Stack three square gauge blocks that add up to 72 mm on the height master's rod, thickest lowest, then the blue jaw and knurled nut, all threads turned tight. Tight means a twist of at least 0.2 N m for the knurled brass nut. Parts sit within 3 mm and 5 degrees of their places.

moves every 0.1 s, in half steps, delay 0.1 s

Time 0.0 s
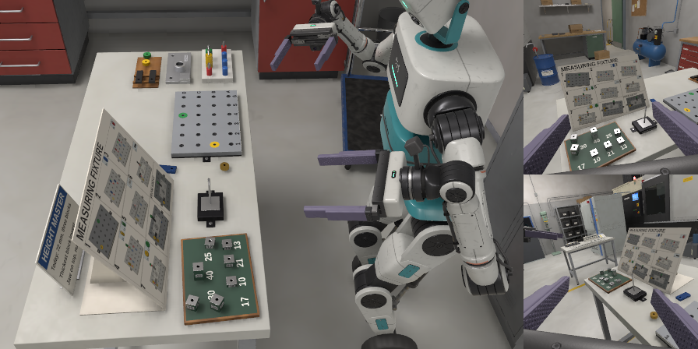C544 R527693559461518410416531543128e604732642 L532680432409533526524491597128e628725413

hold
B502500505
B507500519
B514500536
L499502497 B520501550
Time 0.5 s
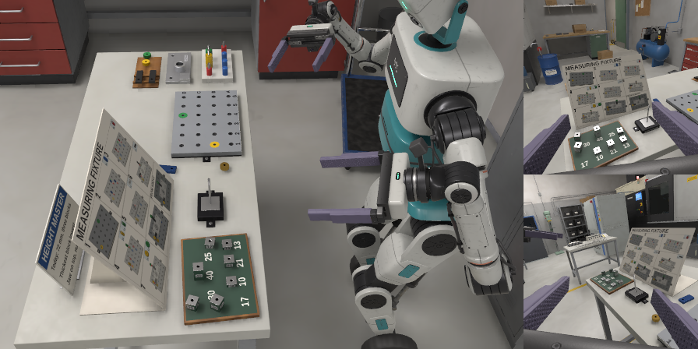C544 R524692556464518408414531540128e600732641 L534680429408532522521491597128e629725413

R497500496 B523501560
B524502563
L501500498 B523502560
B520501552
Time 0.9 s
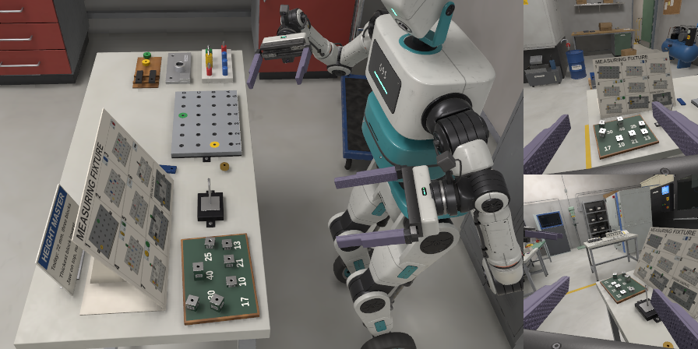C544 R511692536481518403408531524128e572732634 L543680413406532506503491600128e640725415

B514500538
R502500504 L500498503 B508500521
L500498503
L499500501
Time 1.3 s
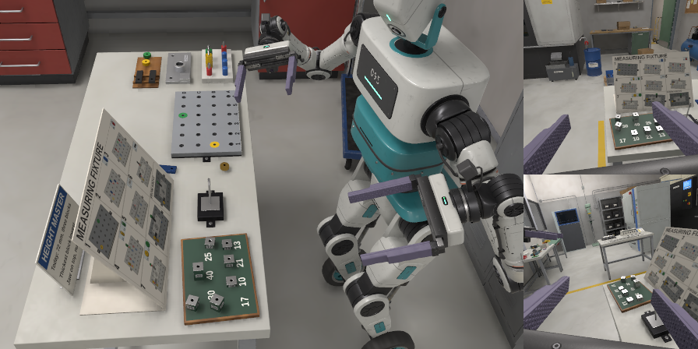C544 R505693524491518402406532514128e553732627 L550680405406533496493491599128e647725417

hold
hold
hold
L484502499500500500460
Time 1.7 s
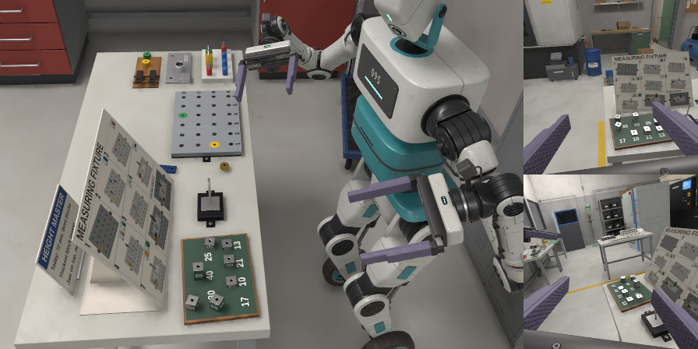C544 R506693525491518402406531515128e553732627 L549680405406533496493491599128e647725417

L462508498500500500460
L433522493500500500460
L409538487500500500460
L397554485500500500460
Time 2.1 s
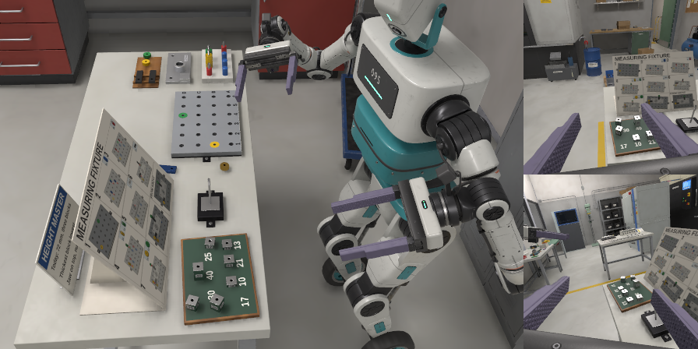C544 R506693525490518402406531515128e553732627 L539683404406533497493491599084e646723415

L396566484500500500463
L397574485
L400578488
L405580497495504490500
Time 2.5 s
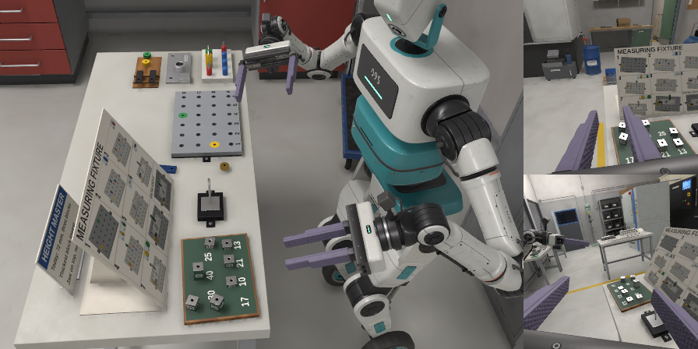C544 R506693525490518402406531515128e553732627 L516698401406533497494491599039e641720410

L411582505492510479500
L430570509490514472500
L452554508490514466500
L466546507488516462500e422456467
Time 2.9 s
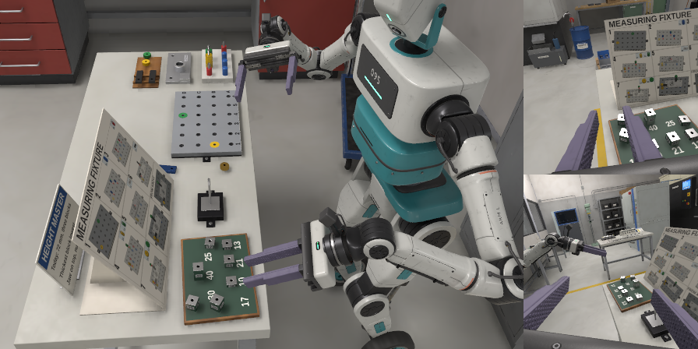C544 R506693525490518402406531515128e553732627 L499715402412548502501497600039e629711400

L469546507488520459500e403494490
L467550513490524458500e386506504
L461558522491528454500e369500513
L460562523491532451500
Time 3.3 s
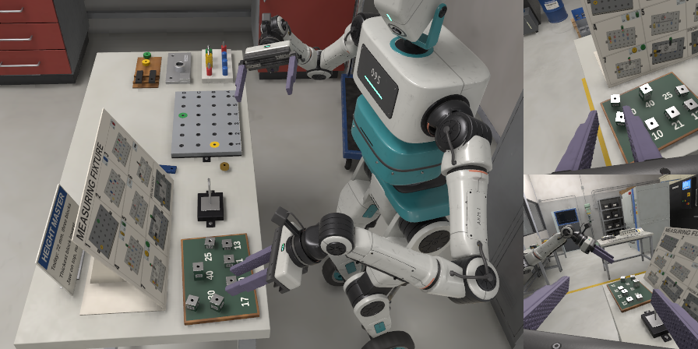C544 R506693525490518402406531515128e553732627 L491726404432573509517503599039e609707396

L464560521493528461500
L473552518495520473500
L486540509496510483500
L494524503498504493500
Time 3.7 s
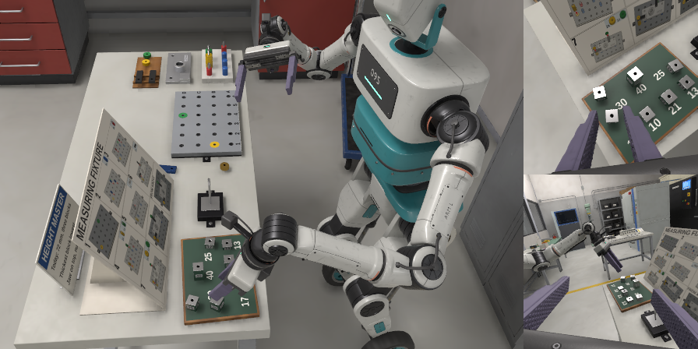C544 R506693525490518402406531515128e553732627 L484738408457589516535500593039e585705402

L497510500
L500504500500500500500
hold
hold
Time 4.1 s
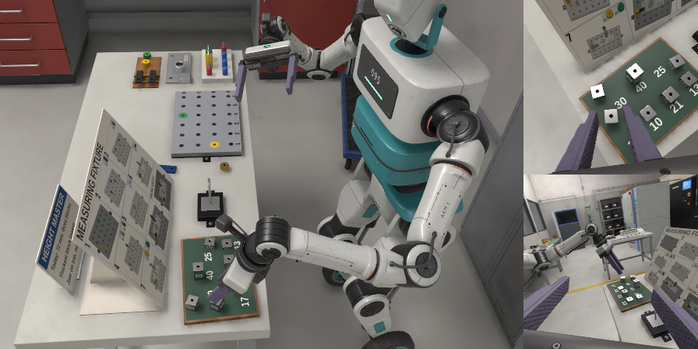C544 R506693525491518402406531515128e553732627 L484741409459590516537500593039e582705403

L496516502500504500500
L494534500500508500500
L493544502500508500500
L494544500
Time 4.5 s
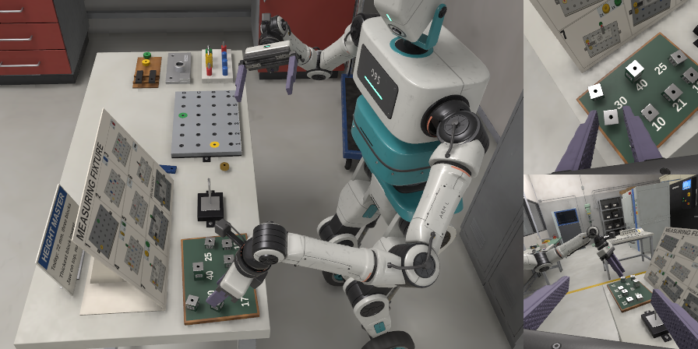C544 R506693525491518402406531515128e553732627 L483745409460590518540500592039e582706404

L497538500500502500500
L501528499
L500514500
L500506500
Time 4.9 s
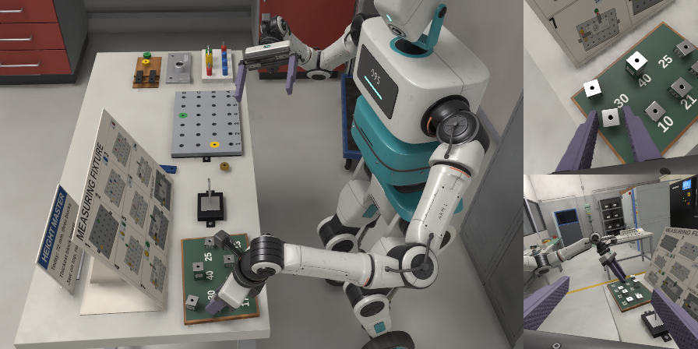C544 R506693525491518402406531515128e553732627 L483753409460590519542500591039e582709405

hold
L500500500500500500461
hold
hold
hold
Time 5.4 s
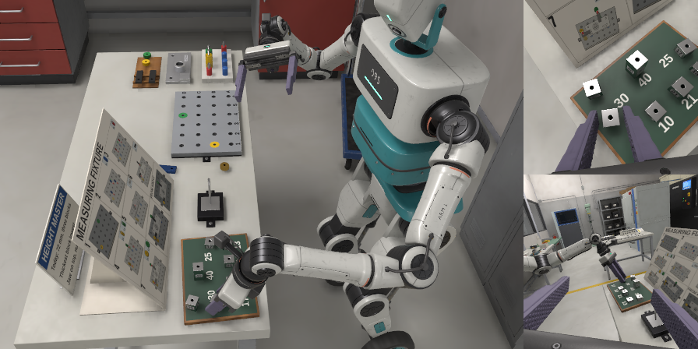C544 R506693525491518402406531515128e553732627 L483753409460590518541500591039e582709405

hold
hold
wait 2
L500484500
L499464507
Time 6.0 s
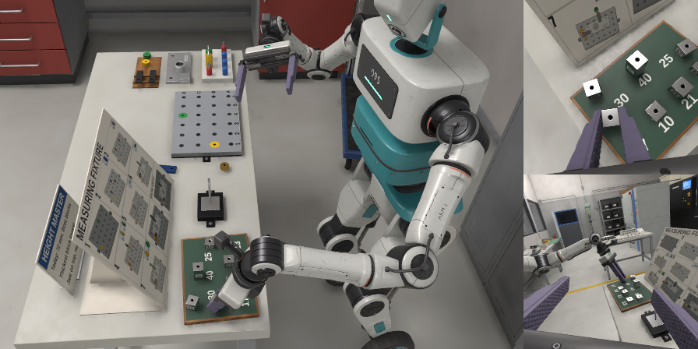C544 R506693525491518402406531515128e553732627 L483753409460590518541500591024e582709405

L496446534500498500500
L492438566500494500500
L487444594499486499500e468502520
L482454611499480499500
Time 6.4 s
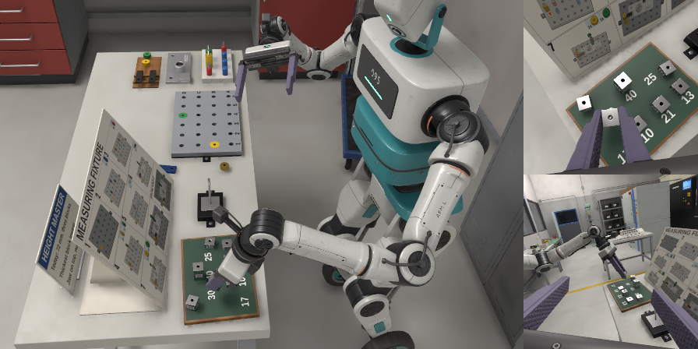C544 R506693525491518402406531515128e553732627 L481741418460590516538500593024e580707405

L481464618501474499500
L481468618501470499500
L483466617500470500500
L483464617501470501500
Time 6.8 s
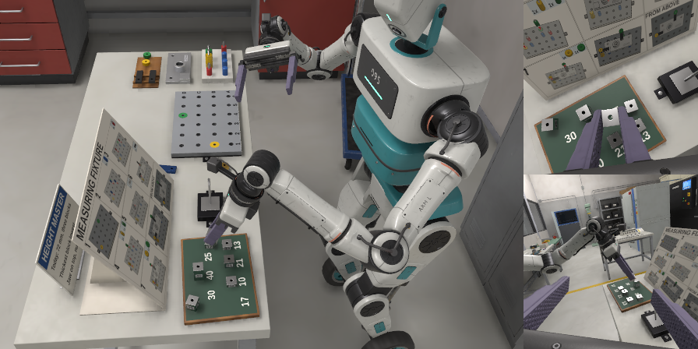C544 R506693525491518402406531515128e553732627 L477733444458590508518500598024e569708413

L483464617501470501500e432478563
L484464615501472501500e433454555
L485468608501478501500e443444548
L487476594501484501500e453452549
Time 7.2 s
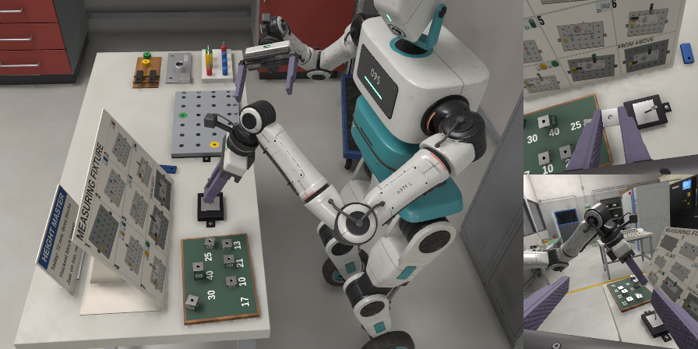C544 R506693525491518402406531515128e553732627 L474726470457590498497500600024e554702426

L491490575501490501500e465474547
L493504556501494501500
L496510531
L498512514
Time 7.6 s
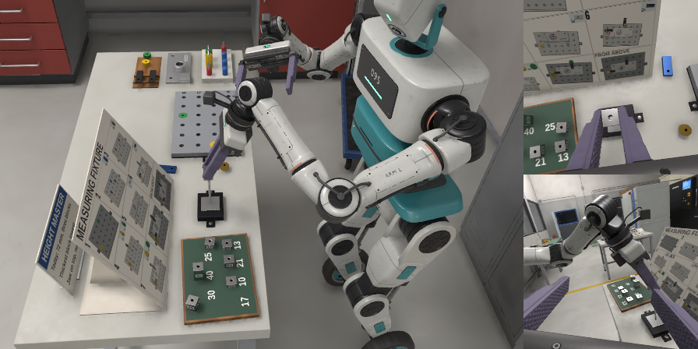C544 R506693525491518402406532515128e553732627 L472724485456590495490500599024e546695436

hold
hold
hold
L501500499
L503502500
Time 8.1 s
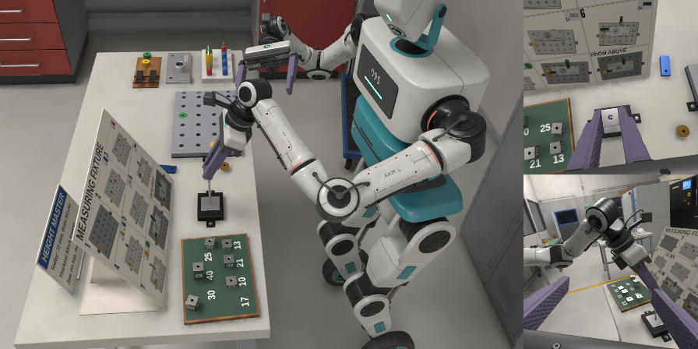C544 R506693525491518402406531515128e553732627 L471726486456590496490500599024e546696437

L503504500
L503506500
L500508500
L500510500
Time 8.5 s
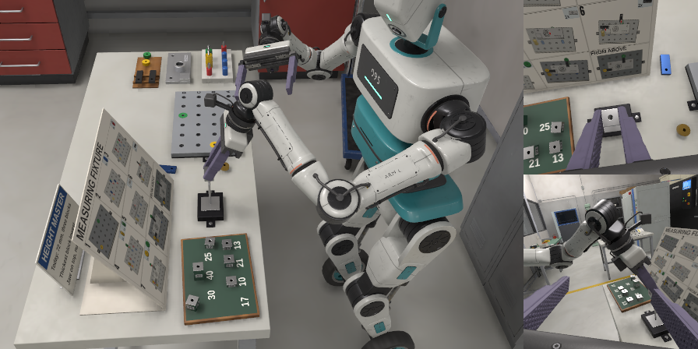C544 R506693525491518402406531515128e553732627 L472727486456590496490500600024e547697437

L500508500
hold
hold
hold
L500516500
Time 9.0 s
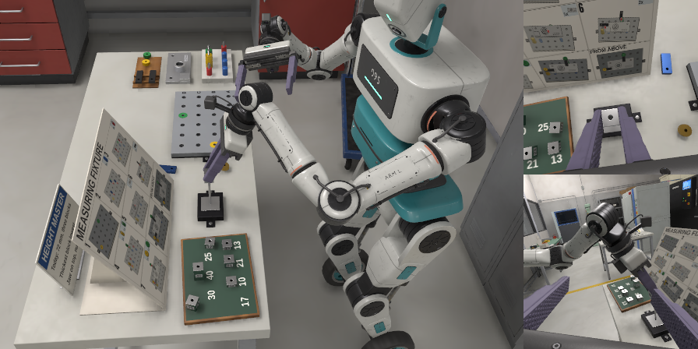C544 R506693525491518402406531515128e553732627 L472728486456590496490500600024e547698437

L500534500
L500554500
L500566500
L501572499
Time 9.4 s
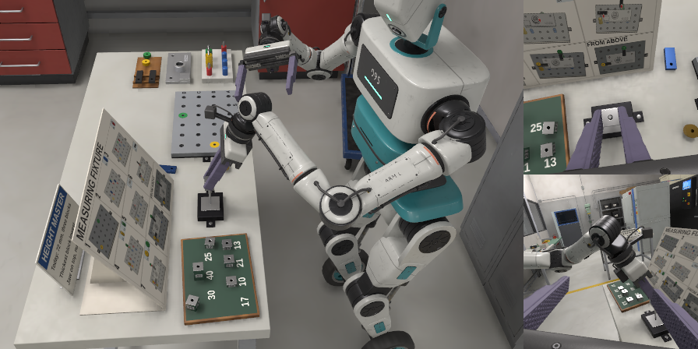C544 R506693525491518402406531515128e553732627 L472737486456590496490500599024e548701436

L501564499
L500546500
L500526500500500500515
L500512500
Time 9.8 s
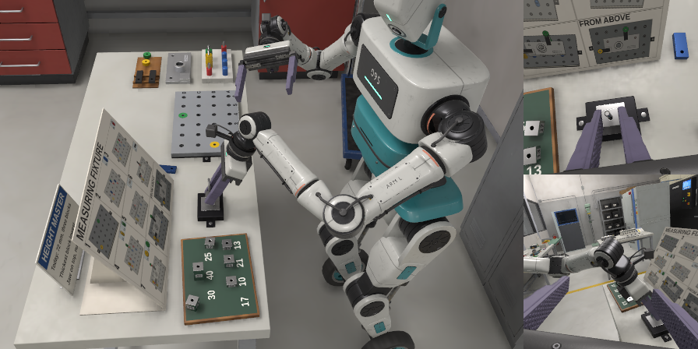C544 R506693525491518402406531515128e553732627 L472750486456590496490500599024e551707436

hold
hold
hold
hold
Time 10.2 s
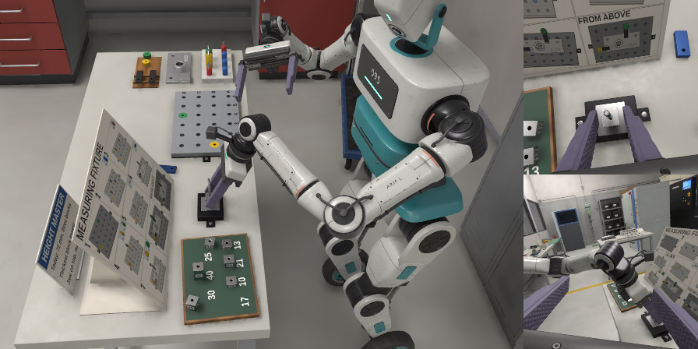C544 R506693525491518402406531515128e553732627 L472751486456590496490500599039e552708436

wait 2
L507484501
L518464501
L531440490500502500500
L540428474500504500500
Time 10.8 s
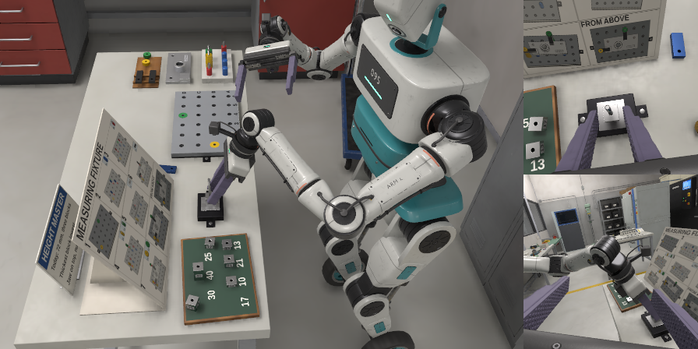C544 R506693525491518402406531515128e553732627 L475745485456590496490500600039e552707435

L537444439500508500500
L525474407500512497500
L510502385500514497500
L496516377500518500500
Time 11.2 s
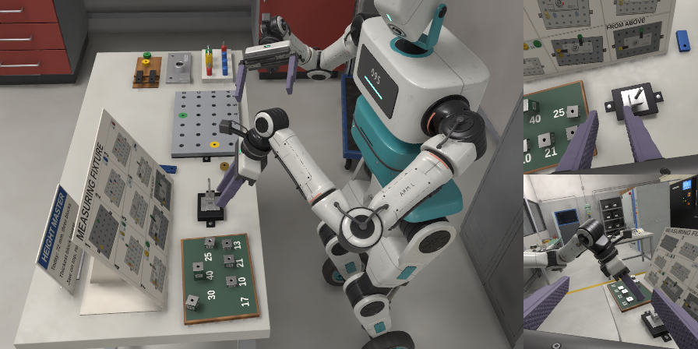C544 R506693525491518402406531515128e553732627 L481736470456590499497500600039e557703422

L487522375500520500500
L480522376500520500500
L475518377500518500500
L472512377499518501500
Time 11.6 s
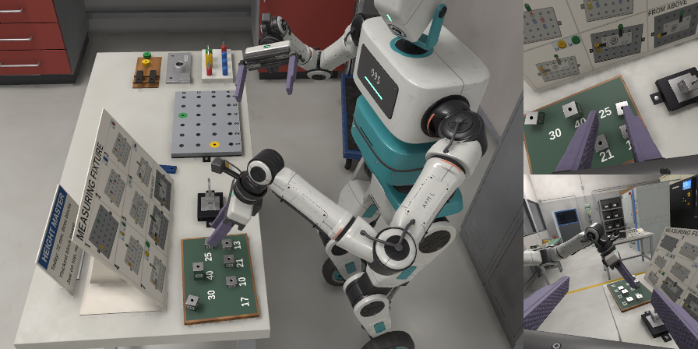C544 R506693525491518402406531515128e553732627 L478740443456590506512499599039e571702408

L470510381500516503500
L469510388500512503500
L473514405499508501500
L478516426
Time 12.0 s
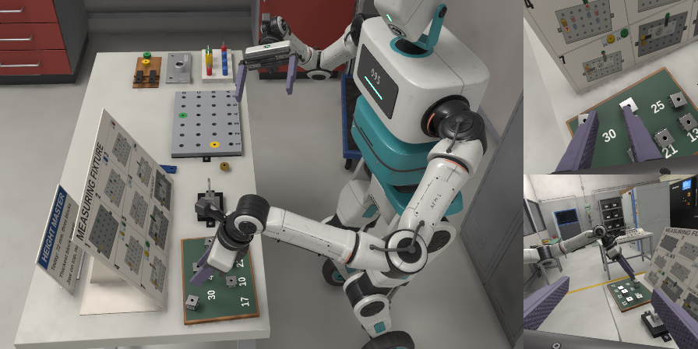C544 R506693525490518402406531515128e553732627 L472742420456589511522499598039e575699405

L485518454497502500500
L492518476
L497512492499500501500
hold
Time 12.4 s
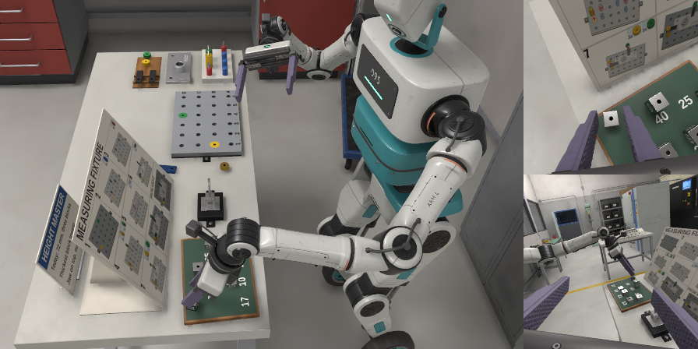C544 R506693525491518402406531515128e553732627 L469746408456589511524500597039e572698406

hold
hold
hold
hold
L500518500
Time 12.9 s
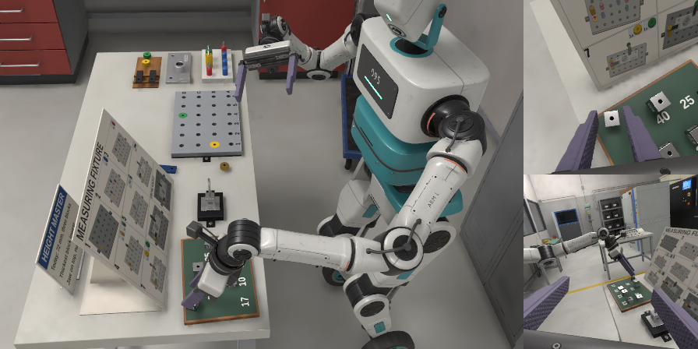C544 R506693525491518402406531515128e553732627 L469746408456589511524500597039e573698406

L497534500
L497538500
L500530500
L501518501
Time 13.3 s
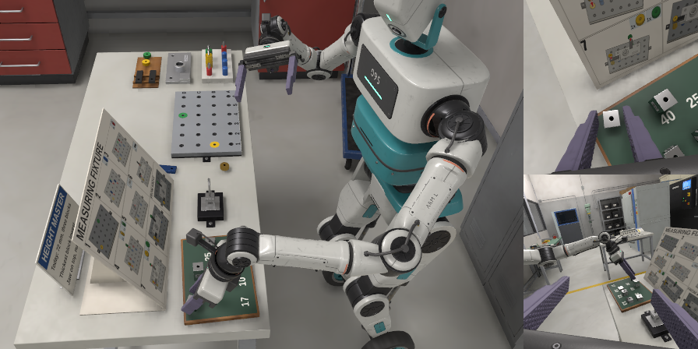C544 R506693525491518402406531515128e553732627 L468752408456589511524500597039e573700407

hold
hold
L500500500500498500461
hold
hold
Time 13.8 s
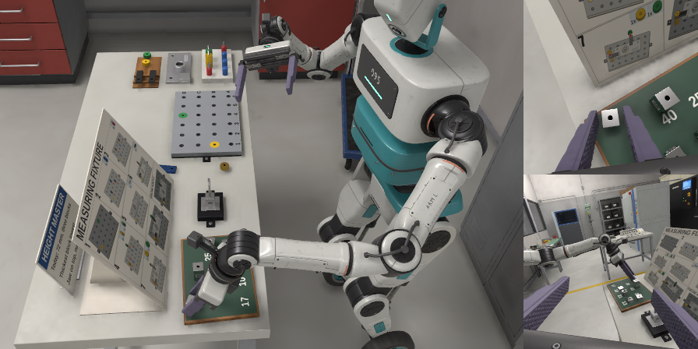C544 R506693525491518402406531515128e553732627 L468754409456589511523500597039e573701407

hold
hold
hold
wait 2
L500484500
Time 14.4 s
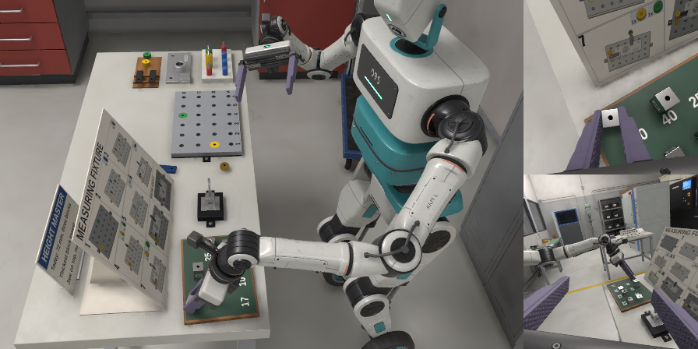C544 R506693525491518402406531515128e553732627 L468754408456589510523500597024e573701407

L500466506
L500444533500498500500
L500434565500496500500e492492503
L501440593499492499500
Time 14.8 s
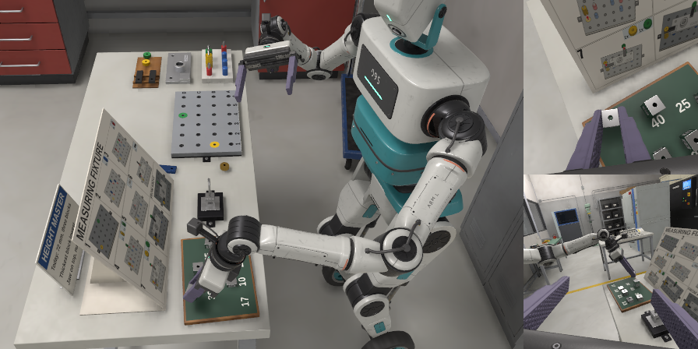C544 R506693525491518402406531515128e553732627 L469746413456589510522500598024e573699406

L502452610500488497500
L503460619501484499500
L504464620500482500500
L506466621500482500500
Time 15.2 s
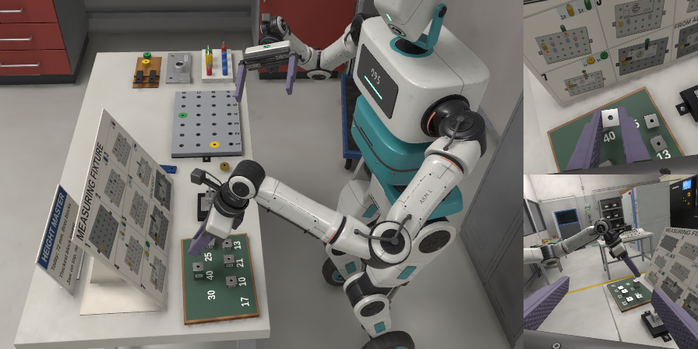C544 R506693525491518402406531515128e553732627 L469735437456589505512500599024e568698410

L505464619501482501500
L505464619503482500500
L507466617500482500500
L506472609500486500500
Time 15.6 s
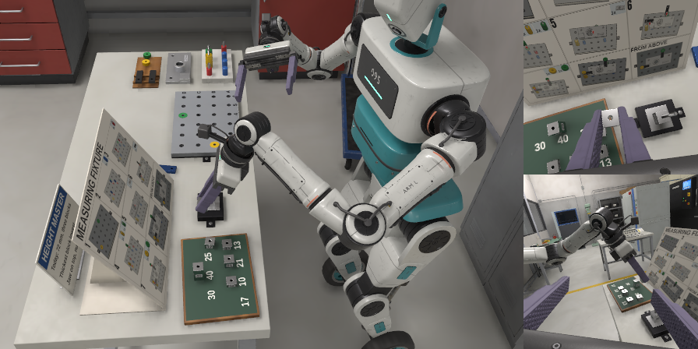C544 R506693525491518402406531515128e553732627 L470728464455589499498500600024e557697420

L506480597501490501500
L505494575503494500500
L504506555500496500500
L501512531
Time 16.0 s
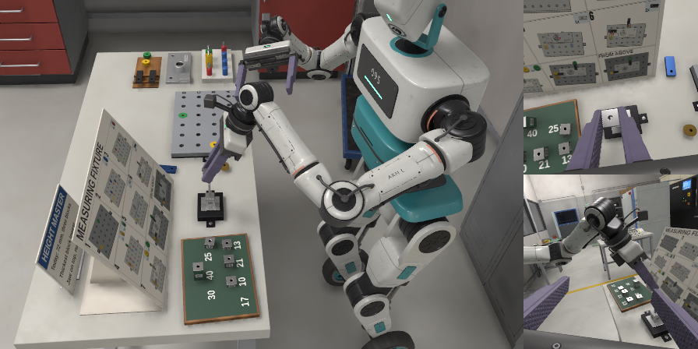C544 R506693525491518402406531515128e553732627 L472725483455589496491500600024e548695433

L502512513
L500508503
L500504500
hold
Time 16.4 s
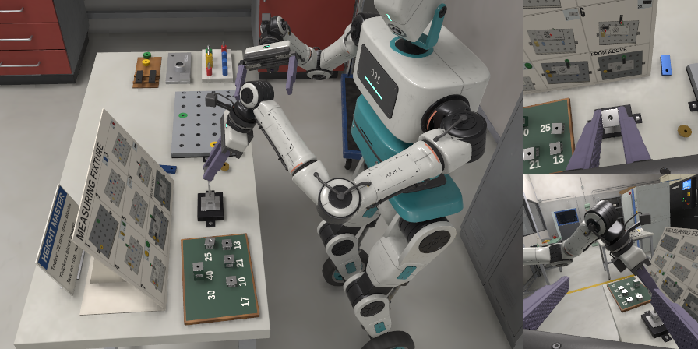C544 R506693525491518402406531515128e553732627 L472727486455589495490500600024e547695435

hold
hold
L500504500
L500508500
L500510500
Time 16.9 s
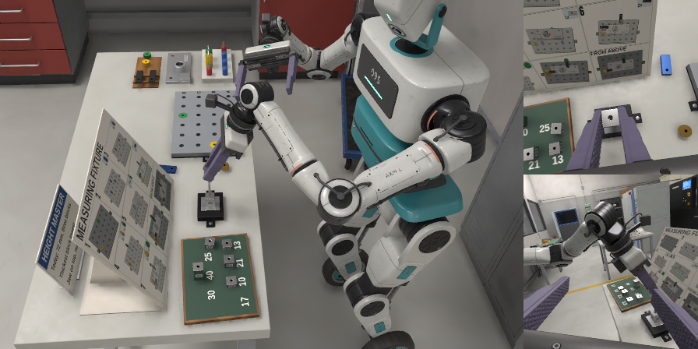C544 R506693525491518402406531515128e553732627 L472728486455589495490500600024e547696435

L500508500
L500506500
hold
hold
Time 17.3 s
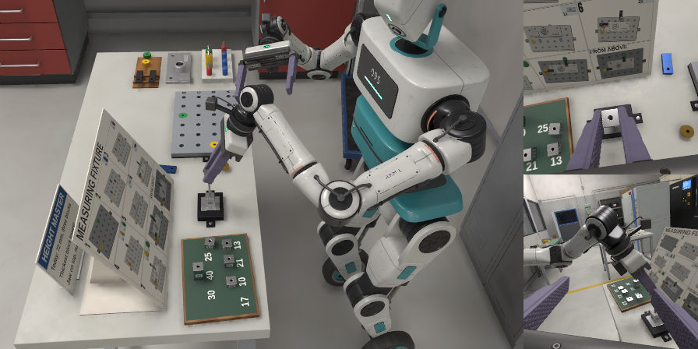C544 R506693525491518402406531515128e553732627 L472730486455589495490500600024e547697435

hold
L500508500
L500520500
L501538499e510528501
L501550499e513534501
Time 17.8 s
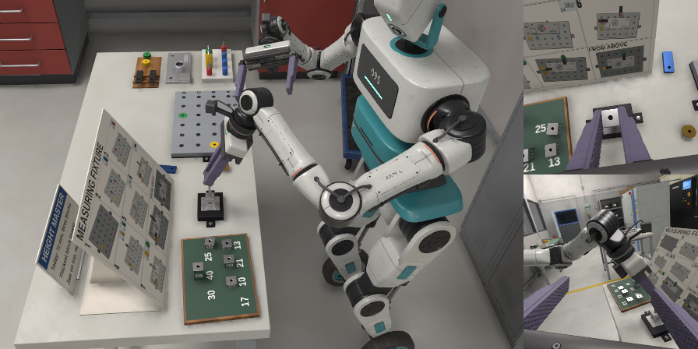C544 R506693525491518402406531515128e553732627 L472733486455589495490500600024e548698435

L501550501e511526499
L501544501
L501528501
L501516499500500500515
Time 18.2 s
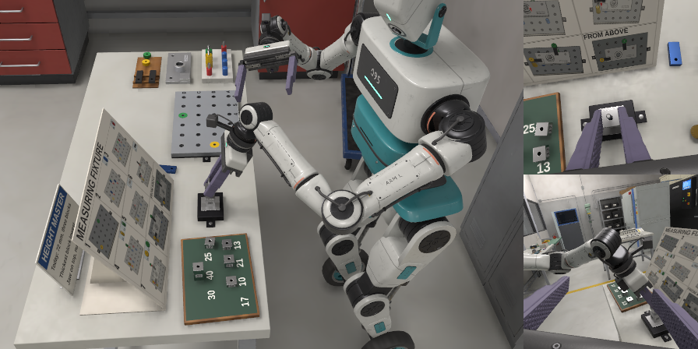C544 R506693525491518402406531515128e553732627 L472743486455589495490500600024e550704435

L501508499
hold
L501500501
hold
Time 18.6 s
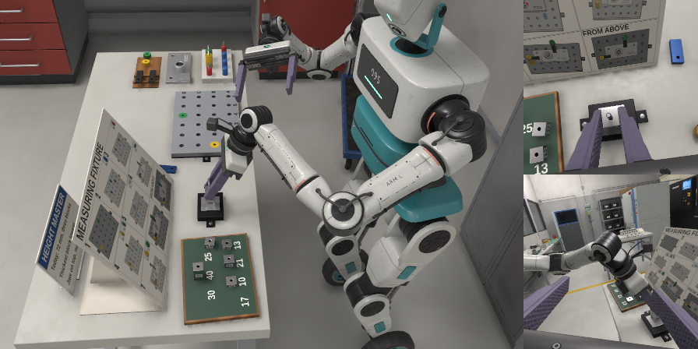C544 R506693525491518402406531515128e553732627 L472744485455589495490500600036e551705435

hold
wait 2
L507484501
L517470499
L533466487
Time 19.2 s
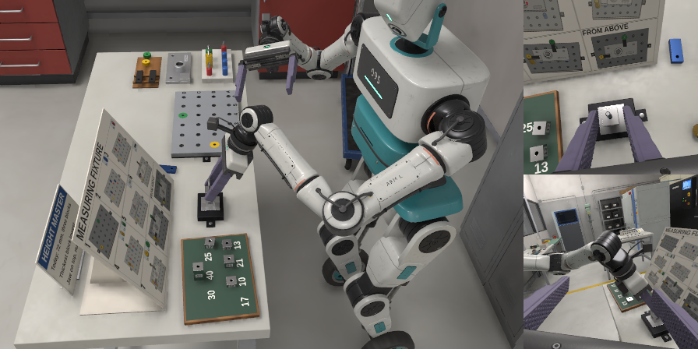C544 R506693525491518402406531515128e553732627 L472743486455589495490500600039e550704435

L545474471
L538496437501504499500
L521516408500508497500
L497524394500510497500
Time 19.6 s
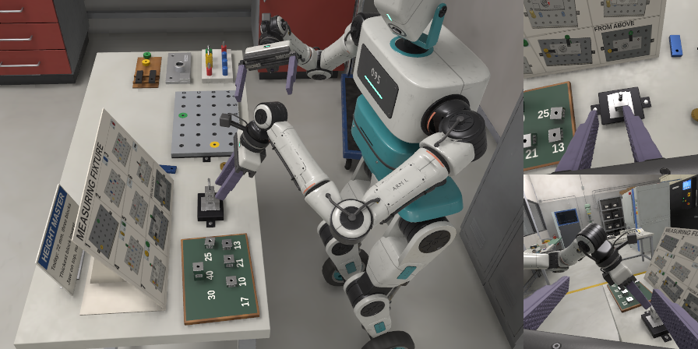C544 R506693525491518402406531515128e553732627 L480738481454589496491500600039e555704426

L477526398500510497500
L471530416500508497500
L476530437500506500500
L486528462
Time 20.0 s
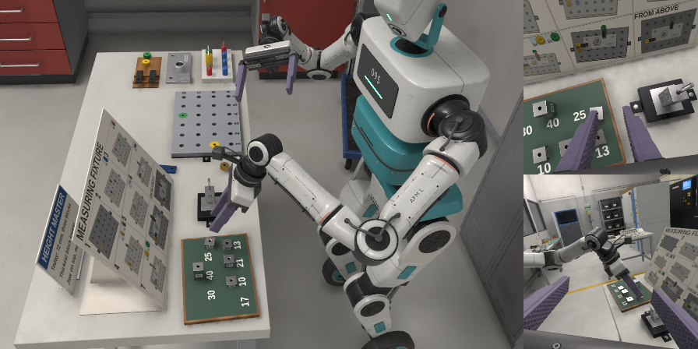C544 R506693525491518402406531515128e553732627 L477744458456590499499500600039e565704415

L492522482
L497514494
L500504500500500500500
hold
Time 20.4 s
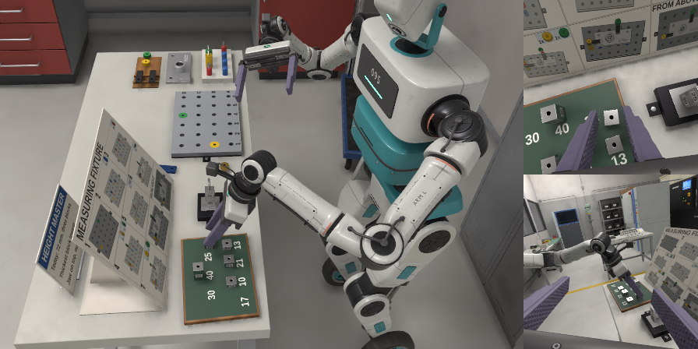C544 R506693525491518402406531515128e553732627 L475749452456590500500500600039e567705414

hold
L497514500
L496526499499502499500
L497530500
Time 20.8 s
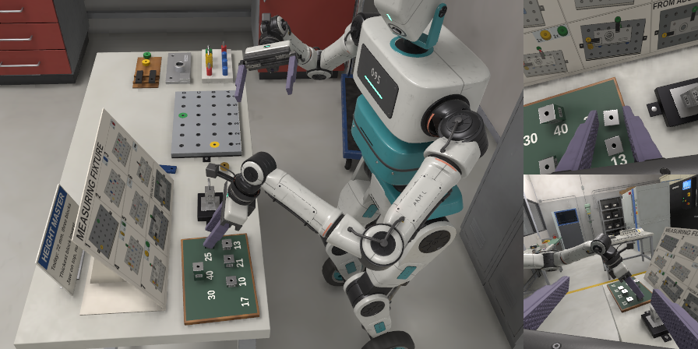C544 R506693525491518402406531515128e553732627 L475751452456590500500500600039e567705414

L499524501
L500514500
hold
hold
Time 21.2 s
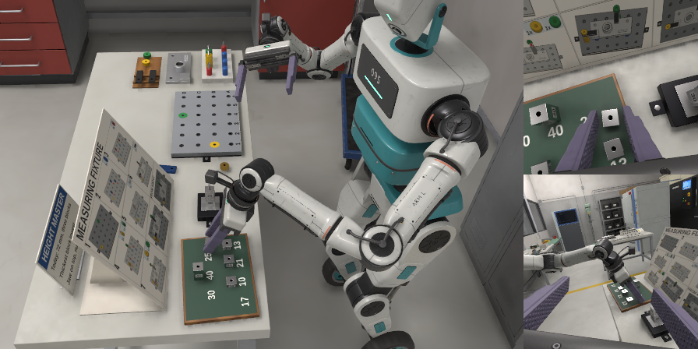C544 R506693525491518402406531515128e553732627 L474755452457590500501500600039e567707415

L500500500501500501461
hold
hold
hold
hold
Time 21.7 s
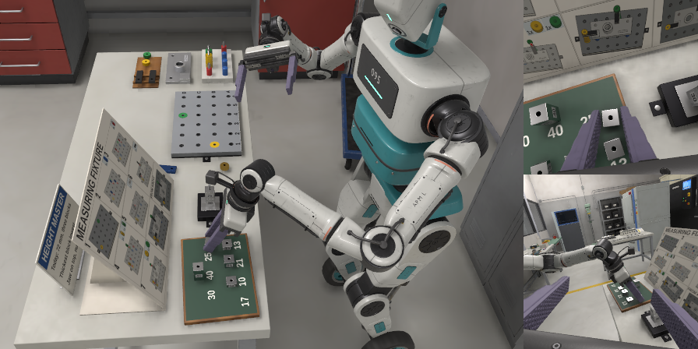C544 R506693525491518402406531515128e553732627 L474755452456590501501500600024e568707414

hold
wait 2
L500484500
L500464503
L500436521500498500500
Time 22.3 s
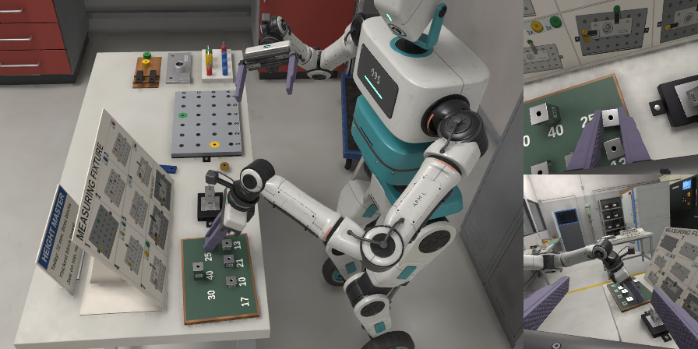C544 R506693525491518402406531515128e553732627 L474754452456590501501500600023e568707414

L502416545499496499500
L500412571499492499500
L498420588500488500500
L494438592500488500500
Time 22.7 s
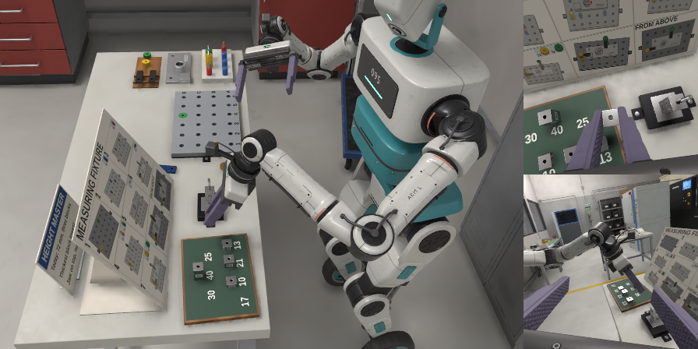C544 R506693525491518402406531515128e553732627 L475737461456590499498500600023e560701418

L491454587500492500500
L491472575500494500500
L490488559
L493500537
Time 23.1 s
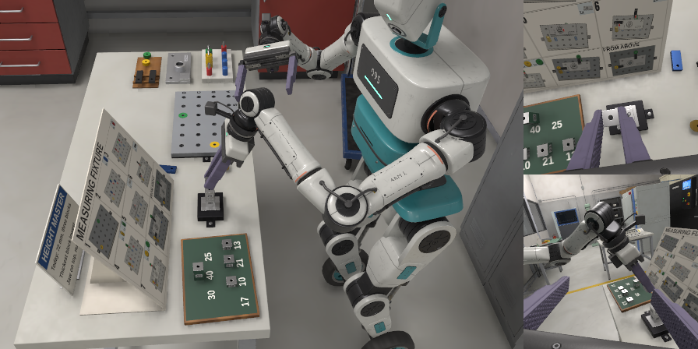C544 R506693525491518402406531515128e553732627 L473727480457590495491501600023e549695431

L495508520501500501500
hold
L500502503
hold
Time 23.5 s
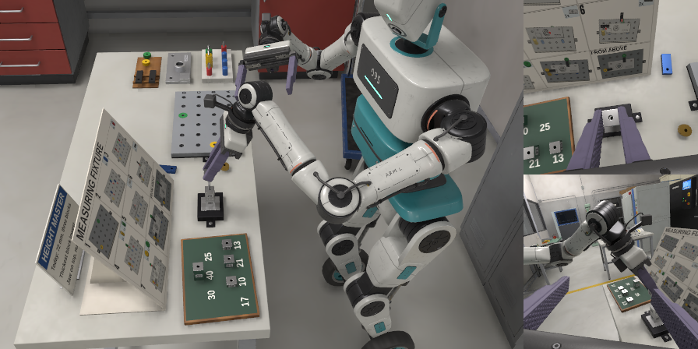C544 R506693525491518402406531515128e553732627 L472728485456590495490500599023e547695435

hold
hold
L500504500
L500506500
L500508500
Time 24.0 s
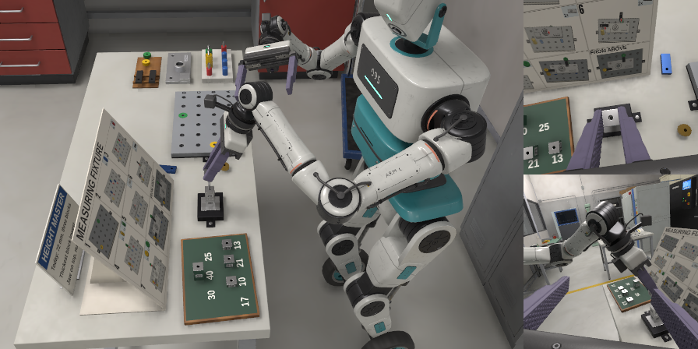C544 R506693525491518402406531515128e553732627 L472728486456590496490500600023e547695435

L500508500
L500508500
L500506500
hold
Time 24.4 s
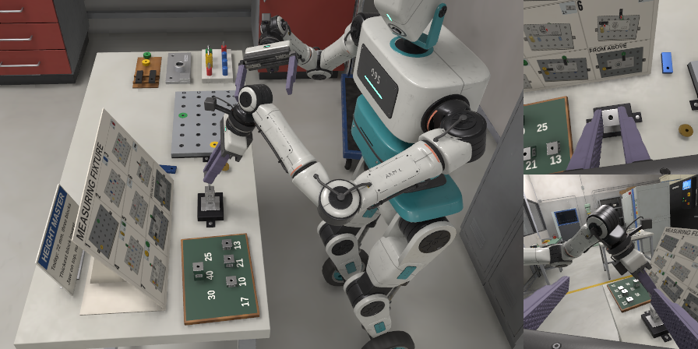C544 R506693525491518402406531515128e553732627 L472730486456590496490500600023e547696435

hold
L500500500
hold
L500502500
L500510500
L500520500
L500530500
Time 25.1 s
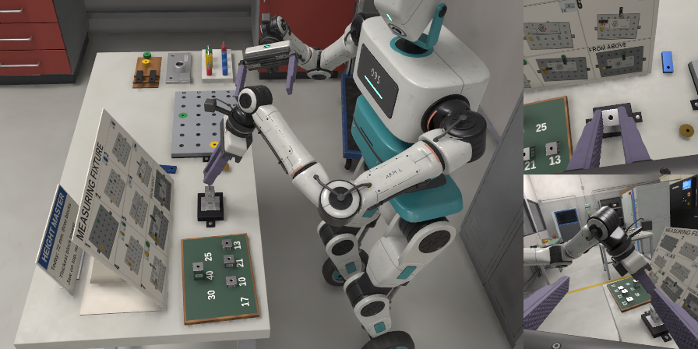C544 R506693525491518402406531515128e553732627 L472731486456590496490500600023e547697435

L500534500
L500528500
L501526499500500497516
hold
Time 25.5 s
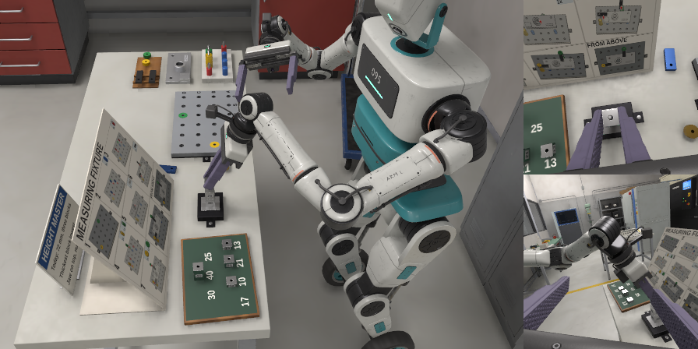C544 R506692525491518402406531515128e553732627 L472735486455589496490500600024e548699435

L501528499
L497514500
hold
hold
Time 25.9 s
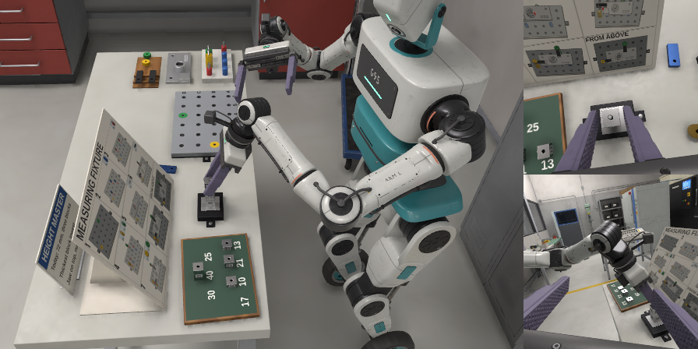C544 R506693525491518402406532515128e553732627 L472739486457590496490500600040e549700435

hold
hold
hold
R484506499501500501460 L507484501
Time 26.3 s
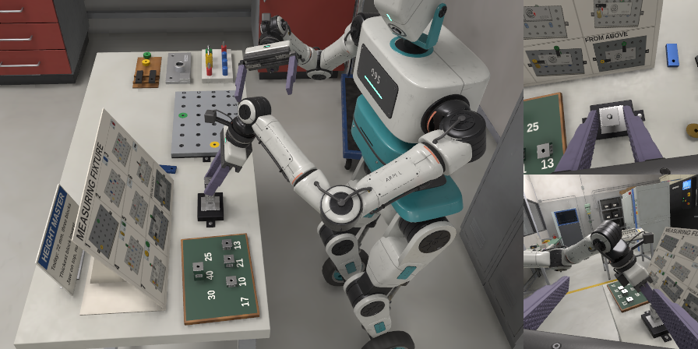C544 R506692525491518402406531515128e553732627 L472739486457590496490500600040e549700435

R464514497504500501460 L517468496e500494494
R439534496511498502460 L530450476e509492476
R418554495520498505460 L543442450500498500500e519482452
R408570494530498509472 L549448417501494499500e533464425
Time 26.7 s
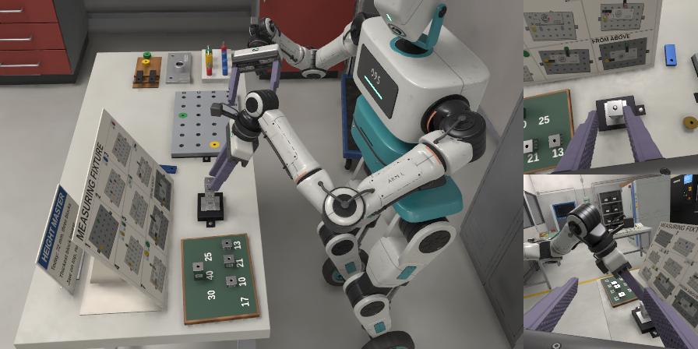C544 R496698524491524403406529516091e549730626 L477730482456590496490500600040e549699433

R406580496540496509500 L550462394501488496500e547468416
R405582497544494511500 L550474380501482493500e557466417
R404582499546492509500 L547478378501480493500e564466421
R407582499547492511500 L547480375501480493500e565472432
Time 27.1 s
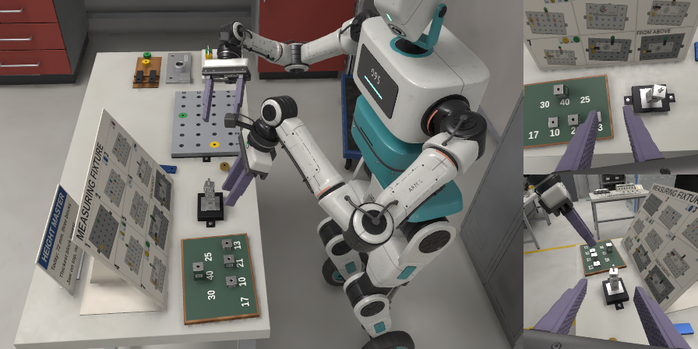C544 R475715523493550414403517518073e533722621 L488722459459591492480500598040e559692415

R408580497547490511500 L547482378501480493500
R408580497547490508500 L544486383500482494500
R408580497544490508500 L540490393500486494500
R412578496539490508500 L532494421
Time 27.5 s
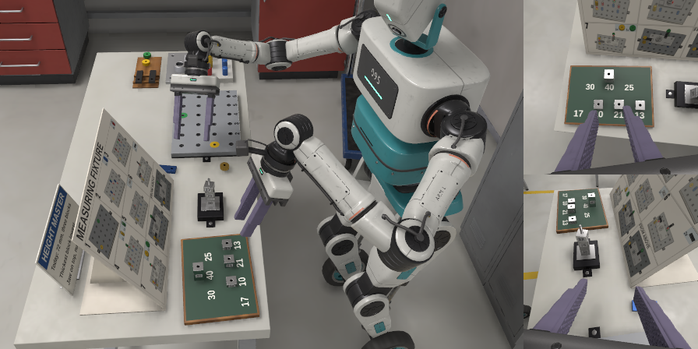C544 R457731523496573432401507514073e517712607 L496719436463592488468500595040e574688402

R420574492533492506500 L520496451
R437568494523494505500 L509498478
R456558495514496505500
R474544496509498502500
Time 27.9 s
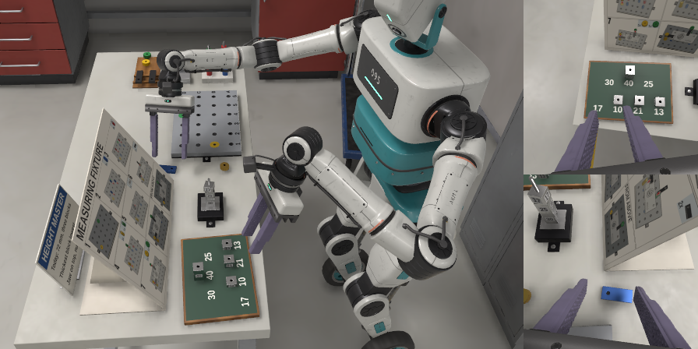C544 R440748522498588452400501507073e508701589 L501718424465593487465500594040e583687397

R487528496
R496516499
L500500500
hold
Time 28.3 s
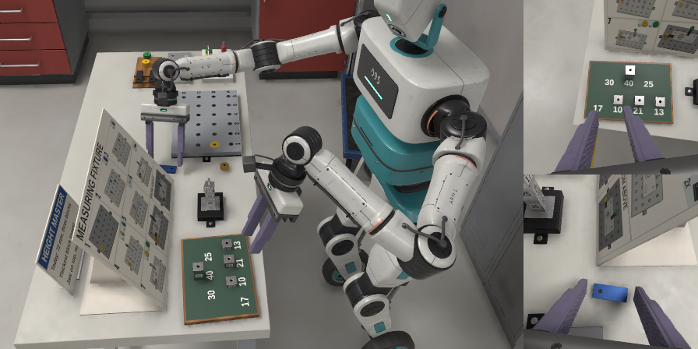C544 R437754521498589455400500506073e507700584 L501718424465593487465500594040e583687397

hold
R501510499
R500518497
R499520499
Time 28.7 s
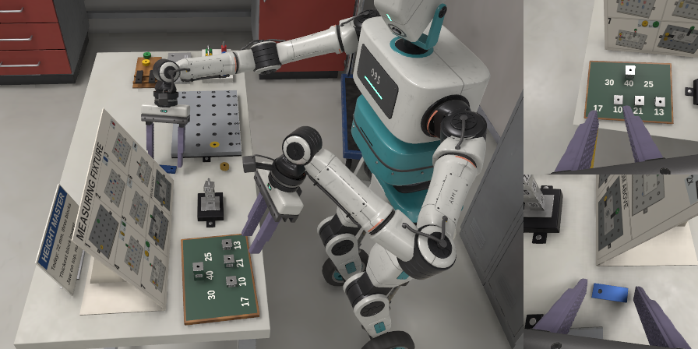C544 R437754521497589455400500507073e507700584 L501718424465593487465500594040e583687397

R500518500
hold
hold
hold
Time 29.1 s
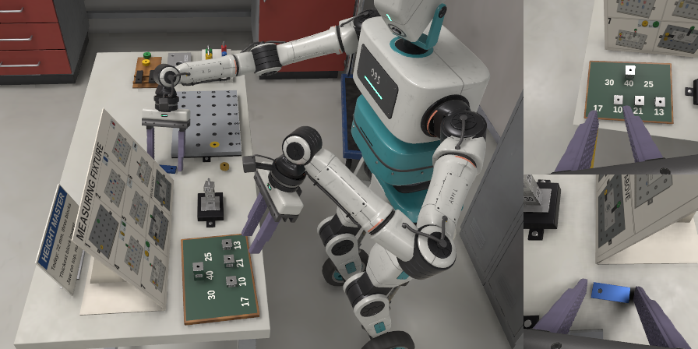C544 R437758521497589455400500507073e507701583 L501718424465593487465500594040e583687397

R500500500501500501460
R500500500500500500460
R500502500500500500460
R499500499500500500460
R500500500500500500490
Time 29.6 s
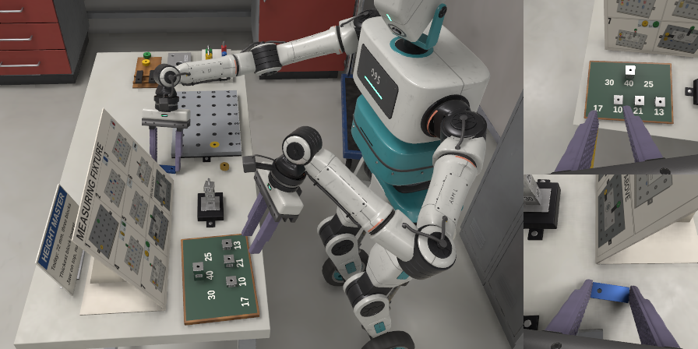C544 R437758521497589455400500507057e507701583 L501718424465593487465500594040e583687397

R500500500500500500490
R500500500500500500490
hold
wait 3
R500484500
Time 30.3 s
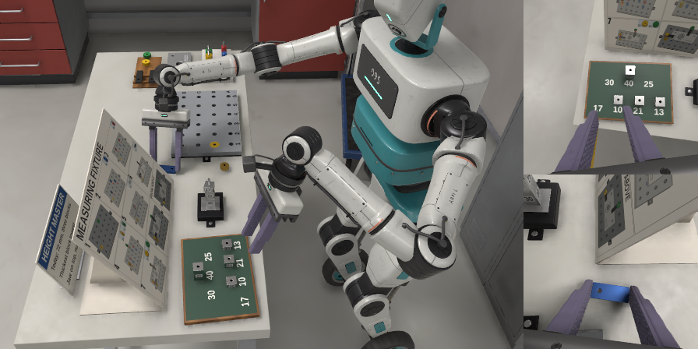C544 R437758521497589455400500506057e507701583 L501718424465593487465500594040e583687397

R500462500500504500500
R499430499503514500500
R498406496506524497500e492474503
R498394487507538495500
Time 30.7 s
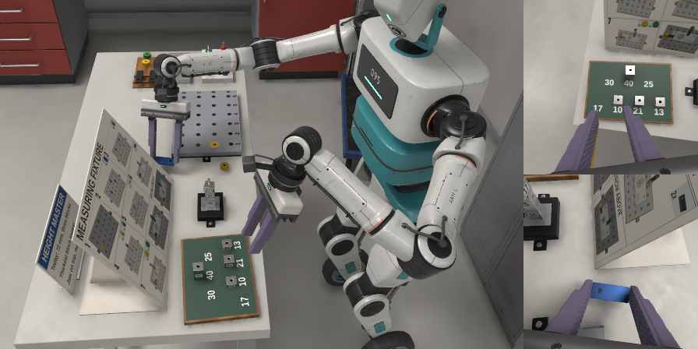C544 R437747521494590457401500514057e507699585 L501718424465593487465500594040e583687397

R500396479510550495500
R504408469510556495500
R511422456506558497500
R523446448504560498500
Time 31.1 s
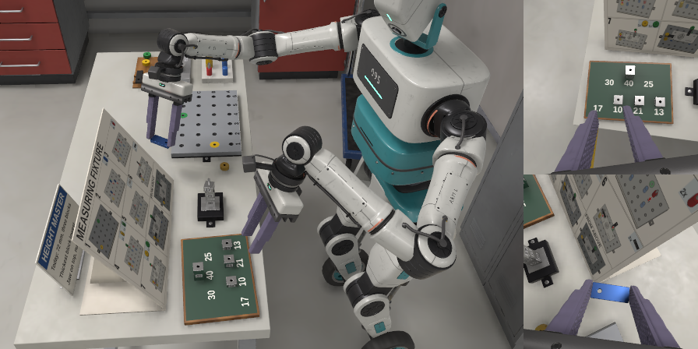C544 R437726515482593467413501550057e504691582 L501718424465593487465500594040e583687397

R536466443504558501500
R547484445502556504500e507516460
R557496449499556504500e510524463
R567508453496558504500e506512473
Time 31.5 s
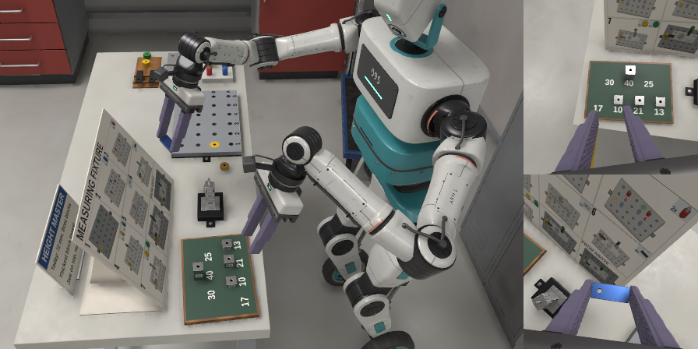C544 R446719504469593480442498582057e505690574 L501718424465593487465500594040e583687397

R574512454496556507500e502494480
R577518457496548507500e501484482
R575522463495540506500e499478480
R564524472494530503500e501486484
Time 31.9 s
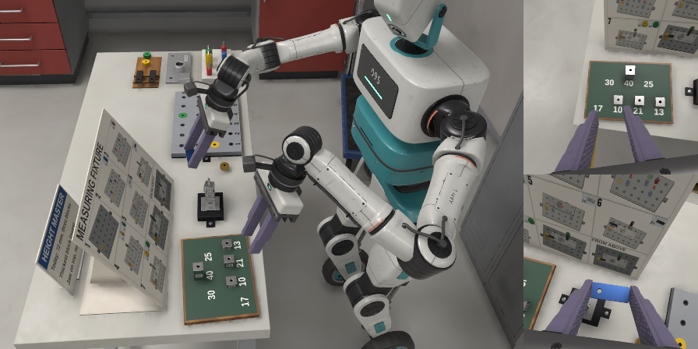C544 R462722494457590492478498597057e505690568 L501718424465593487465500594040e582687397

R547524481496518502500e501492487
R526520489497508500500e498488496
R511514494499504499500e499492499
R504506498e500498497
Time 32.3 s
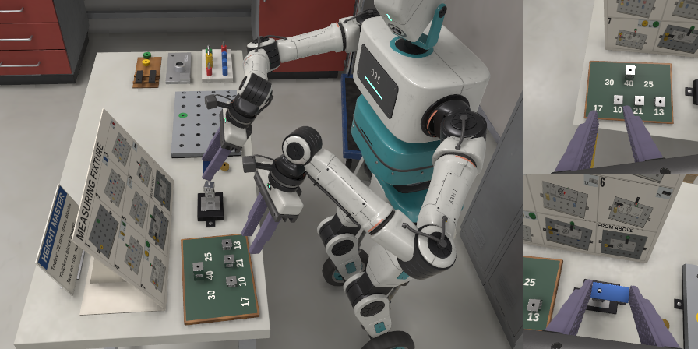C544 R471727490455589495489500599057e505688566 L501718424465593487465500594040e583687397

Re500500500
hold
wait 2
R500504500
R500508500
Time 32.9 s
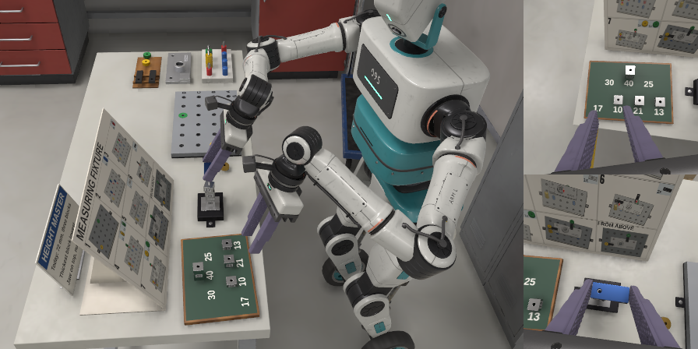C544 R471728490455589495490501600057e505687566 L501718424465593487465500594040e583687397

R500512500
R500510500
hold
hold
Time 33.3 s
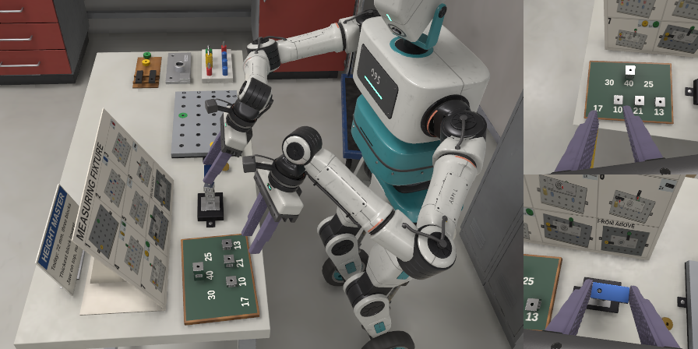C544 R471730490455589495490501600057e506688566 L501718424465593487465500594040e583687397

R500500500501502501500
hold
hold
R500508500
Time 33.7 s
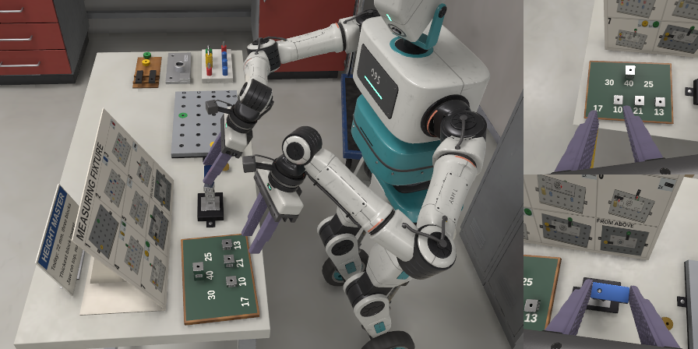C544 R471730490455589496491500600057e506688565 L501718424465593487465500594040e583687397

R500518500
R500520500
R500516500500500500516
hold
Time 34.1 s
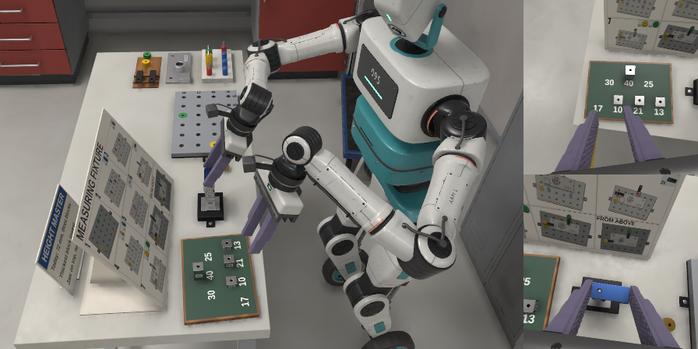C544 R471733490455589496491500600057e506690566 L501718424465593487465500594040e583687397

R500502500
hold
hold
hold
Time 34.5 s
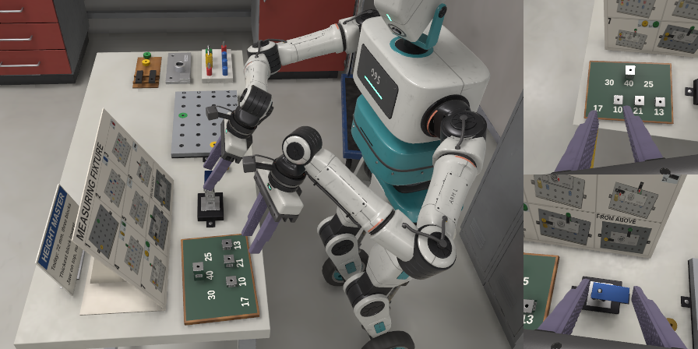C544 R471734490455589496491500600074e506690566 L501718424465593487465500594040e583687397

hold
hold
R507486501
R516472506500498500500
R521472525504492496500e490472526
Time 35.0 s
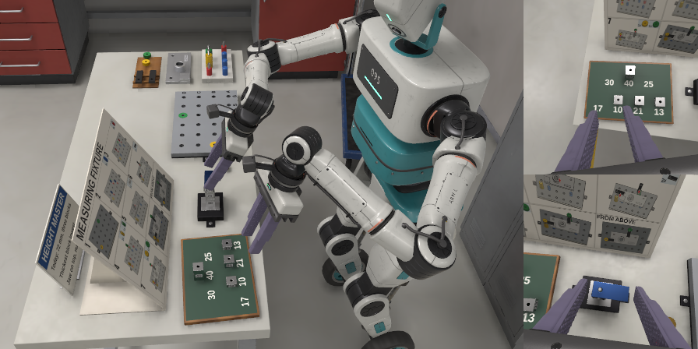C544 R472732490455589496491500600073e506690566 L501718424465593487465500594040e583687397

R522484544509482490500e486466545
R520504564516466482500e490486561
R516526577522454476469e495504571
R513540577523446472500
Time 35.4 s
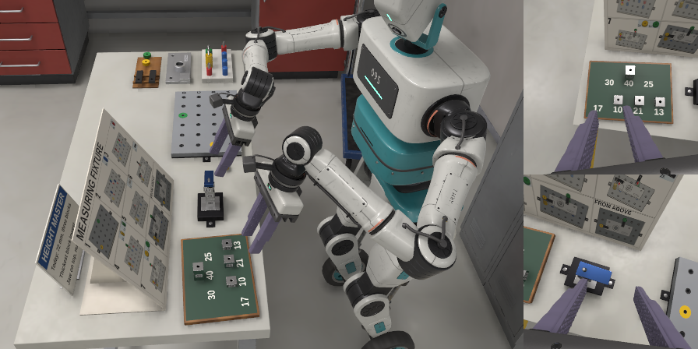C544 R477731501464593496471493596073e504685575 L501718424465593487465500594040e583687397

R510542572520442469500
R507548566516442471500
R506554562513442471500
R505556556509450476500
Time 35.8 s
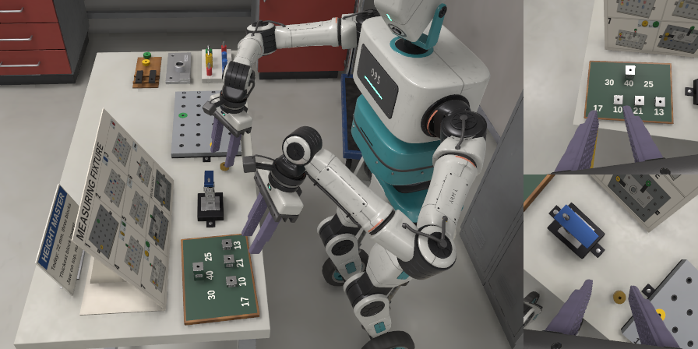C544 R479741517486599498432492573046e504688589 L501718424465593487465500594040e583687397

R504556547506460481500
R501546531504476487500
R499534516501488493500
R499516507
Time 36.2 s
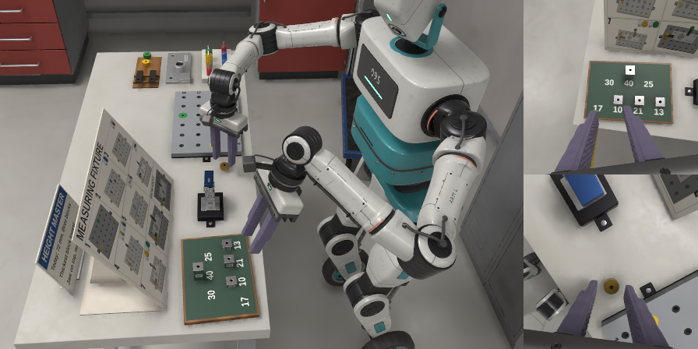C544 R479752525500600500416500554042e506691595 L501718424465593487465500594040e583687397

hold
R500500500
hold
R500502500
R501512499
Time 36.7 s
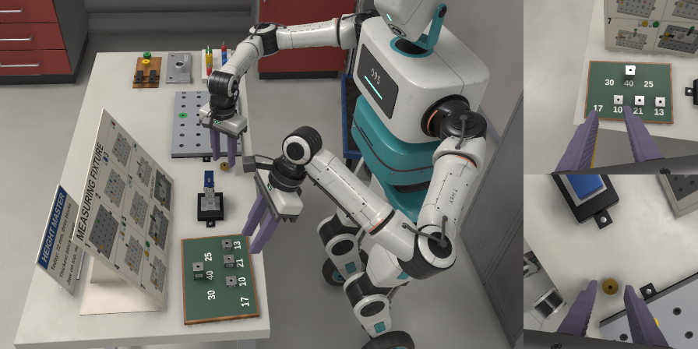C544 R479753526500600500415500553042e506692596 L501718424465593487465500594040e583687397

R501524499
R500526500
R500522500
R500512500
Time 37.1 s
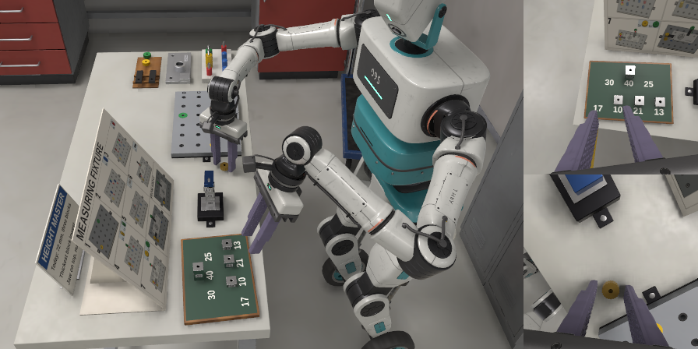C544 R480757526500600500415500553042e506694596 L501718424465593487465500594040e583687397

hold
hold
R500500500500498500460
R500500500500498500460
R500500500500500500460
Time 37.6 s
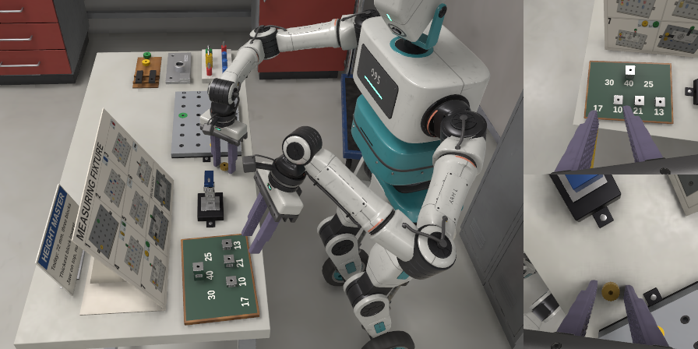C544 R480759526500600500415500552042e507695596 L501718424465593487465500594040e583687397

hold
R500500500500500500465
hold
hold
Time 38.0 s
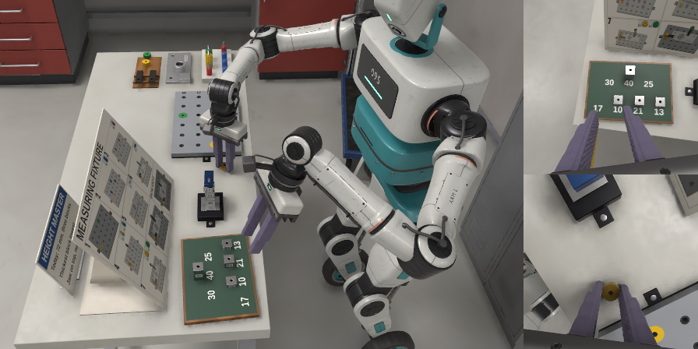C544 R480759526500600500415500552026e507695596 L501718424465593487465500594040e583687397

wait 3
R500486500
R499468499500494500500
R498450490500474500500
R498442482500454500500
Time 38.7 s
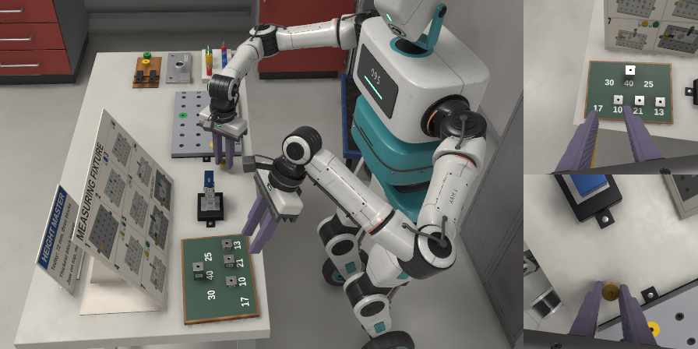C544 R479754525500600500412500548026e506693596 L501718424465593487465500594040e583687397

R497448476500442500500
R497456473500436500500
R495464473500434500500
R496470472500434500500
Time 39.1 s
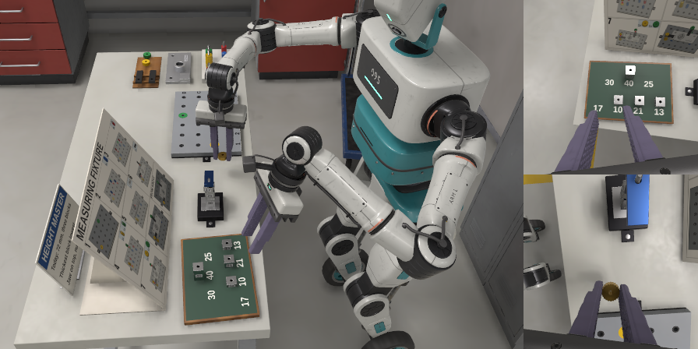C544 R479744521500600500401500512026e504687591 L501718424465593487465500594040e583687397

R495474473500434500500
R495474473501432501500
R497476473500432500500
R496478475500432500500
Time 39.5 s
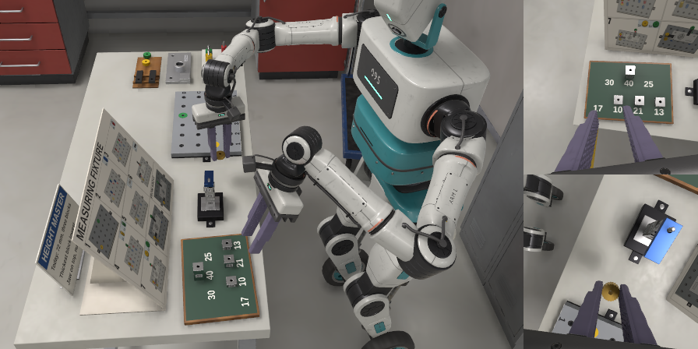C544 R478737514500600500410500456026e503682585 L501718424465593487465500594040e583687397

R495480473500434500500
R495478473500434500500
R496480475500432500500
R495480473499432501500
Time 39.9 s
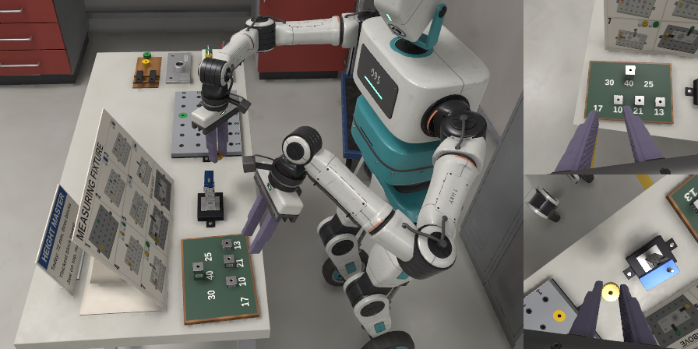C544 R477733508500600500443500418026e503679578 L501718424465593487465500594040e583687397

R496482472499434501500
R496482472500434500500
R494480471501432501500
R494482468501432501500
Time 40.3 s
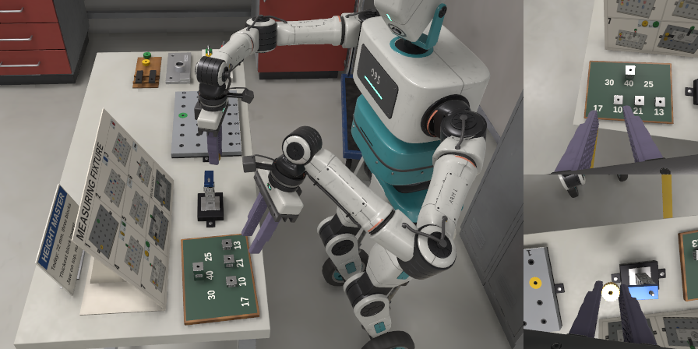C544 R476729502500600500490500400026e503675572 L501718424465593487465500594040e583687397

R494482465500432500500
R493482464500434500500
R492486458499434501500
R492492455499436501500
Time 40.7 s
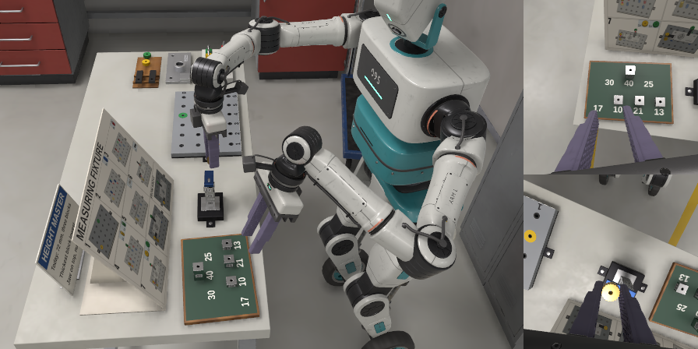C544 R474725494500600500540500408026e505671563 L501718424465593487465500594040e583687397

R492506458501446501500
R493518466501458501500
R496520480499474501500
R498516493499488501500
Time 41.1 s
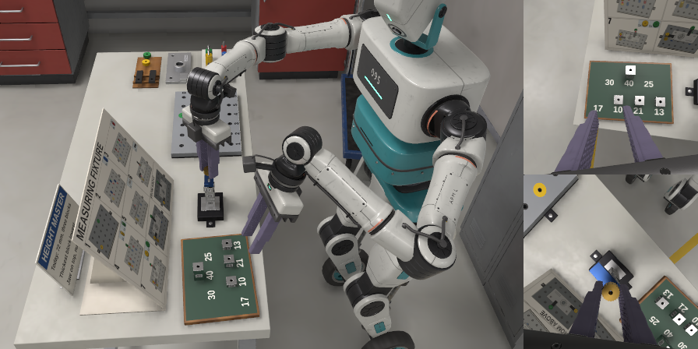C544 R473727486500600501571501429026e509670551 L501718424465593487465500594040e583687397

R499510499
R500504500500498500500
hold
hold
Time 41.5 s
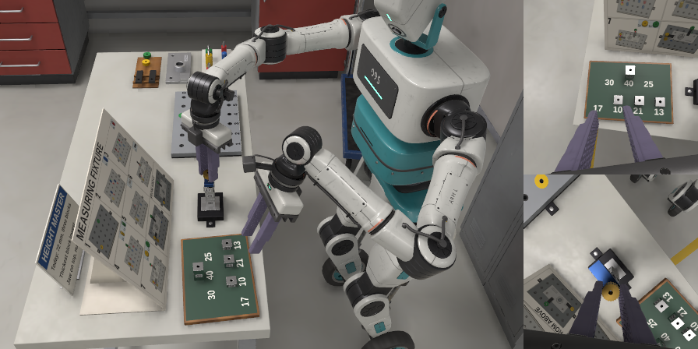C544 R473729486499600500573501432026e509671551 L501718424465593487465500594040e583687397

hold
R501504499
R503508500
R501510501
R499508501
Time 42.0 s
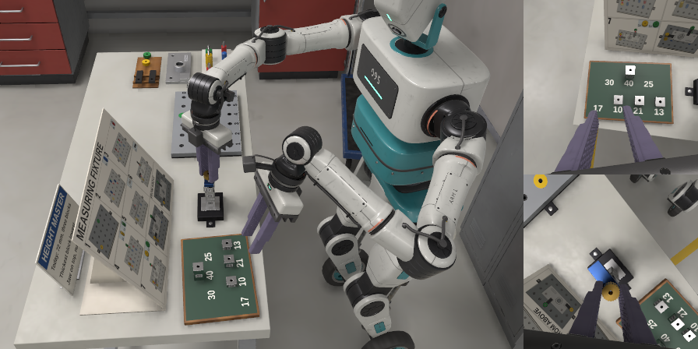C544 R473730486499600500573501432026e509671551 L501718424465593487465500594040e583687397

R500510500
R500508500
R500504500
hold
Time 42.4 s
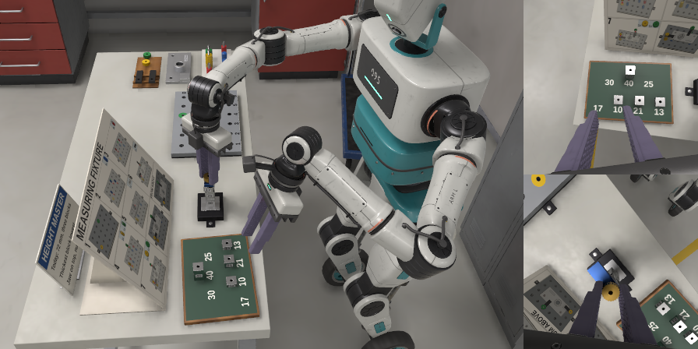C544 R473731486499600500573501432026e509672551 L501718424465593487465500594040e583687397

hold
hold
R500500500499548499500
R501500501499598499500
R501500501499616499500
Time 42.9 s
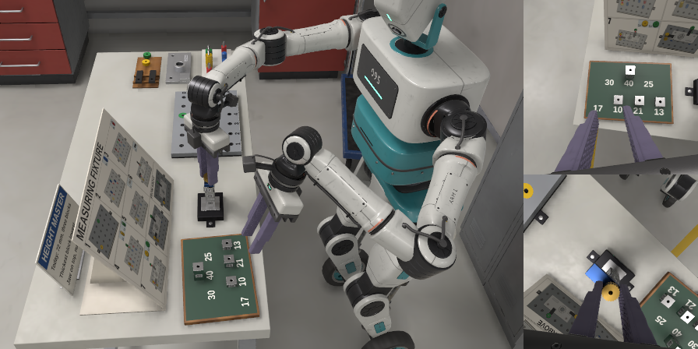C544 R473731486500600500554500416026e509673551 L501718424465593487465500594040e583687397

R501500501499616499500
R500500500500616500500
R500500500500618500500
R501500501499618499500e501510499 Le500500500
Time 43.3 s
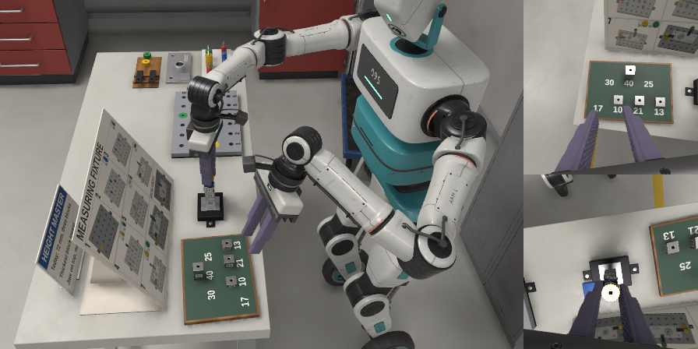C544 R473732486500600500470500405026e509673551 L501718424465593487465500594040e583687397

R501500501499616499500
R501500501500616500500
R501500501500618500500
R501500501500618500500
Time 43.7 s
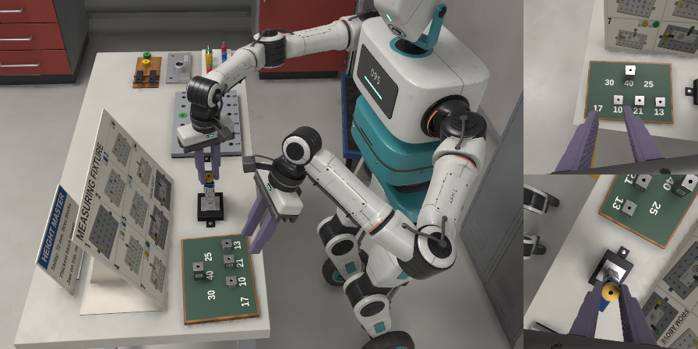C544 R473732486500600500407500463026e509674551 L501718424465593487465500594040e583687397

R501500501500616500500
R501500501500616500500
R501500501500618500500
R501500501500618500500
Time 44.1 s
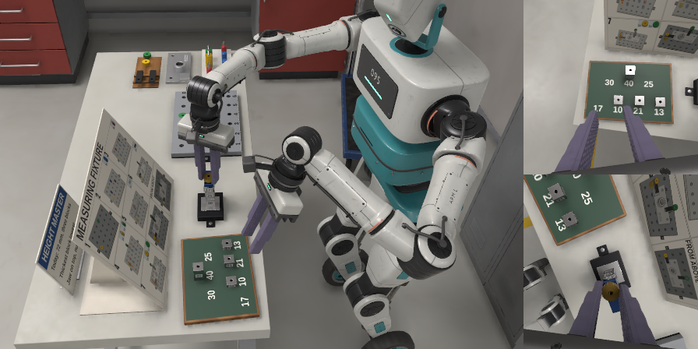C544 R473732486500600500412500548026e509675551 L501718424465593487465500594040e583687397

R501500501500616500500
R501500501500616500500
R501500501500618500500e501510499
R501500501500618500500
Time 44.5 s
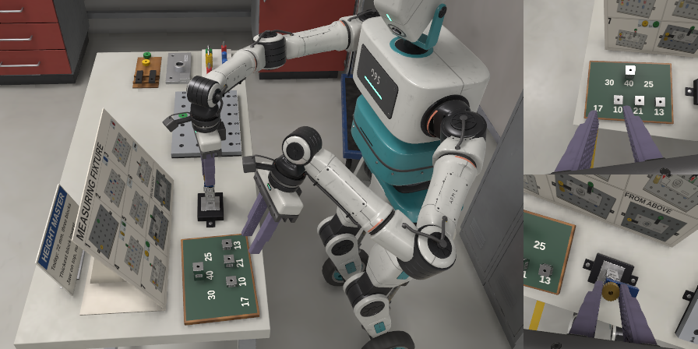C544 R473732486500600500482500598026e509675551 L501718424465593487465500594040e583687397

R503500500500616500500
R503500500500616500500
R503500500500618500500
R503500500500618500500
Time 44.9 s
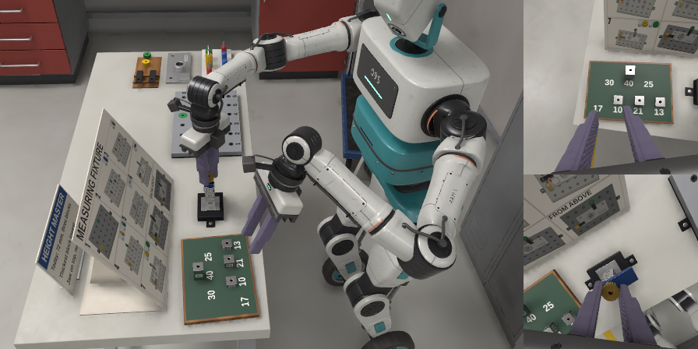C544 R473732486500600500565500576026e509677551 L501718424465593487465500594040e583687397

R503500500499616499500
R503500500499616499500
R503500500500610500510
R503500500500570500509
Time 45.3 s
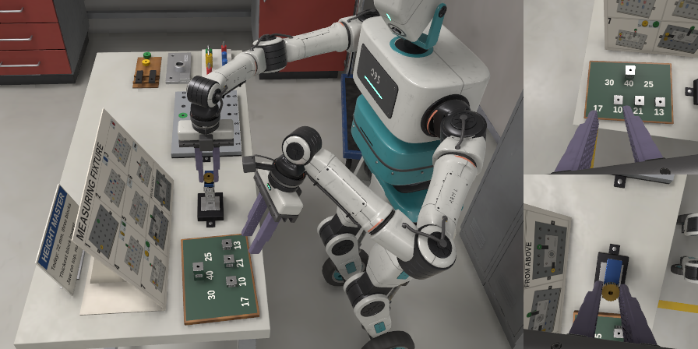C544 R473732486500600500600500499026e509678550 L501718424465593487465500594040e583687397

R503500500500518500500
R501500501500454500500
R503500500500406500500
R499498499500386500500
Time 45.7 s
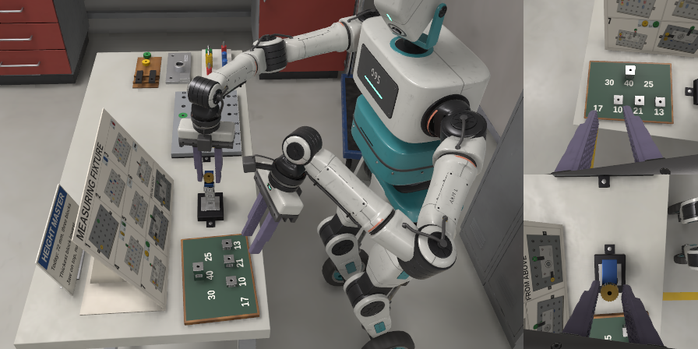C544 R473732486500600500600500504035e509678550 L501718424465593487465500594040e583687397

R499500499500382500500
R500500500500382500500e500504497
R500500500500382500500
R500500500500382500500
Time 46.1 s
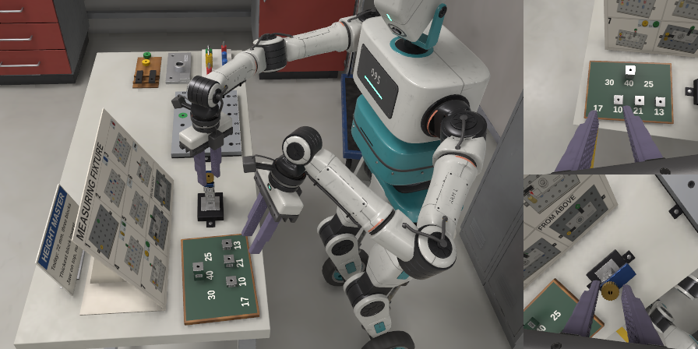C544 R473732486500600500561500580035e509677550 L501718424465593487465500594040e583687397

R500500500500382500500
R500500500500382500500
R500500500500382500500
R500500500500382500500
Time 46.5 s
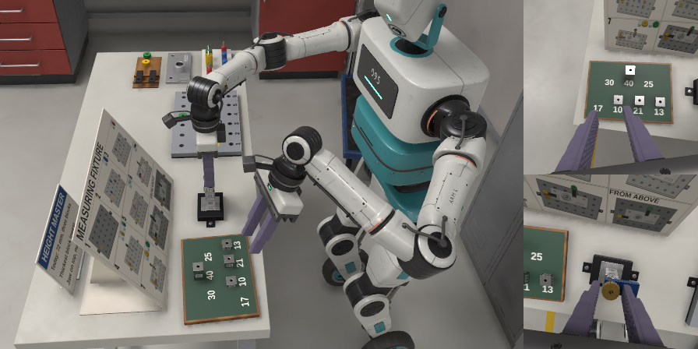C544 R473732486500600500476500597035e509676550 L501718424465593487465500594040e583687397

R500500500500382500500
R499500499500382500500
R500500500500382500500
R500500500499382499500
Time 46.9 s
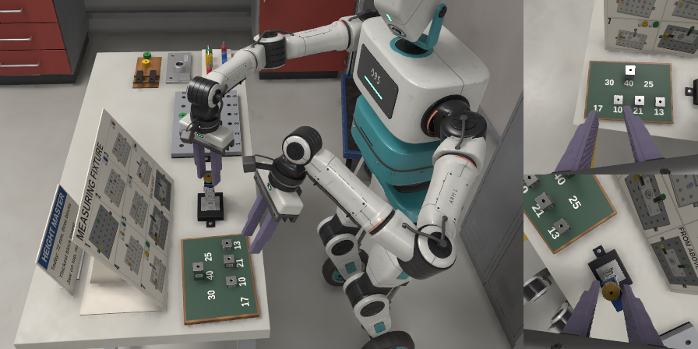C544 R473732486500600500415500552035e509675551 L501718424465593487465500594040e583687397

R500500500499382499500
R500500500500382500500
R500500500500382500500
R500498500500382500500
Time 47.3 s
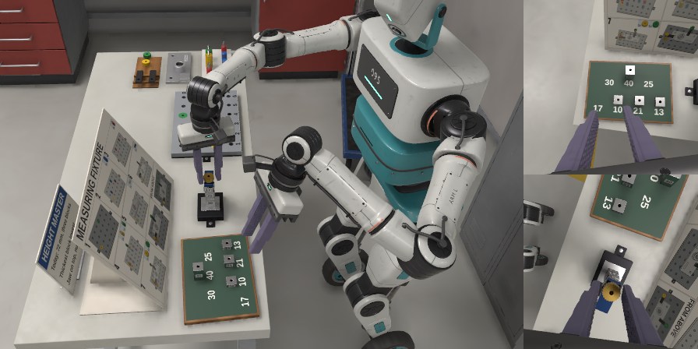C544 R473732486500600500410500456035e509674551 L501718424465593487465500594040e583687397

R500500500500382500500
R500500500500382500500
R500500500500382500500
R500500500500382500500
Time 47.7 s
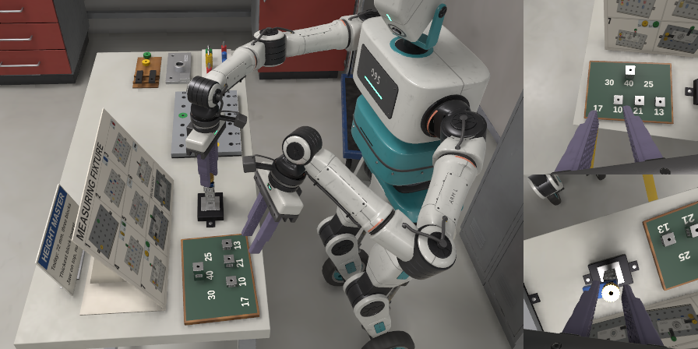C544 R473732486500600500478500402035e509673551 L501718424465593487465500594040e583687397

R500500500500382500500
R500500500500382500500
R500500500500390500465
R500500500500430500500
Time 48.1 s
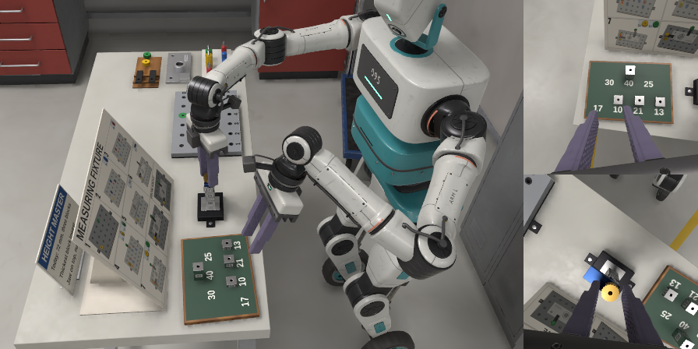C544 R473732486500600500562500421035e509672551 L501718424465593487465500594040e583687397

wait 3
R500500500500500500500
hold
hold
R500500500500550500500
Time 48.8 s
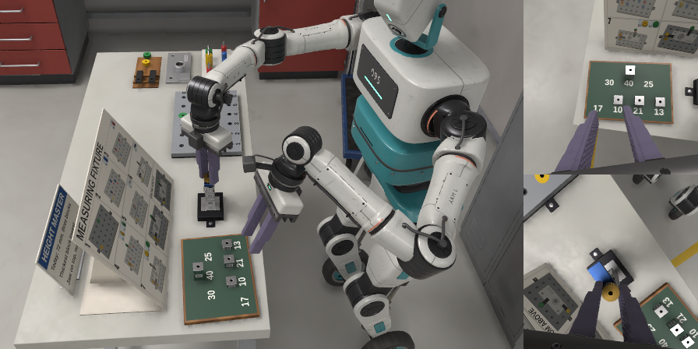C544 R473732486500600500576500435026e509672551 L501718424465593487465500594040e583687397

R500500500500600500500e500510497
R500500500500616500500
R500500500500616500500
R500500500500618500500
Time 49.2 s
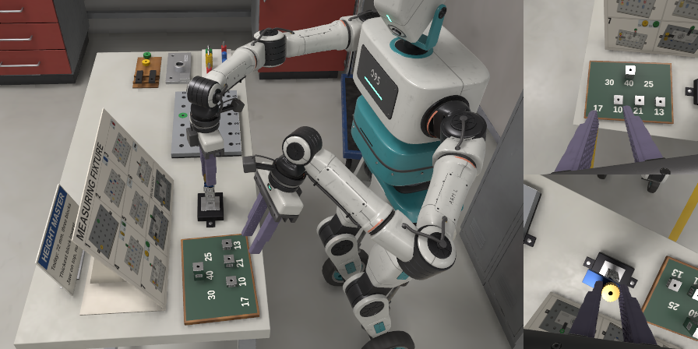C544 R473732486500600500528500404026e509674551 L501718424465593487465500594040e582687397

R500500500500618500500
R500500500500618500500
R500500500500618500500
R500500500500618500500
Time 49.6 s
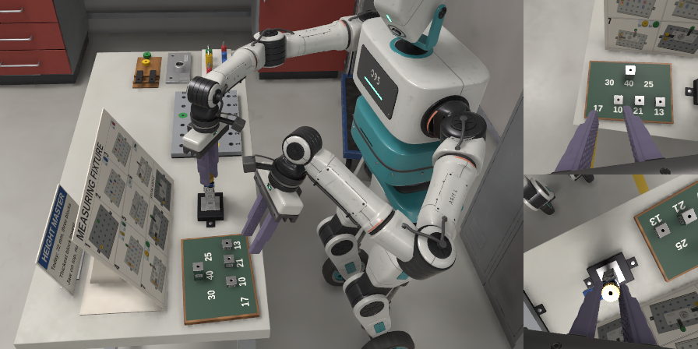C544 R473732486500600500453500412026e509674551 L501718424465593487465500594040e582687397

R500500500500618500500
R501500501500618500500
R501500501500618500500
R501500501500618500500
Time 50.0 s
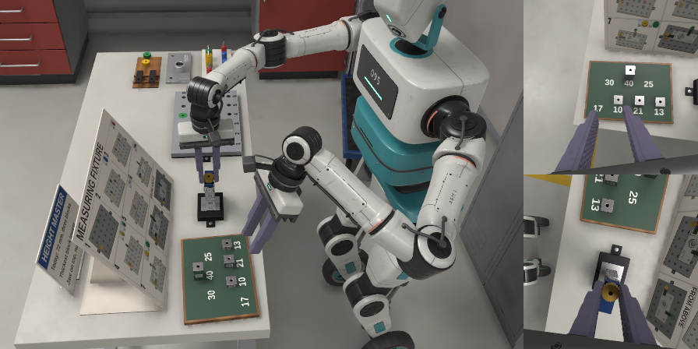C544 R473732486500600500400500493026e509674551 L501718424465593487465500594040e582687397

R501500501500618500500
R501500501500618500500e501510499 Le499500501
R501500501500618500500
R501500501500618500500
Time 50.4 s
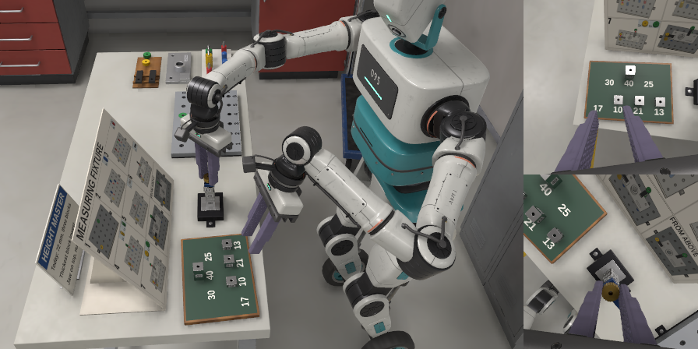C544 R473732486500600500432500573026e509675551 L501718424465593487465500594040e582687397

R503500500500618500500
R503500500500618500500
R503500500500618500500
R503500500500618500500
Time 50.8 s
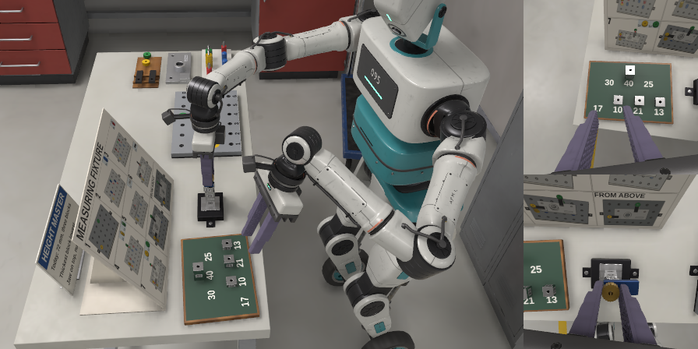C544 R473732486500600500514500599026e509676550 L501718424465593487465500594040e582687397

R503500500500618500500
R503500500500618500500
R503500500500618500500
R501500499500618500500
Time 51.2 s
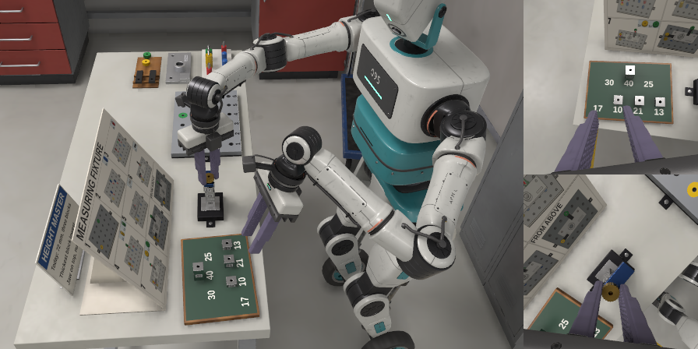C544 R473732486500600500586500551026e509677550 L501718424465593487465500594040e582687397

R501500499500610500510e504512498
R501500499500570500509
R501500499500518500500
R501500499500456500500
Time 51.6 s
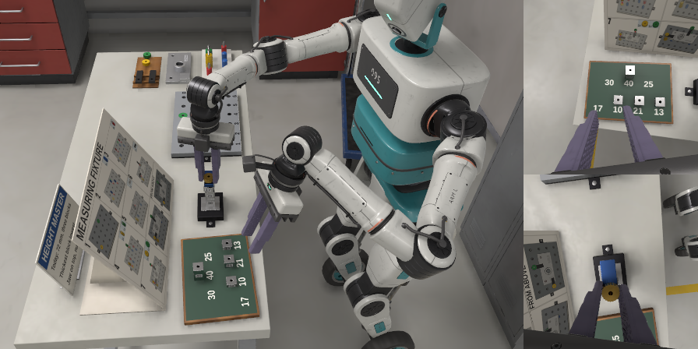C544 R473732486500600500598500480027e510679550 L501718424465593487465500594040e582687397

R499500501500406500500
R499500501500386500500
R500500500500382500500
R499500499500382500500
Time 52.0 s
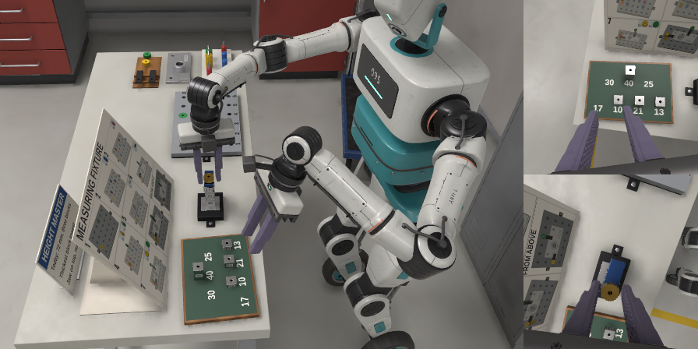C544 R473732486500600500594500535035e510678550 L501718424465593487465500594040e583687397

R500500500499382499500
R500500500500382500500
R499500501500382500500
R500498500500382500500
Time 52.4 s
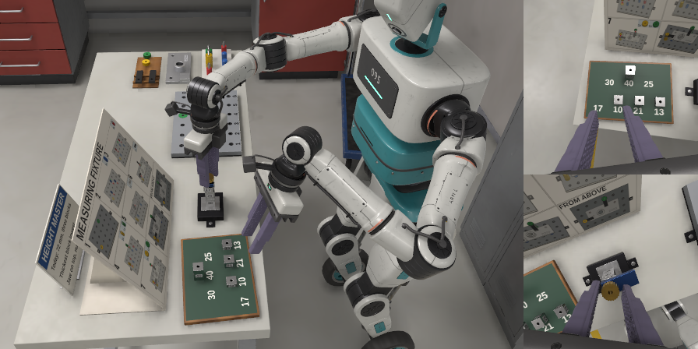C544 R473732486500600500531500595035e509676550 L501718424465593487465500594040e583687397

R500500500500382500500
R500500500500382500500
R500500500500382500500
R500500500499382499500
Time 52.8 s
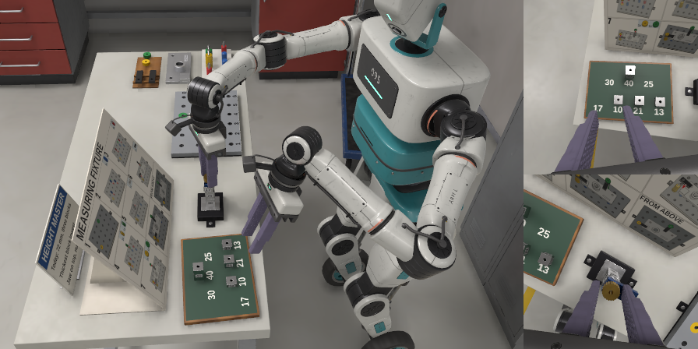C544 R473732486500600500446499584035e509675551 L501718424465593487465500594040e583687397

R500500500499382499500
R500500500500382500500
R500500500500382500500
R499500499500382500500
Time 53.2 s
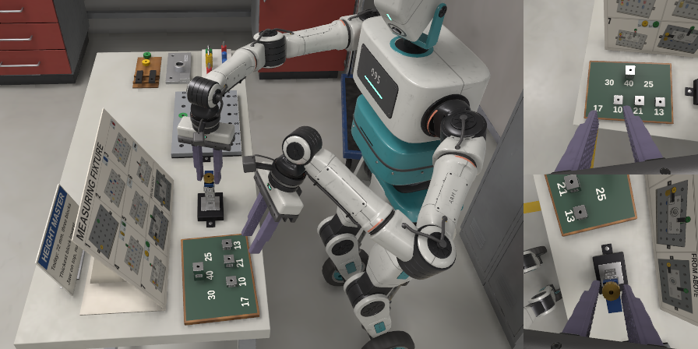C544 R473732486500600500401500510035e509674551 L501718424465593487465500594040e583687397

R499500499500382500500e501504499
R501500499500382500500
R501500501500382500500
R500498500500382500500
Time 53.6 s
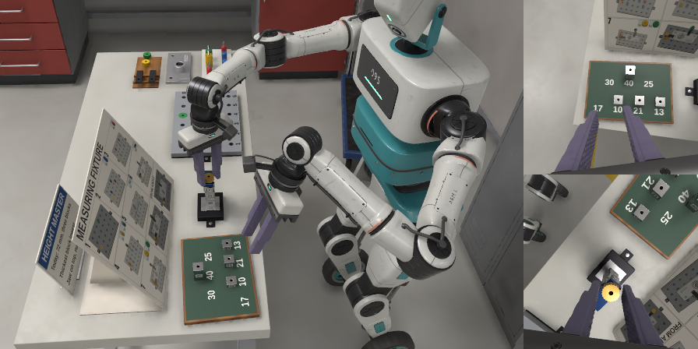C544 R473732486500600500429500429035e509674551 L501718424465593487465500594040e582687397

R500500500500382500500
R500500500500382500500
R500500500500382500500
R500500500500382500500
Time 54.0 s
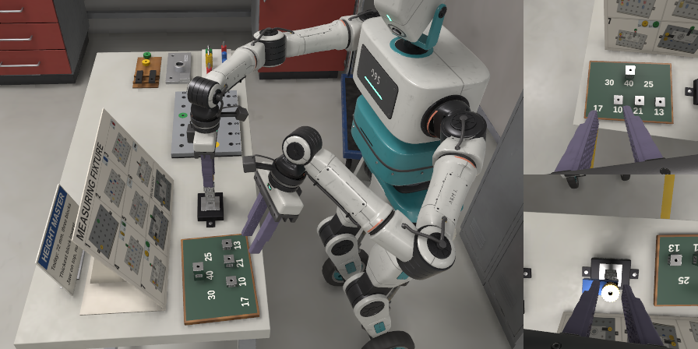C544 R473732486500600500511500401035e509673551 L501718424465593487465500594040e582687397

R500500500500390500465
R500500500501432501500
R500500500501476501500
R500500500500496500500
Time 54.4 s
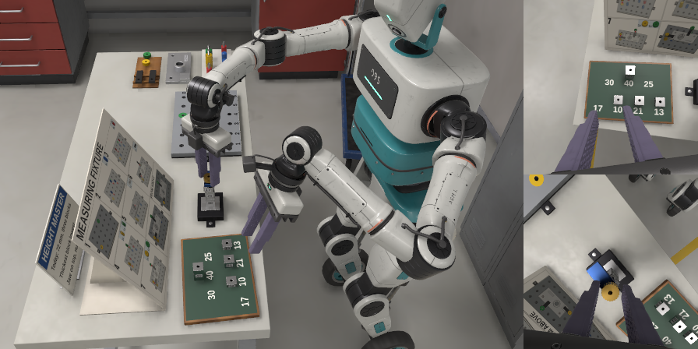C544 R473732486500600500575500434035e509673551 L501718424465593487465500594040e582687397

hold
hold
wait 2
R500500500500550500500
R500500500500600500500
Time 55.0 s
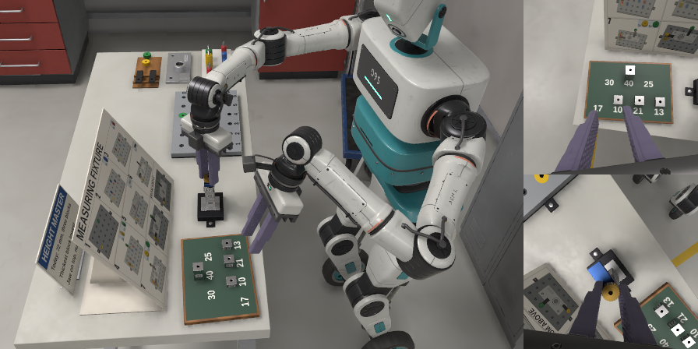C544 R473732486500600500576500435026e509673551 L501718424465593487465500594040e582687397

R500500500500616500500
R500500500500616500500
R500500500500618500500
R500500500500618500500
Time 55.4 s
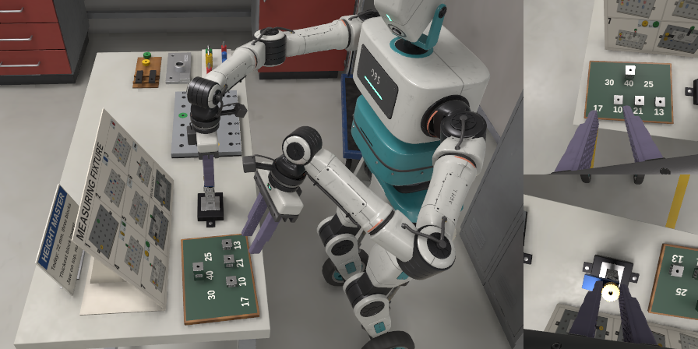C544 R473732486500600500506500400026e509673551 L501718424465593487465500594040e582687397

R500500500500618500500e500512500
R500500500500618500500
R501500501500618500500
R501500501500618500500
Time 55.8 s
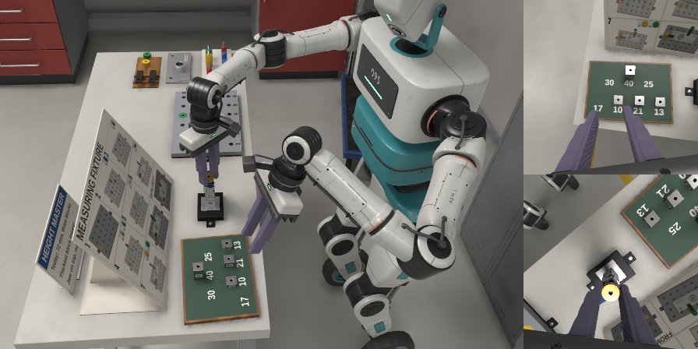C544 R473732486500600500426500433026e509674550 L501718424465593487465500594040e582687397

R501500501500618500500
R501500501500618500500
R501500501500618500500
R501500501500618500500
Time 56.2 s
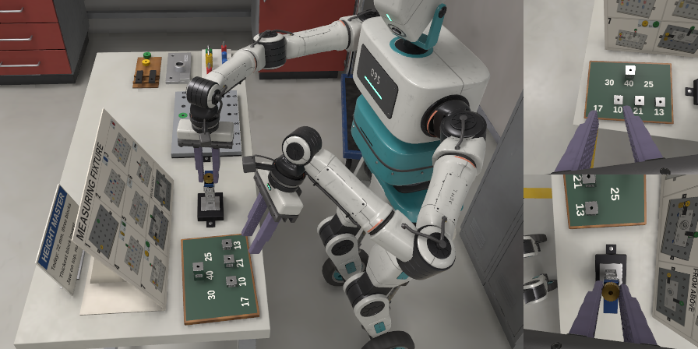C544 R473732486500600500400500504026e509675551 L501718424465593487465500594040e582687397

R501500501500618500500
R501500501500618500500
R501500501500618500500
R501500501500618500500
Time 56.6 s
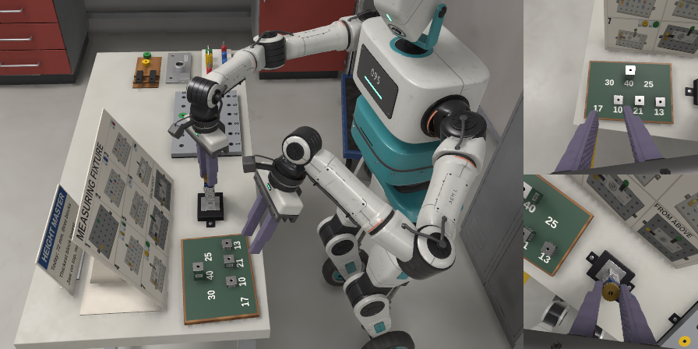C544 R473732486500600500450500587026e509675551 L501718424465593487465500594040e582687397

R503500500501618499500
R503500500501618499500
R503500500500618500500
R503500500500618500500e501514496
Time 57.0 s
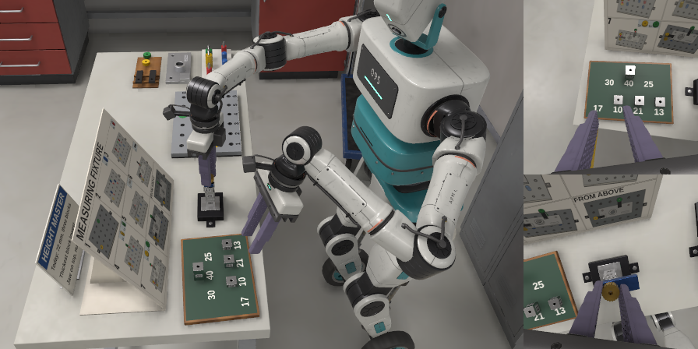C544 R473732486500600500536500593026e509676551 L501718424465593487465500594040e582687397

R503500500501618499500
R503500500500618500500
R503500500500616500500
R503500500501610499510
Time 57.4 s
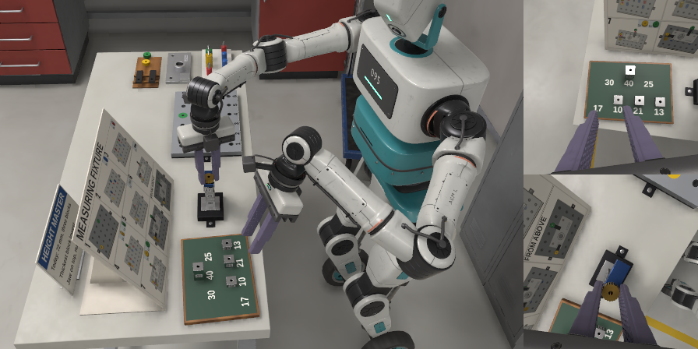C544 R473732486500600500595500531026e509678550 L501718424465593487465500594040e582687397

R501500499499570499509
R501500499499518499500
R499500501500456500500
R499500501500406500500
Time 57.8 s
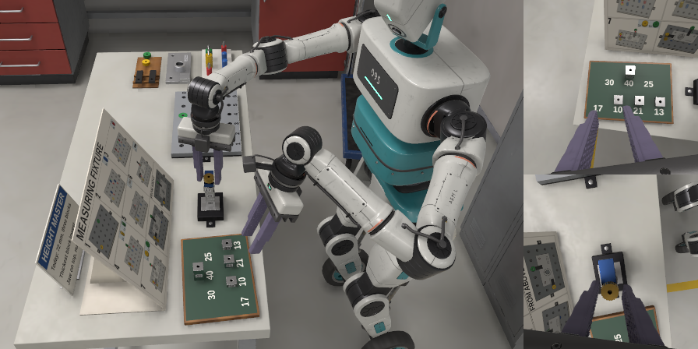C544 R473732486500600499598500480036e510679550 L501718424465593487465500594040e582687397

R500500500500386500500
R500500500500382500500
R500500500500382500500
R500500500500382500500
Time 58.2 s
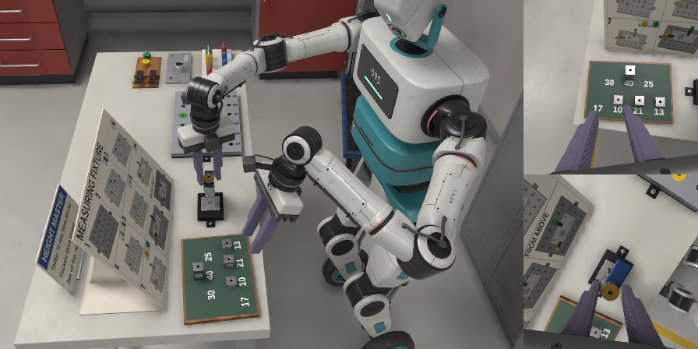C544 R473732486500600500583500555035e509677550 L501718424465593487465500594040e582687397

R500500500500382500500
R500500500500382500500
R500500500499382501500
R500500500500382500500
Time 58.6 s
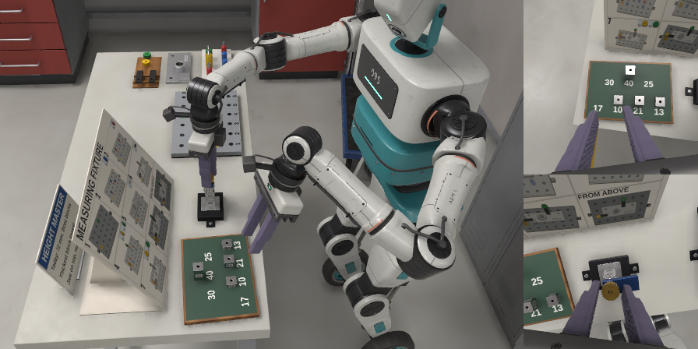C544 R473732486500600500509500600035e509676550 L501718424465593487465500594040e582687397

R500500500500382500500
R500500500500382500500
R500500500500382500500
R500500500500382500500
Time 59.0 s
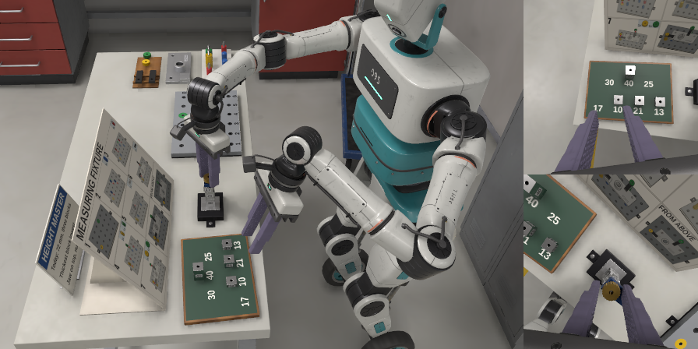C544 R473732486500600500437500577035e509675551 L501718424465593487465500594040e582687397

R500500500500382500500
R500498500499382499500
R500498500499382499500
R499500501500382500500
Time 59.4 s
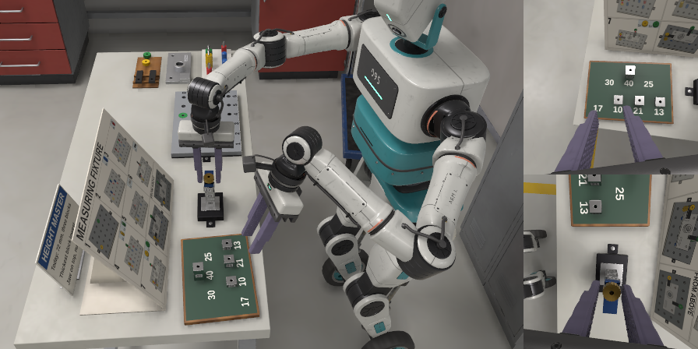C544 R473732486500600500401500488035e509674551 L501718424465593487465500594040e582687397

R500502500500382500500
R500500500500382500500
R500500500500382500500
R500500500500382500500
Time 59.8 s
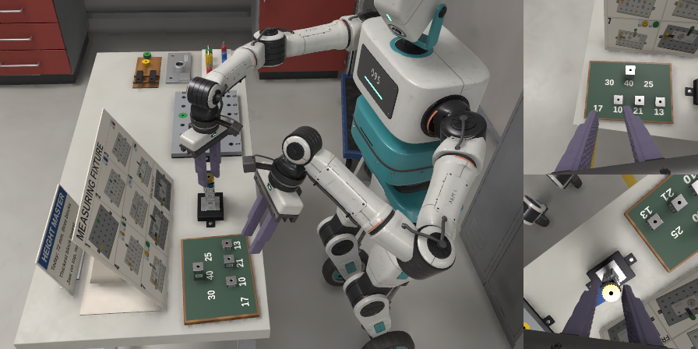C544 R473732486500600500447500415035e509673551 L501718424465593487465500594040e582687397

R500500500500382500500
R500500500500382500500e500506497
R500500500500382500500
R500502500500390500465
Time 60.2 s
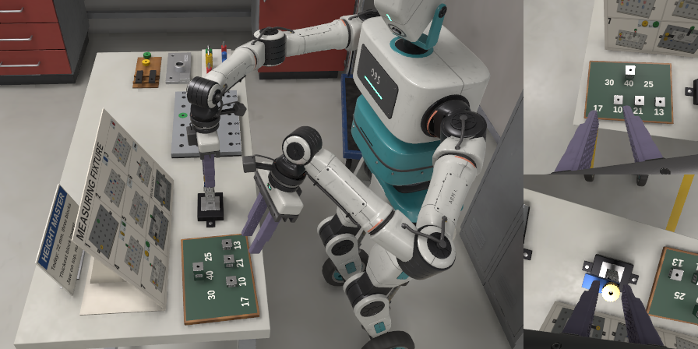C544 R473732486500600500533500406035e509673551 L501718424465593487465500594040e582687397

R500500500500432500500
R500500500500476500500
hold
hold
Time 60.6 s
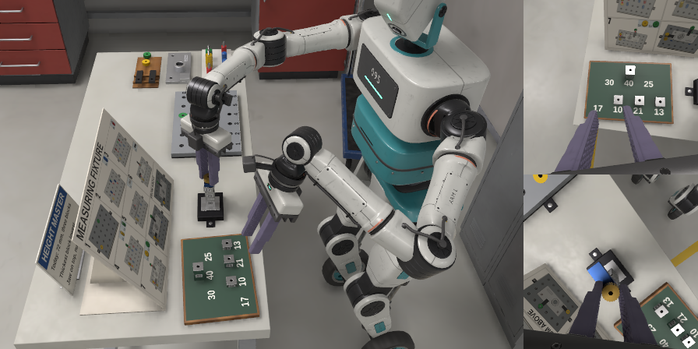C544 R473732486501600500576499435026e509673551 L501718424465593487465500594040e583687397

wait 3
R500500500501550501500
R500500500501598501500
R500500500500616500500
R500500500500618500500
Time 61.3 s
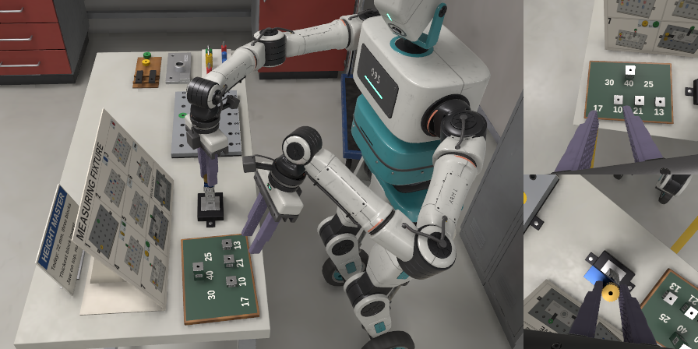C544 R473732486500600500548500412026e509673551 L501718424465593487465500594040e583687397

R500500500500618500500
R500500500500618500500
R500500500500618500500
R500500500500618500500
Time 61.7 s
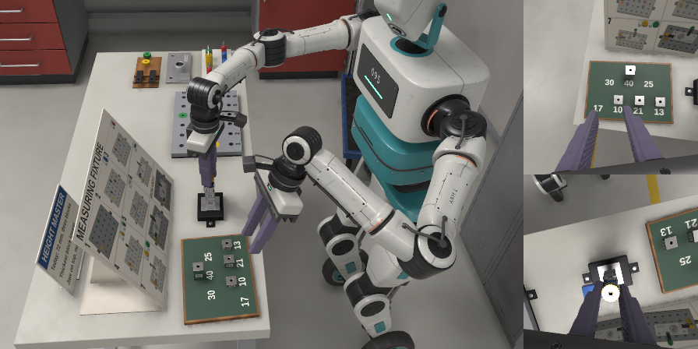C544 R473732486500600500462500407026e509674551 L501718424465593487465500594040e583687397

R500500500500618500500
R501500501500618500500
R501500501500618500500
R501500501500618500500
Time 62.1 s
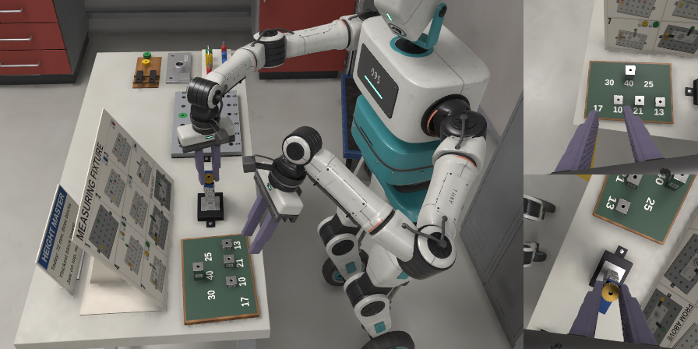C544 R473732486500600500404500471026e509674551 L501718424465593487465500594040e583687397

R501500501500618500500e501510496 Le501500499
R501500501500618500500
R501500501500618500500
R501500501500618500500
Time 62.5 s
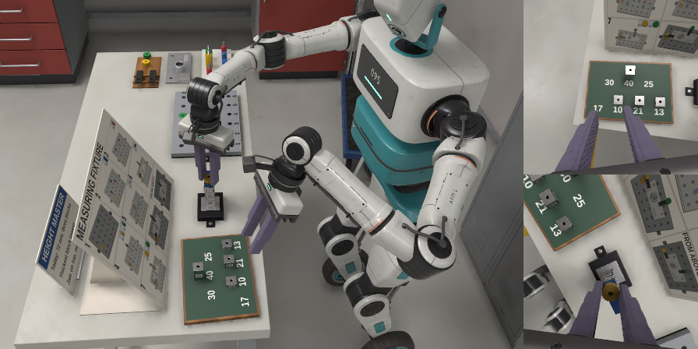C544 R473732486500600500417500556026e509675551 L501718424465593487465500594040e583687397

R501500501500620500500
R503500500500620500500
R503500500500618500500
R503500500500616500500
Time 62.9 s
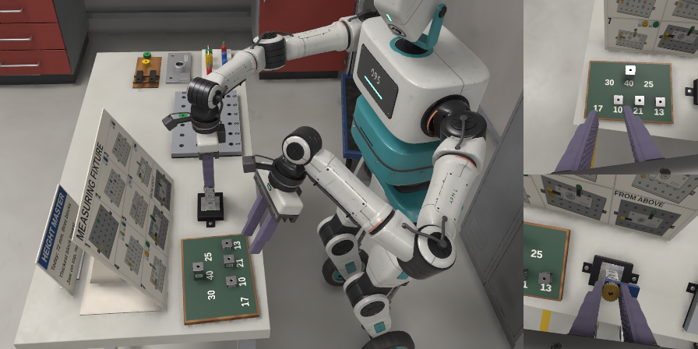C544 R473732486499600500493500600026e509676551 L501718424465593487465500594040e583687397

R503500500499618499500
R503500500499618499500
R503500500500618500500
R503500500500618500500e503514494
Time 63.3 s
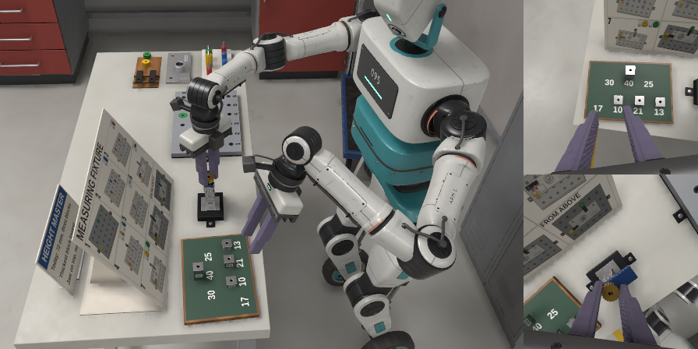C544 R473733486500600500573500569026e509677551 L501718424465593487465500594040e583687397

R501500499500618500500
R501500499500610500510
R501500499500570500509
R501500499500518500500
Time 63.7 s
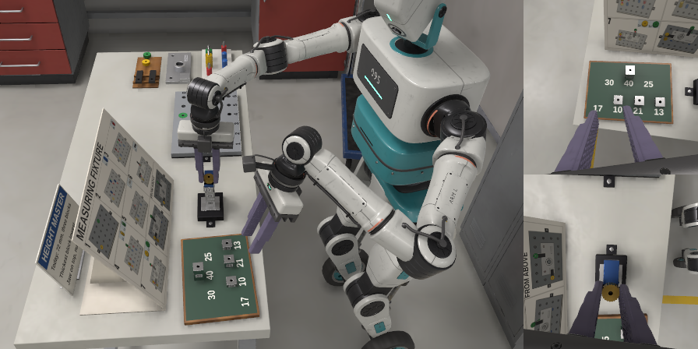C544 R473733486500600501599500489026e510679550 L501718424465593487465500594040e583687397

R501500499499456499500
R500500500500406500500
R499500501500386500500
R500500500500382500500
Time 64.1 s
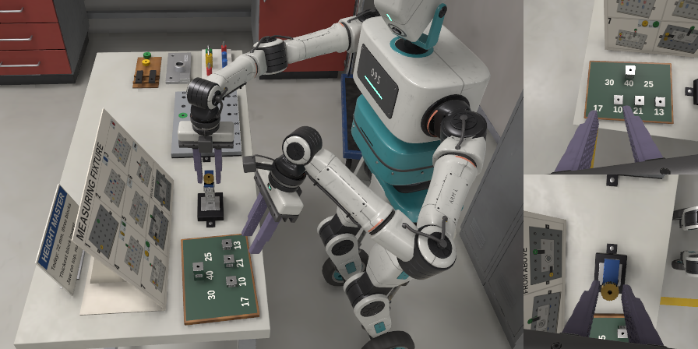C544 R473733486500600500599500513035e510678550 L501718424465593487465500594040e583687397

R499500501500382500500
R500500500500382500500
R500500500500382500500
R500500500500382500500
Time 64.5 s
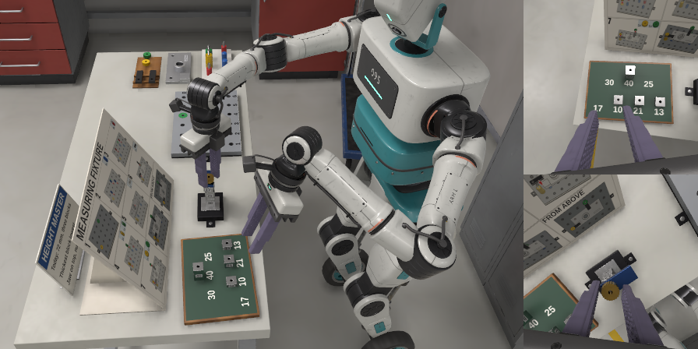C544 R473733486500600500561500579035e509677550 L501718424465593487465500594040e583687397

R500498500500382500500
R500498500499382499500
R500500500499382499500
R499502501500382500500
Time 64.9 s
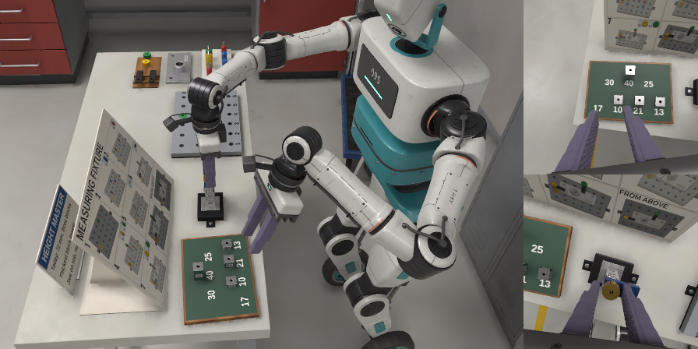C544 R473732486500600500466500594035e509676551 L501718424465593487465500594040e583687397

R500500500500382500500
R501500499500382500500
R500500500500382500500
R500500500500382500500
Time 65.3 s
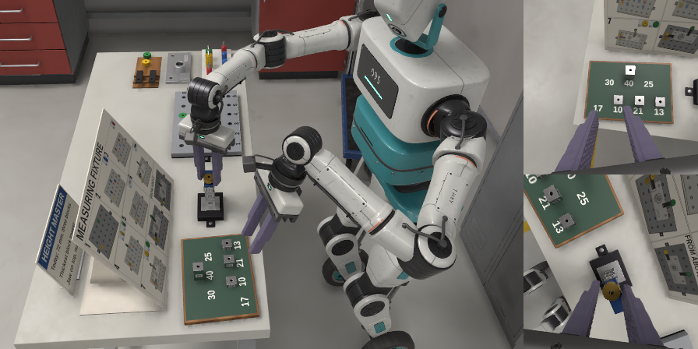C544 R473733486500600500405500533035e509675551 L501718424465593487465500594040e583687397

R499500499500382500500
R499500499500382500500
R500500500500382500500
R501500501500382500500
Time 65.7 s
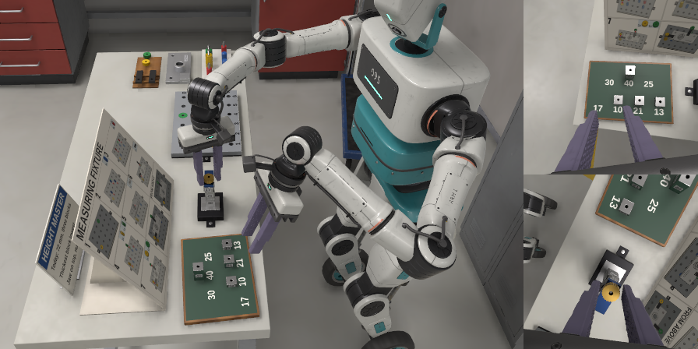C544 R473733486500600500415500447035e509674551 L501718424465593487465500594040e583687397

R500500500500382500500
R499500501501382499500
R500500500501382499500e503504494
R500500500500382500500
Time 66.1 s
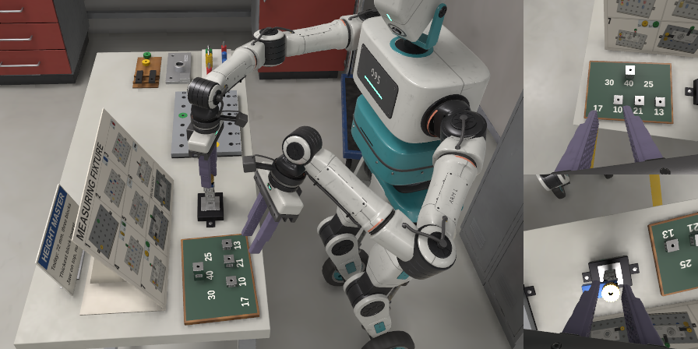C544 R473733486500600500488500401035e509673551 L501718424465593487465500594040e583687397

R500500500500382500500
R500500500500390500465
R501500499500432500500
R500500500500476500500
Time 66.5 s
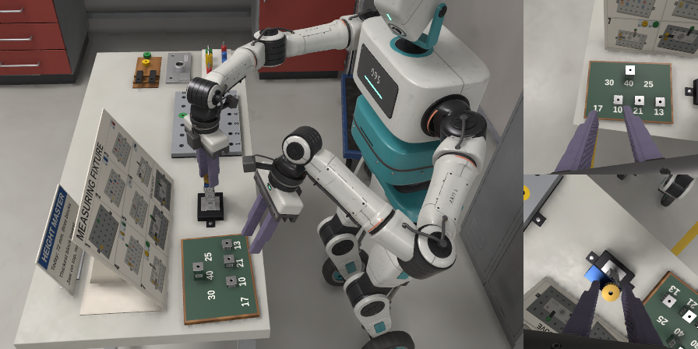C544 R473733486500600500568500427035e509673551 L501718424465593487465500594040e583687397

hold
hold
hold
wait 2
R500500500500550500500
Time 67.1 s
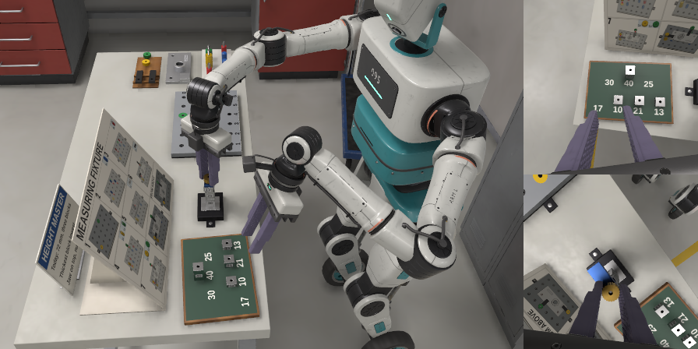C544 R473733486500600500576500435026e509673551 L501718424465593487465500594040e583687397

R500500500500598500500
R500500500500616500500
R500500500500618500500
R500500500500618500500
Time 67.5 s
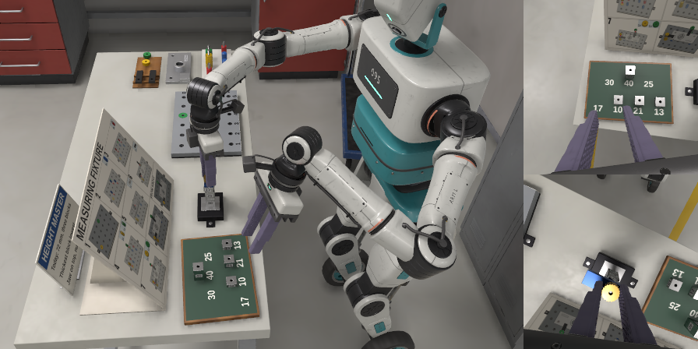C544 R473733486500600500527500404026e509673551 L501718424465593487465500594040e583687397

R500500500500618500500
R500500500500618500500
R501500501500618500500
R501500501500618500500
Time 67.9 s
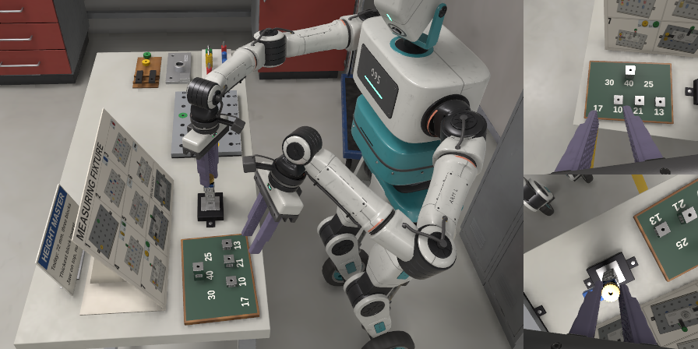C544 R473733486500600500442500418026e509674551 L501718424465593487465500594040e583687397

R501500501500618500500e499508499
R501500501500618500500
R501500501500618500500
R501500501500618500500
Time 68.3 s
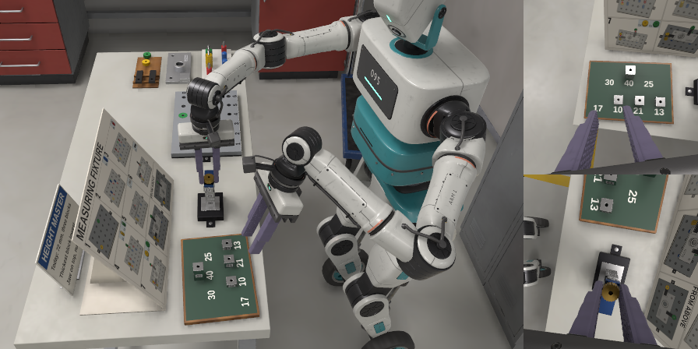C544 R473733486500600500400500494026e509675551 L501718424465593487465500594040e582687397

R501500501500618500500
R501500501500618500500
R501500501500618500500
R501500501500618500500
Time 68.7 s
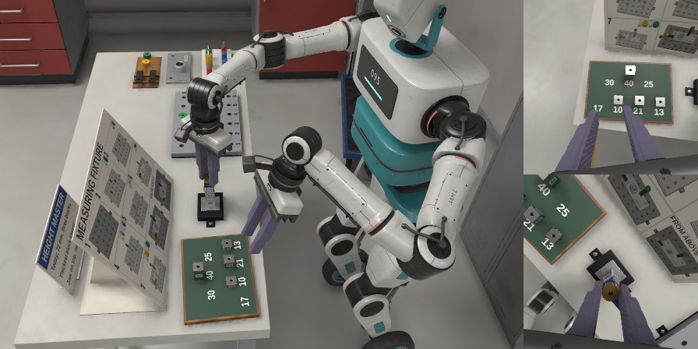C544 R473733486500600500432500574026e509675551 L501718424465593487465500594040e582687397

R503500500500618500500e503510497
R503500500500618500500
R503500500500618500500
R503500500500618500500
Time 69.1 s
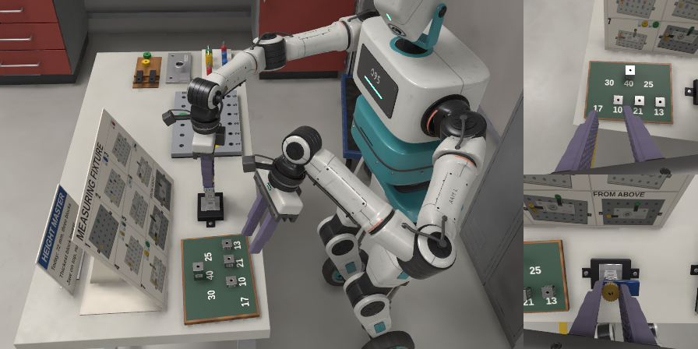C544 R473733486500600500515500599026e509677551 L501718424465593487465500594040e583687397

R503500500500618500500
R503500500500618500500
R503500500500616500500
R503500500500616500500
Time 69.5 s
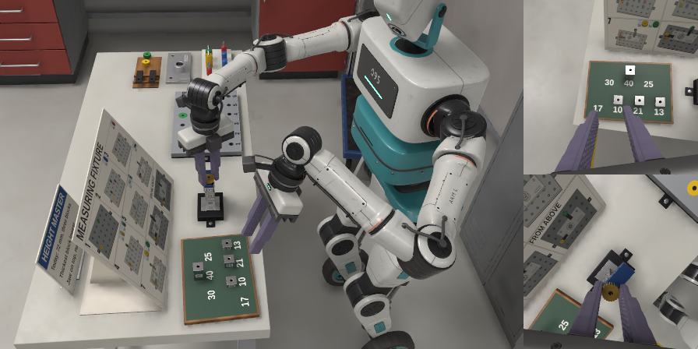C544 R473733486500600500586500550026e510677550 L501718424465593487465500594040e583687397

R503500500499610501510
R501500499499570501509
R501500499500518500500
R501500499500456500500
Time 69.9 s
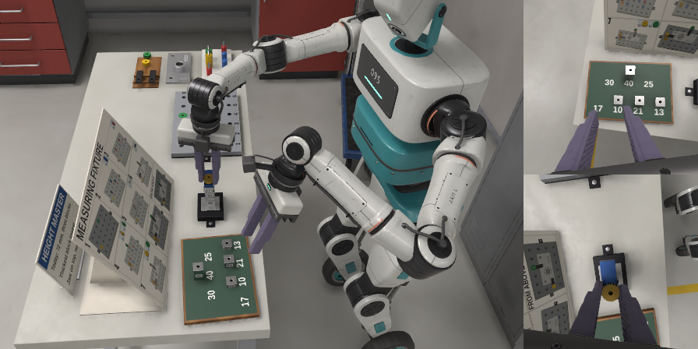C544 R473733486500600500598500480026e509678550 L501718424465593487465500594040e583687397

R499500501500408500500
R499500501500388500500
R500500500500384500500
R500500500500382500500e500502503
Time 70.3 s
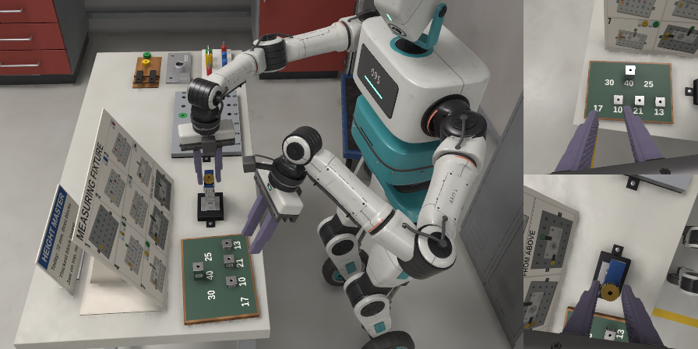C544 R473733486500600500594500534035e509677551 L501718424465593487465500594040e583687397

R500500500500382500500
R500500500500382500500
R500500500500382500500
R500500500500384500500
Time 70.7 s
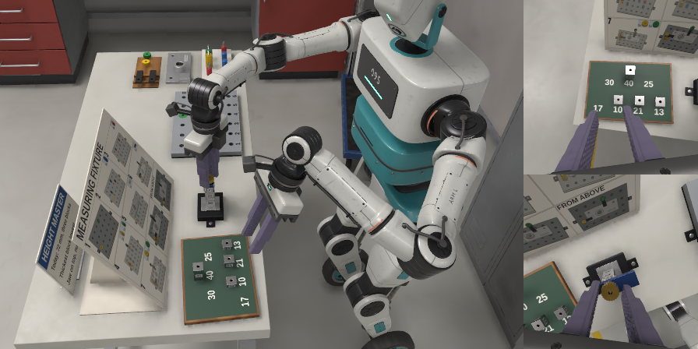C544 R473733486500600500533500594035e509677551 L501718424465593487465500594040e583687397

R499500499500384500500
R500498500500382500500
R500500500500382500500
R500500500500384500500
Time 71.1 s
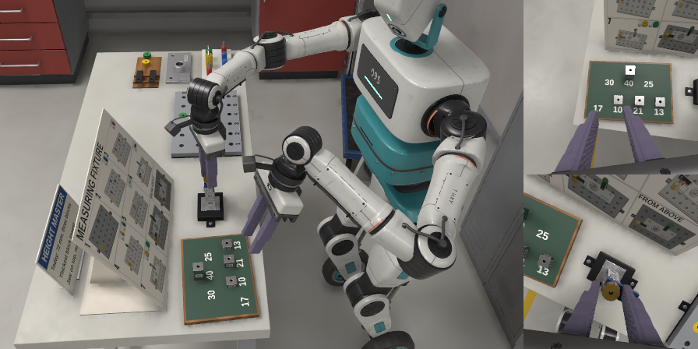C544 R473733486500600500448500585035e509676551 L501718424465593487465500594040e583687397

R500500500500384500500
R500500500500382500500
R500500500500382500500
R500500500500384500500
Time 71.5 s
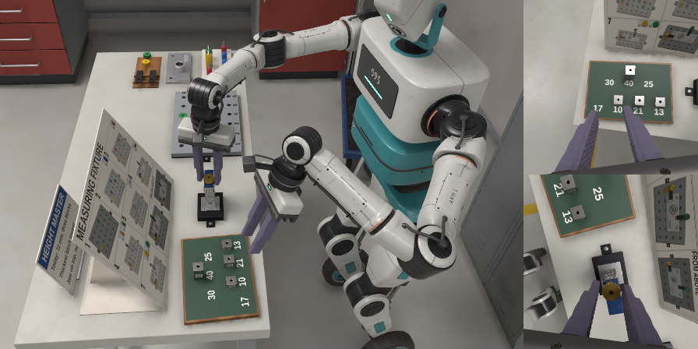C544 R473733486500600500401500513035e509675551 L501718424465593487465500594040e583687397

R500500500500384500500
R500500500500384500500
R500500500500392500465
R500500500500432500500
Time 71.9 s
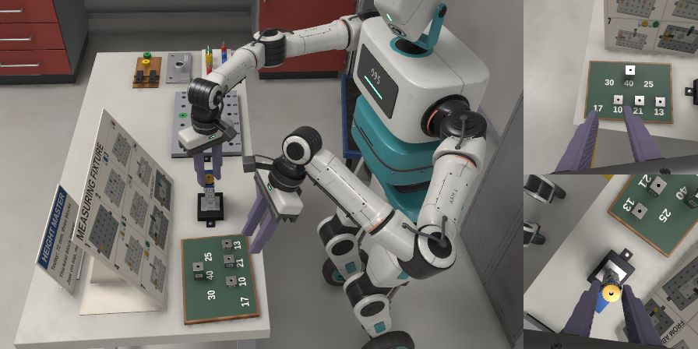C544 R473733486500600500427500432035e509674552 L501718424465593487465500594040e583687397

R500500500500476500500
hold
hold
hold
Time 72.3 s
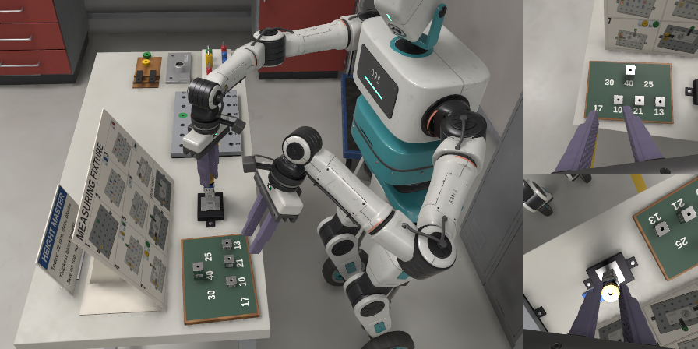C544 R473733486500600500450499413026e509674552 L501718424465593487465500594040e583687397

R500500500501506499500
R500500500501542499500
R499500501500580500500e499508499
R500500503500596500500
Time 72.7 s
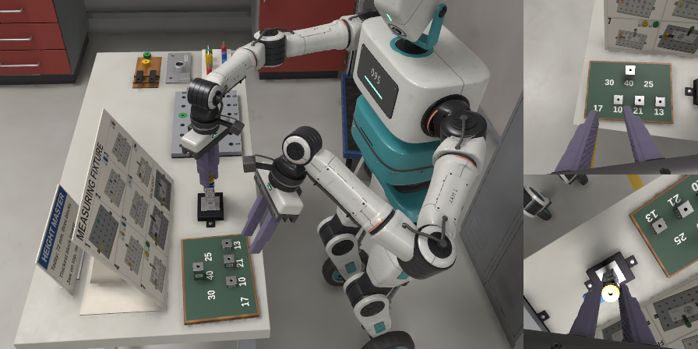C544 R473733486500600500439500421026e509673551 L501718424465593487465500594040e583687397

R500500503500598500500
R501500501500598500500
R501500501500600500500
R501500501500600500500
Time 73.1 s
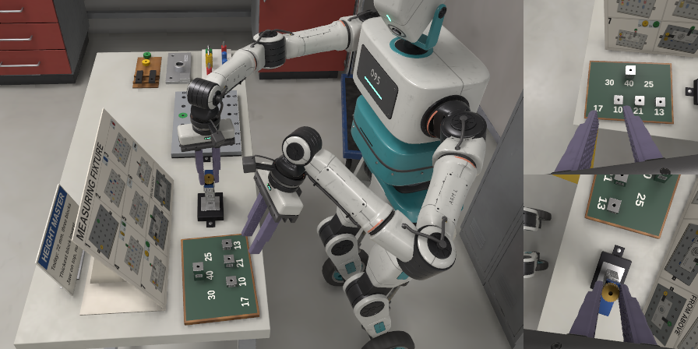C544 R473733486500600500402500482026e509675551 L501718424465593487465500594040e582687397

R501500501500598500500
R501500501500598500500
R503500503501600499500
R503500503501600499500
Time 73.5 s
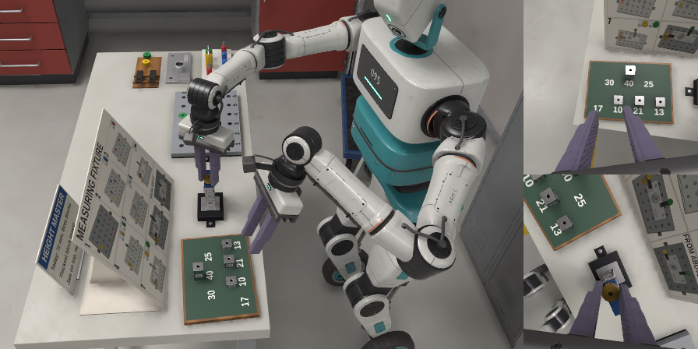C544 R473733486500600500416500554026e509675551 L501718424465593487465500594040e582687397

R503500503500598500500
R504500501500594500500
R504500501501588499500e501510496 Le499500501
R504500501500582497500
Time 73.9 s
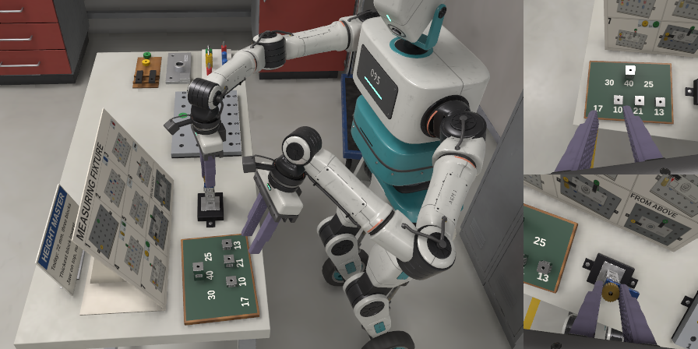C544 R473733486499600500473500596026e509675551 L501718424465593487465500594040e582687397

R500500500500576500500
R497500500501566501500
R499500501500554500500
R500500500500534500500
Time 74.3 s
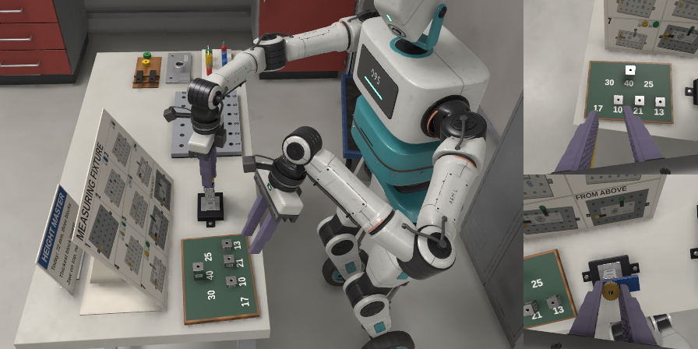C544 R473733486500600500528500596026e509677550 L501718424465593487465500594040e582687397

hold
hold
R500500500500524500500
R500500500500548500500
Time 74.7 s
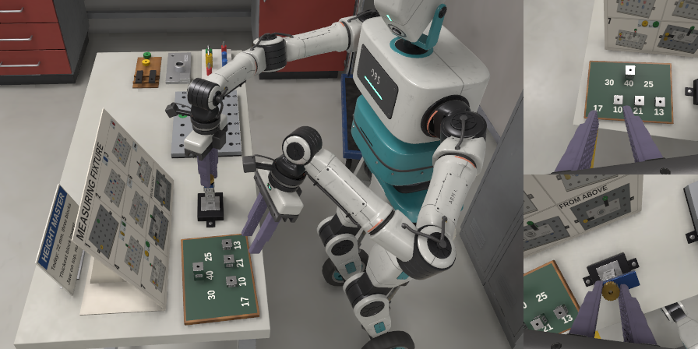C544 R473733486500600500541500591026e509677550 L501718424465593487465500594040e582687397

R501500501500558500500
R501500501500554500500
R499500501500534500500
hold
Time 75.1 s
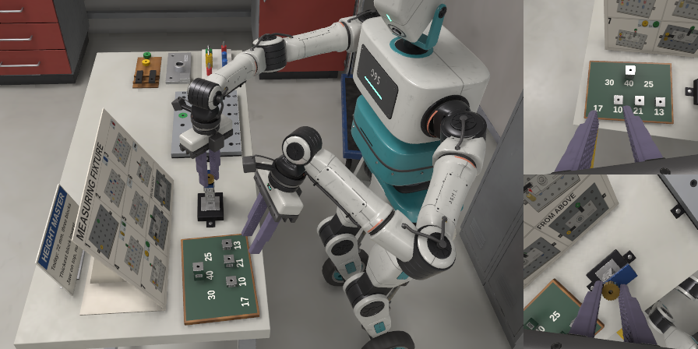C544 R473733486500600500572500570026e509677551 L501718424465593487465500594040e582687397

hold
R499500504500504500510
hold
hold
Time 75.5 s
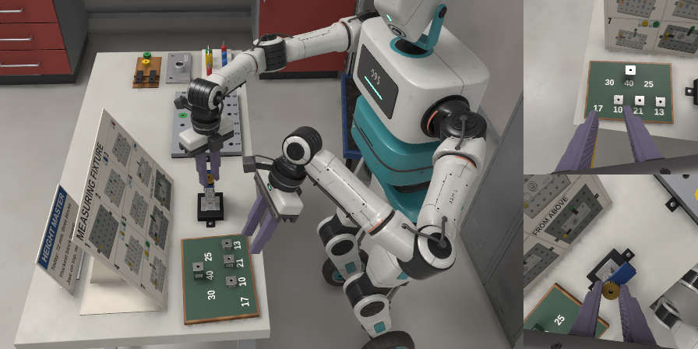C544 R473733485500600500575500566026e509677551 L501718424465593487465500594040e582687397

hold
hold
hold
R501486499
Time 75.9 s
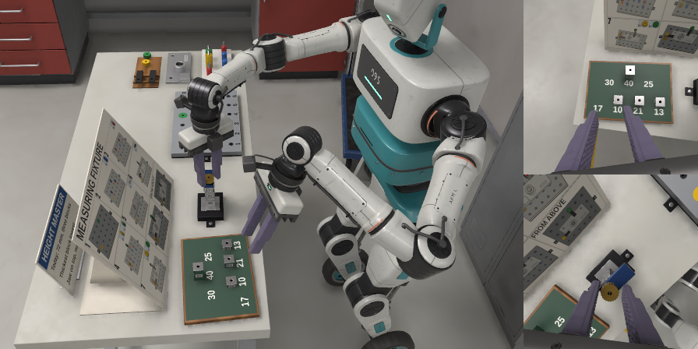C544 R473733486500600500576500565036e509678551 L501718424465593487465500594040e582687397

R501466501
R506442508496498504500
R514424518489498512524
R523422529484500518500
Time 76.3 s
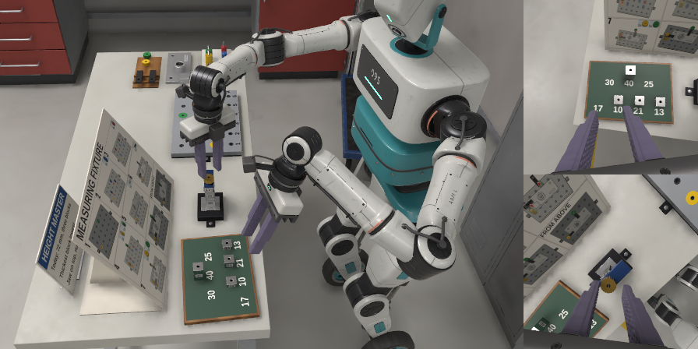C544 R474724487497600497575504566036e508674553 L501718424465593487465500594040e582687397

R531430537481500521500e475484596
R544440538481500521500e483486596
R553450537482500519500e491490587
R545472533489500512500e496490564 Le501500499
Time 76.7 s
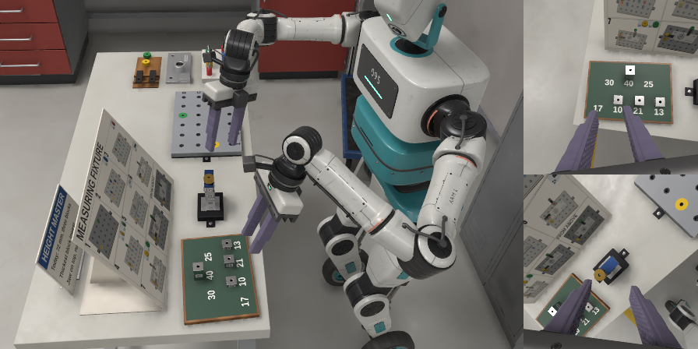C544 R482709495481597483573525563060e503671573 L501718424465593487465500594040e583687397

R532486524494500503500e499484543
R518498513497500500500e501486520
hold
R500500500501500499500
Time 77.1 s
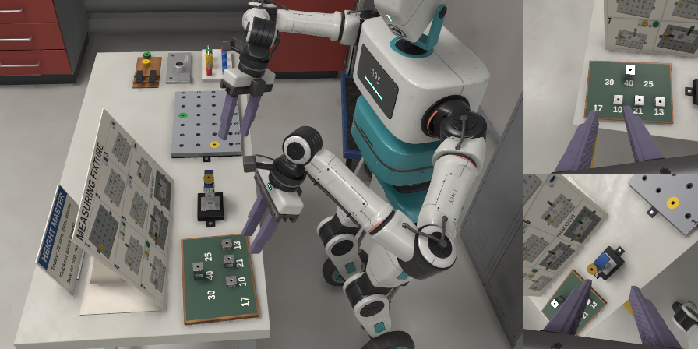C544 R488706499476595479572532562060e503669584 L501718424465593487465500594040e583687397

hold
hold
hold
hold
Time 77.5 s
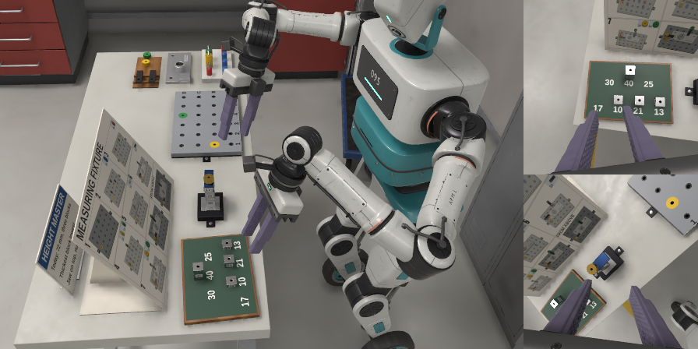C544 R488706499477595479572531562060e503669583 L501718424465593487465500594040e582687397

hold
hold
hold
hold
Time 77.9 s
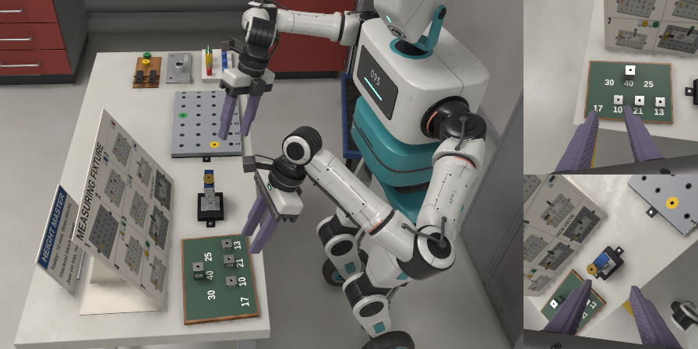C544 R488706499477595479572531562060e503669583 L501718424465593487465500594040e582687397

hold
hold
hold
hold
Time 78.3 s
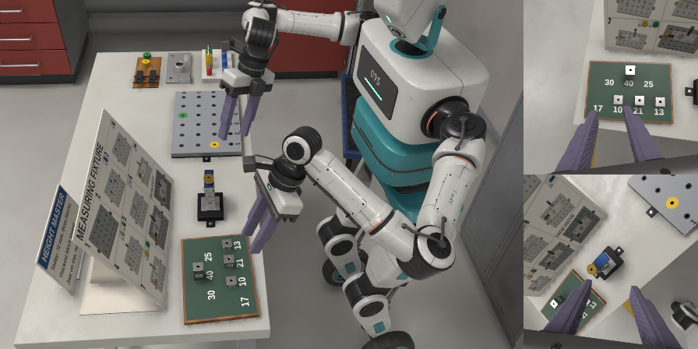C544 R488706499477595479572531562060e503669583 L501718424465593487465500594040e582687397

done
